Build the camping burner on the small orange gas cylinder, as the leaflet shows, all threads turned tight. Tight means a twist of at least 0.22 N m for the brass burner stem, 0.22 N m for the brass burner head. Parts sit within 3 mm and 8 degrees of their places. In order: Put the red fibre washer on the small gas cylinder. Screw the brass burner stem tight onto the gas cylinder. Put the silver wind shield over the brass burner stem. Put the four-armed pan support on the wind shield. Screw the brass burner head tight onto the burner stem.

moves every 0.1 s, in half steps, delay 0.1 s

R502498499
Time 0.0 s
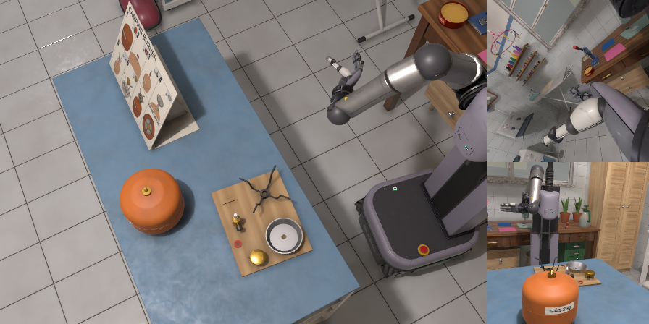C565 R564813474465495593590524535081t513490603i518589604m503590605r489590602e607759429

R502494499
R502480499e500482500
R502460499e500464500
R502442499e503446501
R503434497e504442500
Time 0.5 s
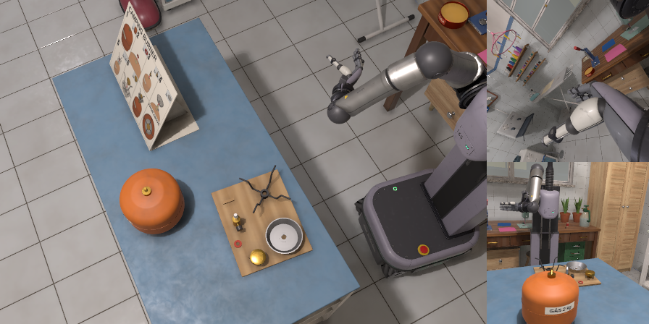C565 R564810475465495593590524535081t513490603i518589604m503590605r489590602e607756429

R503438497e504444500
R501446497e500448500
R502458499e493454499
R502474499e493468499
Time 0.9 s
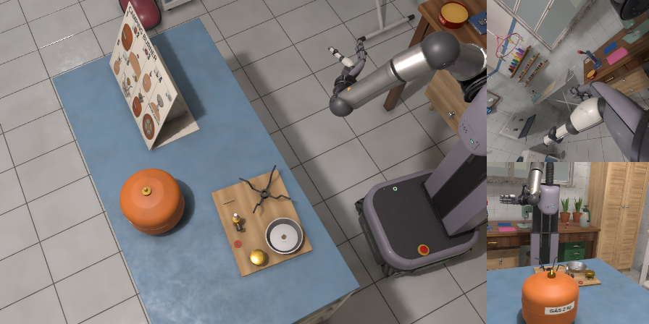C565 R564800474465495593590524535081t513490603i518589604m503590605r489590602e608746429

R502488499
hold
hold
hold
B500498503
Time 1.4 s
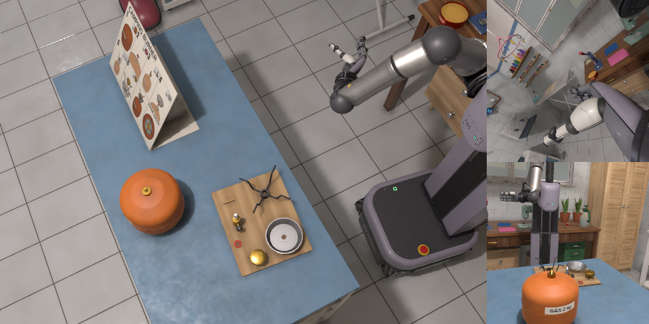C565 R564797474465495593590524535081t513490603i518589604m503590605r489590602e607742429

B499495508
B499491514
B499487521
B498483527
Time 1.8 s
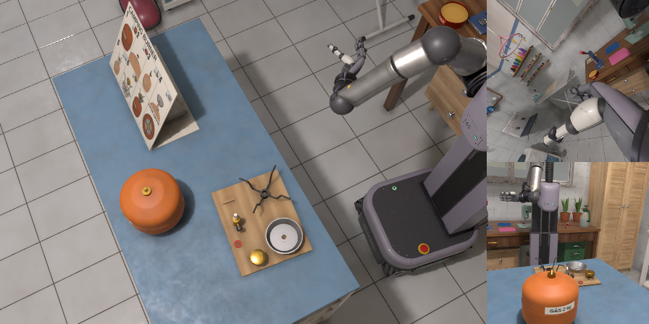C565 R563796473463495593590524537081t513490603i518589604m503590605r489590602e607742429

B498479533
B498476539
B497472545
B497469550
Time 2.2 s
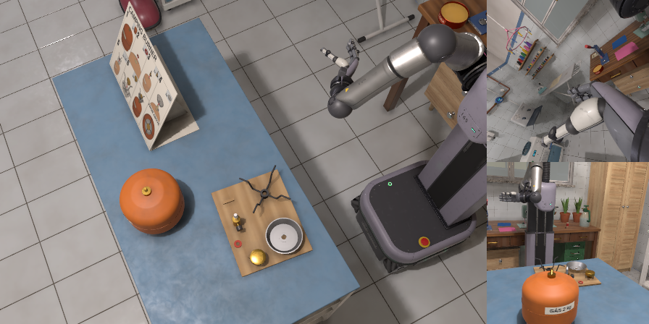C565 R556796471454495589586524546081t513490603i518589604m503590605r489590602e604742431

B497466555
B497463560
B497459565
B497457569
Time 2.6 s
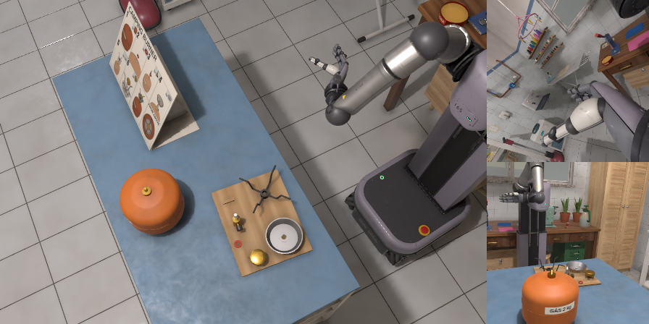C565 R546796464440495580577524559081t513490603i518589604m503590605r489590602e600742432

B497455572
B497453575
B497451579
B497449581
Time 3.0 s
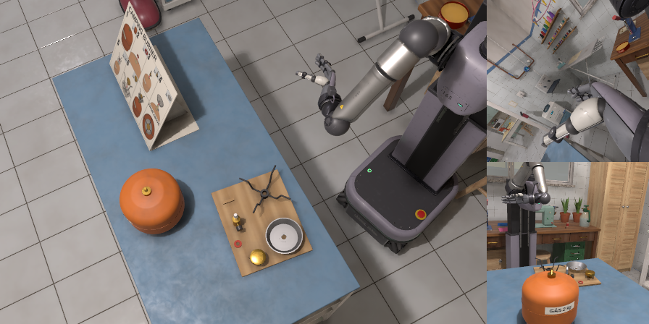C565 R535796454425495566563524574081t513490603i518589604m503590605r489590602e594742434

B497448583
B497447585
B497446586
B497445587
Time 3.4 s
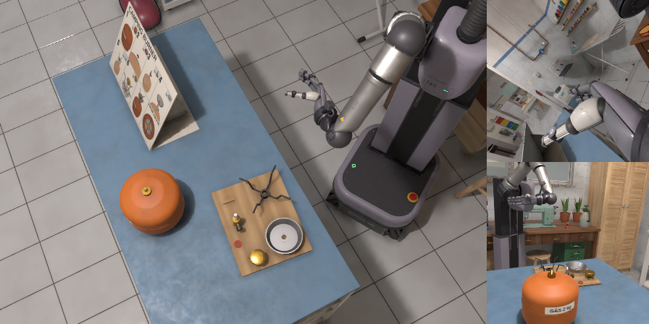C565 R524796439411495545543524587081t513490603i518589604m503590605r489590602e587742434

B498446587
B498446587
B497446586
B497447585
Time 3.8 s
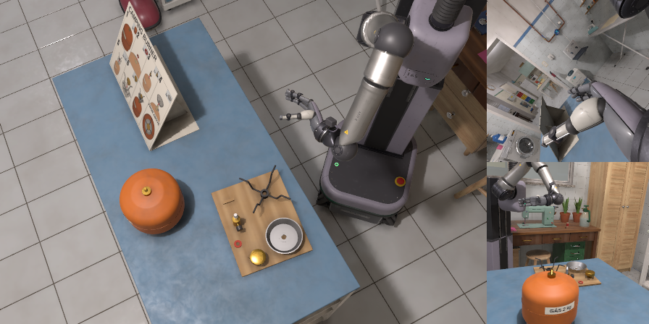C565 R518796420402495521519524595081t513490603i518589604m503590605r489590602e579742432

B497448583
B497450581
B497451578
B497453575
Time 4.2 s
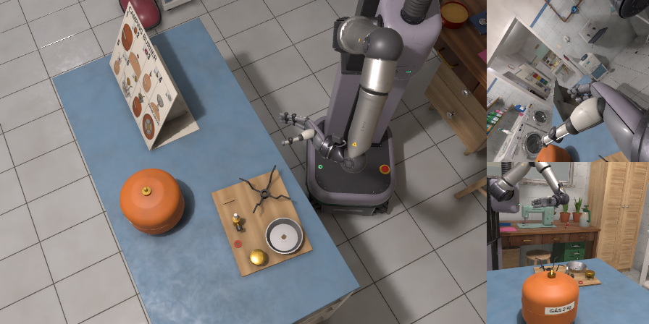C565 R516796402400495496495524597081t513490603i518589604m503590605r489590602e573742428

B497455572
B497458568
B497460564
B497463559
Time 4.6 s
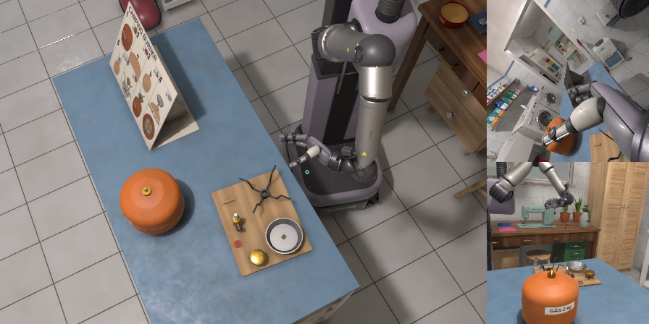C565 R518797386403495475475524594081t513490603i518589604m503590605r489590602e569742424

B498466555
B498469549
B497473544
B497477538
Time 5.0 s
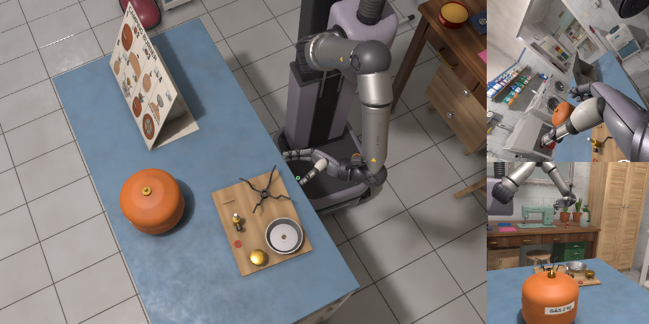C565 R523797374409495459459524588081t513490603i518589604m503590605r489590602e566742420

B498480532
B499483526
B499487520
B499492514
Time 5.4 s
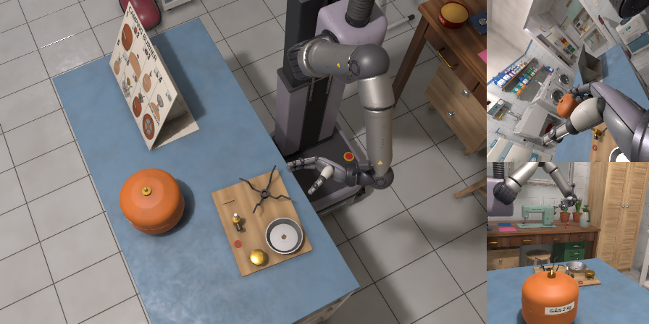C565 R526796367413495451451524584081t513490603i518589604m503590605r489590602e564742417

B499496508
hold
hold
hold
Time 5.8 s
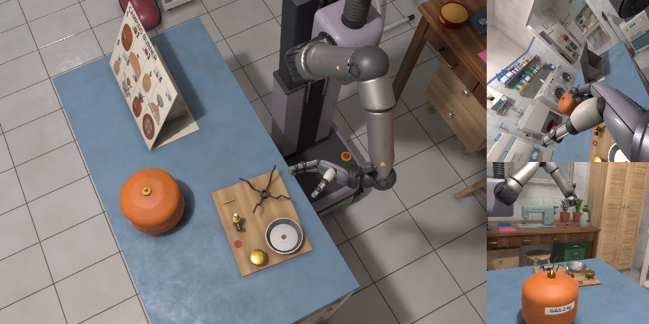C565 R527796366415495448448524582081t513490603i518589604m503590605r489590602e564742416

hold
hold
R497504499495500498500
R493514494488498492500
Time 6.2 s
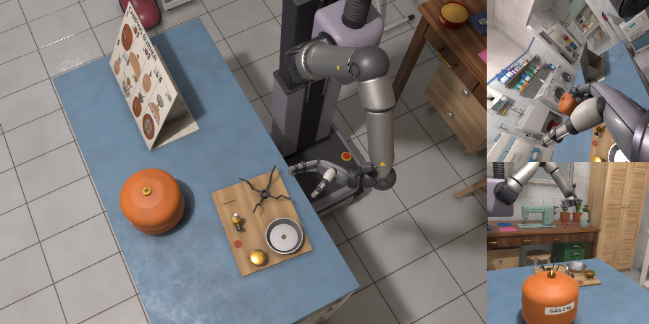C565 R527797366415495448449524582081t513490603i518589604m503590605r489590602e564742416

R485526487479498488500
R479540477469498481500
R472554471458498475500
R466568465446500468500
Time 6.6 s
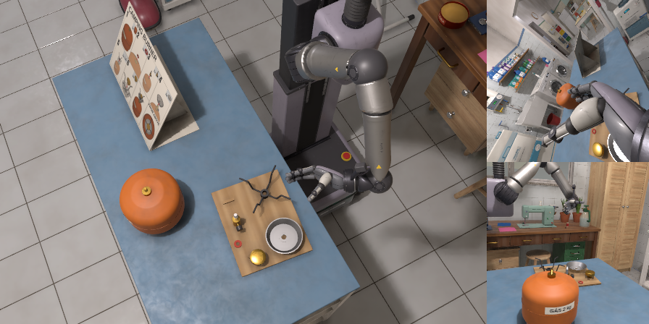C565 R525802363415495448450539578081t513490603i518589604m503590605r489590602e563743415

R460580461436504461500e486516474
R458590455428508453500
R457598454421514448500
R458606451416520441500
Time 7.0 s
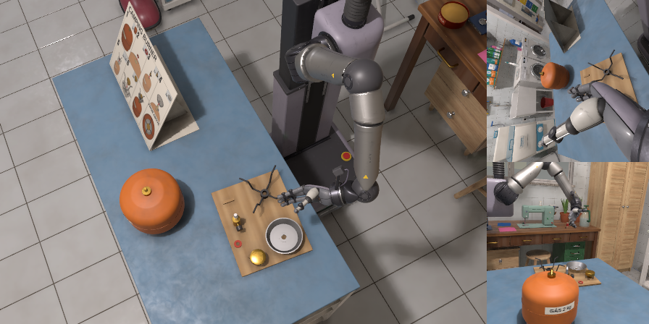C565 R518816356412496452465575557081t513490603i518589604m503590605r490590602e561746410

R457612449412528437500
R459616448410534431500
R463616447409542425500
R467610447411548420500
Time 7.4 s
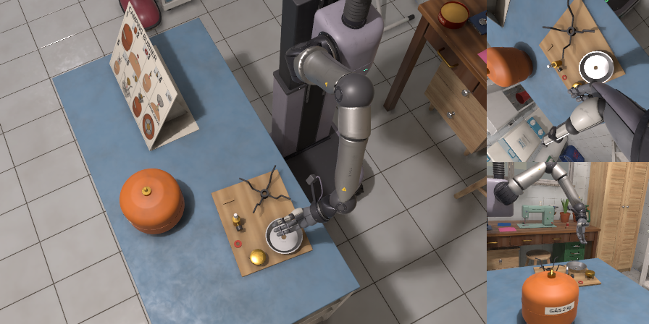C565 R510836347406508467505599512081t513490603i518589604m503590605r490590602e556751403

R471602445413552414500
R476592447418556412500e460538465
R480580450424558409500
R483566453431558406500e456538470
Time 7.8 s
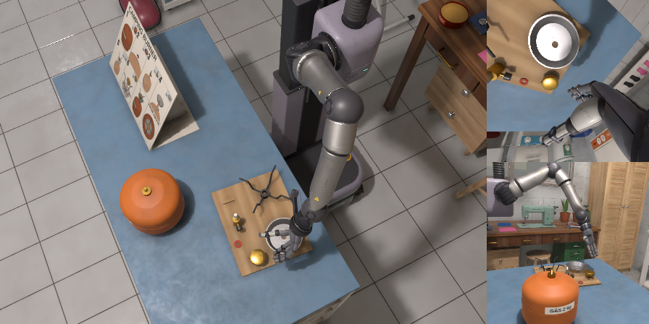C565 R505854338411543484545578457081t513490603i518589604m503590605r490590602e550757397

R483552457440554406500e456538471
R488536464448552405500e460538474
R489522472456548408500e461538478
R490508478464542411500e465536481
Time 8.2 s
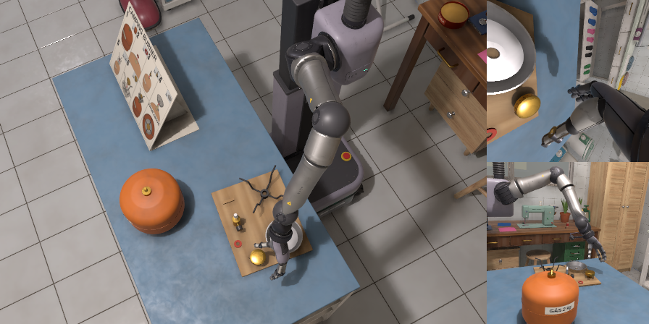C565 R503865331441580488554527420081t513490603i518589604m503590605r489590602e543764392

R491498484470536419500e467534484
R491490491477530425500e469534485
R492486497482526431500e471528489
R494482501488520440500e474524492
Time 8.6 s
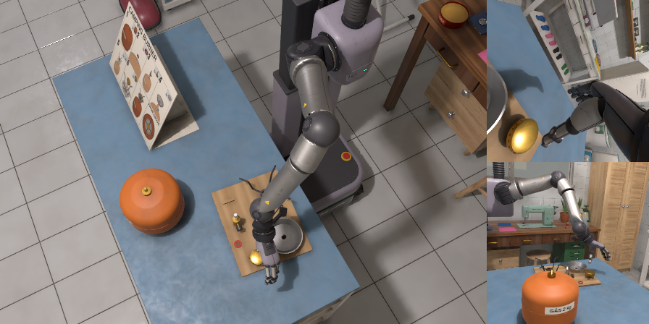C565 R503865327481596481539490409081t513490603i518589604m503590605r490590602e538769389

R495482504492516449500e477520493
R496484506495512460500e482518495
R496486506496508471500e488512497
R498490505496504482500e490508498
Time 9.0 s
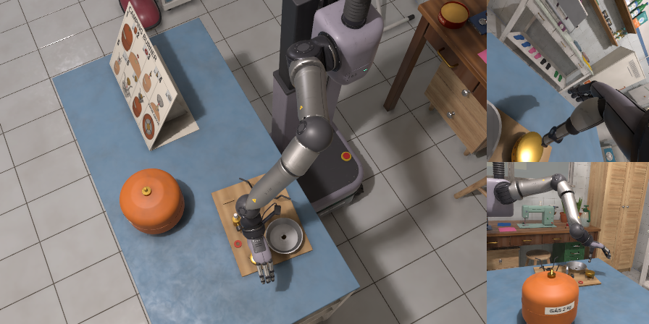C565 R503863328508597477525476406081t513490603i518589604m503590605r490590602e534773388

hold
hold
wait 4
R503496503
hold
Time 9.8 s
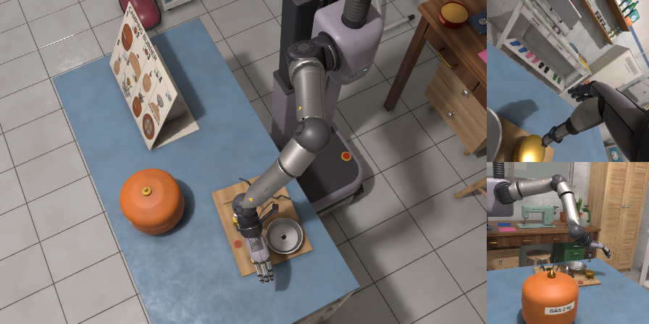C565 R503862328513596476523473406081t513490603i518589604m503590605r490590602e533774387

hold
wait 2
Rm500499500
Ri498500500m500487500r500493501
Ri497500500m500460488r500468497
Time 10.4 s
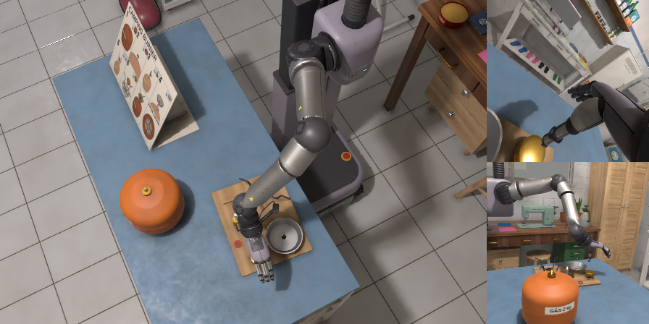C565 R503862328513596476523473406081t513490603i518589604m503589605r490590602e533773388

Ri496500500m501454471r501447475
Ri497500500m502465461r502455458
Rm502485470r501478462
Rr501495480
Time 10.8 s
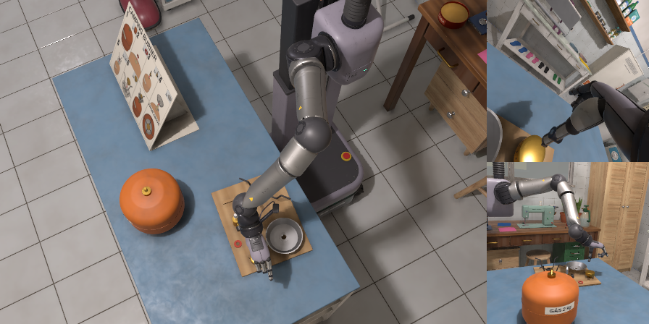C565 R503862328513596476523473406062t513490603i513589604m505539572r491534571e533773388

Rm500499495r501499493
Rm500500498r500500495
R493500510501500497500t500508501i500493501r500501496
R479502522502496495500t500511498i499488495
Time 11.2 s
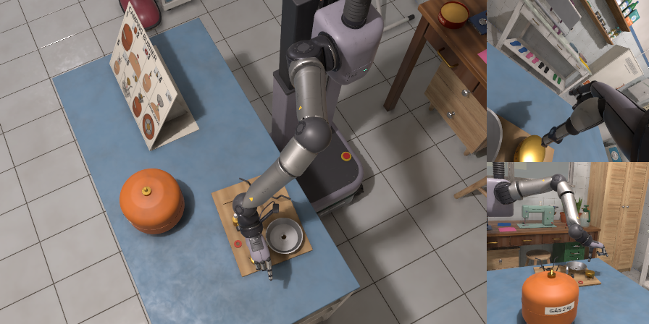C565 R503862328513596476523473406060t513490603i513588604m505537563r492533557e533773388

R461506540501494493500t500511494i500488491
R446508555500490491500t500512488i500491488
R439510563501488488500t500511489i500491490
R436510566501488487500t501512492i501490494
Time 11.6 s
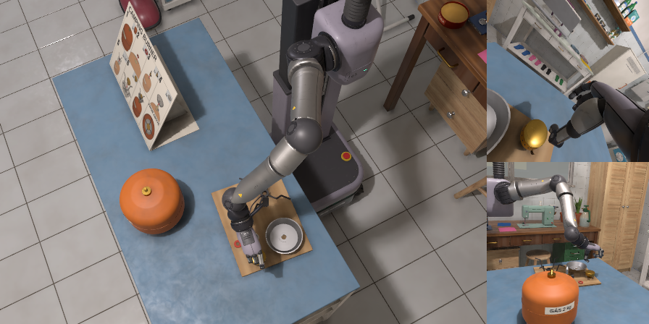C565 R496863335518596477525473407035t513506596i513572595m505537562r492534555e528775387

R440508562501488487500t500502499i500498499
R448506554500490489500t500509499i501490497m500500498r500500498
R464504541500492491500t500504499i501496499m500499500r500500499
R480502524500496496500t501512496i502489496m500500498r500500499
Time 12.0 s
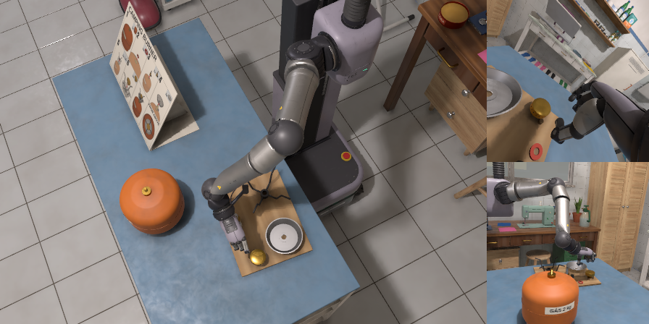C565 R487865345527594479529471409021t513515592i514561591m505537561r492534554e516778389

R493500510t500499499i500500501m500500501r500500501
Rt501505498i501494498m500500499r500500499
Rt500496501i499506502m500500501r500500501
Rm500500501
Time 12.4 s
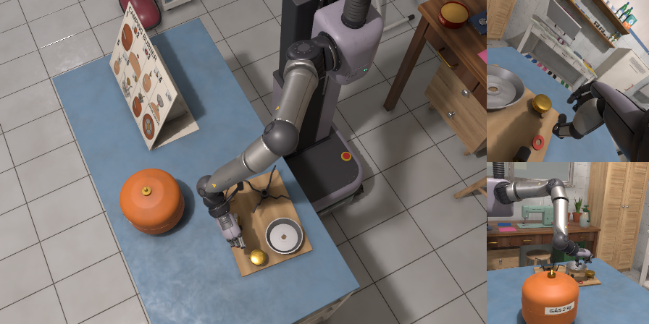C565 R485865346528594479530471409013t514521589i515556590m505537561r492534554e513779389

R501500502
R499512503508494499500
R495526504516488497500t500499500
R490544507529482496500
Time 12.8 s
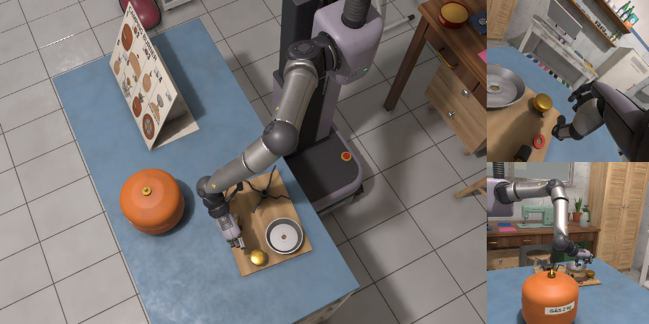C565 R485866347529594482532473409020t514517590i514562592m505537562r492534555e513780389

R486556508535478495500
R484564509537478494500
R486564508535478495500
R490562507527484497500
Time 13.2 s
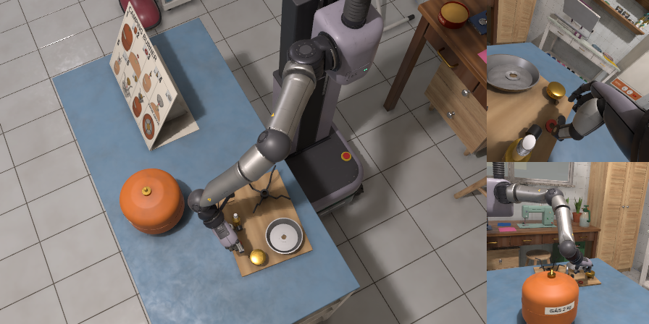C565 R482876348533594505542490410020t514517590i514562592m505537562r492534555e509790389

R495554504
R500536504506496499500
hold
R501504502
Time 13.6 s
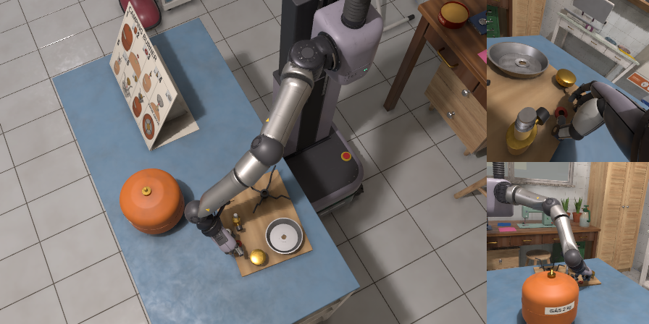C565 R481885349534593516548498412020t514517590i514562592m505537562r492534555e505802392

hold
hold
hold
R503506503
R505512502
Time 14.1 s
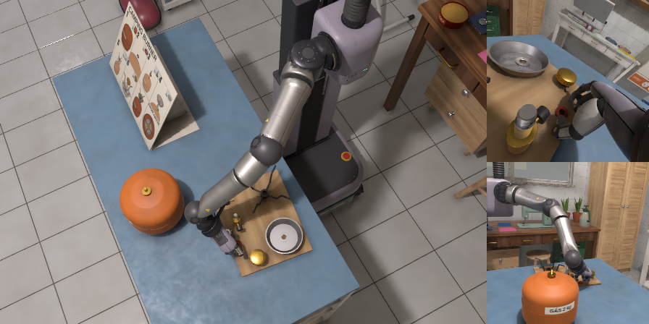C565 R481885349534593516548498412020t514517590i514562592m505537562r492534555e505803392

R505518502
R503516501
R501514502
R501510502
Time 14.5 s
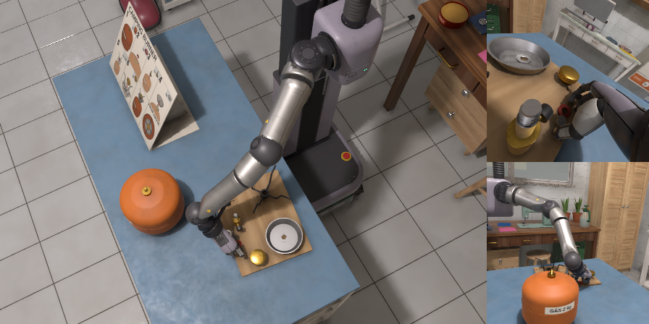C565 R482888349533593516548498412020t514517590i514562592m505537562r492534555e504805393

R501506502
hold
hold
Rt499499501i500499500
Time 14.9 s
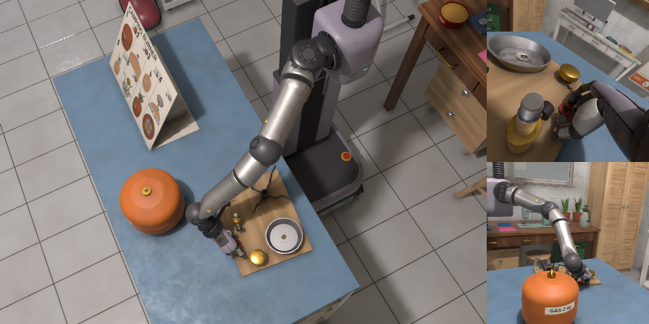C565 R482889349533593516548498412020t514517590i514563591m505537562r492534555e504806393

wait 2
Rt499504501i500495500
Rt500504501
Ri501495501
R504502500t500503501i501495501
Ri500495500
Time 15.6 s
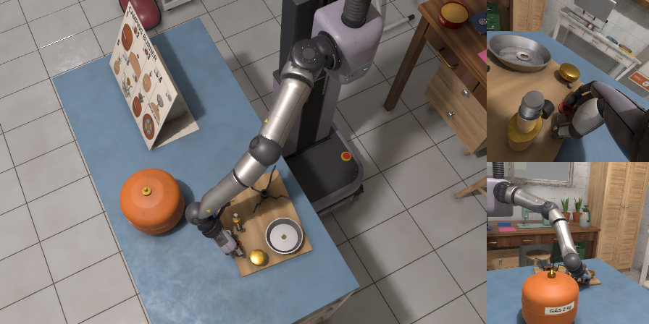C565 R481889350533593516548498412015t515519590i514558591m505537562r492534555e504806393

Rt499503500i500495500
Rt499504500i500495500
Rt499501500i500498499
Rt500503499i501497498m500500498r500500499
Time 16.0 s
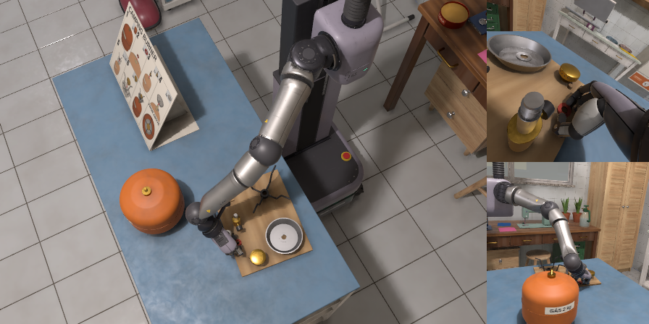C565 R481889350533593516548498412012t515521590i515553592m505537562r492534555e504806393

Rt500504499i501496498m500500497r500500497
Rt500505499i501494498
Rt499505498i501493497m500500497
Rt499506498i501492497r500500498
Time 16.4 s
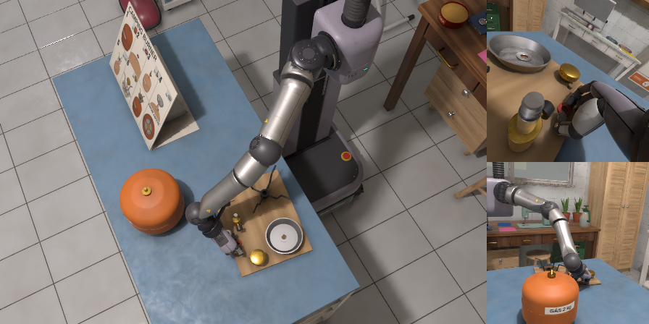C565 R481889350533593516548498412011t515522591i515554592m505537559r492534552e504806393

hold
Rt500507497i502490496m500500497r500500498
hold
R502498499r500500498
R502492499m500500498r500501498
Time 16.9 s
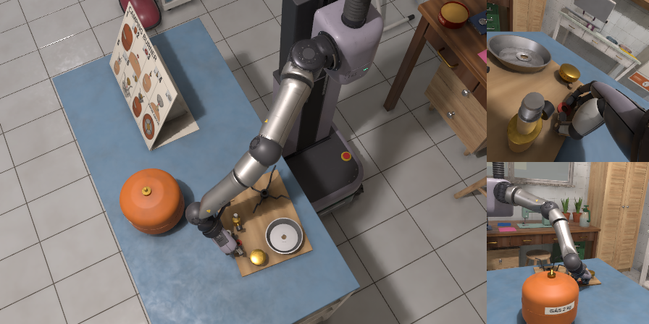C565 R481889350533593516548498412010t515522591i515554592m505537556r492534550e504806393

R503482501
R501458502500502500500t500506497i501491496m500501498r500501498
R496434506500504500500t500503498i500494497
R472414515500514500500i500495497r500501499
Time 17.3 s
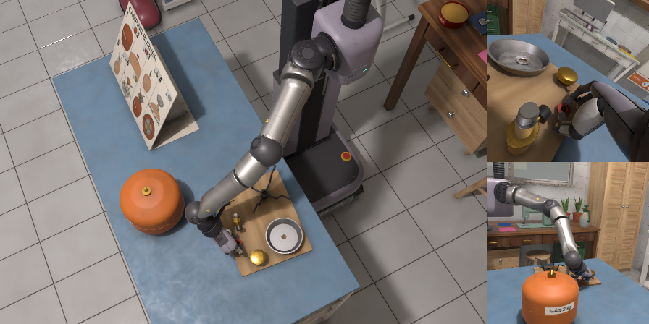C565 R481885349534593516547498412010t515522591i515553592m505537553r492535548e505803392

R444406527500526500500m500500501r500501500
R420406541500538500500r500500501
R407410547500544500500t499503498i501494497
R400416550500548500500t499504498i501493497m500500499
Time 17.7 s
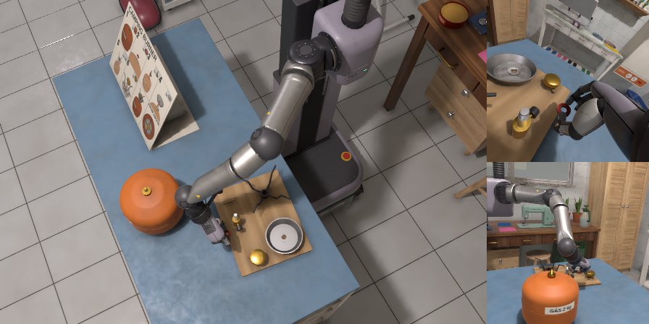C565 R472869354535593510533498406010t515523591i515554592m505538554r492536548e505791391

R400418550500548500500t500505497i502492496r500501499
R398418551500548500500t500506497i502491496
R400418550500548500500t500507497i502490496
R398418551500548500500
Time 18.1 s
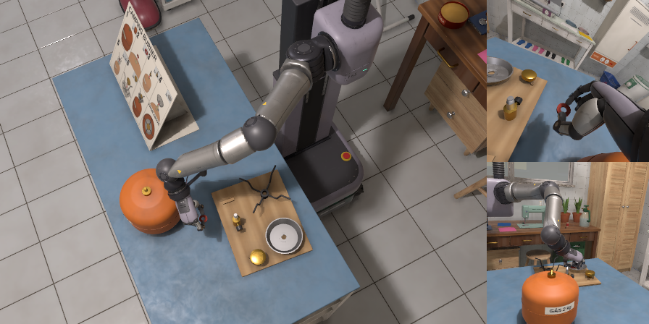C565 R454855361537593500505498400010t515523591i515553592m505538553r492536547e500783394

R398422551500548500500
R394432552500548500500t500507496
R392444551500548500500
R390458552500548500500
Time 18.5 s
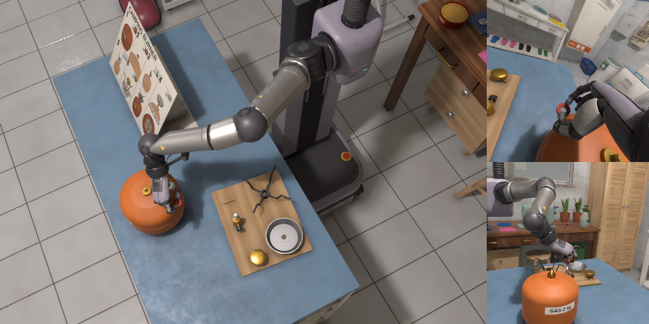C565 R436843370535593490476498403010t515523591i515553593m505538553r492536547e494779398

R392470551500544500500
R406482545498538501500
R425488538498530501500
R453494523498520501500
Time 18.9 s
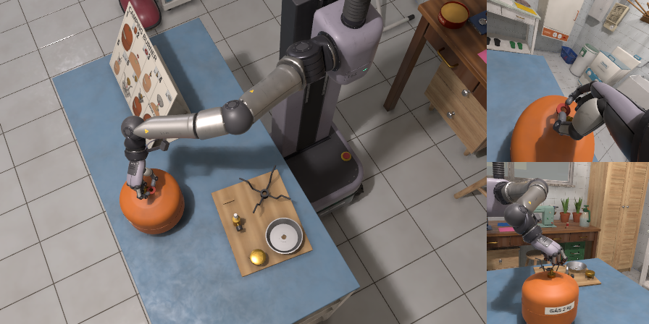C565 R418838377532593481453498412010t515523591i515553593m505538553r492536547e485781405

Rt500506497i501492496
R496498502501504502500t500503498i500494497
Rt500502498i500495497
Rm500500501r500499501
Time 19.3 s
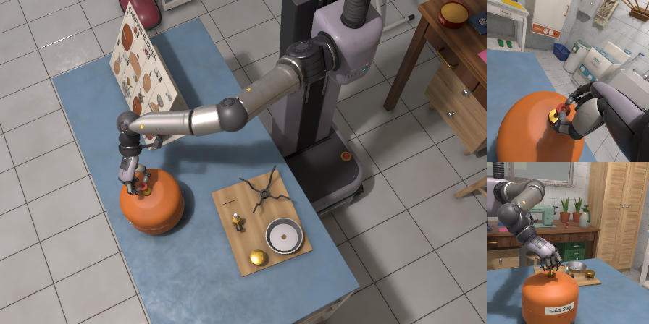C565 R413837380531593479447498415010t516523591i515553593m505538553r492536547e482783408

R503498501
R504500500
R507504497
R508508494
R506512495
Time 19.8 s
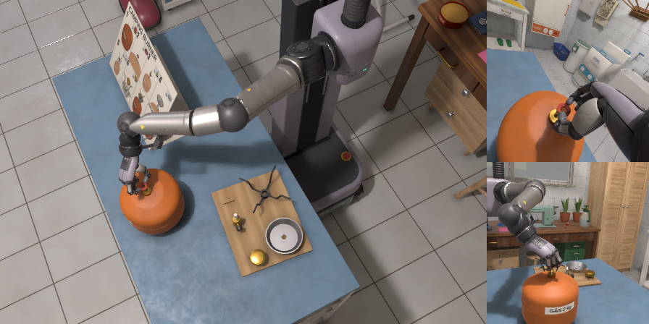C565 R413838379530593479447498415010t516523591i515554592m505538554r492535548e483783408

R504512498
hold
hold
hold
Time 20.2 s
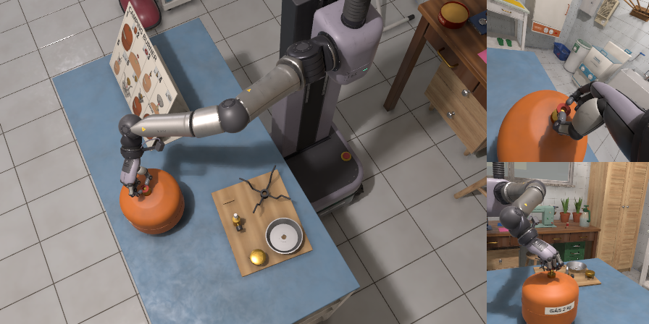C565 R414840379530593479447498415010t516523591i515554592m505538554r492535548e483783407

hold
hold
hold
R504498498
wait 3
R503500501
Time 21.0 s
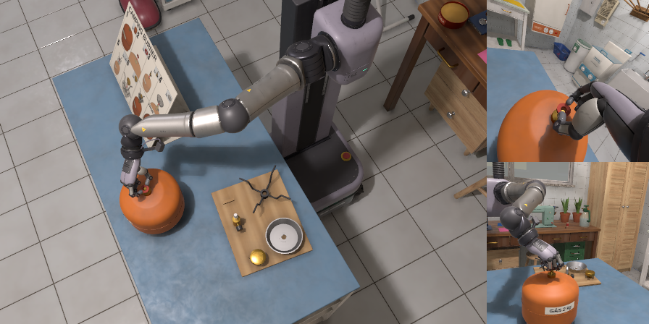C565 R414840379530593479447498415010t516523591i515554592m505538554r492535548e483783407

R501502502
R501504502
R501506502
R503506501
R503508501t498502499m500500501
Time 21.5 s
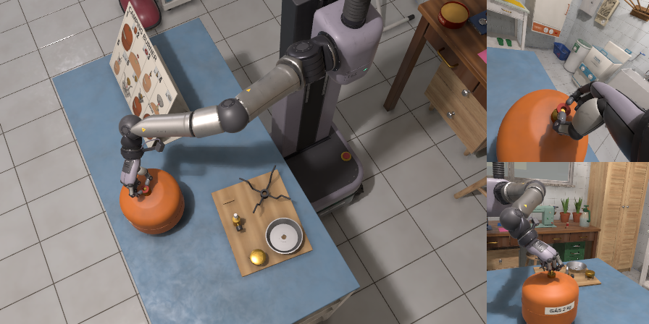C565 R414841379530593479447498415010t516523591i515554592m505538554r492535548e482783408

R502506499
Rt498503498i501494497
Rt499502498i501495498m500500499
Rt499504498i501494498
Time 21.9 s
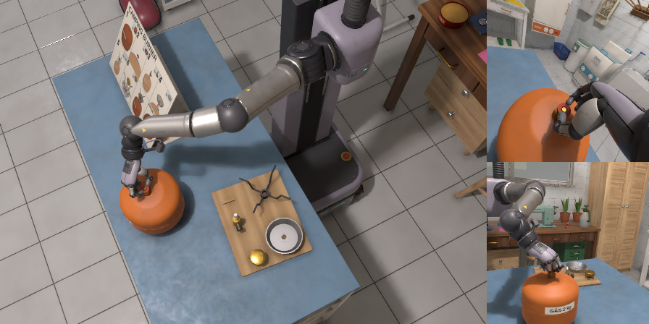C565 R414842379530593479447498415011t515522591i515553592m505538555r492535548e482784408

Rt499503498i501495498
hold
R502502499m500500501
R502506499t499504498i501494498
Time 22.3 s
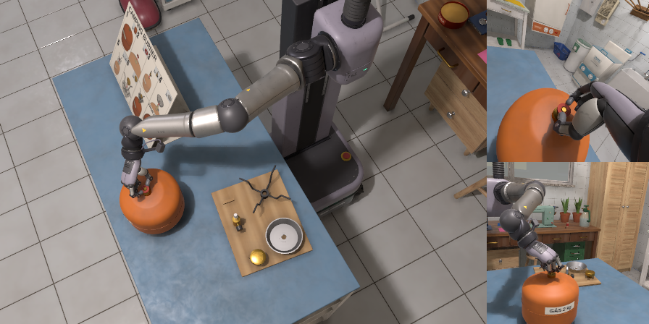C565 R414842379530593479447498415010t515522591i515553592m505537554r492535548e482784408

R502512499t499505497i501494497m500500499
R502514499t500504498i501494498r500501499
R502512499t500502499i500497499m500500499
R502508499t501500500i500500499m500500501r500499500
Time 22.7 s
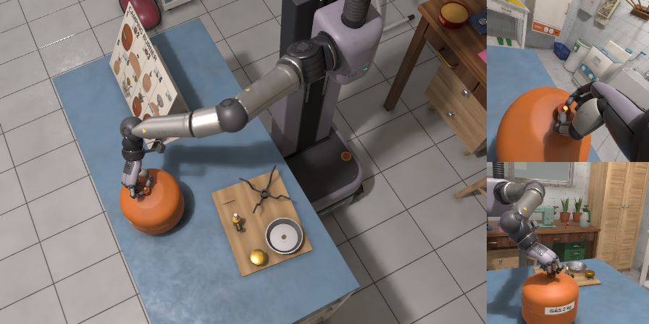C565 R414844379530593479447498415010t515522591i515553592m505538553r492536548e482784408

Rt500498500i500502500r500499501
Rt499497500i500503500
R503496501t499495500i500505500
R503488501t499495500i499507500m500500502r500500502
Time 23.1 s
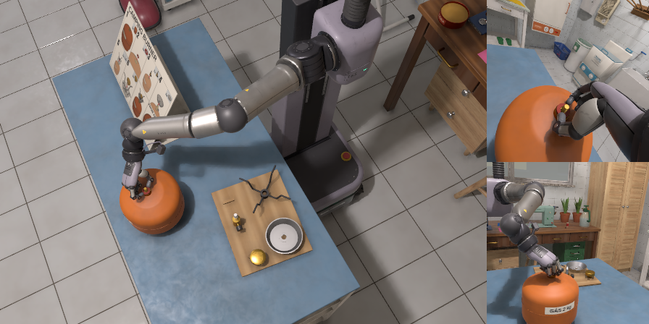C565 R414845379530593479447498415013t515520591i515555592m505538554r492535548e482784408

R504476500t499499500i499505500m500499505r500499504
R504466500t499501499m500499506r500499505
R503468501r500499504
Rm500500503r500499503
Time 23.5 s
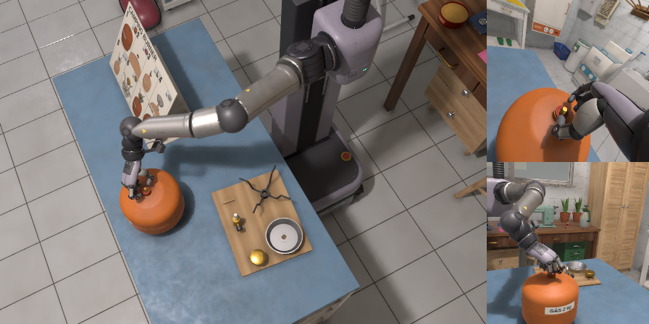C565 R414842379530593479447498415019t514517591i514561592m505536559r492534552e482784408

R503490501m500500502r500500502
hold
Rr500500501
hold
hold
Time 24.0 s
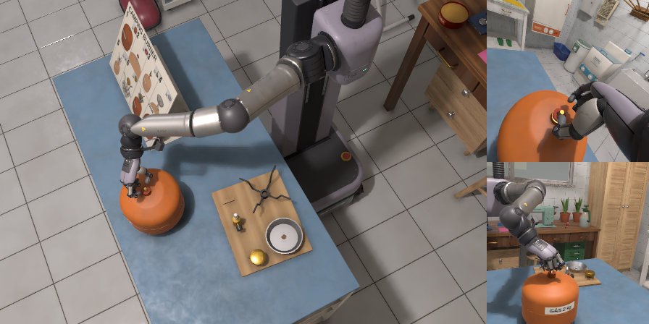C565 R414839379530593479447498415018t514518590i514561592m505536562r492534555e483783407

Rt501498503i500503504m500500504
Rt501491510i501512511m499504519
Rt500480513i503521512m499524537
Rt501475509i505522507m500544537
Rt499481503i505515501m501544522
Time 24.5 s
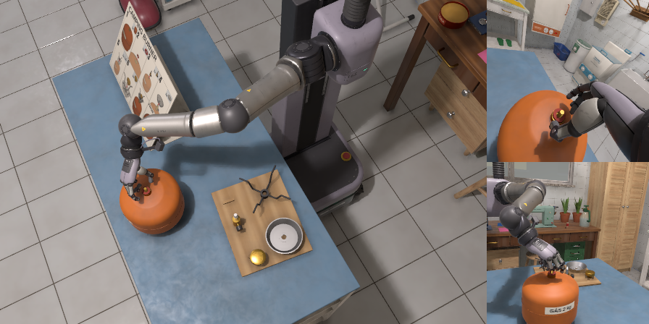C565 R414840379530593479447498415047t514504603i515579604m504548592r492534555e483783407

Rm501532506
Rt498497499i502502500m501515500
hold
hold
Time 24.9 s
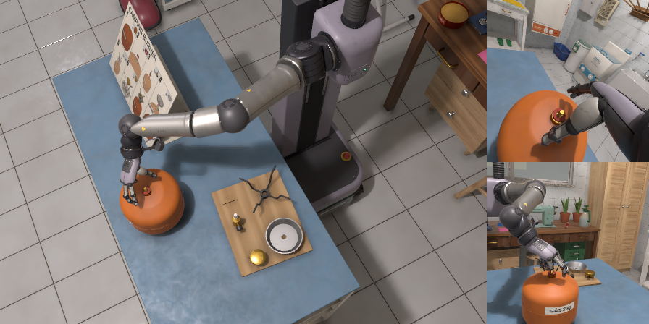C565 R414840379530593479447498415081t513490603i520590604m505588605r492534555e483783407

R522486499497502497500t500508501i500496501m500496500
R544478495495504494500t500517501i500489501m500488500
R580480492493504490500i500489500m500488500
R610490490492506486500t500513500i500492499m500488500
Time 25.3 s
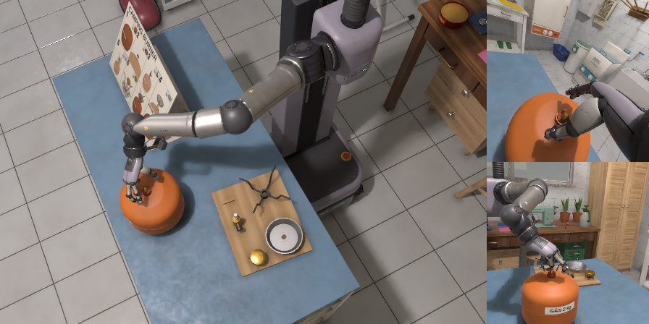C565 R418838378532592477446498416067t513501604i520580606m505581605r492534555e485781405

R636502489490508483500i500492499m500488500
R651514489486508480500t500504500i500493500m500492500
R653534490485510476500t500508500i500498500m500499500
R649558490485510476500t500503500i500497500m500497500
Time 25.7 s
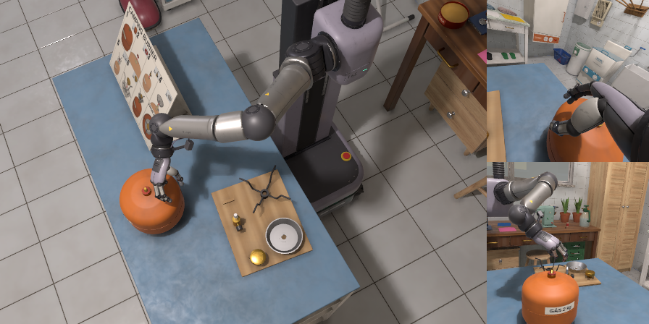C565 R440838376539587469442497419046t513511604i520570605m505569605r492534555e499774397

R632586491485510476500t500501500i500499500m500498500
R615606492485508476500t500505499i500495500m500495499r500500499
R592616494487508477500t499500500i500499500m500499500r500501500
R573612496489508481500t500506500i500497500m500497500r500500499
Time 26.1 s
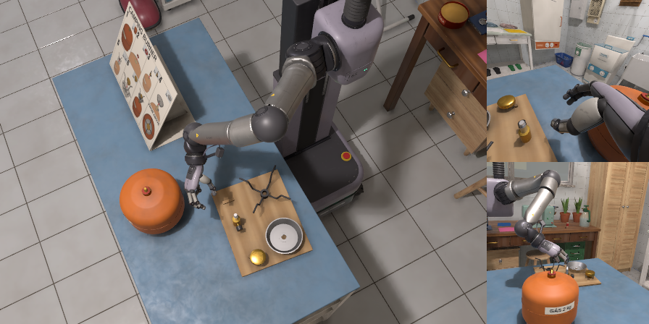C565 R462853374548577458437498423038t513516604i520567605m505566605r492534555e506771394

R556596499491506484500t500498500m500499500r500500501
R544574500492506488500
R526544499m500501500
R513520501
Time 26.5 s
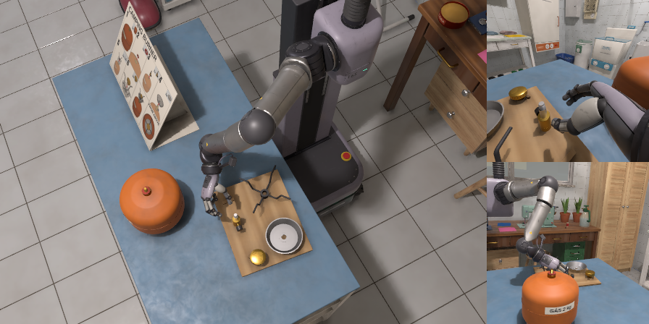C565 R472869373553570452434500425038t513515604i520566605m505564605r492534556e499777396

hold
hold
hold
R510510493
R520524486500498500500
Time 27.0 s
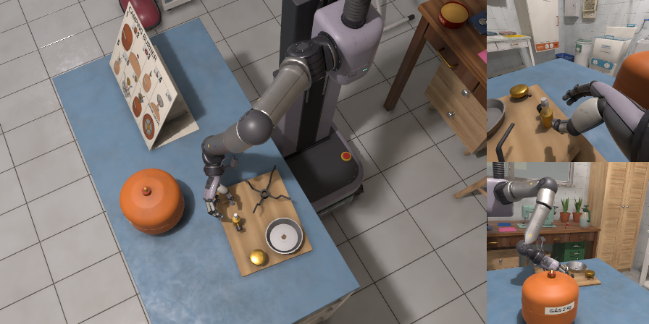C565 R473870373554569452433500426039t513514604i520566605m505565605r492534556e498779396

R528534480
R530536480
R528532480
R523526483
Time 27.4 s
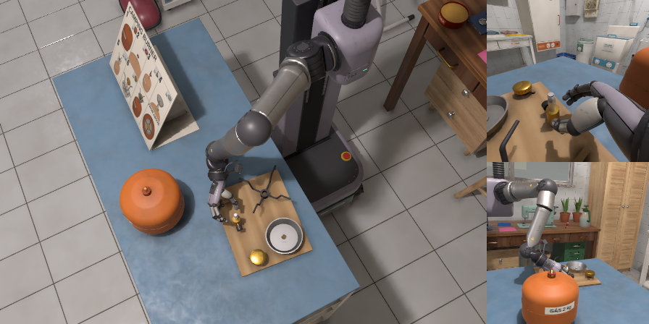C565 R476875371554569452434500425039t513514604i520566605m505565605r492534556e497781396

R515516489501500502500
hold
hold
hold
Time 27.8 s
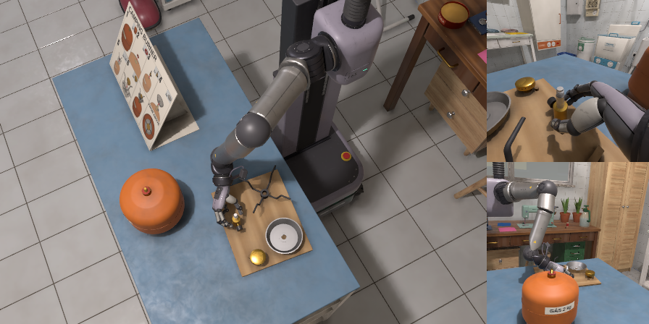C565 R479879368554570453434500425039t513514604i520566605m505565605r492534556e496783396

R503498501t500503500i500496500m500496500
Rt500504500i500495500m500495500
Ri500495500m500495500
Rt500504500i500496500m500496500
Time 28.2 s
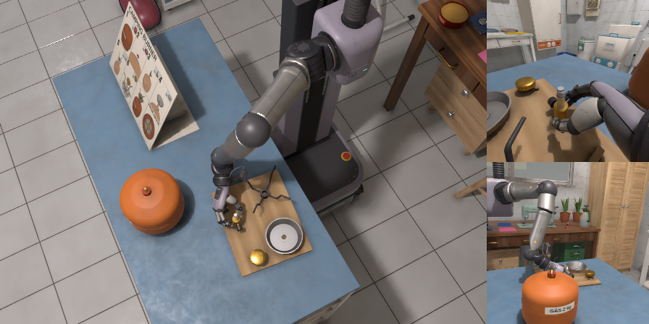C565 R479879368554570453434500425032t513517604i520562605m505561605r492534556e496783396

Ri500497500
Rt500501500
Rt501510498i500494499m500495498r500500498
Rt500502500i500498500m500498500r500500499
Rt501509498i499494499m500495499r500500498
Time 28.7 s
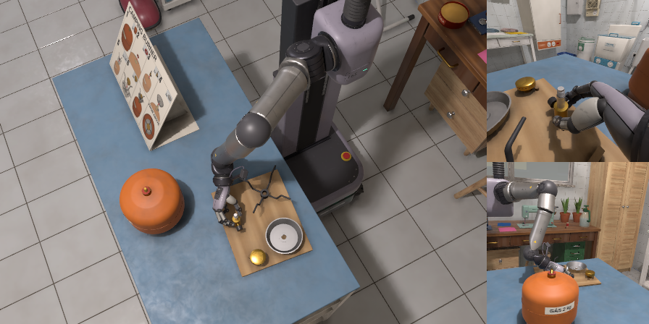C565 R479879368554570453434500425024t513521604i520558605m505557605r492534555e496783396

Rt501518495i499490497m499492497r500500497
Rt502524491i498487495m499489495
Ri499487496r500500498
Rt503524491i498486496m500488496r500500498
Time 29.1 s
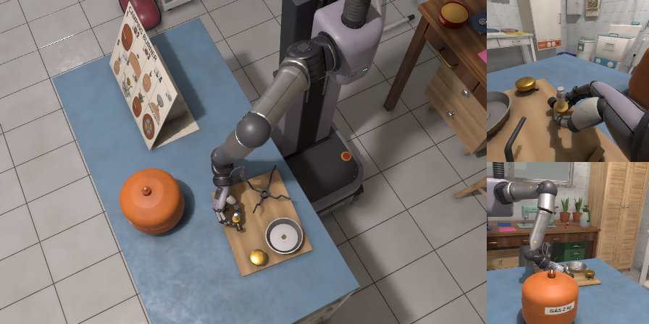C565 R479879368554570453434500425019t513524604i520556605m505555604r492534552e496783396

Rr500500498
Ri498485495r500500498
Rr500500498
hold
R502486499
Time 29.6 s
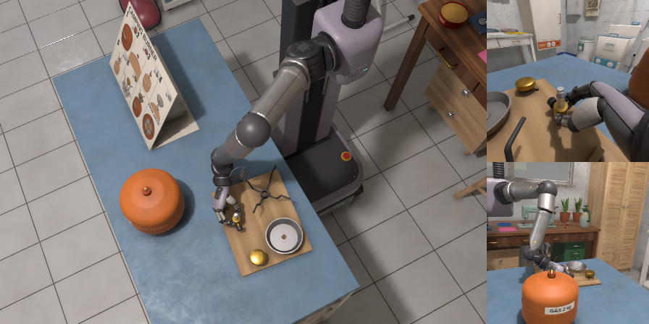C565 R479879368554570453434500425019t513524604i519556605m505555605r492534549e496783396

R500462500m499488495r500501499
R488434503500508500500
R471414509500522500500
R448404515498538501500
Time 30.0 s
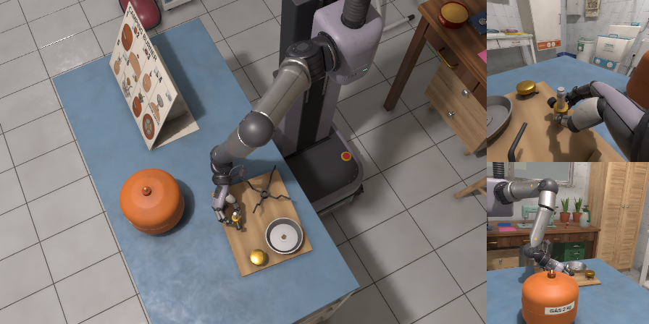C565 R479874368553570452433500426019t513524604i519556605m504555605r492535548e499779395

R426402520498554501500r500501499
R411404523498564501500
R406406525500568500500
R405408523500570500500
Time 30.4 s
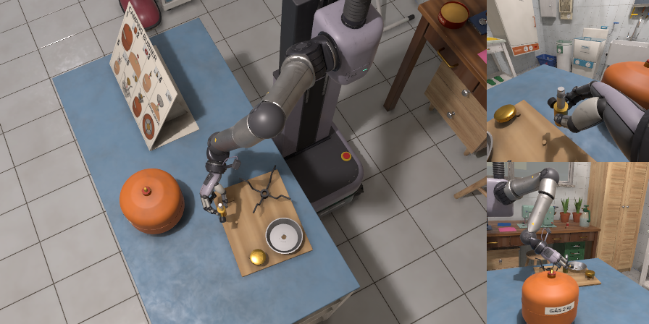C565 R467858370538570440415500447019t513524604i519556605m504555605r492536547e505767396

R405408523498570501500
R405408523498570501500
R404408521498570501500
R402416520500570500500
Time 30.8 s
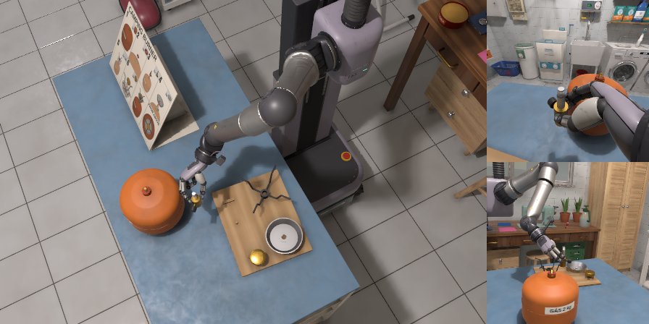C565 R449843374511570429401500484019t513524604i519556605m504555605r492536547e512757398

R397426520500570500500
R397444520500566500500
R399460519500560500500
R411474516500552500500
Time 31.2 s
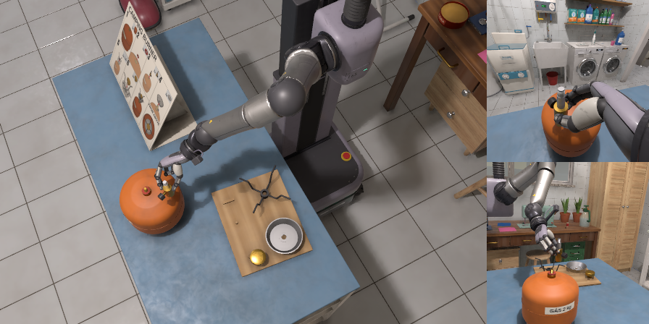C565 R431830377482570430403500525019t513524604i519556605m504555605r492536547e516751401

R425484514501542502500
R450490510501530502500
R472494506
Rt502525490
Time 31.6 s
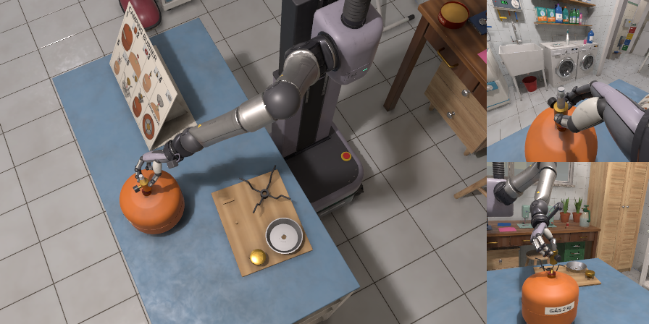C565 R417827380465570438413500549019t513524604i519556605m504555605r492536547e513754400

hold
hold
hold
R504506500
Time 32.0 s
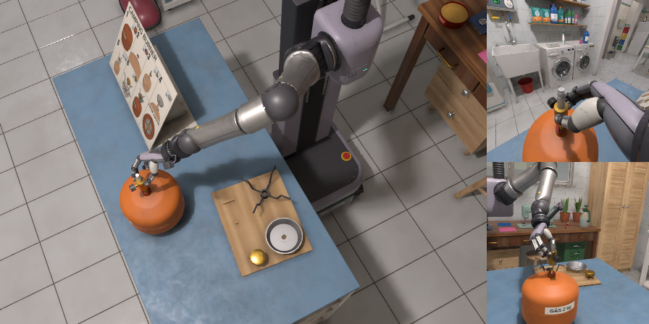C565 R415827380463570439415500552019t512524604i519556605m504555605r492536547e513754400

R504514500503500501500
R504520500
R503522501
R503520501
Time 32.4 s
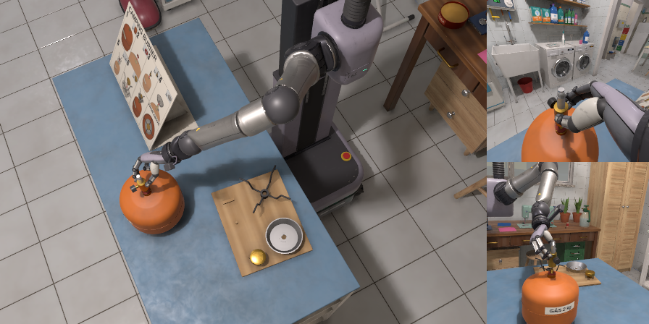C565 R415829380463570439415499552019t512524604i519556605m504555605r492536547e513756398

R501516502
R503512501500502500500
R503510501500504500500
R504506500500518500500
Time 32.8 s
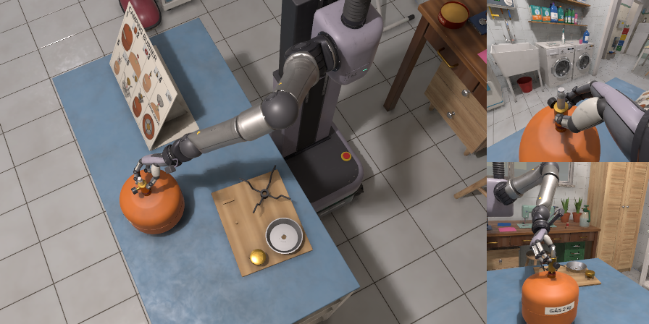C565 R415832380462570440415499552019t512524604i519556605m504555605r492536547e513759397

R505504498500532500500
R507500497500542500500
R509502496500548500500
R508502494500548500500
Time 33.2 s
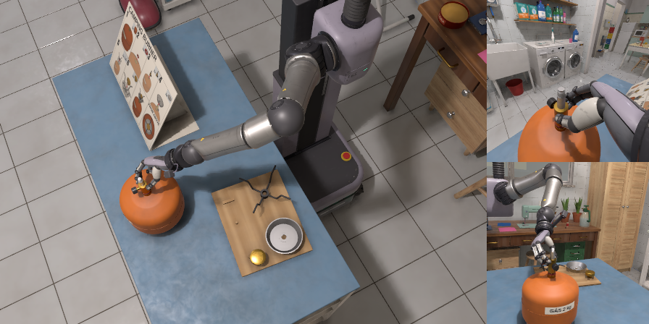C565 R415833380454570446423499564018t512524604i519556605m504555605r492536547e517764393

R508502494500546500500
R507502497500532500500
R505502498500518500500
hold
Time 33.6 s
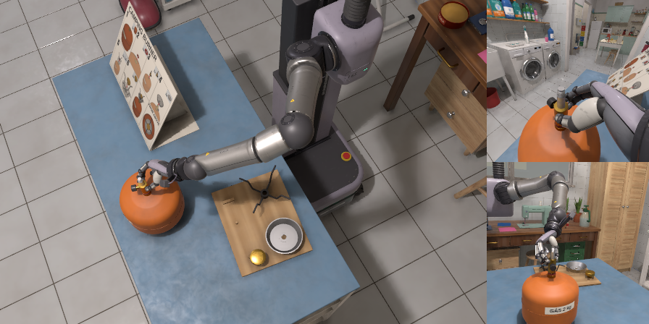C565 R416833380441570460443499582018t512525603i520556605m504555605r492536547e522772389

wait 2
Rt503521493i499488497m500490496
Rt502517495i499492498
Rt501502501i500507502m501501500r500496510
Rt500484503i499522501m500513502r499501536
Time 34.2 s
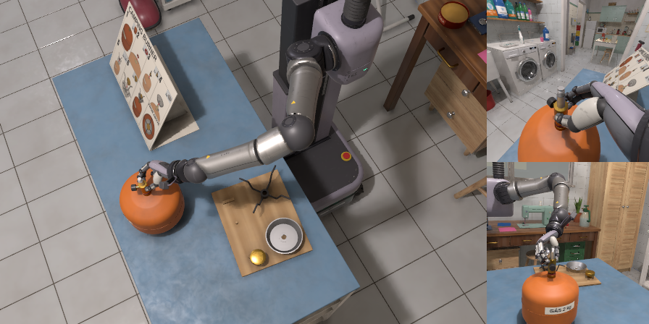C565 R416833380440570462445499584019t513525604i520557606m504556605r492536547e523773389

Rt499470501i499525500m499526502r498534554
Rt500471499i498523497m499529500r499553543
Rt500480497i498513497m499520498r499547519
Rt500489497m499511498
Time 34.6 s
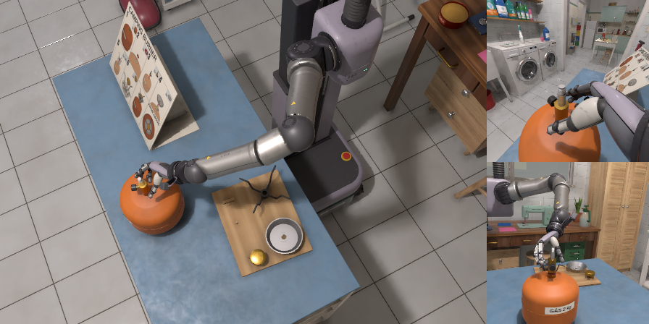C565 R416834379440570462445499583068t512500606i519582606m504579607r491561602e523773388

Rr499512498
R501498502t500497499r499508498
R499498503503498501500r500506499
R491492500514484502500
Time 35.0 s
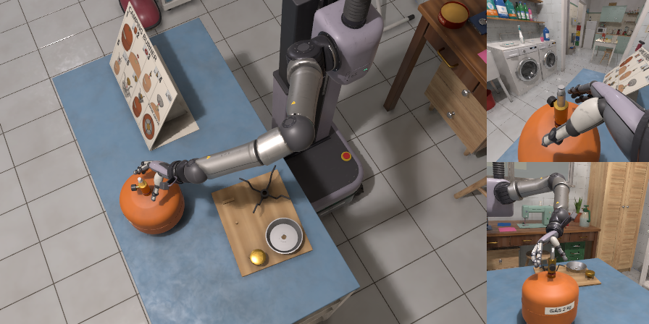C565 R416834380440570462445499583081t512490603i518589604m503590605r489588603e523773389

R485486496527468505500
R481482491536456508500
R480482489542452510500
R481482487544450509500
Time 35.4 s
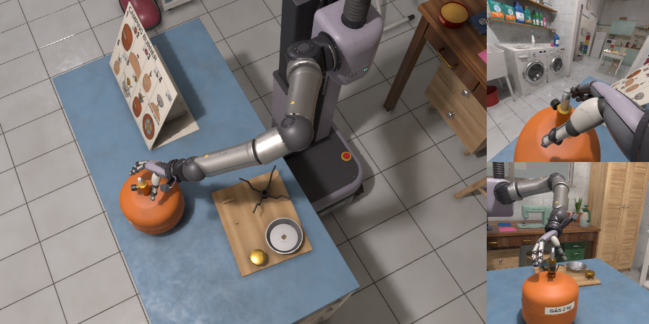C565 R414832379444574462434488574081t512489603i518589604m503590605r490590602e522773389

R483484486545450508500
R484486483544450509500
R483488481544450509500
R486490480544450509500
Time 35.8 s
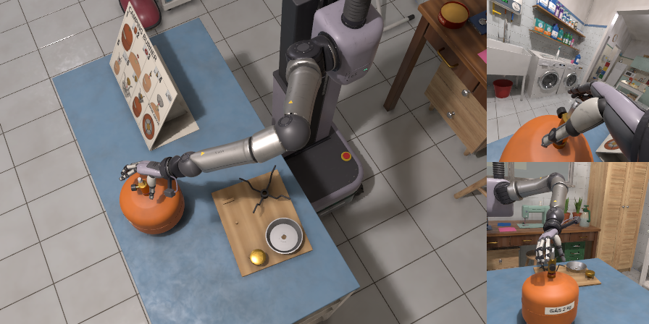C565 R410830376451581467417468545081t512489603i518589604m503590605r490590602e520773389

R487492477543450507500e483510501
R492494477543450507500e483510501
R492498477543452507500e483512501
R496500477544452509500e483512501
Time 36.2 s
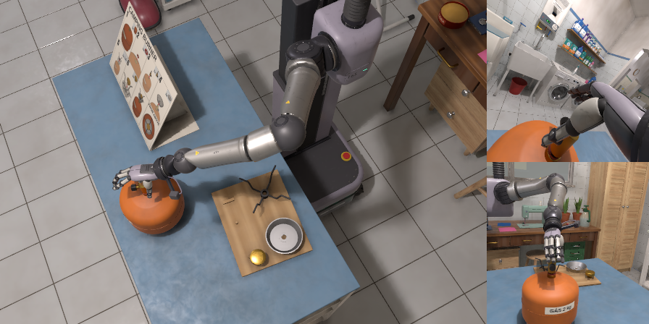C565 R408829373456586475410457509081t512489603i518589604m503590605r490590602e517774389

R494502476541454508500e481512502
R477500484529466506500
R459500492
R449500512
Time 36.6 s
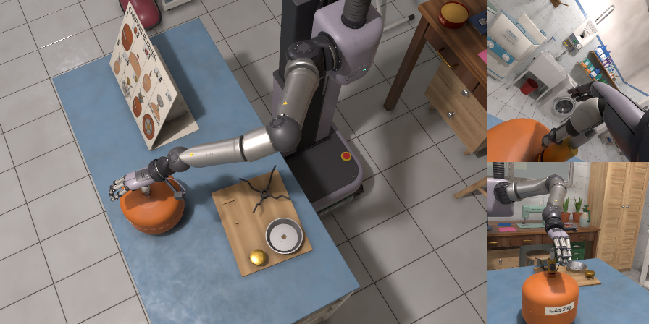C565 R406830369457589485414455475081t512489603i518589604m503590605r490590602e514776390

R450500529
R463498545
R481496555
R504496562
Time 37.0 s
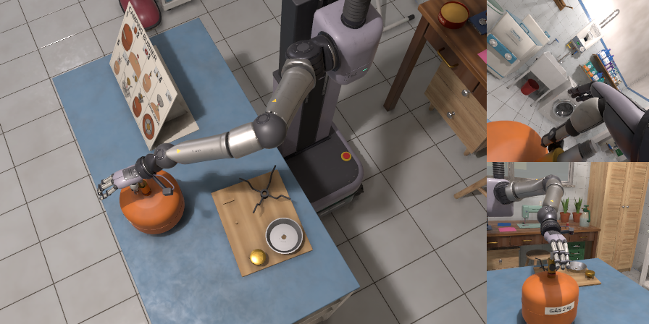C565 R398830372457589485415455472081t514489603i518589604m503590605r490590602e506776393

R525498559
R544498544t497500500
R554498528t495500500
R558498507
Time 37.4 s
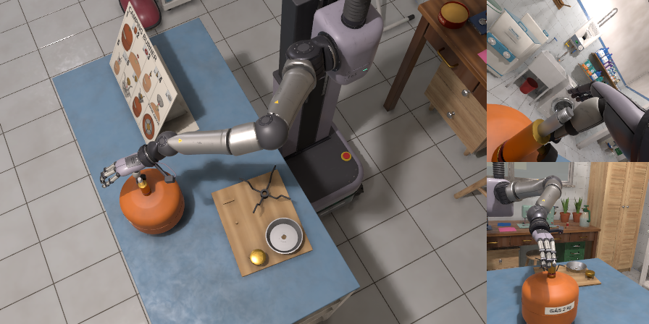C565 R400830381457589485415455472081t517490604i518589604m503590605r490590602e508777391

R559498489t492497499e552504483
R550498469t493494498
R536500453t495492497
R513500441t497490496
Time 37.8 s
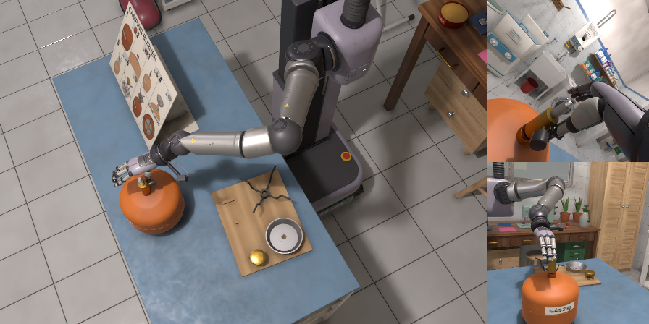C565 R409830380457589485416454472080t512496605i518589604m503590605r490590602e517777389

R492500440t500489496
R471500450t504492497
R455500463t506494499
R447500485t507497500
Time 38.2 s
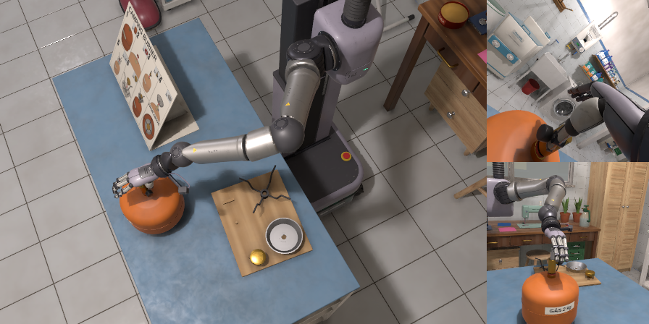C565 R408830372457589486415455472081t504487601i518589604m503590605r490590602e516776389

R445500505t507501502
R451500529t506505503
R463500545t504509504
R484500558t500511504
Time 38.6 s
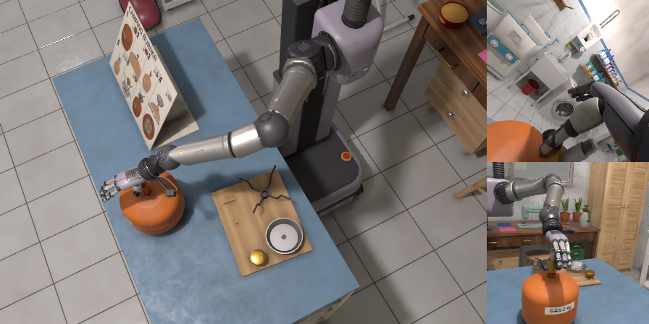C565 R400830371458589485415455472081t514480599i518589604m503590605r490590602e506775393

R503498565t497511504e506516493
R527496560t495507502
R547496545t494504501
R558498522
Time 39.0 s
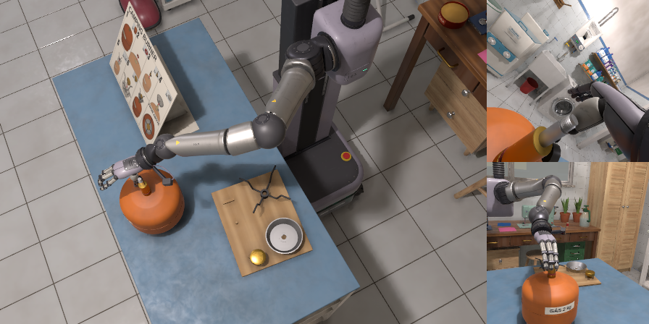C565 R398830380457589485415455472081t517492604i518589604m503590605r490590602e506777392

R561500499t496498499
R556500474t498496498
R545500458t500495498
R526498446t501494498
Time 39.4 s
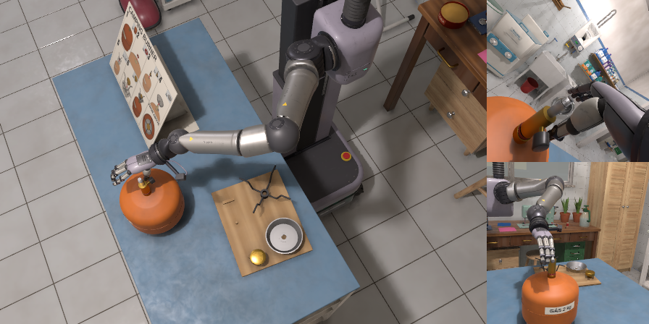C565 R408830381457589485416454472080t510496605i518589604m503590605r490590602e515777389

R506498440t501495499
R482498445t502496499
R468498453t504497499
R473498470t507498500
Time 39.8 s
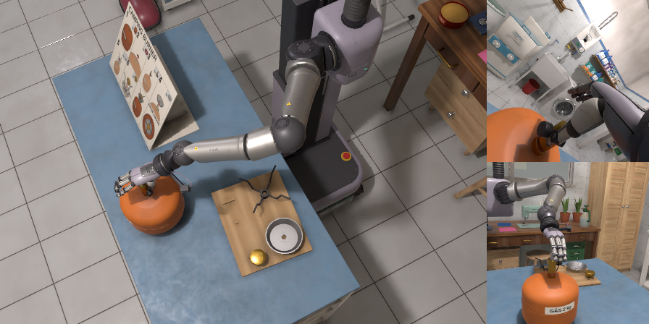C565 R410830373457589485416455472081t506492603i518589604m503590605r490590602e517775389

R484498483t508500501
Rt510503502
Rt512505502
Rt513506502
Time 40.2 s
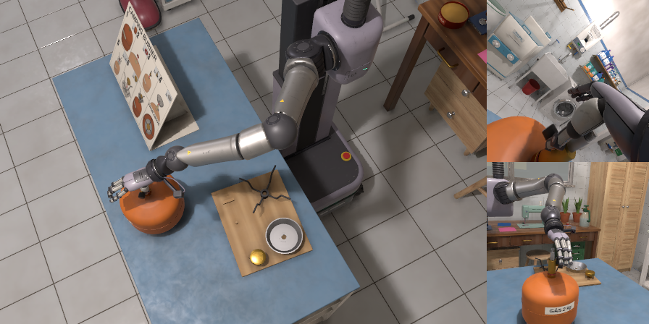C565 R406830370457589486415455472081t506489602i518589604m503590605r490590602e512775390

Rt514506502
Rt515504501
hold
Rt516503501
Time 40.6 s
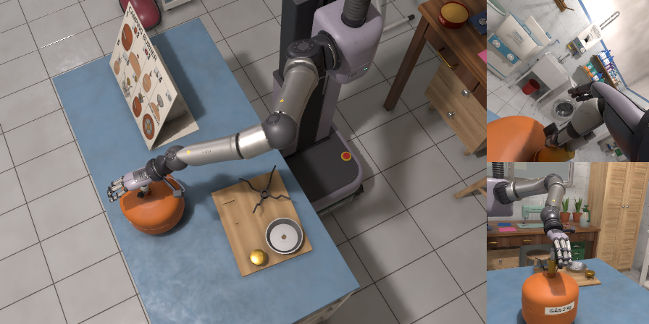C565 R406831370457589486415455471081t508491602i518589604m503590605r490590602e512775391

R496498491t516502500
R477498493t516502500
R461498500t517503500e458506515
R451500513t516503500e453510517
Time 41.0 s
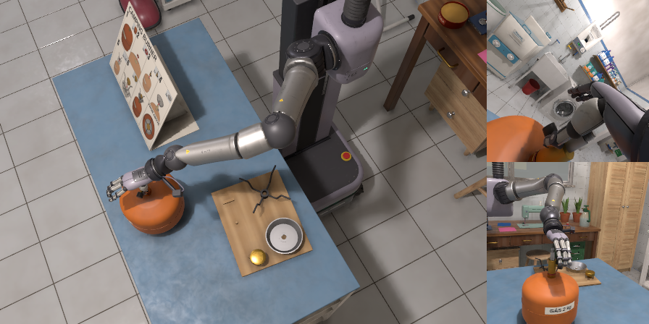C565 R404831370457589486416455471081t510490602i518589604m503590605r490590602e511775391

R456500529e460512514
R469502549t506504501e479510507
R495498562t496499501e499508498
R522494563t493499501e517508490
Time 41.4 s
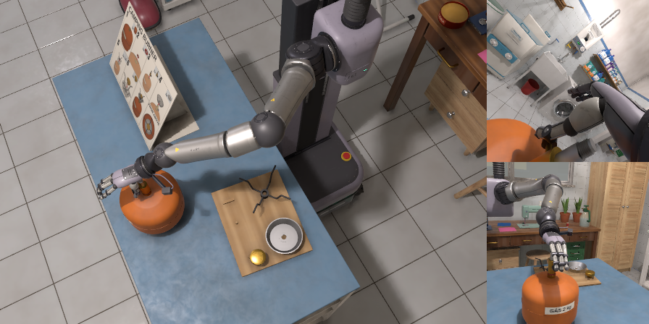C565 R397831373458589485415455471081t527492602i518589604m503590605r490590602e505776393

R541496552t492497500
R556498532t492495499
R563498509t491495499
R560498488t490496498
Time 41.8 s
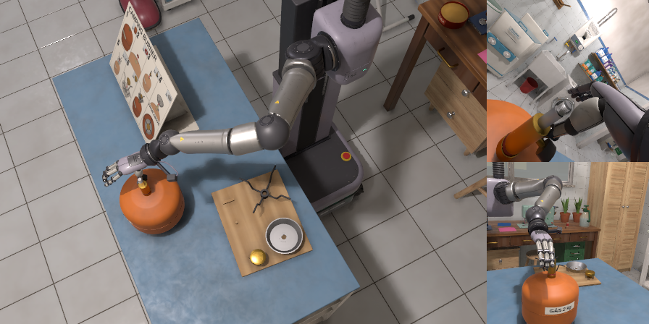C565 R402831382457589485415454472081t521494604i518589604m503590605r490590602e509777391

R550500471t491495498
R535500451t494495497
R515500441
R492498440t501498499
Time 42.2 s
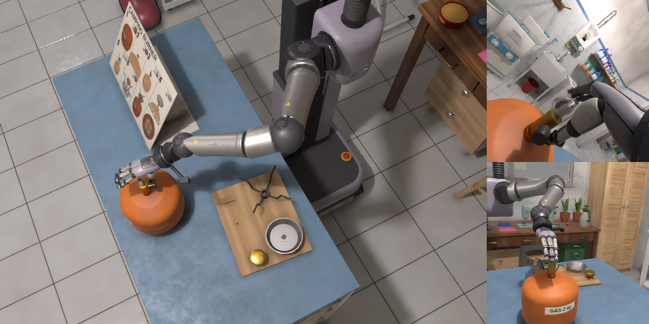C565 R410831379457589485415454472081t508492603i518589604m503590605r490590602e517776389

R471498450t503501501
R456498465t505502502
R447498485t507504502
R443498506t509506503e441508520
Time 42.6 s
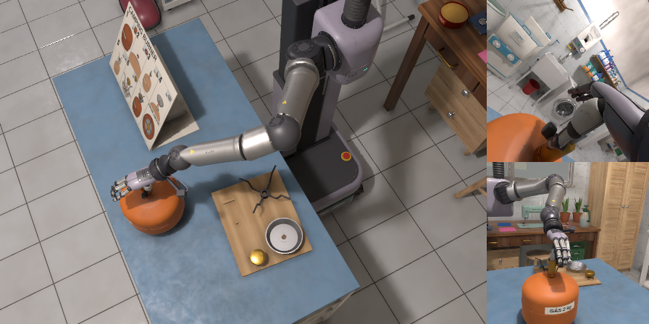C565 R407831370457589486415455472081t505490601i518589604m503590605r490590602e513775390

R451500518t510506503
R465500516t510506502
R485500505500494500500
R508498488502478495500
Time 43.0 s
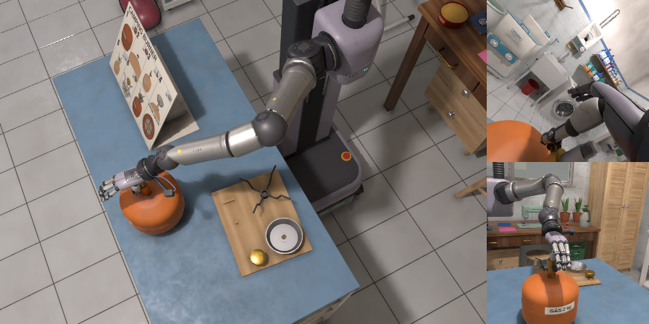C565 R399831371457589485415455472081t517492604i518589604m503590605r490590602e505775393

R526498475504464489500t498501500
R539502469507454486500t497499500
R545504473507450486500t496498501i500498501m500497500r500497500
R551504481508450488500e492484510
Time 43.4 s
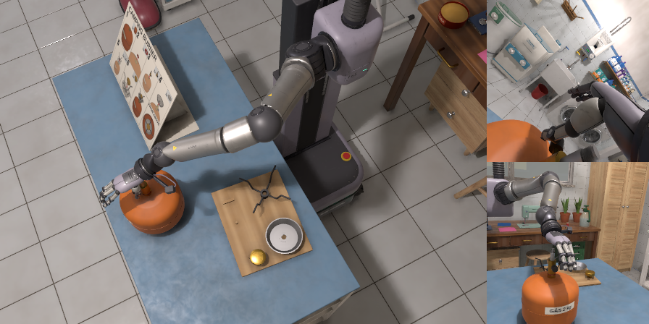C565 R401832367465592481419460457081t517494604i518589604m503590605r490590602e503772395

R553504491509450487500t497502501i500497501m500499500r500495500
R555504499510450489500t499508502
R552504509512450488500t499503500m500499500r500499500
R548504518513450490500t500502500i500496500m500495500r500497500
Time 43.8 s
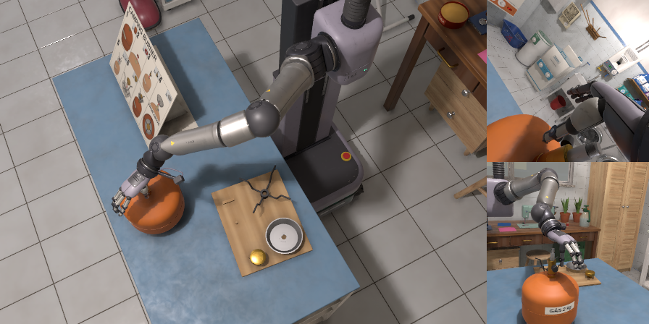C565 R410833365478595477433468433080t513495605i518586605m503588605r490585602e502769397

R541504528513450490500t500502499r500496500
R535504533514450492500i500496500m500495500
R525502537514450492500t500504500i500496500m500495500r500496500
R518502540515450493500i500496500m500495500r500496500
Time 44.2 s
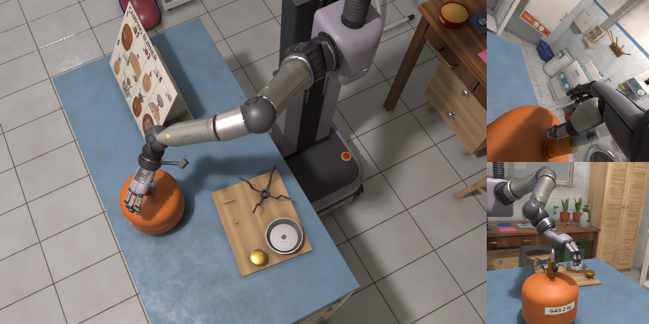C565 R418834368490597480455477414071t513499604i517582605m503583605r490582602e499768399

R509502540515450493500t500505500i500496500m500495500r500496500
R499502538515450495500i500496500m500495500r500496500
R492502535516450497500t500505500i500496500m500495500r500496500
R484502527515450500500i500496500m500495500r500496500
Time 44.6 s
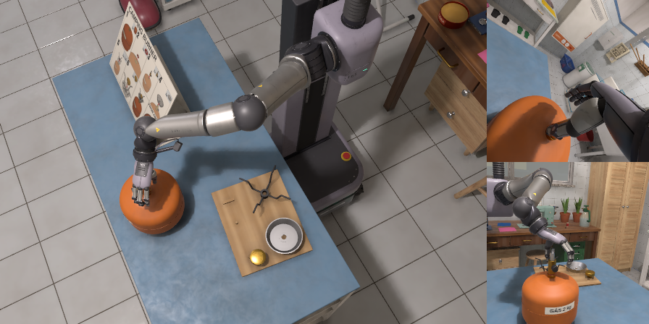C565 R420834375498599487481487403060t513503605i517576606m503577605r490577602e492771402

R480502520515450500500t500505500i500496500m500495500r500496500
R479502512516450502500i500496500m500496500r500495500
R481502506513456501500t500509500i500490500m500491500r500490500
R490500502509472500500t500511500i500489500m500488500r500488500
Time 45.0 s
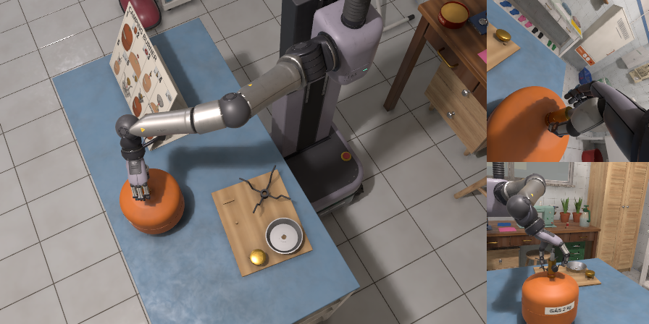C565 R416835379501600496511496401050t513508605i517571606m503571605r490572602e483778409

Rt500508500m500492500r500493500
Rt500509498i500495499m500497499r500495500
Rt499499500i500498500m500498500
Rt500502500i500497500m500498500r500497500
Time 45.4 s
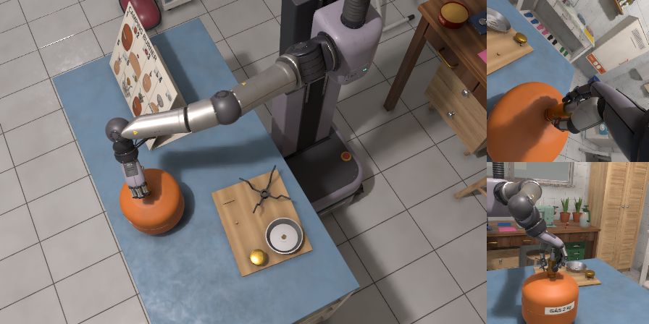C565 R415835380501600501523500403029t513519604i517560605m503560605r490561602e478782413

Rt501514497i500490498m500495499
Rt500501500i500498500m500499500
Rt501509498i500495499m500497499r500494500
Rt502520493i500488496m500494498
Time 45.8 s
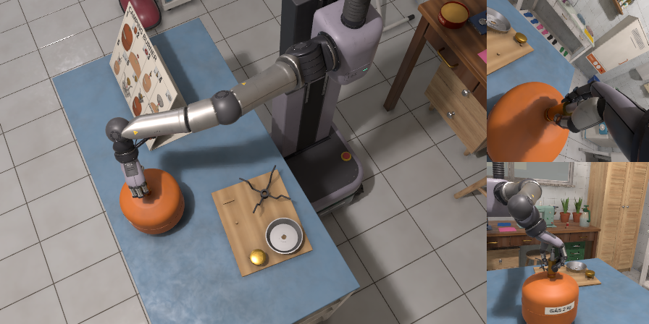C565 R415835380501600500523500403022t513522604i518557605m503557605r490559603e478782413

Rt503530487i499483494m500491497r500495498
Rr500493498
Rt503530487i499483494m501492498
Rr500495498
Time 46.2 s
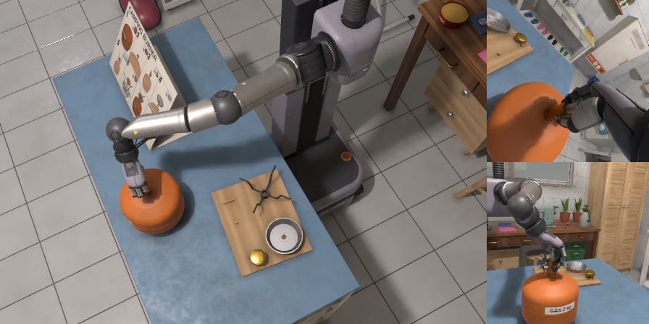C565 R415835380501600500523500403018t513524604i517555605m503555604r489556602e478782413

Rr501494498
hold
Rr500496499
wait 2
R503498501500512500500
R501498502500526500500
R501500502501536502500
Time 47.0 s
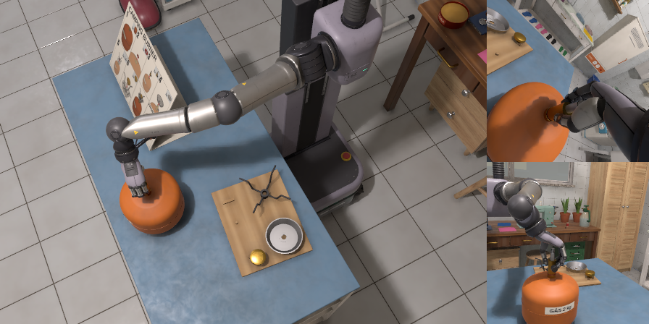C565 R415835379501600500520500402018t514524604i517555605m504555605r489556602e478782413

R503500501501540502500
R503500501500542500500
R501500502500544500500
R500498500500544500500
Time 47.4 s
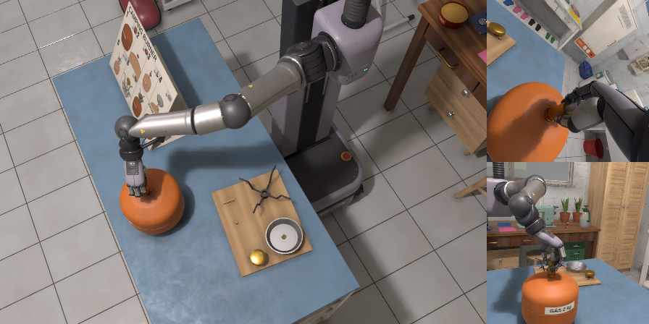C565 R415835379501600500497500400018t513524604i517554605m504555605r489557603e484778408

R500498500500544500500t503530487r501494498
R500500500500542500500
R501500502500542500500
R499500503500536500500
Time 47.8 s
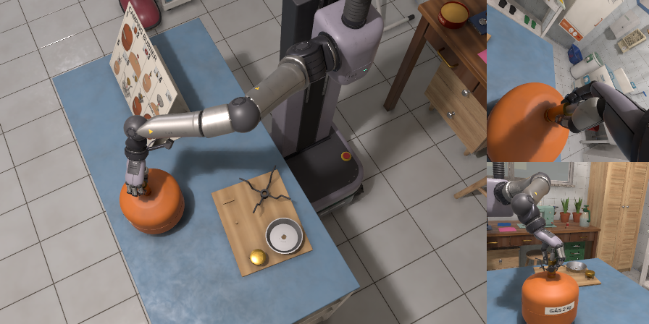C565 R415835379501600499473500404018t510523604i517553605m504555605r490559603e489775403

R499500503500528500500t507530486i500485494
R497500503500520500500
R497500503500516500500t509531487i499486495r500492498
R499500503502516499500
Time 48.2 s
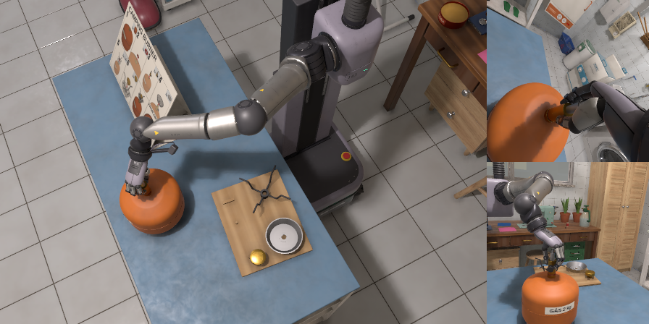C565 R415835379501600499459499409018t509523604i519552604m504555605r491561603e493774401

R499500503502516499500t510531486m499491496
R497500503500516500500
R497500503500516500500
R497500503500518500500t511531486i499487495m501492497
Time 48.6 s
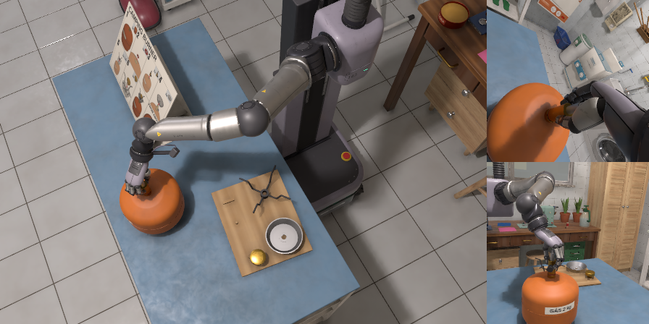C565 R415835379501600499451500413018t509523604i518552605m503555605r491561603e495773400

R497500503500518500500
R497500503500516500500
R501498502500496500500
Rt512532486r499492498
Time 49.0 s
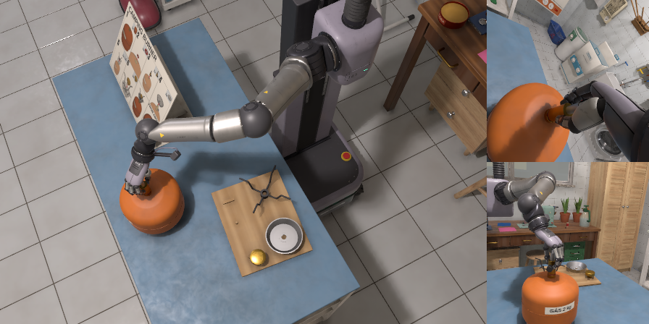C565 R415835379501600499445500417018t509523604i518552605m504555605r491562603e497773398

hold
hold
hold
Rt509526489i499490496
Rt508519494i499498500m500496498r499493498
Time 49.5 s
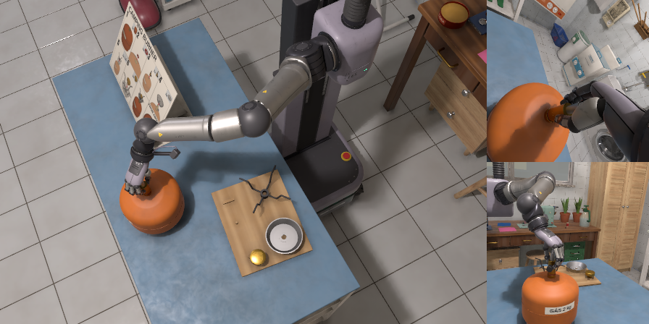C565 R415835379501600499449500414018t512523604i518552605m504555605r491561602e496773399

Rt505501501i500515503m500509501r500483490
Rt501478502i501531501m501519502r500473473
Rt499469500i502529500m501531501r501473460
Ri502522497m501525500r501477462
Rt499484496m501516498r501495480
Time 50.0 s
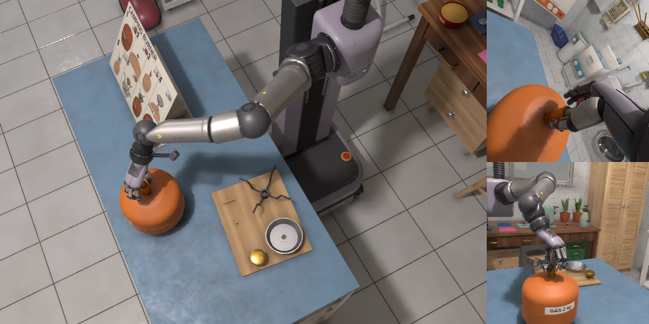C565 R414836378501600500449500414059t514505607i519579607m504574607r491538579e496773399

R503498501t500493498r501499493
Rr500500496
Rr500501496
hold
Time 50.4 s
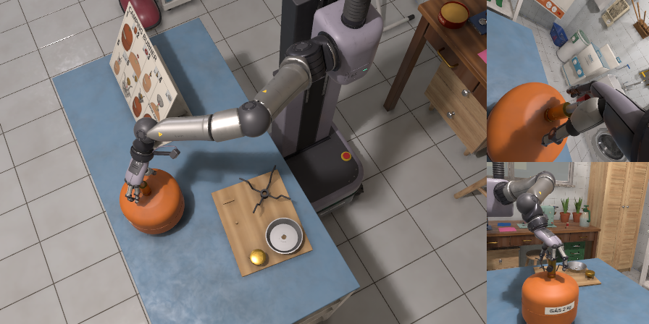C565 R415835379501600499448500415081t513490603i520587605m505590605r492533558e496773399

R503488501t500511501i500493500m500493500
R503464501t500512501i500488500m500488500
R514442496502498499500t500513500i500488500m500488500
R536430488505492496500t500512500i500489500m500488500
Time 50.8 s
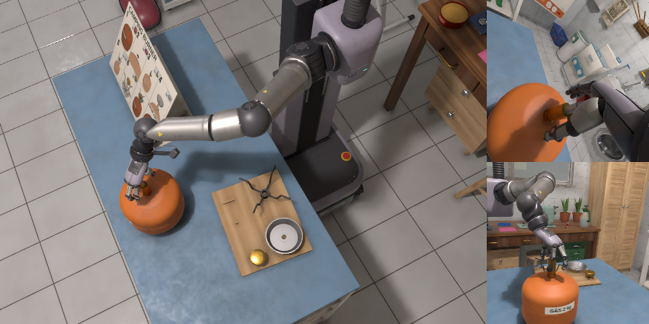C565 R415834379501600499448500415071t513498605i520580606m505583605r492534555e496773399

R568444476508486494500t500513500i500487500m500488500
R600486464511478491500t500514500i500488500m500488500
R620528454515474489500t500512500i500488500m500488500
R631556449517470488500t500510500i500488500m500488500
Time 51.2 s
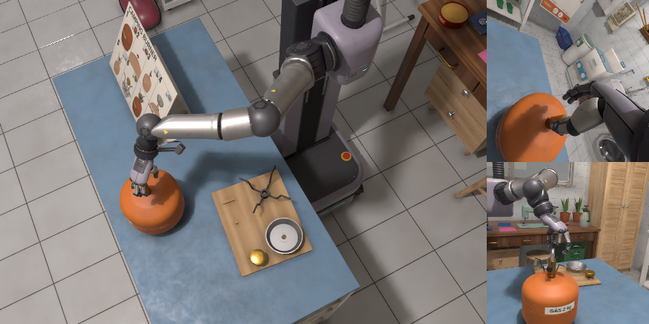C565 R424825376503600503454505411041t513513604i520565605m505568605r492534555e504769396

R633564450518470487500t500509500i500495500m500489500
R635566450518470485500t500503500i500495500m500495500
R636566451518470485500t500503500m500496500
R633566450518468485500t500505499i499495499m500497499
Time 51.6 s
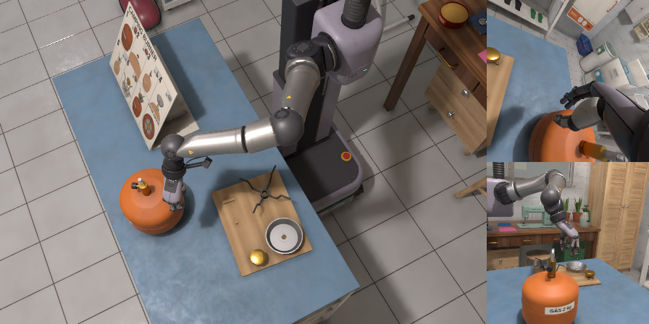C565 R446835367509599514471516406019t513524605i520555606m505555605r492534555e518770391

R633566450518468487500t500501500i500499500m500498500
R633566450516470486500t500501500
R636566451516470486500
R636566451516470486500
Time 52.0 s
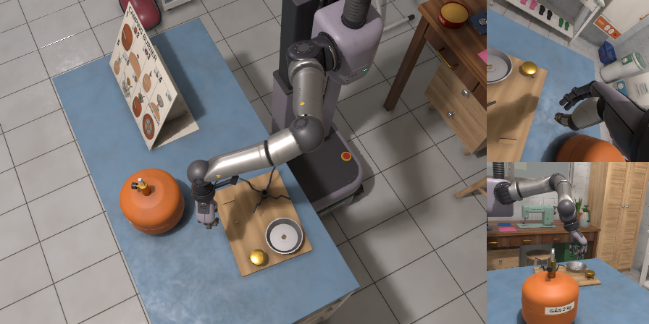C565 R469847359513596527490528404014t513526604i520552605m505553605r492534555e530773388

R634566452518470487500
R633566450517470488500
R633566450516470486500
R633566450516470486500
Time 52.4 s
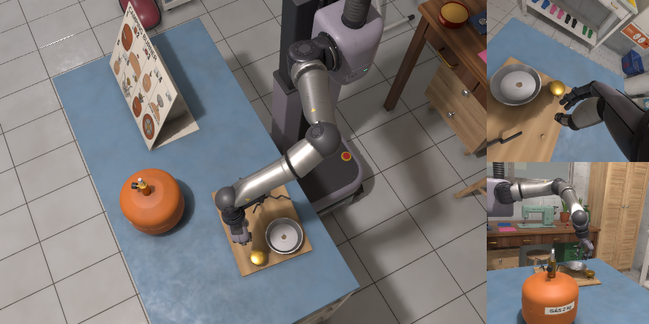C565 R492858351514591539509538408014t513526604i520553606m505553605r492534555e541779387

R631564454516472486500
R620558459515474489500
R606550463513476490500
R585542470509480491500
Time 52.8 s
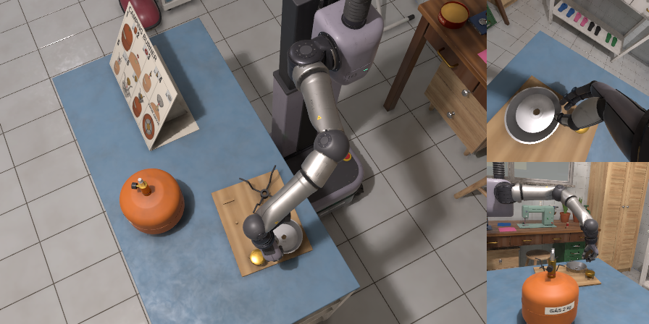C565 R514869343513586550528545415014t513526604i520553606m505553605r492534555e546788386

R563530480506486493500
R537516490
hold
R504500500500500500500
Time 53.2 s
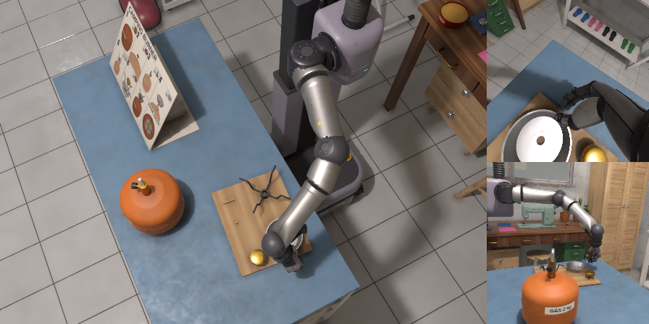C565 R526875339512583555538548421014t513526604i520553606m505553605r492534555e547794386

hold
hold
R492514510
R487530519
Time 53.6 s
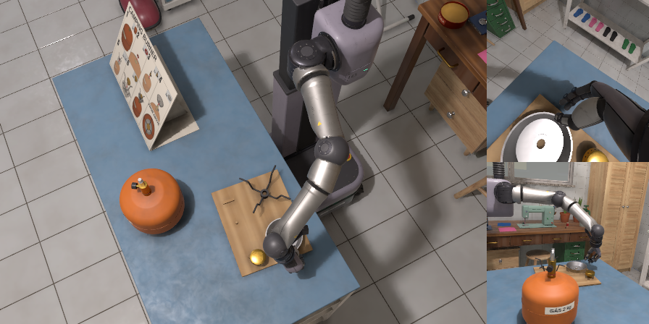C565 R527876338512582555538548421014t513526604i520553606m505553605r492534555e547795386

R484540523
R488538521
R491524515
R496512511
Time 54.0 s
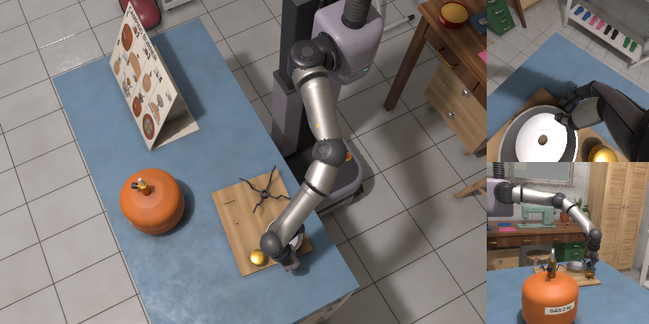C565 R524881341512582555538548421014t513526604i520553606m505553605r492534555e546798386

hold
hold
hold
Rt500504500i500495500m500496500
Ri500494500m500495500
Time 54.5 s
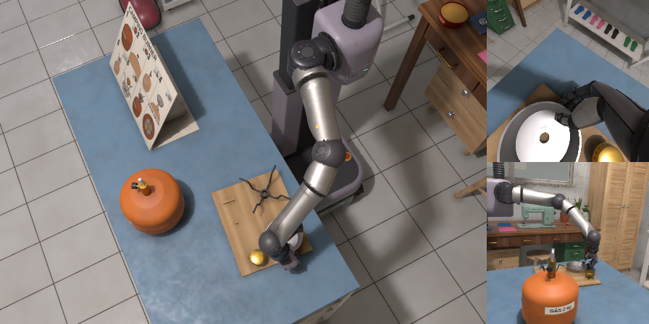C565 R524883342512583555538548421014t513526604i520553606m505553605r492534555e546799386

Rt500505500i500494500m500495500
Rt500504500i500494500m500495500
Rt500504500i500494500m500495500
Rt500504500m500495500
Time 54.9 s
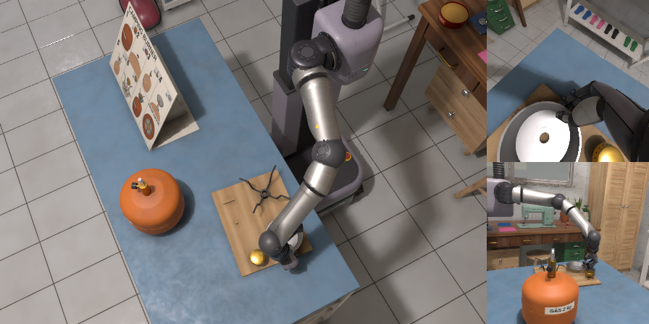C565 R524883342512583555538548421003t513531604i520546606m505547605r492534555e546799386

Rt500502500m500497500
Rt501512496i498493498m500495497r500500499
Rt503523489i497489495m499491493r500500497
Rt504531483i495486493m499487491
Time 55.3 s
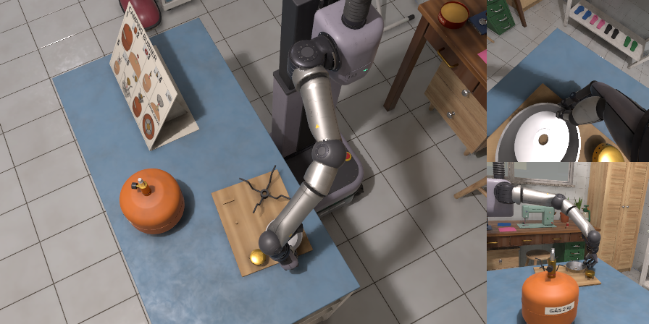C565 R524883342512583555538548421000t513532605i520542606m505544606r492534555e546799386

Rt504529484
Rt504529484i493486493m499486492r500500498
Rr500500498
Rr500500498
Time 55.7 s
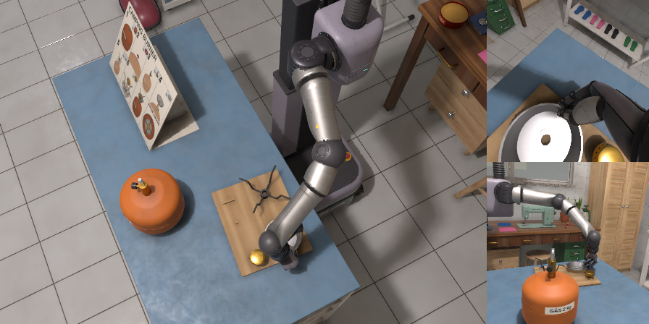C565 R524883342512583555538548421000t512534604i522542605m504544605r492534552e546799386

hold
Ri494484492r500500498
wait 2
R497468503500498500500r500501498
R492438506500496500500
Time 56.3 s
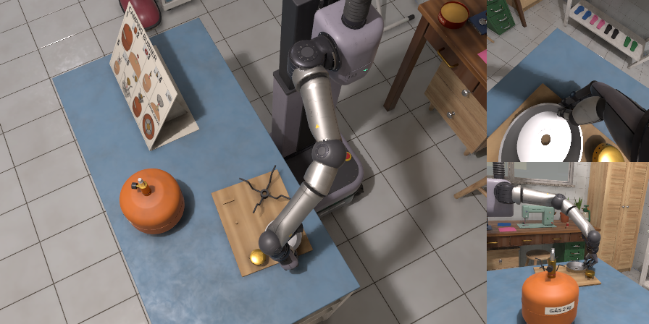C565 R524883342512583555538548421000t512534604i520542605m506544605r492534549e546799386

R474410514500486500500
R452398526500474500500
R431398536500464500500t505529484r500501500
R418400542500458500500
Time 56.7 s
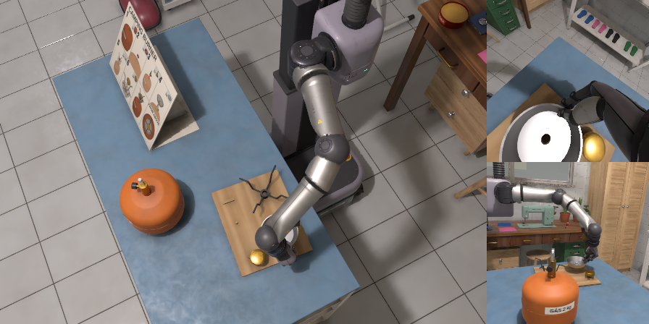C565 R520871344508583556543548423000t512534604i520542605m506544605r492535547e547791386

R411404545502454499500
R411404545502452499500
R410404548503452501500
R410404548501452502500
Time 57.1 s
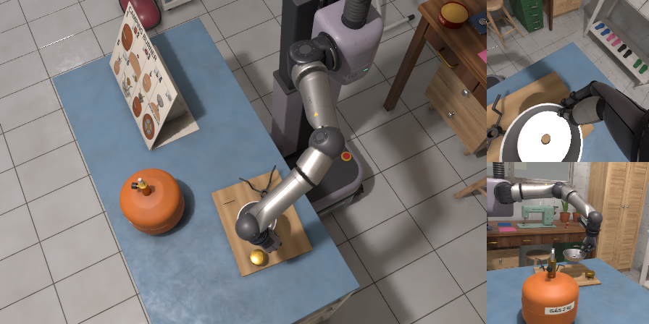C565 R505855351493583556562547437000t512534604i520542605m506544605r492536547e542782386

R410404548501452502500
R410404548500452500500
R410406548502452499500
R410406548502452499500
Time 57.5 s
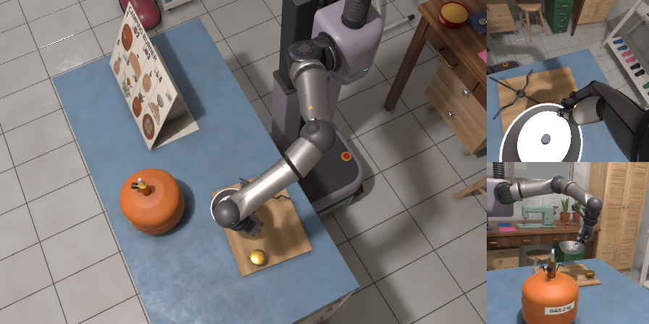C565 R488838358478583551577548457000t512534604i520542605m506544605r492536547e535775387

R410406548501452502500
R410406548501452502500
R408410548501452502500
R404416550501452502500
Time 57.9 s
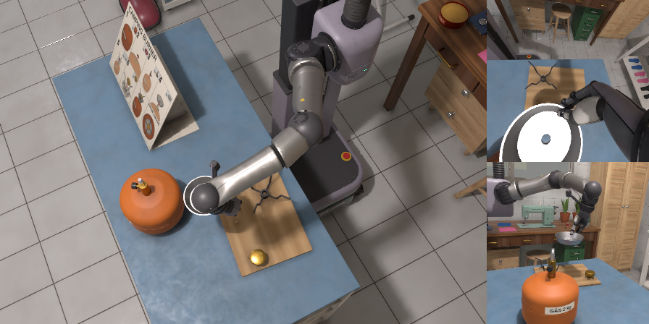C565 R472823365464583543586547480000t512534604i520542605m506544605r492536547e527769389

R400432552500452500500
R397448553500452500500e432480524
R390470557501452502500e428488526
R386486558501452502500
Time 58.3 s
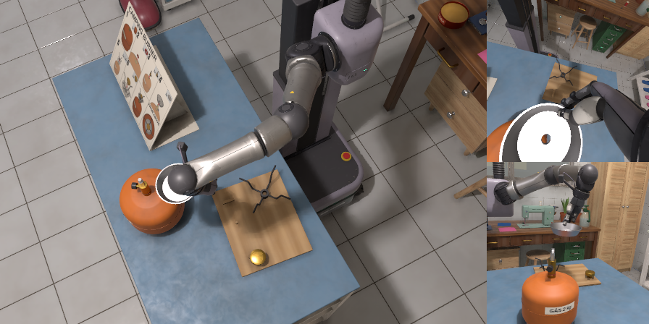C565 R455811373454583531588547505000t512534604i520542605m506544605r492536547e517764393

R384500559501452502500
R390510557501456502500
R413522546501466502500t506529484i495485493r500501499
R442532533501476502500
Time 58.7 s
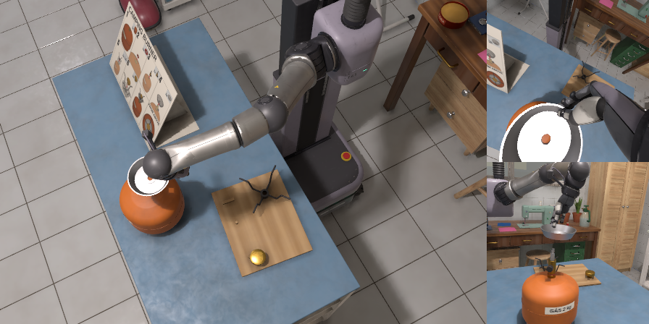C565 R434810382447583518583547529000t512534604i520542605m506544605r492536547e505765397

R473526517
hold
hold
R503500501498500501500
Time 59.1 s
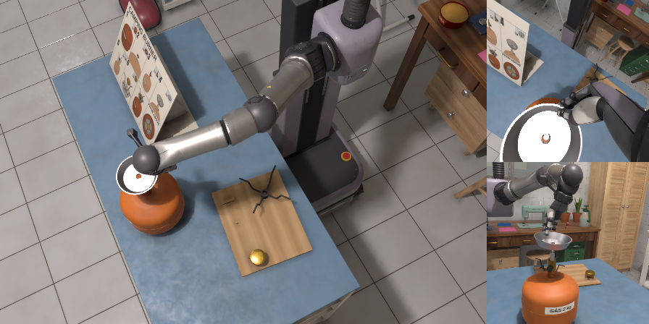C565 R426814386445583512579547538000t513534604i522541605m506544605r492537546e500767399

hold
hold
hold
hold
hold
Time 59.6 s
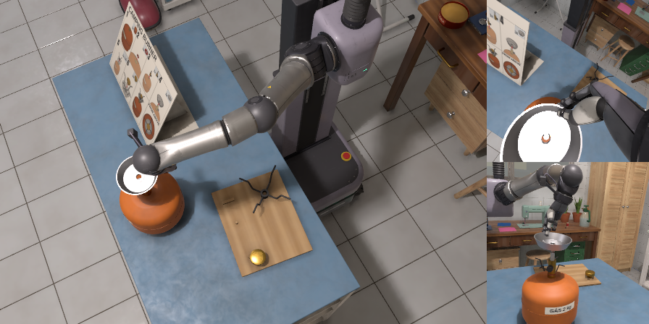C565 R426815386445583512579548538000t513534604i522541605m506544605r492537546e500767399

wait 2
R503504501498500501500
R502512499496500502500
R502516499
R503516501496500502500
R503514501
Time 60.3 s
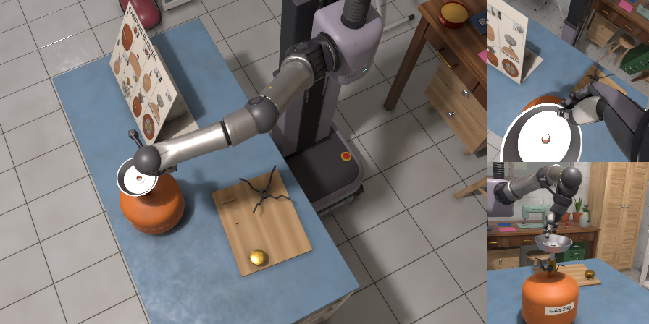C565 R426817386444582510579549537000t513534604i522541605m506544605r492537546e501767398

R503514501
hold
Rt506530483
R503500503
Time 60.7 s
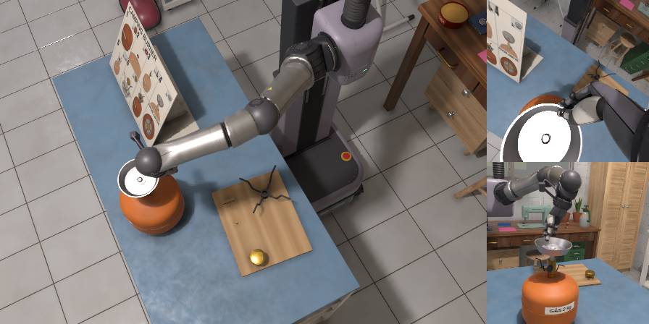C565 R426819386444582510579549537000t513534604i522541605m506544605r492537546e501768398

hold
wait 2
R501498502
R501500502
R501504502
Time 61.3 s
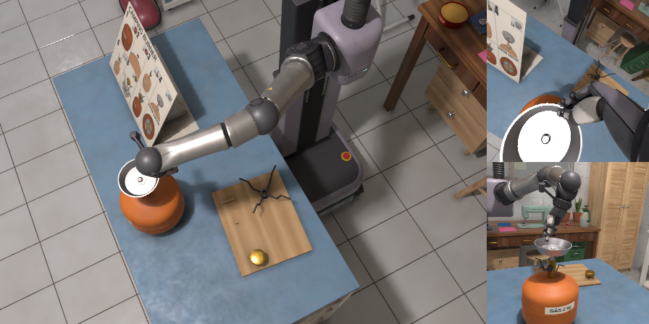C565 R426819386444582510579549537000t513534604i522541605m506544605r492537546e501768398

R501508502
R503512501
R503512501
hold
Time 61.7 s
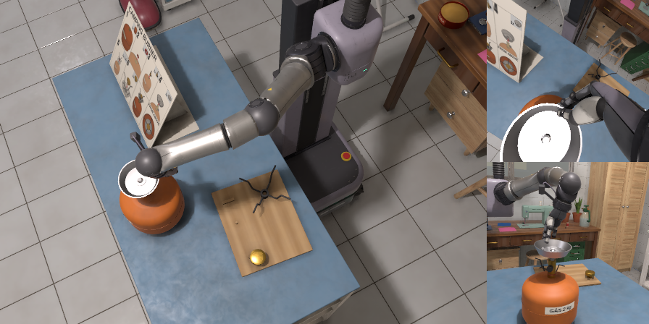C565 R426821386444582510579549537000t513534604i522541605m506544605r492537546e501768398

R503502503
hold
hold
R503498501
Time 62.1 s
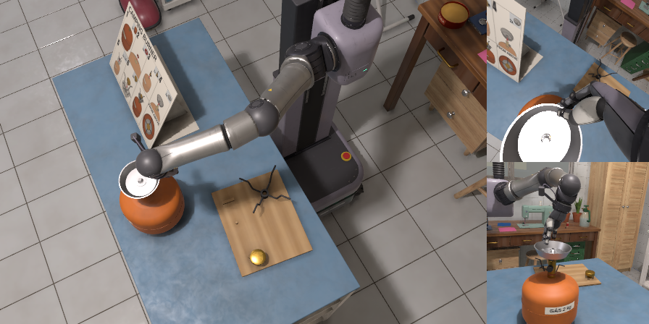C565 R426822386444582510579549537000t513534604i522541605m506544605r492537546e501769397

hold
R503502501
R501508502
R501514502t507530482i493485492m498486492
R501518502
R503518501
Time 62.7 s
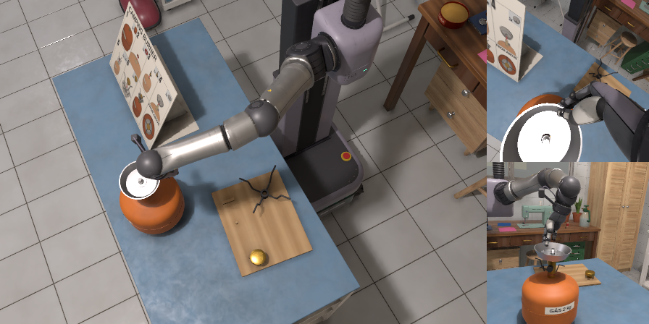C565 R426824386444582510579549537000t513534604i522541605m506544605r492537546e501770397

R503516501
R503510501
hold
hold
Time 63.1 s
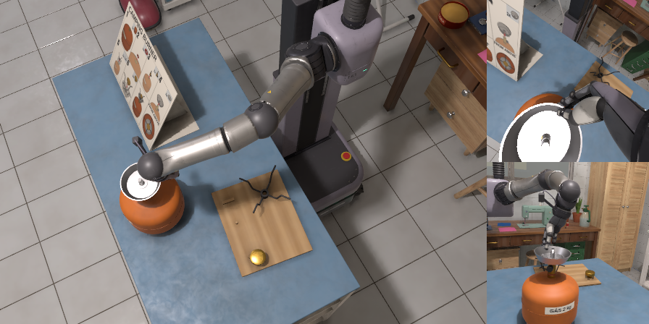C565 R426827386444582510579549537000t514534604i522542605m506544605r492537546e501771397

hold
R503498501500502500500t505523488i495488494m498489494
R503498501500504500500t502508497i498496498m499496498
Rt500499500i502500500m500501500
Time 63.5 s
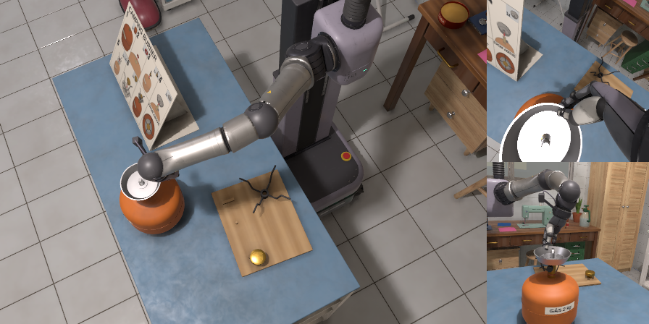C565 R426827386444582510579549536000t513534604i517543605m505544605r492537546e501771397

R505494502t500498500i504501500m501502500
R515476509500500500500t500498500i502503500m501503500
R531460515499502498500t500497500i501504500m501504500
R555468515499516494500t500489500i501514501m500511500r500499504e533466496
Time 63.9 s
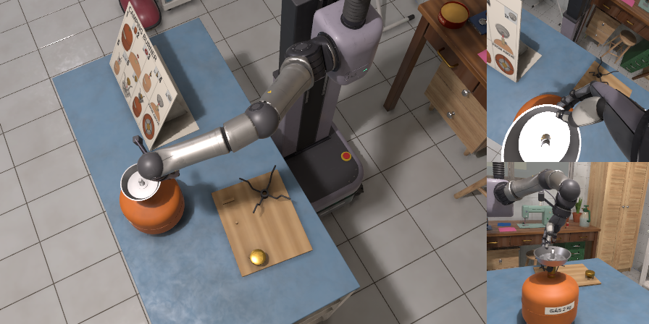C565 R427825386445583511580549535002t513531604i522544605m506547605r492537546e501770397

R576494512499534487500t500482500i500517500m499518500
R588528506500552480500t500485500i500516499r500499504
R595552501500562476500i498510499r500499504
R598566499499566474500r500499504
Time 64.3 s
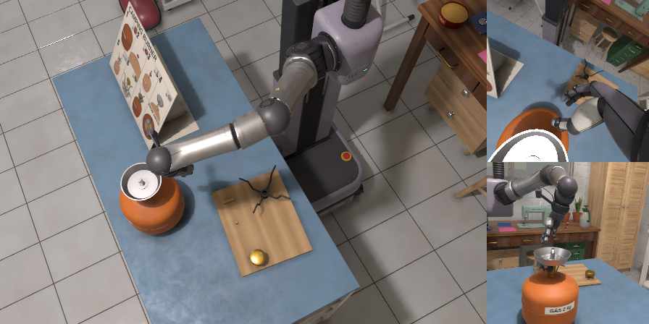C565 R440825389454587521589543517036t513515604i522562605m506564605r492535551e508766396

R599568501499568474500r500499504
R599568501497568475500
R599568501497568473500
R599570501497568473500e505498498
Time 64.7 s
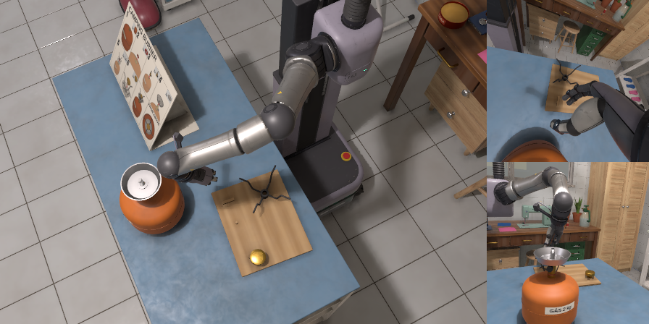C565 R457837389479592533594529480040t513513604i520565605m506566605r492534555e511767394

R598570504499568474500e502498499
R598570504499568474500
R598570504499568474500
R598570504497568475500
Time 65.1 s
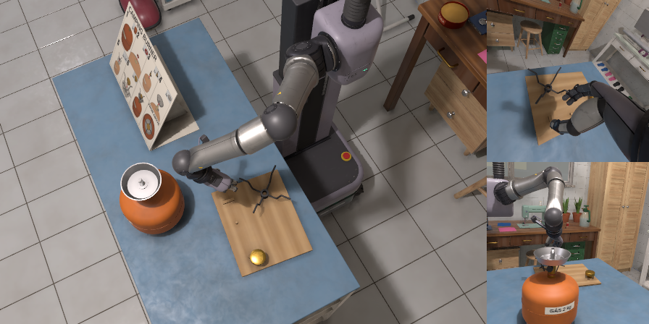C565 R475850389507593536582515444040t513513604i520565605m506566605r492534555e512767393

R596570505497568475500
R590564505498562477500
R579558506499556478500
R566546505499546483500
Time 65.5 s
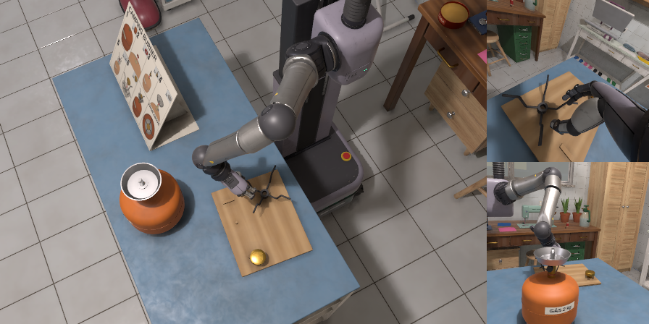C565 R492862389533591527556504417040t513513604i520565605m506566605r492534555e511767393

R553536505499536487500
R534522502499522492500
hold
hold
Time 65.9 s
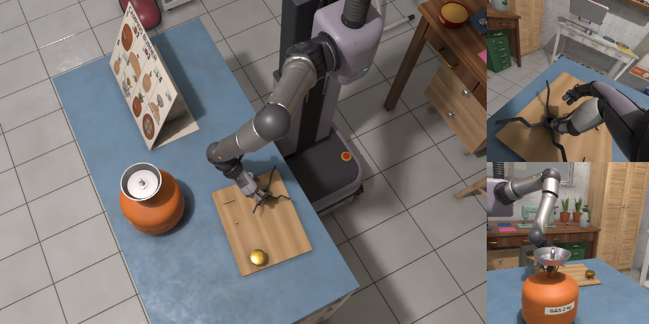C565 R500868390544588518538500407040t513513604i520565605m506566605r492534555e508768394

hold
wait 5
R502520505e482512504
R505544506
R508560507
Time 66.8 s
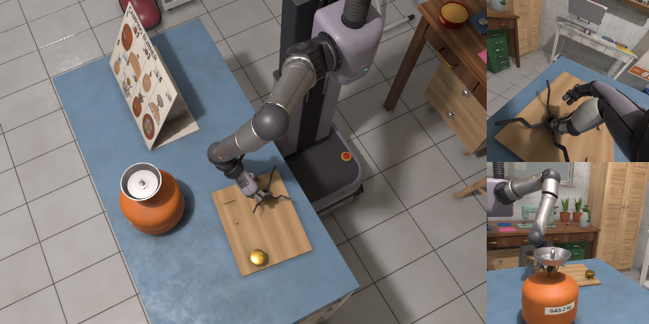C565 R501870390545588518538500407040t513513604i520565605m506566605r492534555e507769394

R510564507499502503500
R510560507
R510552507
R506534504500500500500
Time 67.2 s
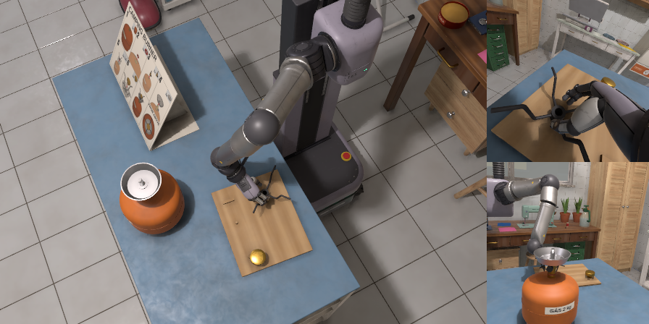C565 R502880391544588518537500407040t513513604i520565605m506566605r492534555e502776395

hold
hold
hold
Rt500505500i500496500m500496500
Rm500495500
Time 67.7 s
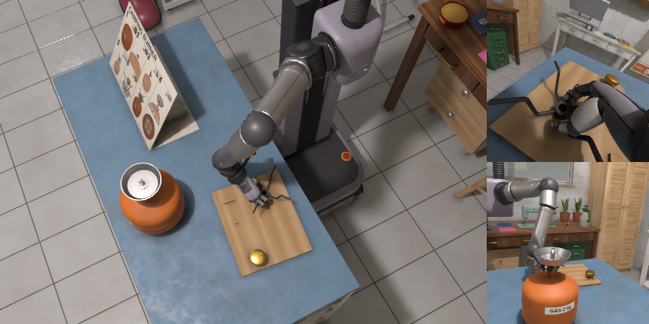C565 R502884391544588518537500407040t513513604i520565605m506566605r492534555e499779395

Rt500505500i500495500m500495500
Rt500502500i500499500m500498500
Rt500506499i499498500m500498499
Rt499502500i500498500m500498500
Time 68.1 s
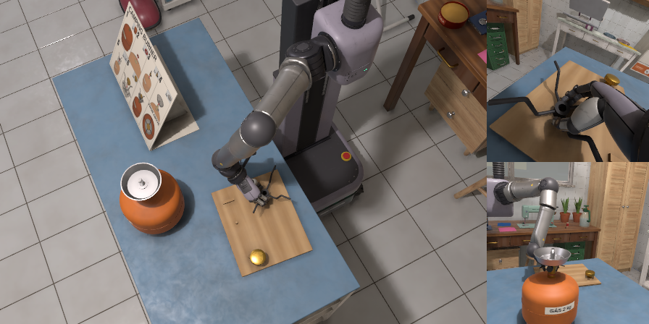C565 R502884391544588518537500407030t513518604i520560605m506561605r492534555e499779395

Rt500505499m500497499
Rt501512497i499493499m500493498r500500498
Rt502521494i499489498m499489497
Ri499490497r500500497
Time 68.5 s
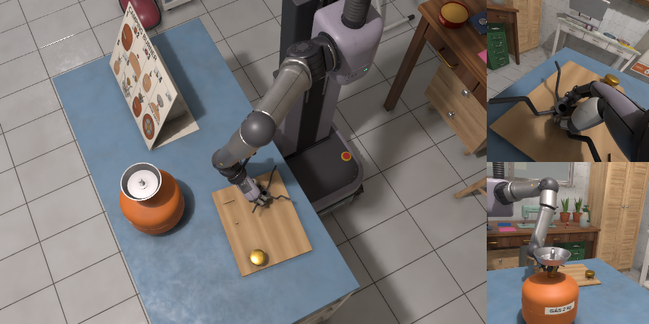C565 R502884391544588518537500407023t513522604i520558605m506558604r492534555e499779395

Rt502519494i499489497m499490497
Ri499488497r500500498
Rr500500498
Rr500500498
hold
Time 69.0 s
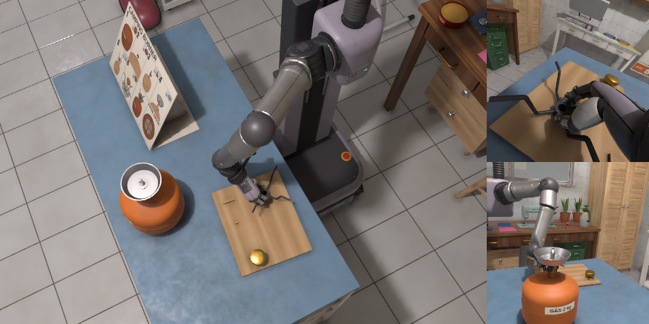C565 R502884391545588518537500407020t513524604i520557605m505556605r492534551e499779395

Rr500500498
hold
R501484502
R498456501r500501498
R484426498500504500500
R461402496500512500500
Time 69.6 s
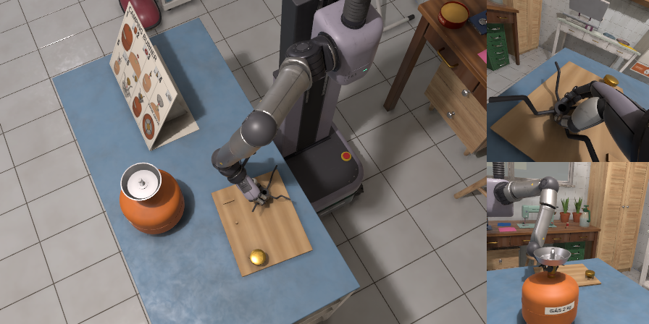C565 R502881391545588518537500407020t513524604i520557605m505556605r492534548e501777395

R433388493500520500500
R408382491500526500500t502519493r500501500
R392380490500530500500e502454519
R385380488500532500500e492462521
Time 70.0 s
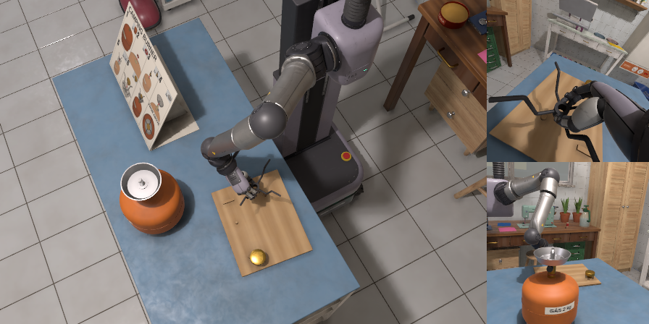C565 R492864390545588513528500404020t513524604i520557605m505556605r492535547e506768396

R383380489500534500500
R383378489500534500500
R385380488500534500500
R385380488500532500500
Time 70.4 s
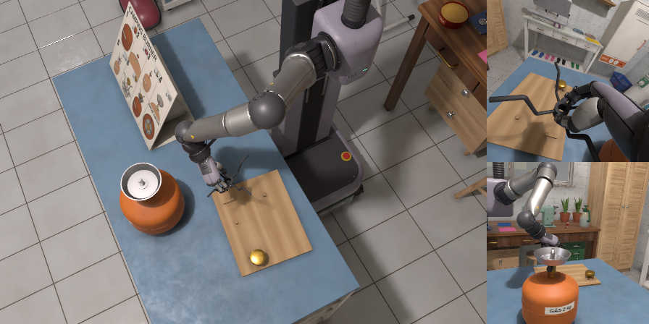C565 R472844387547588504509500400020t512524604i520557605m505556605r492536547e505762399

R383382489500532500500
R381386488500534500500
R373400487500534500500
R362424486498536501500
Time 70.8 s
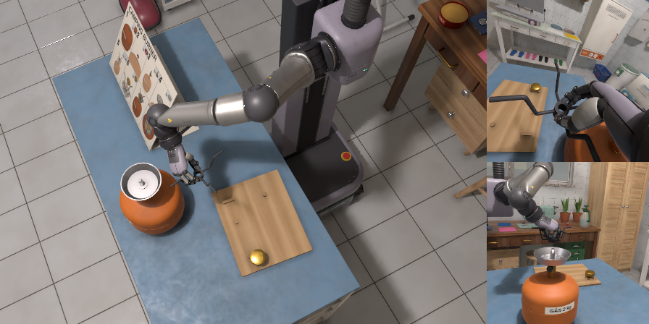C565 R452823385547588496490501401020t513524604i520557605m505556605r492536547e500760403

R357454486498534501500
R359486485498532501500
R378506487498528501500
R400514488498524501500
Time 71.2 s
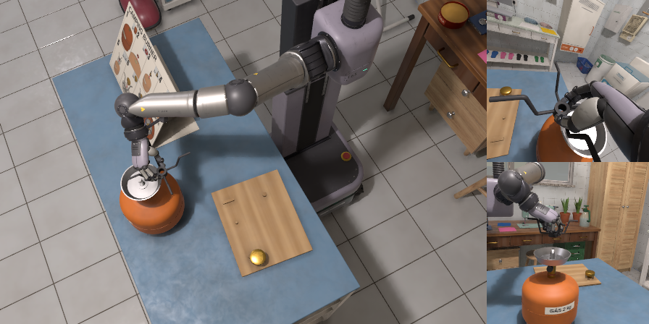C565 R428813382545588487470501405020t513524604i520557605m505556605r492536547e486766411

R434514490498516501500
R466508493
hold
hold
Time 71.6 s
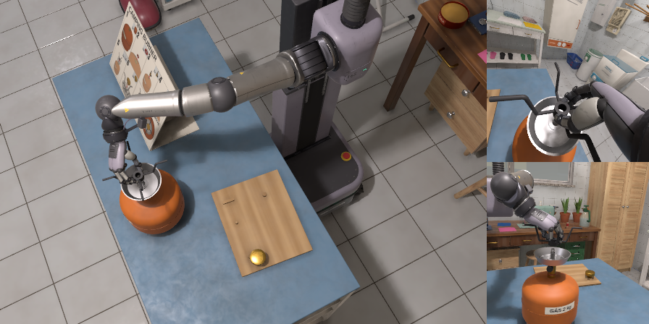C565 R414816380544588482461501408020t513524604i520557605m505556605r492536547e475776419

hold
hold
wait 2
R506498499
hold
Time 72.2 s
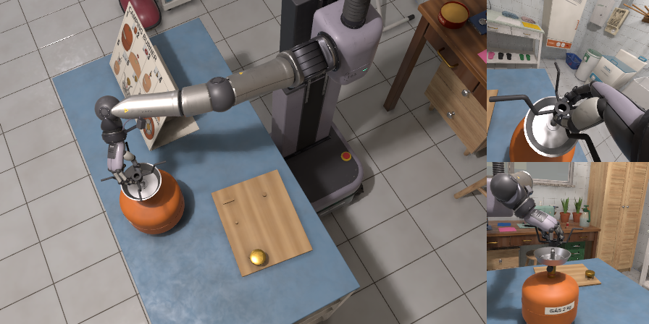C565 R413816380544588481460500408020t513524604i520557605m505556605r492536547e475777420

R507498501
hold
hold
R504498500
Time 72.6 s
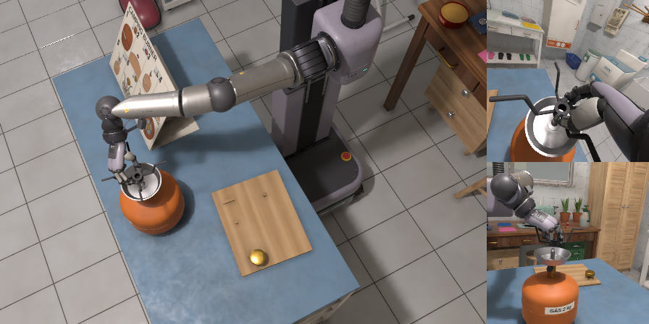C565 R413816380544588481460500408020t513524604i520557605m505556605r492536547e475776419

hold
Rt501518494m500490496
R501498502497496499500
R501500502496492495500
R498502505493488494500
R503510503493486494500
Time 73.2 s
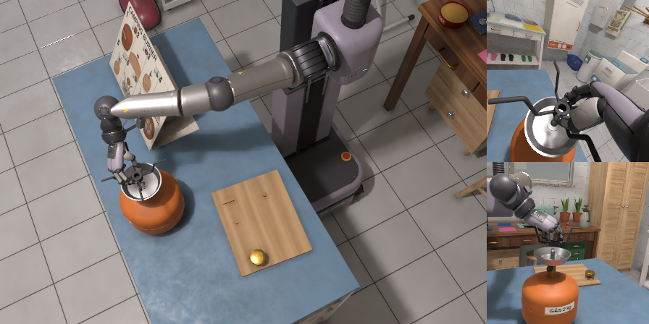C565 R413816380545587481462499407020t512524604i520556605m506556605r492536547e474778421

R508518499496488495500
R511524495
R507526497
R504526500
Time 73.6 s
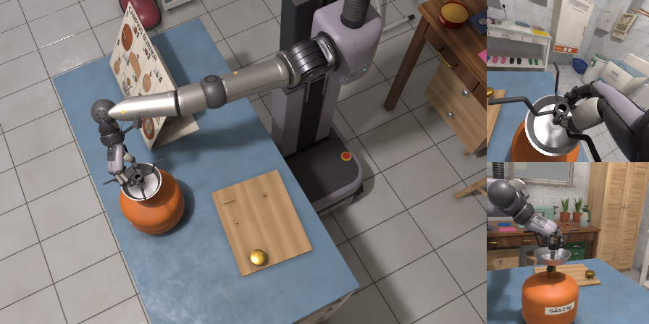C565 R413819380549585482468498405020t512524604i520556605m506556605r492536547e470784427

R504526500
R505526502
R504526500
R504524500500500500500
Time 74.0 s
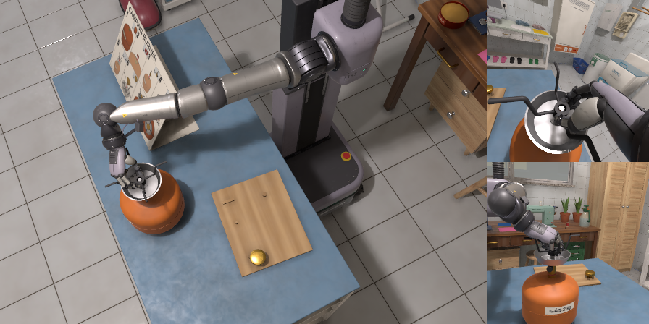C565 R413824380549585482468498405020t512523604i520556605m506556605r492536547e469787427

R504516500t503519494
hold
hold
hold
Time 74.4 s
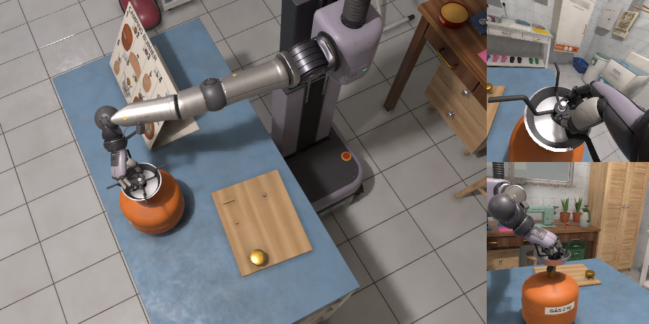C565 R413827380549585482468498405020t513523604i520556605m506556605r492536547e469788427

R503496501500504500500t501515496i499492498m499493498
R504498500t500505499i500497499m500498499
R504498500500504500500t500499500i500501500m500501500
R504494500t500498500i500502500m500502500
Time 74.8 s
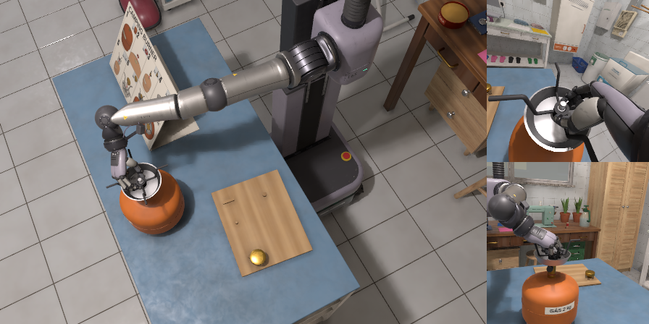C565 R413827380549585481467498406021t513522604i520557605m506556605r492536547e469788427

R501476502t500497500i500503500m500503500
R503458503500498500500t500496500i500504500m500504500
R509442505500496500500t500489500i500511500m500513500r500499504
R523432507t500483500i500517500m500518500
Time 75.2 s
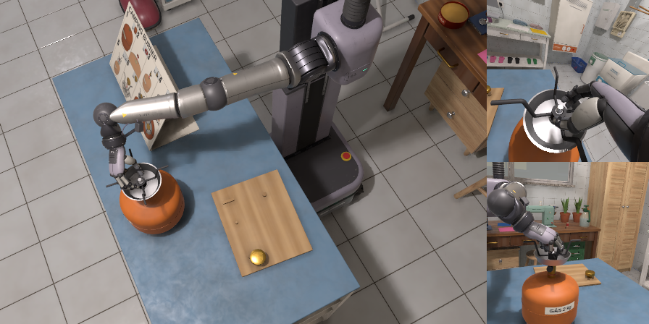C565 R413822380549585481467498406030t513518604i520561605m506560605r492536547e470786426

R538428507501496502500m500514500r500499505
R561434503501494502500r500499504
R589454502501492502500r500499504
R608470501502490499500e590414426
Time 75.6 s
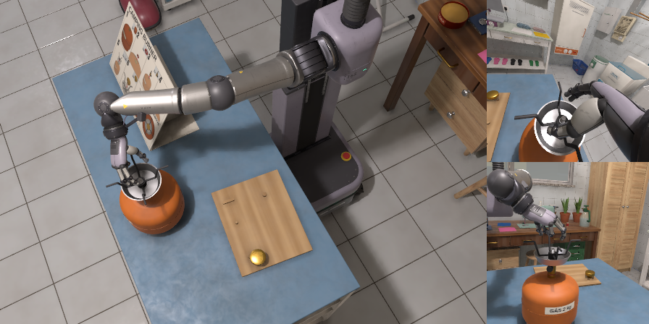C565 R418811381548586482469497405061t513503604i520576605m506576605r492534553e475776420

R628490497502490499500
R643510486502488499500
R644538470503488501500
R633566450503486501500
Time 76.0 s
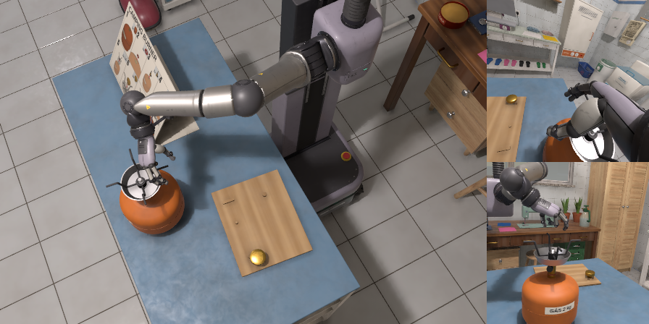C565 R440810380549586484474497403062t513502604i520577605m506577605r492534555e492762407

R616590436503486501500
R603604427503488501500
R594610422503488501500
R592610421502488504500
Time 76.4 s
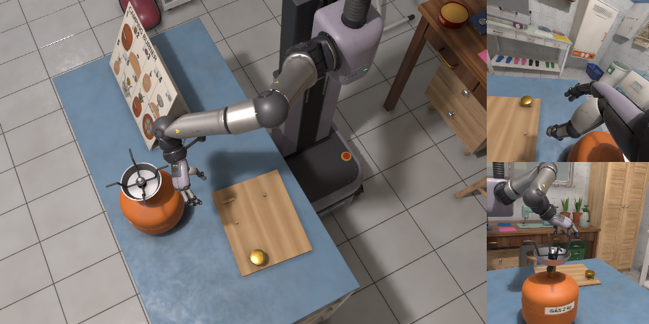C565 R459825369549586489482498402062t513502604i520577605m506577605r492534555e507760398

R591612419502490504500
R591612419501490502500
R591612419501490502500
R591610419501490502500
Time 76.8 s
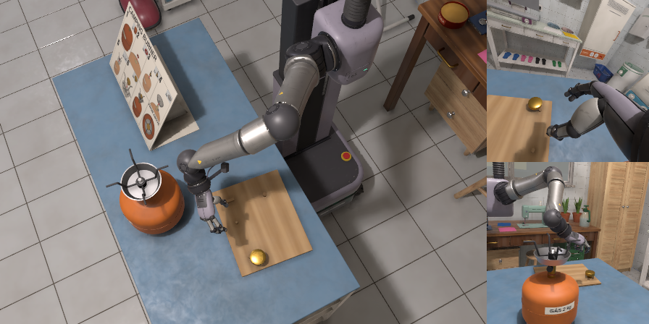C565 R475845356549587494488499401062t513502604i520577605m506577605r492534555e514766393

R586606424501490502500
R581598431501490502500
R569584440501492502500
R557568452499494503500
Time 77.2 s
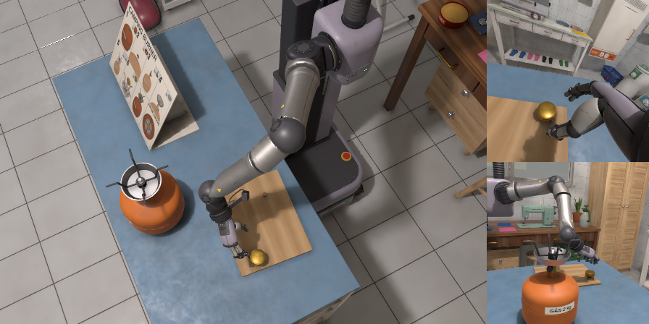C565 R489863343549587498495500400062t513502604i520577605m506577605r492534555e517776389

R540546467
R523524483
hold
hold
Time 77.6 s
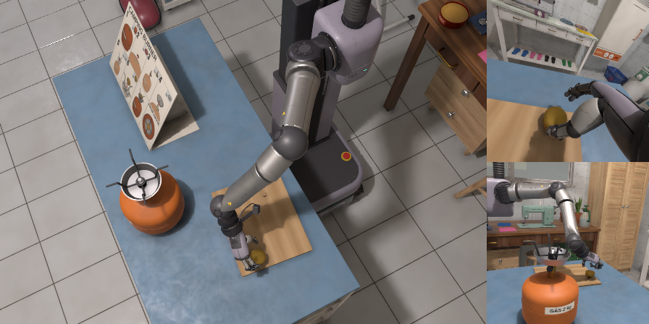C565 R496871337548588498497500400062t513502604i520577605m506577605r492534555e519783387

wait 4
R499496503
hold
hold
hold
R502520504500498500500
R503542503
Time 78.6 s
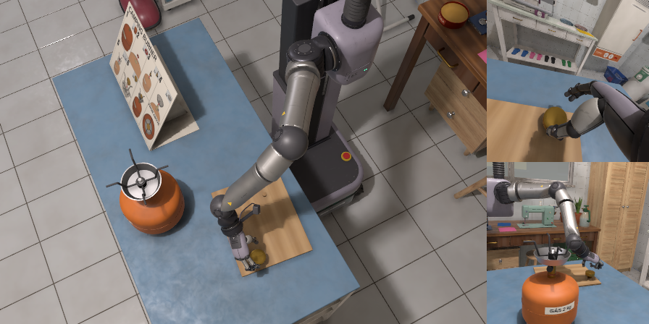C565 R495871337548588498497500400062t513502604i520577605m506577605r492534555e519783387

R503554503
R505550502
R505532502
R503514503500500500500
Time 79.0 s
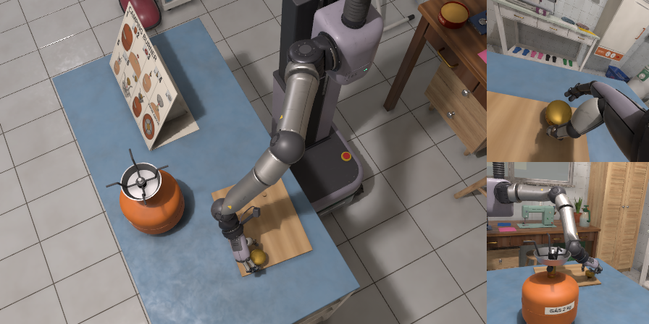C565 R496879337548588499498500400062t513502604i520577605m506577605r492534555e518789387

hold
hold
hold
Rt500507500i500495500m500495500
hold
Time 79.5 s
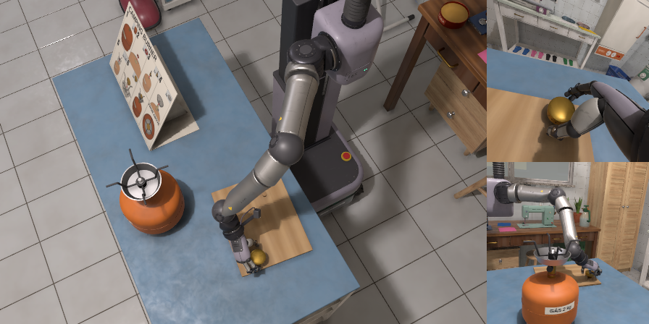C565 R496881337548588499498500400061t513502604i520576605m506576605r492534555e517790387

Rt500506500i500495500m500495500
Rt500504500i500495500m500495500
Rt500506500i500497500m500497500
Rt500501500i500498500m500498500
Rt500499500i500495500
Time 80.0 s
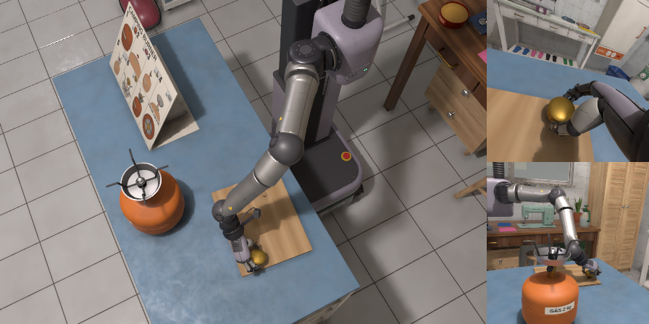C565 R496881337548588499498500400046t513510604i520569605m506570605r492534555e517790387

Rt500505500i500497500m500497500
Rt501515499i499494500m499493499r500500498
Rt502524496i499491499m499490498
Rt502524495i499490498m500490497r500500497
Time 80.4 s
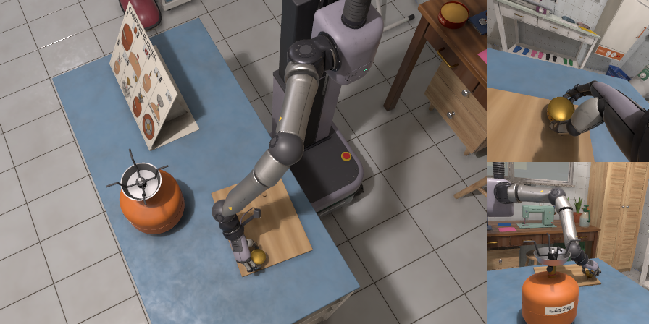C565 R496881337548588499498500400044t513512605i520568606m505568605r492534554e517790387

Rt501524495i499487498m500488497
Rr500500498
Rr500500498
Rr500500498
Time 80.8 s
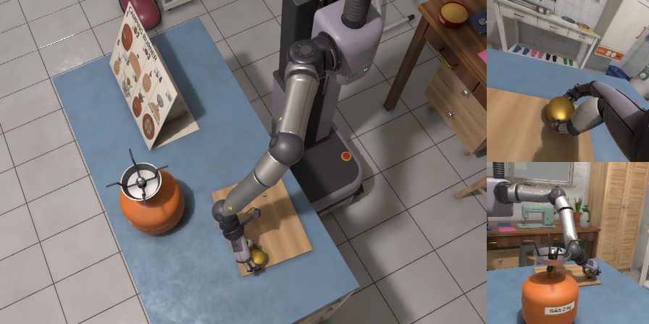C565 R496881337548588499498500400043t513512605i520568605m505568605r492534551e517790387

hold
R501494502r500500498
R499470503
R495440504
R478408514500504500500r500501499
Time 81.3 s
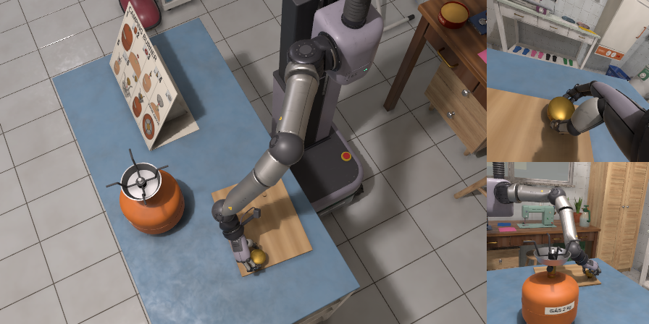C565 R496880337548588499498500400042t512512605i520567605m505568605r492534549e518789387

R457386526500508500500
R434374539500514500500
R418370546500516500500
R409368550500518500500r500501499
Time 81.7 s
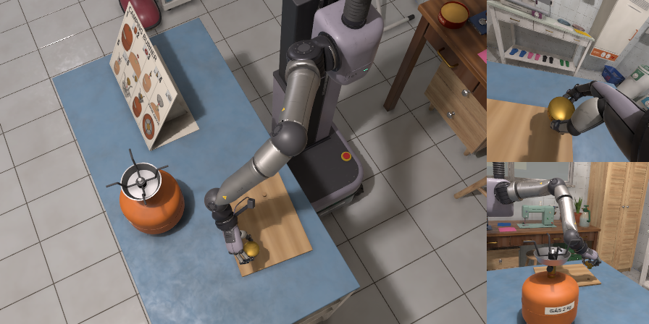C565 R490863340548588497494500400042t512512605i520567605m505568605r492535548e518777388

R408368553500518500500
R408368553500518500500
R408368553500518500500
R408368553500518500500
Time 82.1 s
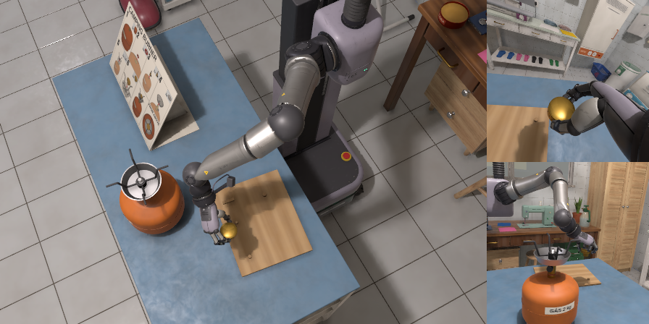C565 R474840349547588492483500401042t512512605i520567605m505568605r492536547e516765393

R408368553500520500500
R407368551500520500500
R406370554500520500500
R398382557500520500500
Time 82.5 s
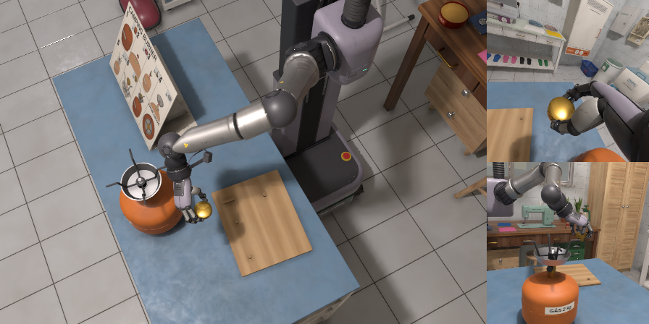C565 R457818357546588486472500404042t512512605i520567605m505568605r492536547e511758398

R389400561500520500500t503524494i498488498
R377444569500522500500
R370488572499522498500
R377530569499520498500
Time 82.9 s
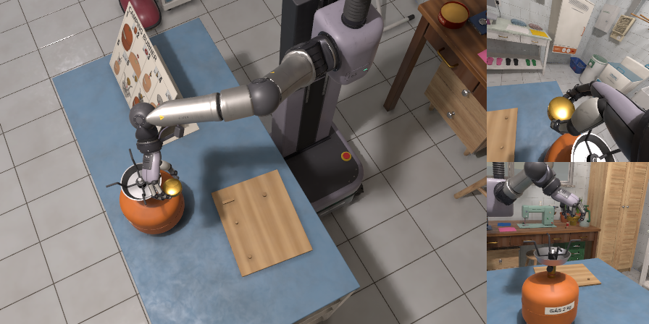C565 R438800367544588481460500408042t512513604i520568605m505568605r492536547e500756405

R391554560500518500500
R416560547501514502500
R437552535501512502500
R463532521
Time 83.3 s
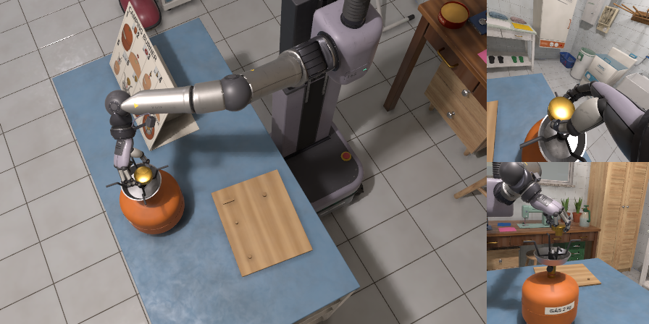C565 R418807377542588477451501413042t513513604i520568605m505568605r492536547e484765414

hold
hold
hold
hold
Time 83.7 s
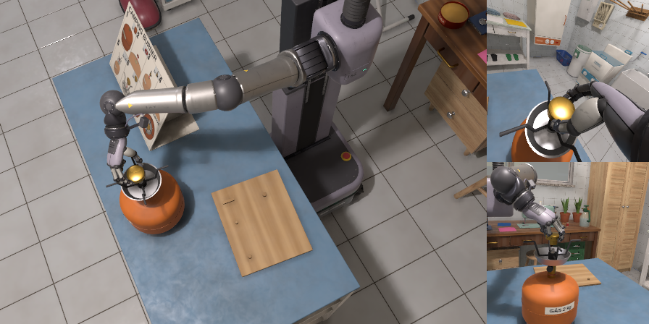C565 R413812380541588476448501415042t513513604i520568605m505568605r492536547e479769416

hold
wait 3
R506504499501500502500
R506512499503500503500
R506516499
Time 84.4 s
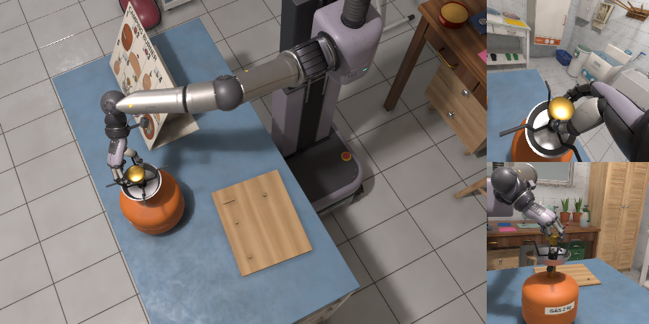C565 R413812380541588476448501415042t513513604i520568605m505568605r492536547e480769416

R504516500
R503514501
R503514501
R503514501t501523495
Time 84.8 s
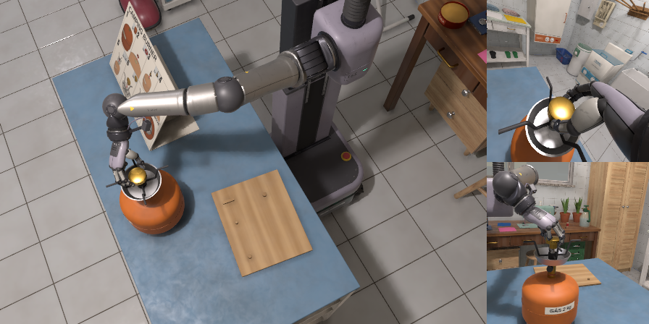C565 R414815380540589477448501415042t513513604i520568605m505568605r492536547e480770415

R504512500501504502500
R504508500501518502500
R505502502500532500500
R505500502500542500500
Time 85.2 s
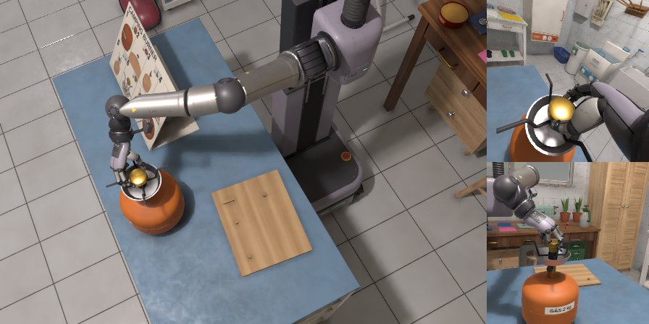C565 R414817380538589475443501418042t512512604i520567605m505567605r492536547e481769414

R505502502500548500500
R506502504500548500500
R507502501500546500500
R505502502500532500500
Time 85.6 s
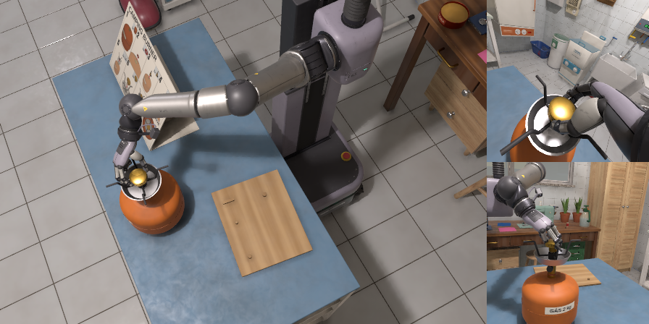C565 R414818380530589465423501436042t511512604i520567605m505568605r492536547e488764409

R504502500502518499500
hold
hold
hold
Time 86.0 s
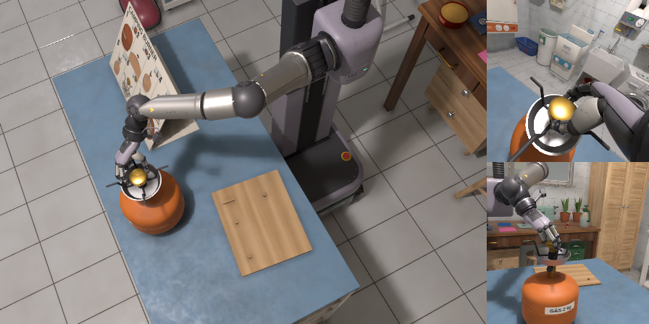C565 R414818380526589462416501445042t511512604i520567605m505568605r492536547e493762406

R502498499500500500500
hold
hold
hold
Rt503524495
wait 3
Rt503523495m500489498
R503500501500502500500t502511499i499495500m500495500
R504502500500504500500t500499500i500501500m500501500
Rt500498500i500502500m500501500
R504500498500502504500t500497500i500503500m500502500
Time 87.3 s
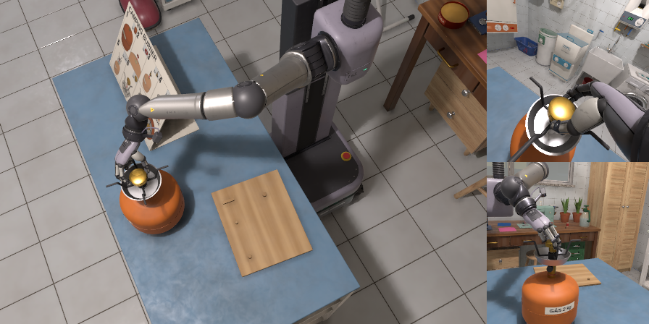C565 R414818380526589462416501446044t512511604i520568605m505569606r492536547e493762406

R503496497502494519500t500497500i500503500m500503500
R504490494504488538500t500491500i500508500m500509500r500499502
R506486493505486550500t501485500i500515500m500516500r500499504
R507484490503486556500t501482499i500516499m500516500r500499504
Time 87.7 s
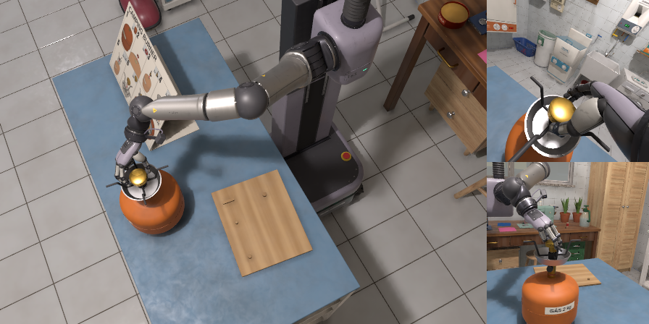C565 R414817380519591463417494444054t511507605i520573605m505573605r492536547e495761405

R509484491503488556500r500499505
R512484492503488556500r500499504
R515484493503488556500r500499504
R515484489504488553500m500501500r500500502
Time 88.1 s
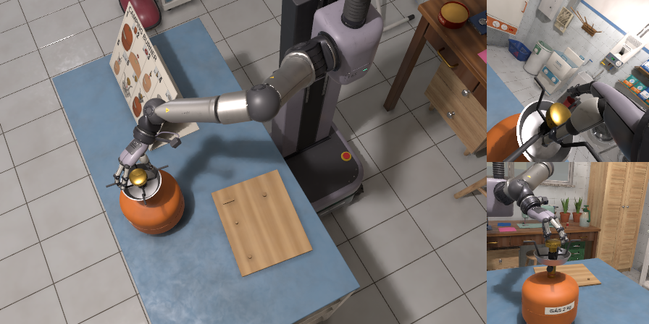C565 R414815378491593465428470438081t512490603i520589604m505589606r492534553e503759401

R505486467504492538500
R492490444
R478494437
R468496444
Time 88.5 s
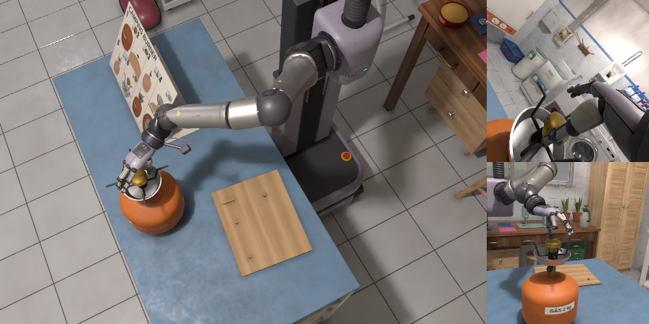C565 R414813373470589466441455433081t512489603i520589604m505590606r492534555e508760398

R455498463t499506502
R446500483t496508503
R446500511t494508503
R453500537t491506502
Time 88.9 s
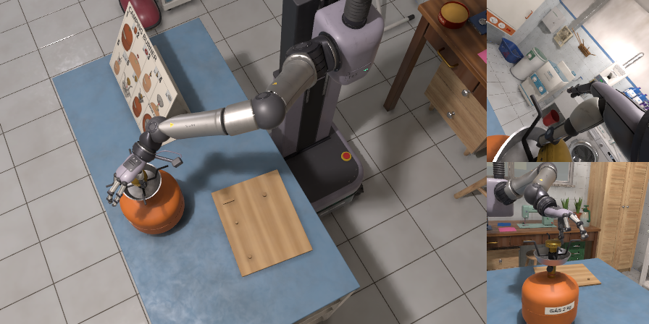C565 R408812365470589466441455433081t519487603i520589604m505590606r492534555e503763399

R475498555t490502500
R498498563t490497499
R524498557t493492497
R542498545t497487496
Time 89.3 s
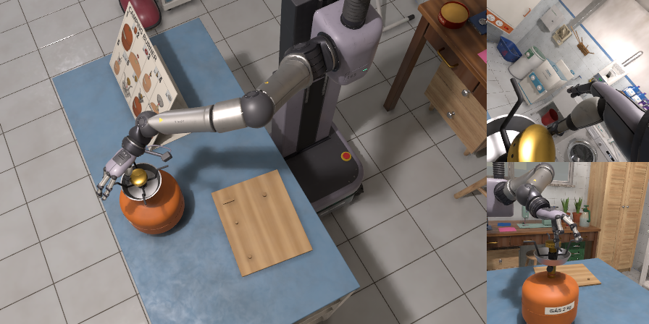C565 R402813371470589466441455434075t510501606i520589604m505590606r492534555e498764401

R555498519t502485496
R557500496t506487497
R550500471t509492498
R534500454500500500500t511496500
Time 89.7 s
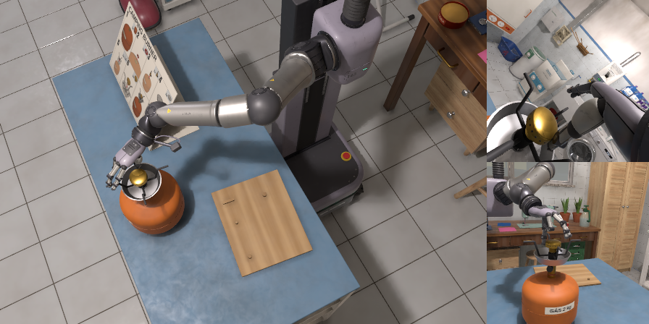C565 R409812376470589466441454433081t503487601i520589604m505590606r492534555e504761400

R509500448t510502502
R488500449t507505503
R466502463t503508503
R453500479t500509504
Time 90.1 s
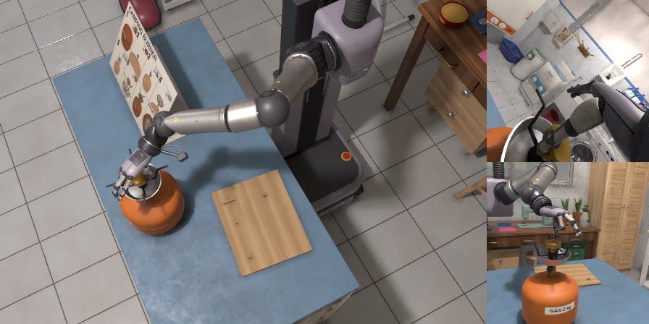C565 R412813368470589466441454433081t516481600i520589604m505590606r492534555e507761398

R450500505t497509503
R451498529t495507502
R469498549t492504501
R488498560t490498500
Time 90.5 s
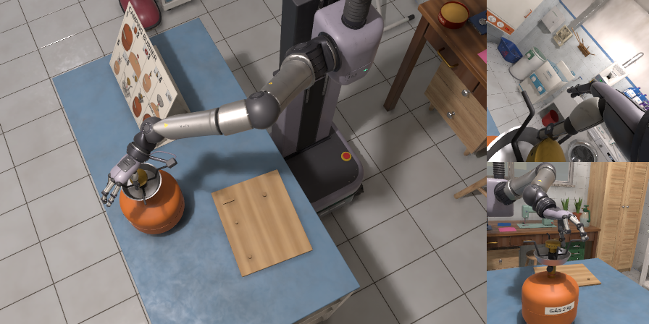C565 R404813366470589466441454433081t522494604i520589604m505590606r492534555e500763400

R515498561t489493498
R537498553t491486496
R556498532t496481495e534488487
R562498507t503482495
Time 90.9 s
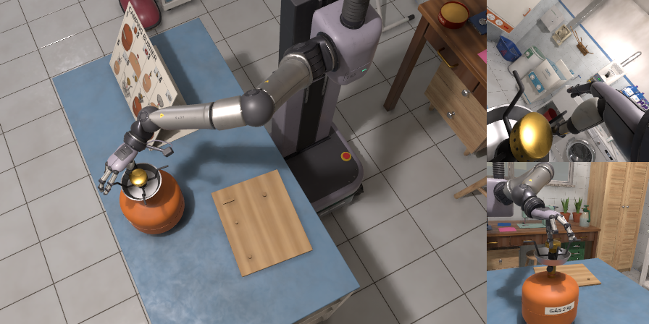C565 R403813375469589466441454434075t506502605i520589604m505590606r492534555e500762401

R554500478t506489496
R537500457
R514500448t507501501
R494500448t509505503
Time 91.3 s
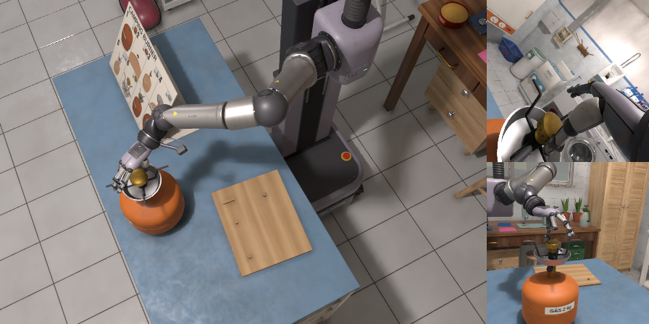C565 R412813374469589466441454433081t508482599i520589604m505590606r492534555e506761399

R472500458t505509505
R456502471t501512505
R447500495t497512504
R448500517t494510503
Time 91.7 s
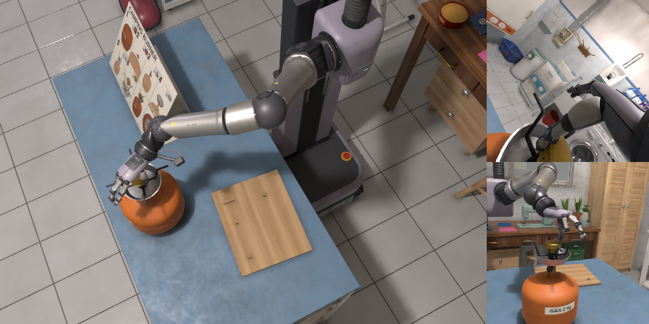C565 R409813365470589466441455433081t520485601i520589604m505590606r492534555e505762399

R463500525t492506501
Rt491502500
Rt493498499
Rt495495498
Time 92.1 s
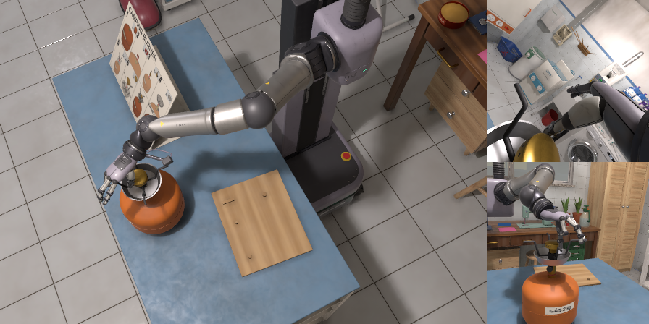C565 R402814367470589466441455433079t515498605i520589604m505590606r492534555e499765401

Rt497493497
R501498506t499492497
R501498517t498491497
R501498537t501491497
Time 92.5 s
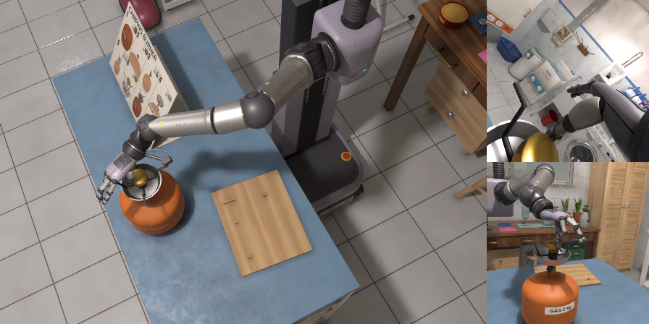C565 R402813367470589466441454433079t512497604i520589604m505590606r492534555e499765401

R510498550t498492497
R526498556t499490497
R543498546t502487498
R557498525t504487498
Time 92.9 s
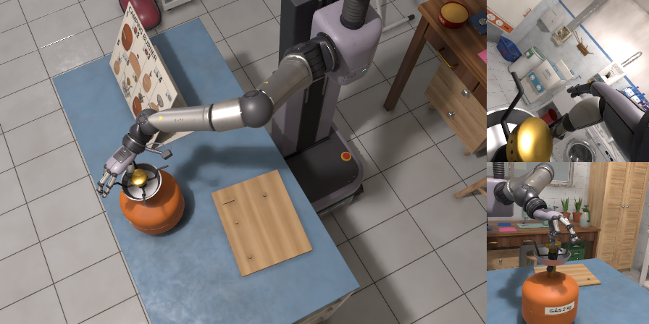C565 R402813373469589466441454433075t507502603i520589604m505590606r492534555e499763401

R560500497t505492499
R552500470t505497500
R534502454t506501501
R512502444t506506503
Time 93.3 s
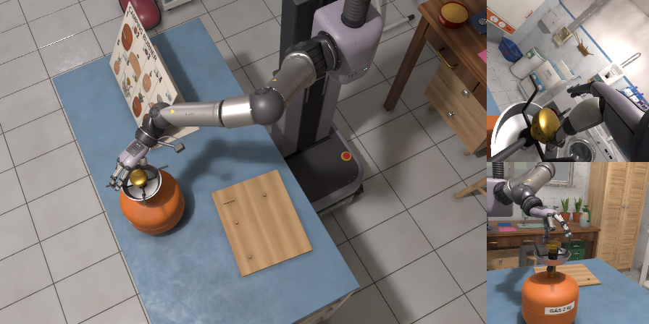C565 R411813376469589466441454433081t505486599i520589604m505590606r492534555e505760399

R488502444t505509504
R465504452t503510504
R449504475t496511503
R444502501t494508502
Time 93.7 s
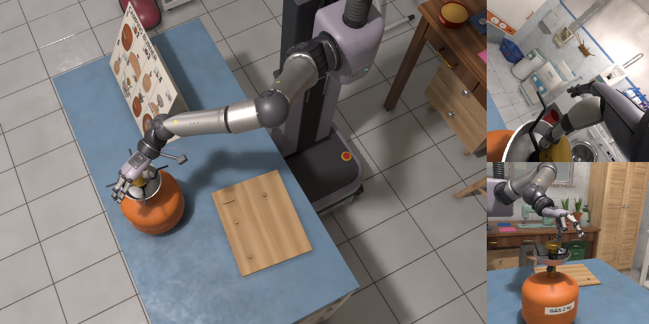C565 R411813366470589466441455433081t517486601i520589604m505590606r492534555e506761399

R451498529
R469496549t494500499
R491496559t499497499
R514498560t497494498
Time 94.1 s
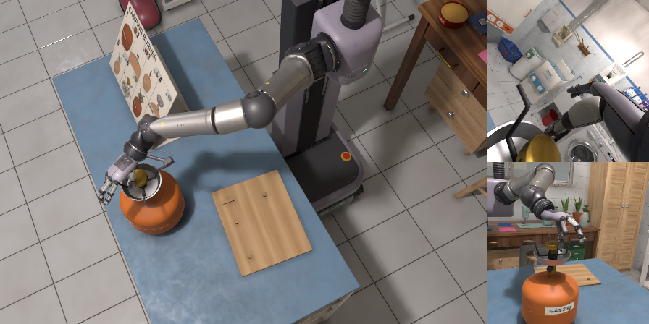C565 R402814368470589466441454433077t514499604i520589604m505590606r492534555e499764401

R536498550t499491498
R553498535t498487498
R560500512t502483498
R560502486t503482498e542492481
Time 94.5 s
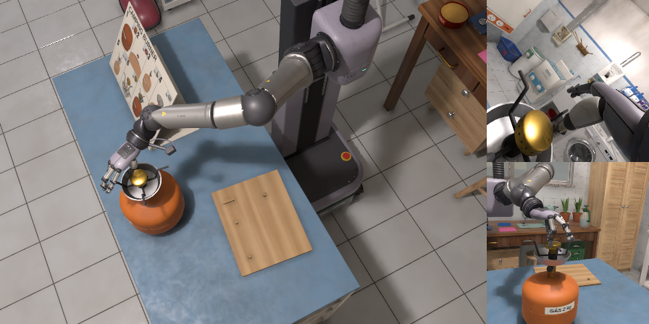C565 R405813376469589466441454433068t505509604i520589604m505590606r492534555e501762401

R546504461t507482498
R525508443
R501508438
R482510440t518496504
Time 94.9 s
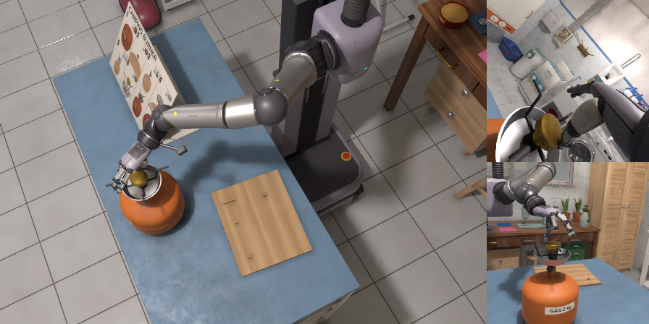C565 R411813374469589467442454433081t491495598i520589604m505590606r492534555e507761398

R468510453t521502506
R457512467t523508509
R453512488t523513511
R458516510t521516511
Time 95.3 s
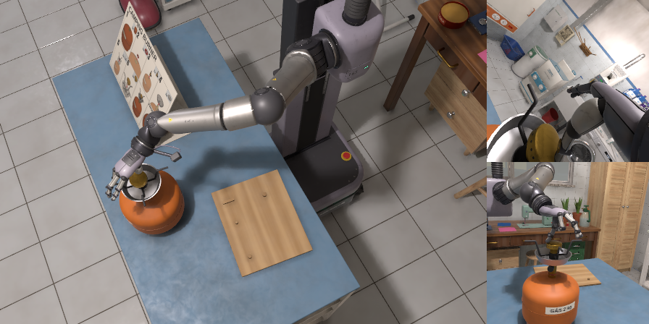C565 R407812369470590469442456432081t493480593i520589604m505590606r492534555e503763399

R475518527t518520512
R498516534t516520511
R520510544
R532500551t507503502
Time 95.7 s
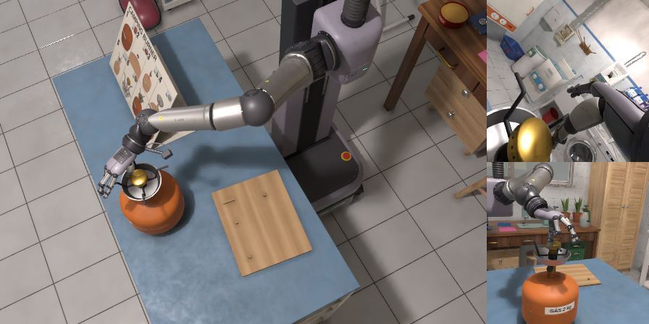C565 R402814372471590468441456432080t504496603i520589604m505590606r492534555e498764401

R534500546501494497500t506498500i500498501m500497500
R532504527508484490500t505494499
R528508509518474485500t504494500i500495501m500496500
R525512497523468483500t502494500m500497500
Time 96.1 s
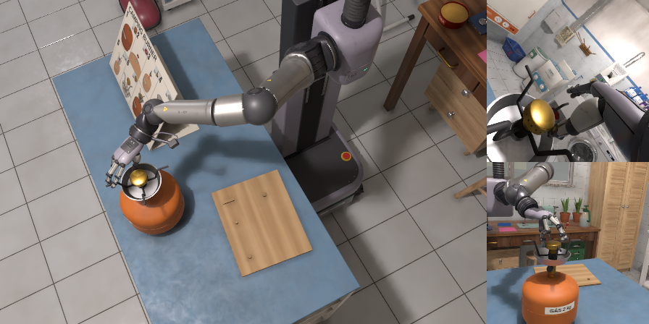C565 R407814380473590467443457430074t510501605i520588605m505587606r492534555e499762401

R524510496527466483500t501498500i500495500m500496500
R524508496527464483500t501503500i500499500m500499500
R523508498528464485500t501513501i500496501m500496500r500500499
R519508498529464487500t500503500i500497500m500496500r499500500
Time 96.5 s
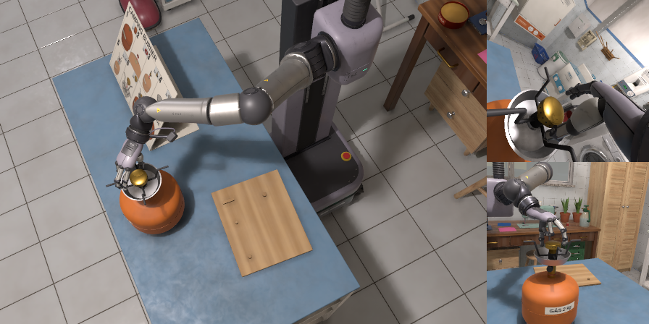C565 R411817379487596477455474415073t513497605i520582606m505584606r492534555e496764403

R514508496530466489500t500502500m500496500
R511508495531466490500t500498499i500498499m500496500r500500501
R511506495525472493500t500508500i500491500m500488500
R508504499515482495500t500502500i500499500m500498500
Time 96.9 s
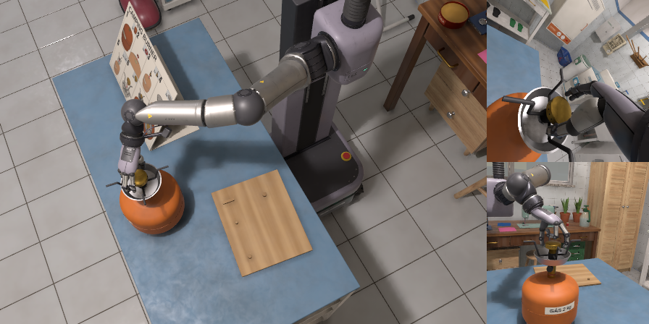C565 R414818379498600493473493404064t513502605i520578606m505579605r491534555e492767404

Rt500514499i500493500m500494499r500500498
Rt500502500i500496500m500495500r500500499
Rt500502500i500496500m500495500r500500501
Rt500504500m500498500r500500501
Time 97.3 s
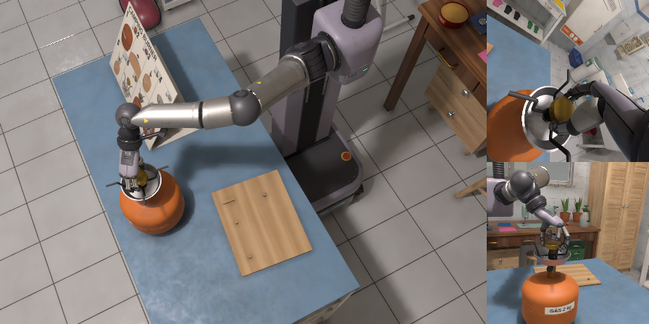C565 R415819379500600500480500402048t513510605i520571606m505571605r492534555e490769405

Rt501518497i499493499m500494498r500500499
Rt502530493i499487499m500488497r500500497
Rt502533490i499486498m500486496
Rt503535489i499483497m500483496r500500498
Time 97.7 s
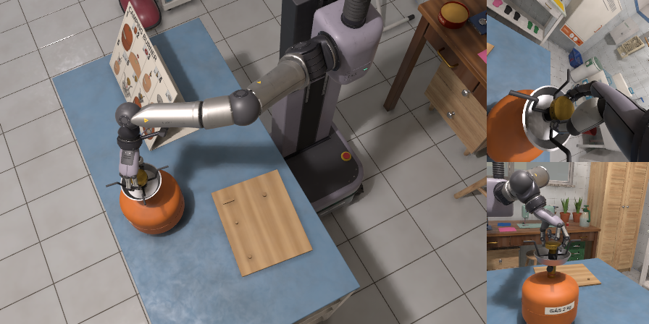C565 R415819380500600500480500402043t513512605i520568605m505568605r492534554e490769405

Rm500482496r500500498
Ri498483497m500482495r500500498
Rr500500498
hold
Rr500500498
hold
R503498497500502500500
R502498499500514500500r500501498
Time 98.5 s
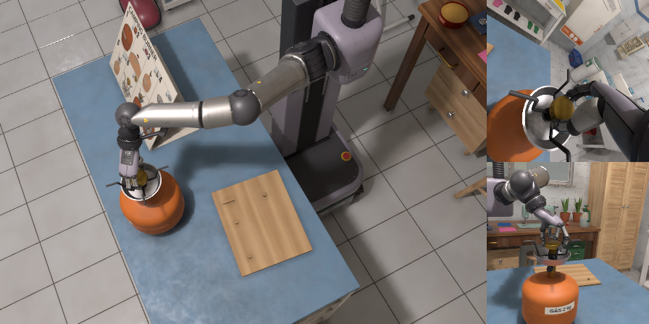C565 R414819379500600500480500402042t513513605i520567605m505567605r492534549e490769405

R502498499498528501500
R502498499498538501500
R502498499500542500500
R502498499500542500500r500501499
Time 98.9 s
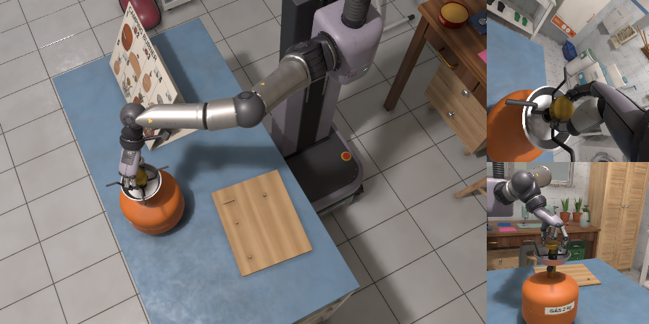C565 R414819379500600499465499406042t513513605i520567605m505567605r492535547e493768403

R502498499501542502500
R502498499501542502500
R502498499500542500500
R502498499500544500500
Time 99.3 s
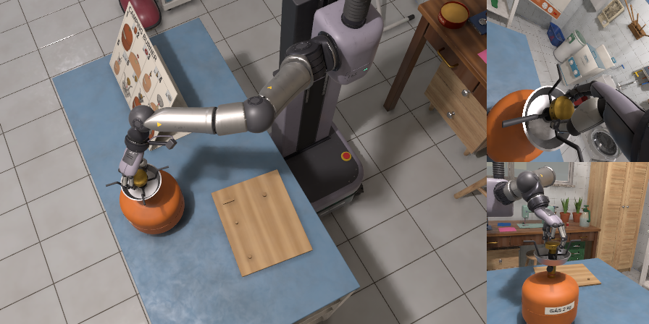C565 R415819379500600500444500417042t512513605i520567605m505567605r492536546e499768399

R501498502500544500500
R501498502501544502500
R501498502500542500500
R501498502500542500500t506535488
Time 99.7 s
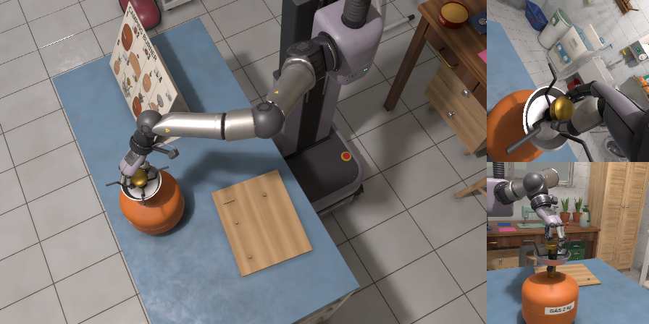C565 R415819379500600500425500434042t511513605i520567605m506567605r492536546e504769396

R501498502500542500500
R501498502501544502500
R501496502501544502500
R500496504500544500500
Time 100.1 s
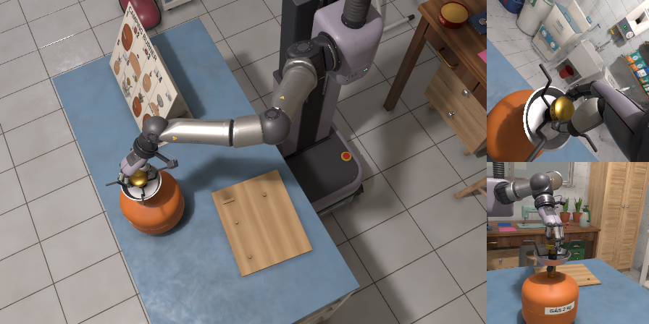C565 R415819379500600500411500455042t510513604i521566605m506568605r492536546e508772393

R500496504500544500500t509535489
R500496504500544500500
R500496504500542500500t511535488m498482495
R501498506500530500500
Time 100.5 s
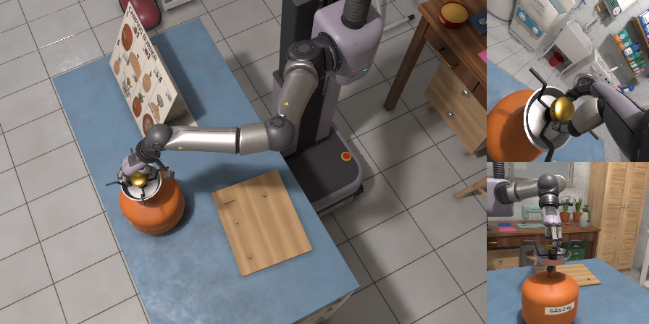C565 R415819379500600500403500478042t508513604i521566605m507568605r492536546e511776391

Rt513535488
R501496506500508500500
R502498504500498500500t514535488
R502498504500498500500
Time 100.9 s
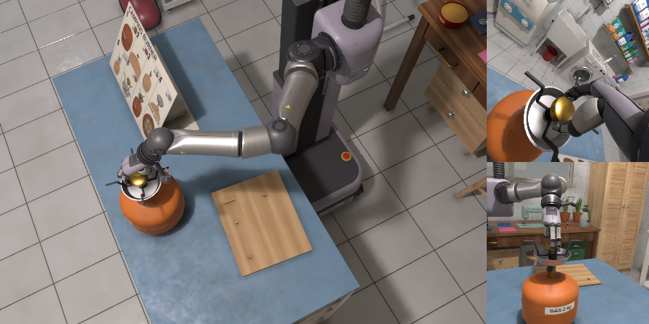C565 R415819379500600500401500486041t508513604i521566605m507568605r492536546e512778390

Rt515536488m497481495
hold
Rt515536488
Rt512526494i497489498m499487497
R502498504500500500500t503508499i499497499m500496499
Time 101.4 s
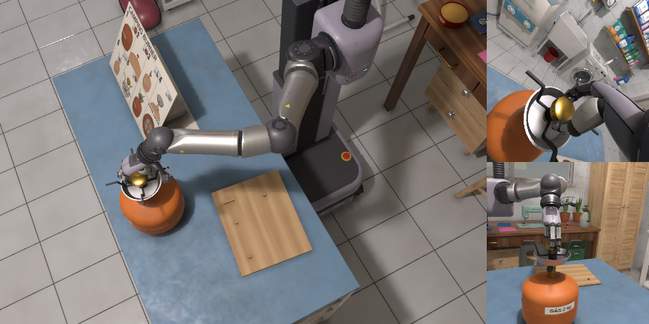C565 R415819379499600500401499484042t510513604i521566605m505568605r492536546e512778390

R501498502500496500500t499499500i500501500m501501500
Rt499498500i500502500m501502500
R503492501t499497499i500503500m501503500
R503466503498504501500t500496499i500504500m500504500
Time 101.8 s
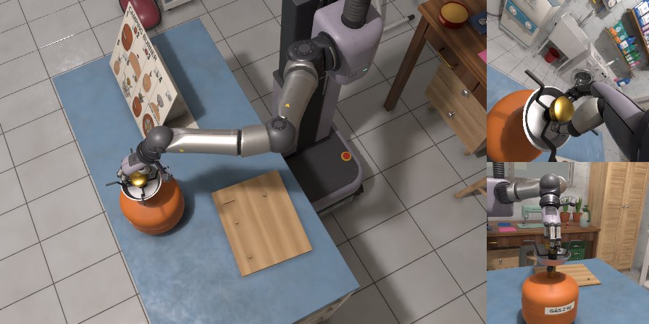C565 R414819379499600500402499482046t509510604i521568605m505569605r492536546e512778390

R508440503497504503500t502488499i500511500m500512500r500499504
R520426511495498513500t503488500i499511500m500512500
R533428520491490524500t503492501m500507500r500499504
R545444528487482534500m500501500r500499505
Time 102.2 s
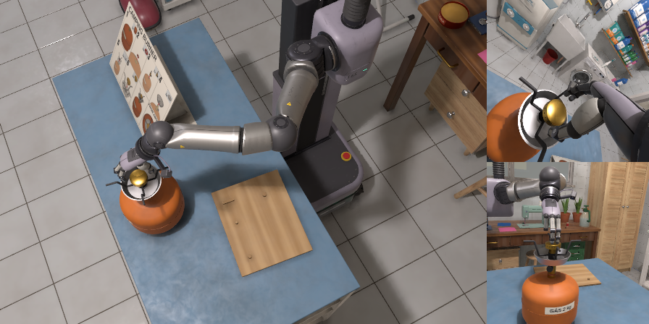C565 R415812379497600498401497483066t511500604i521578605m506580605r492535549e513775390

R552460532484478538500t501500500
R552472533485478540500r500500504
R551478534487478539500t500501500r500500502
R549478535488478541500
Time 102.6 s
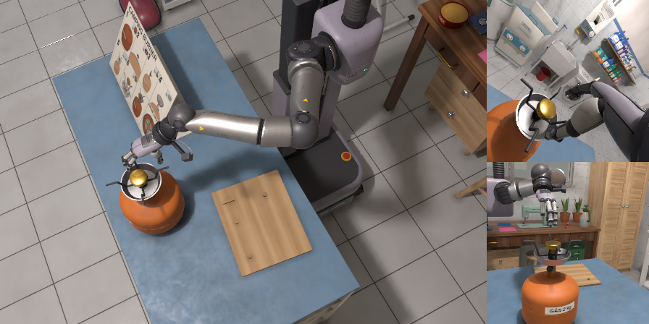C565 R422804384477597488407475473071t513498604i520581605m506581605r492534554e527770389

R551478534488478541500e551526492
R550478532485478540500e537542490
R547478531487478539500e526546490
R541480528487480534500
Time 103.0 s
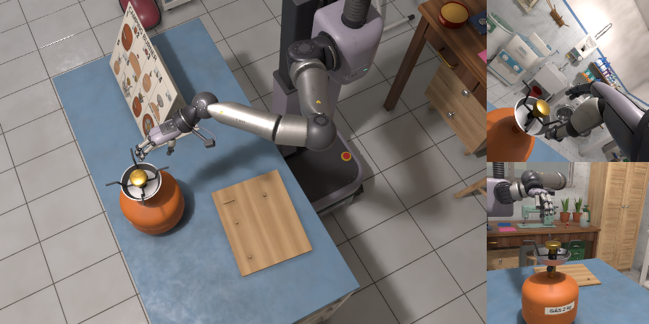C565 R430800389458588477420452465070t512498604i520581605m506581605r492534555e537773388

R533484525491484528500
R522490514493490519500
R510494508497494508500
hold
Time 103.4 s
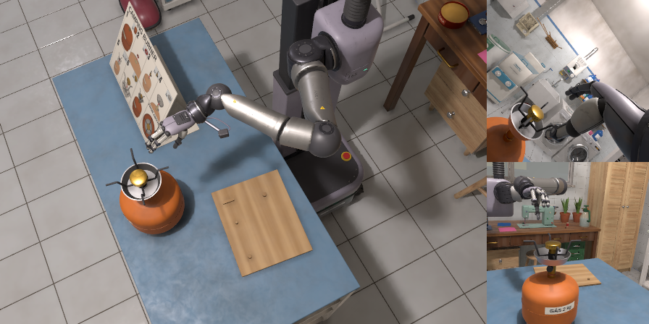C565 R435797393446577467433436461070t512498604i520581605m506581605r492534555e540778387

hold
hold
hold
hold
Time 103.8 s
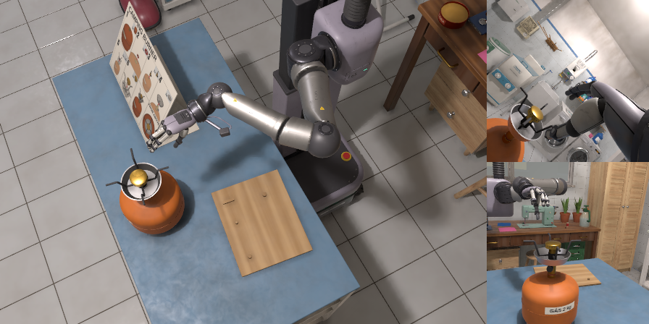C565 R436797393446577466434436460070t512498604i520581605m506581605r492534555e539778387

R503498501
hold
hold
hold
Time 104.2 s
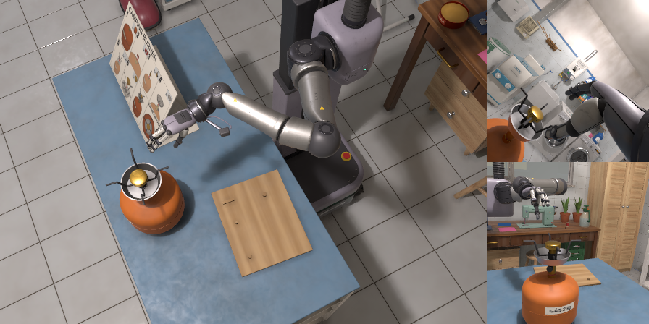C565 R436797393446577466434436460070t512498604i520581605m506581605r492534555e539778387

hold
hold
hold
hold
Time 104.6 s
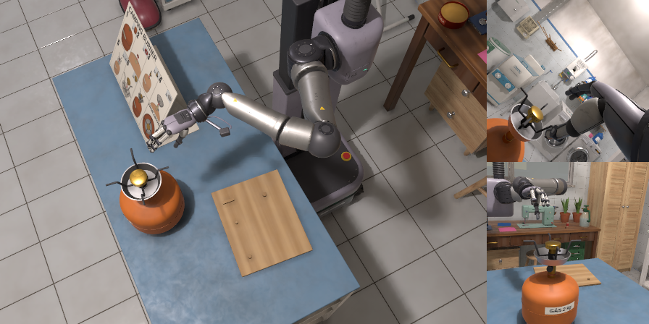C565 R436797393446577466434436460070t512498604i520581605m506581605r492534555e539778387

done
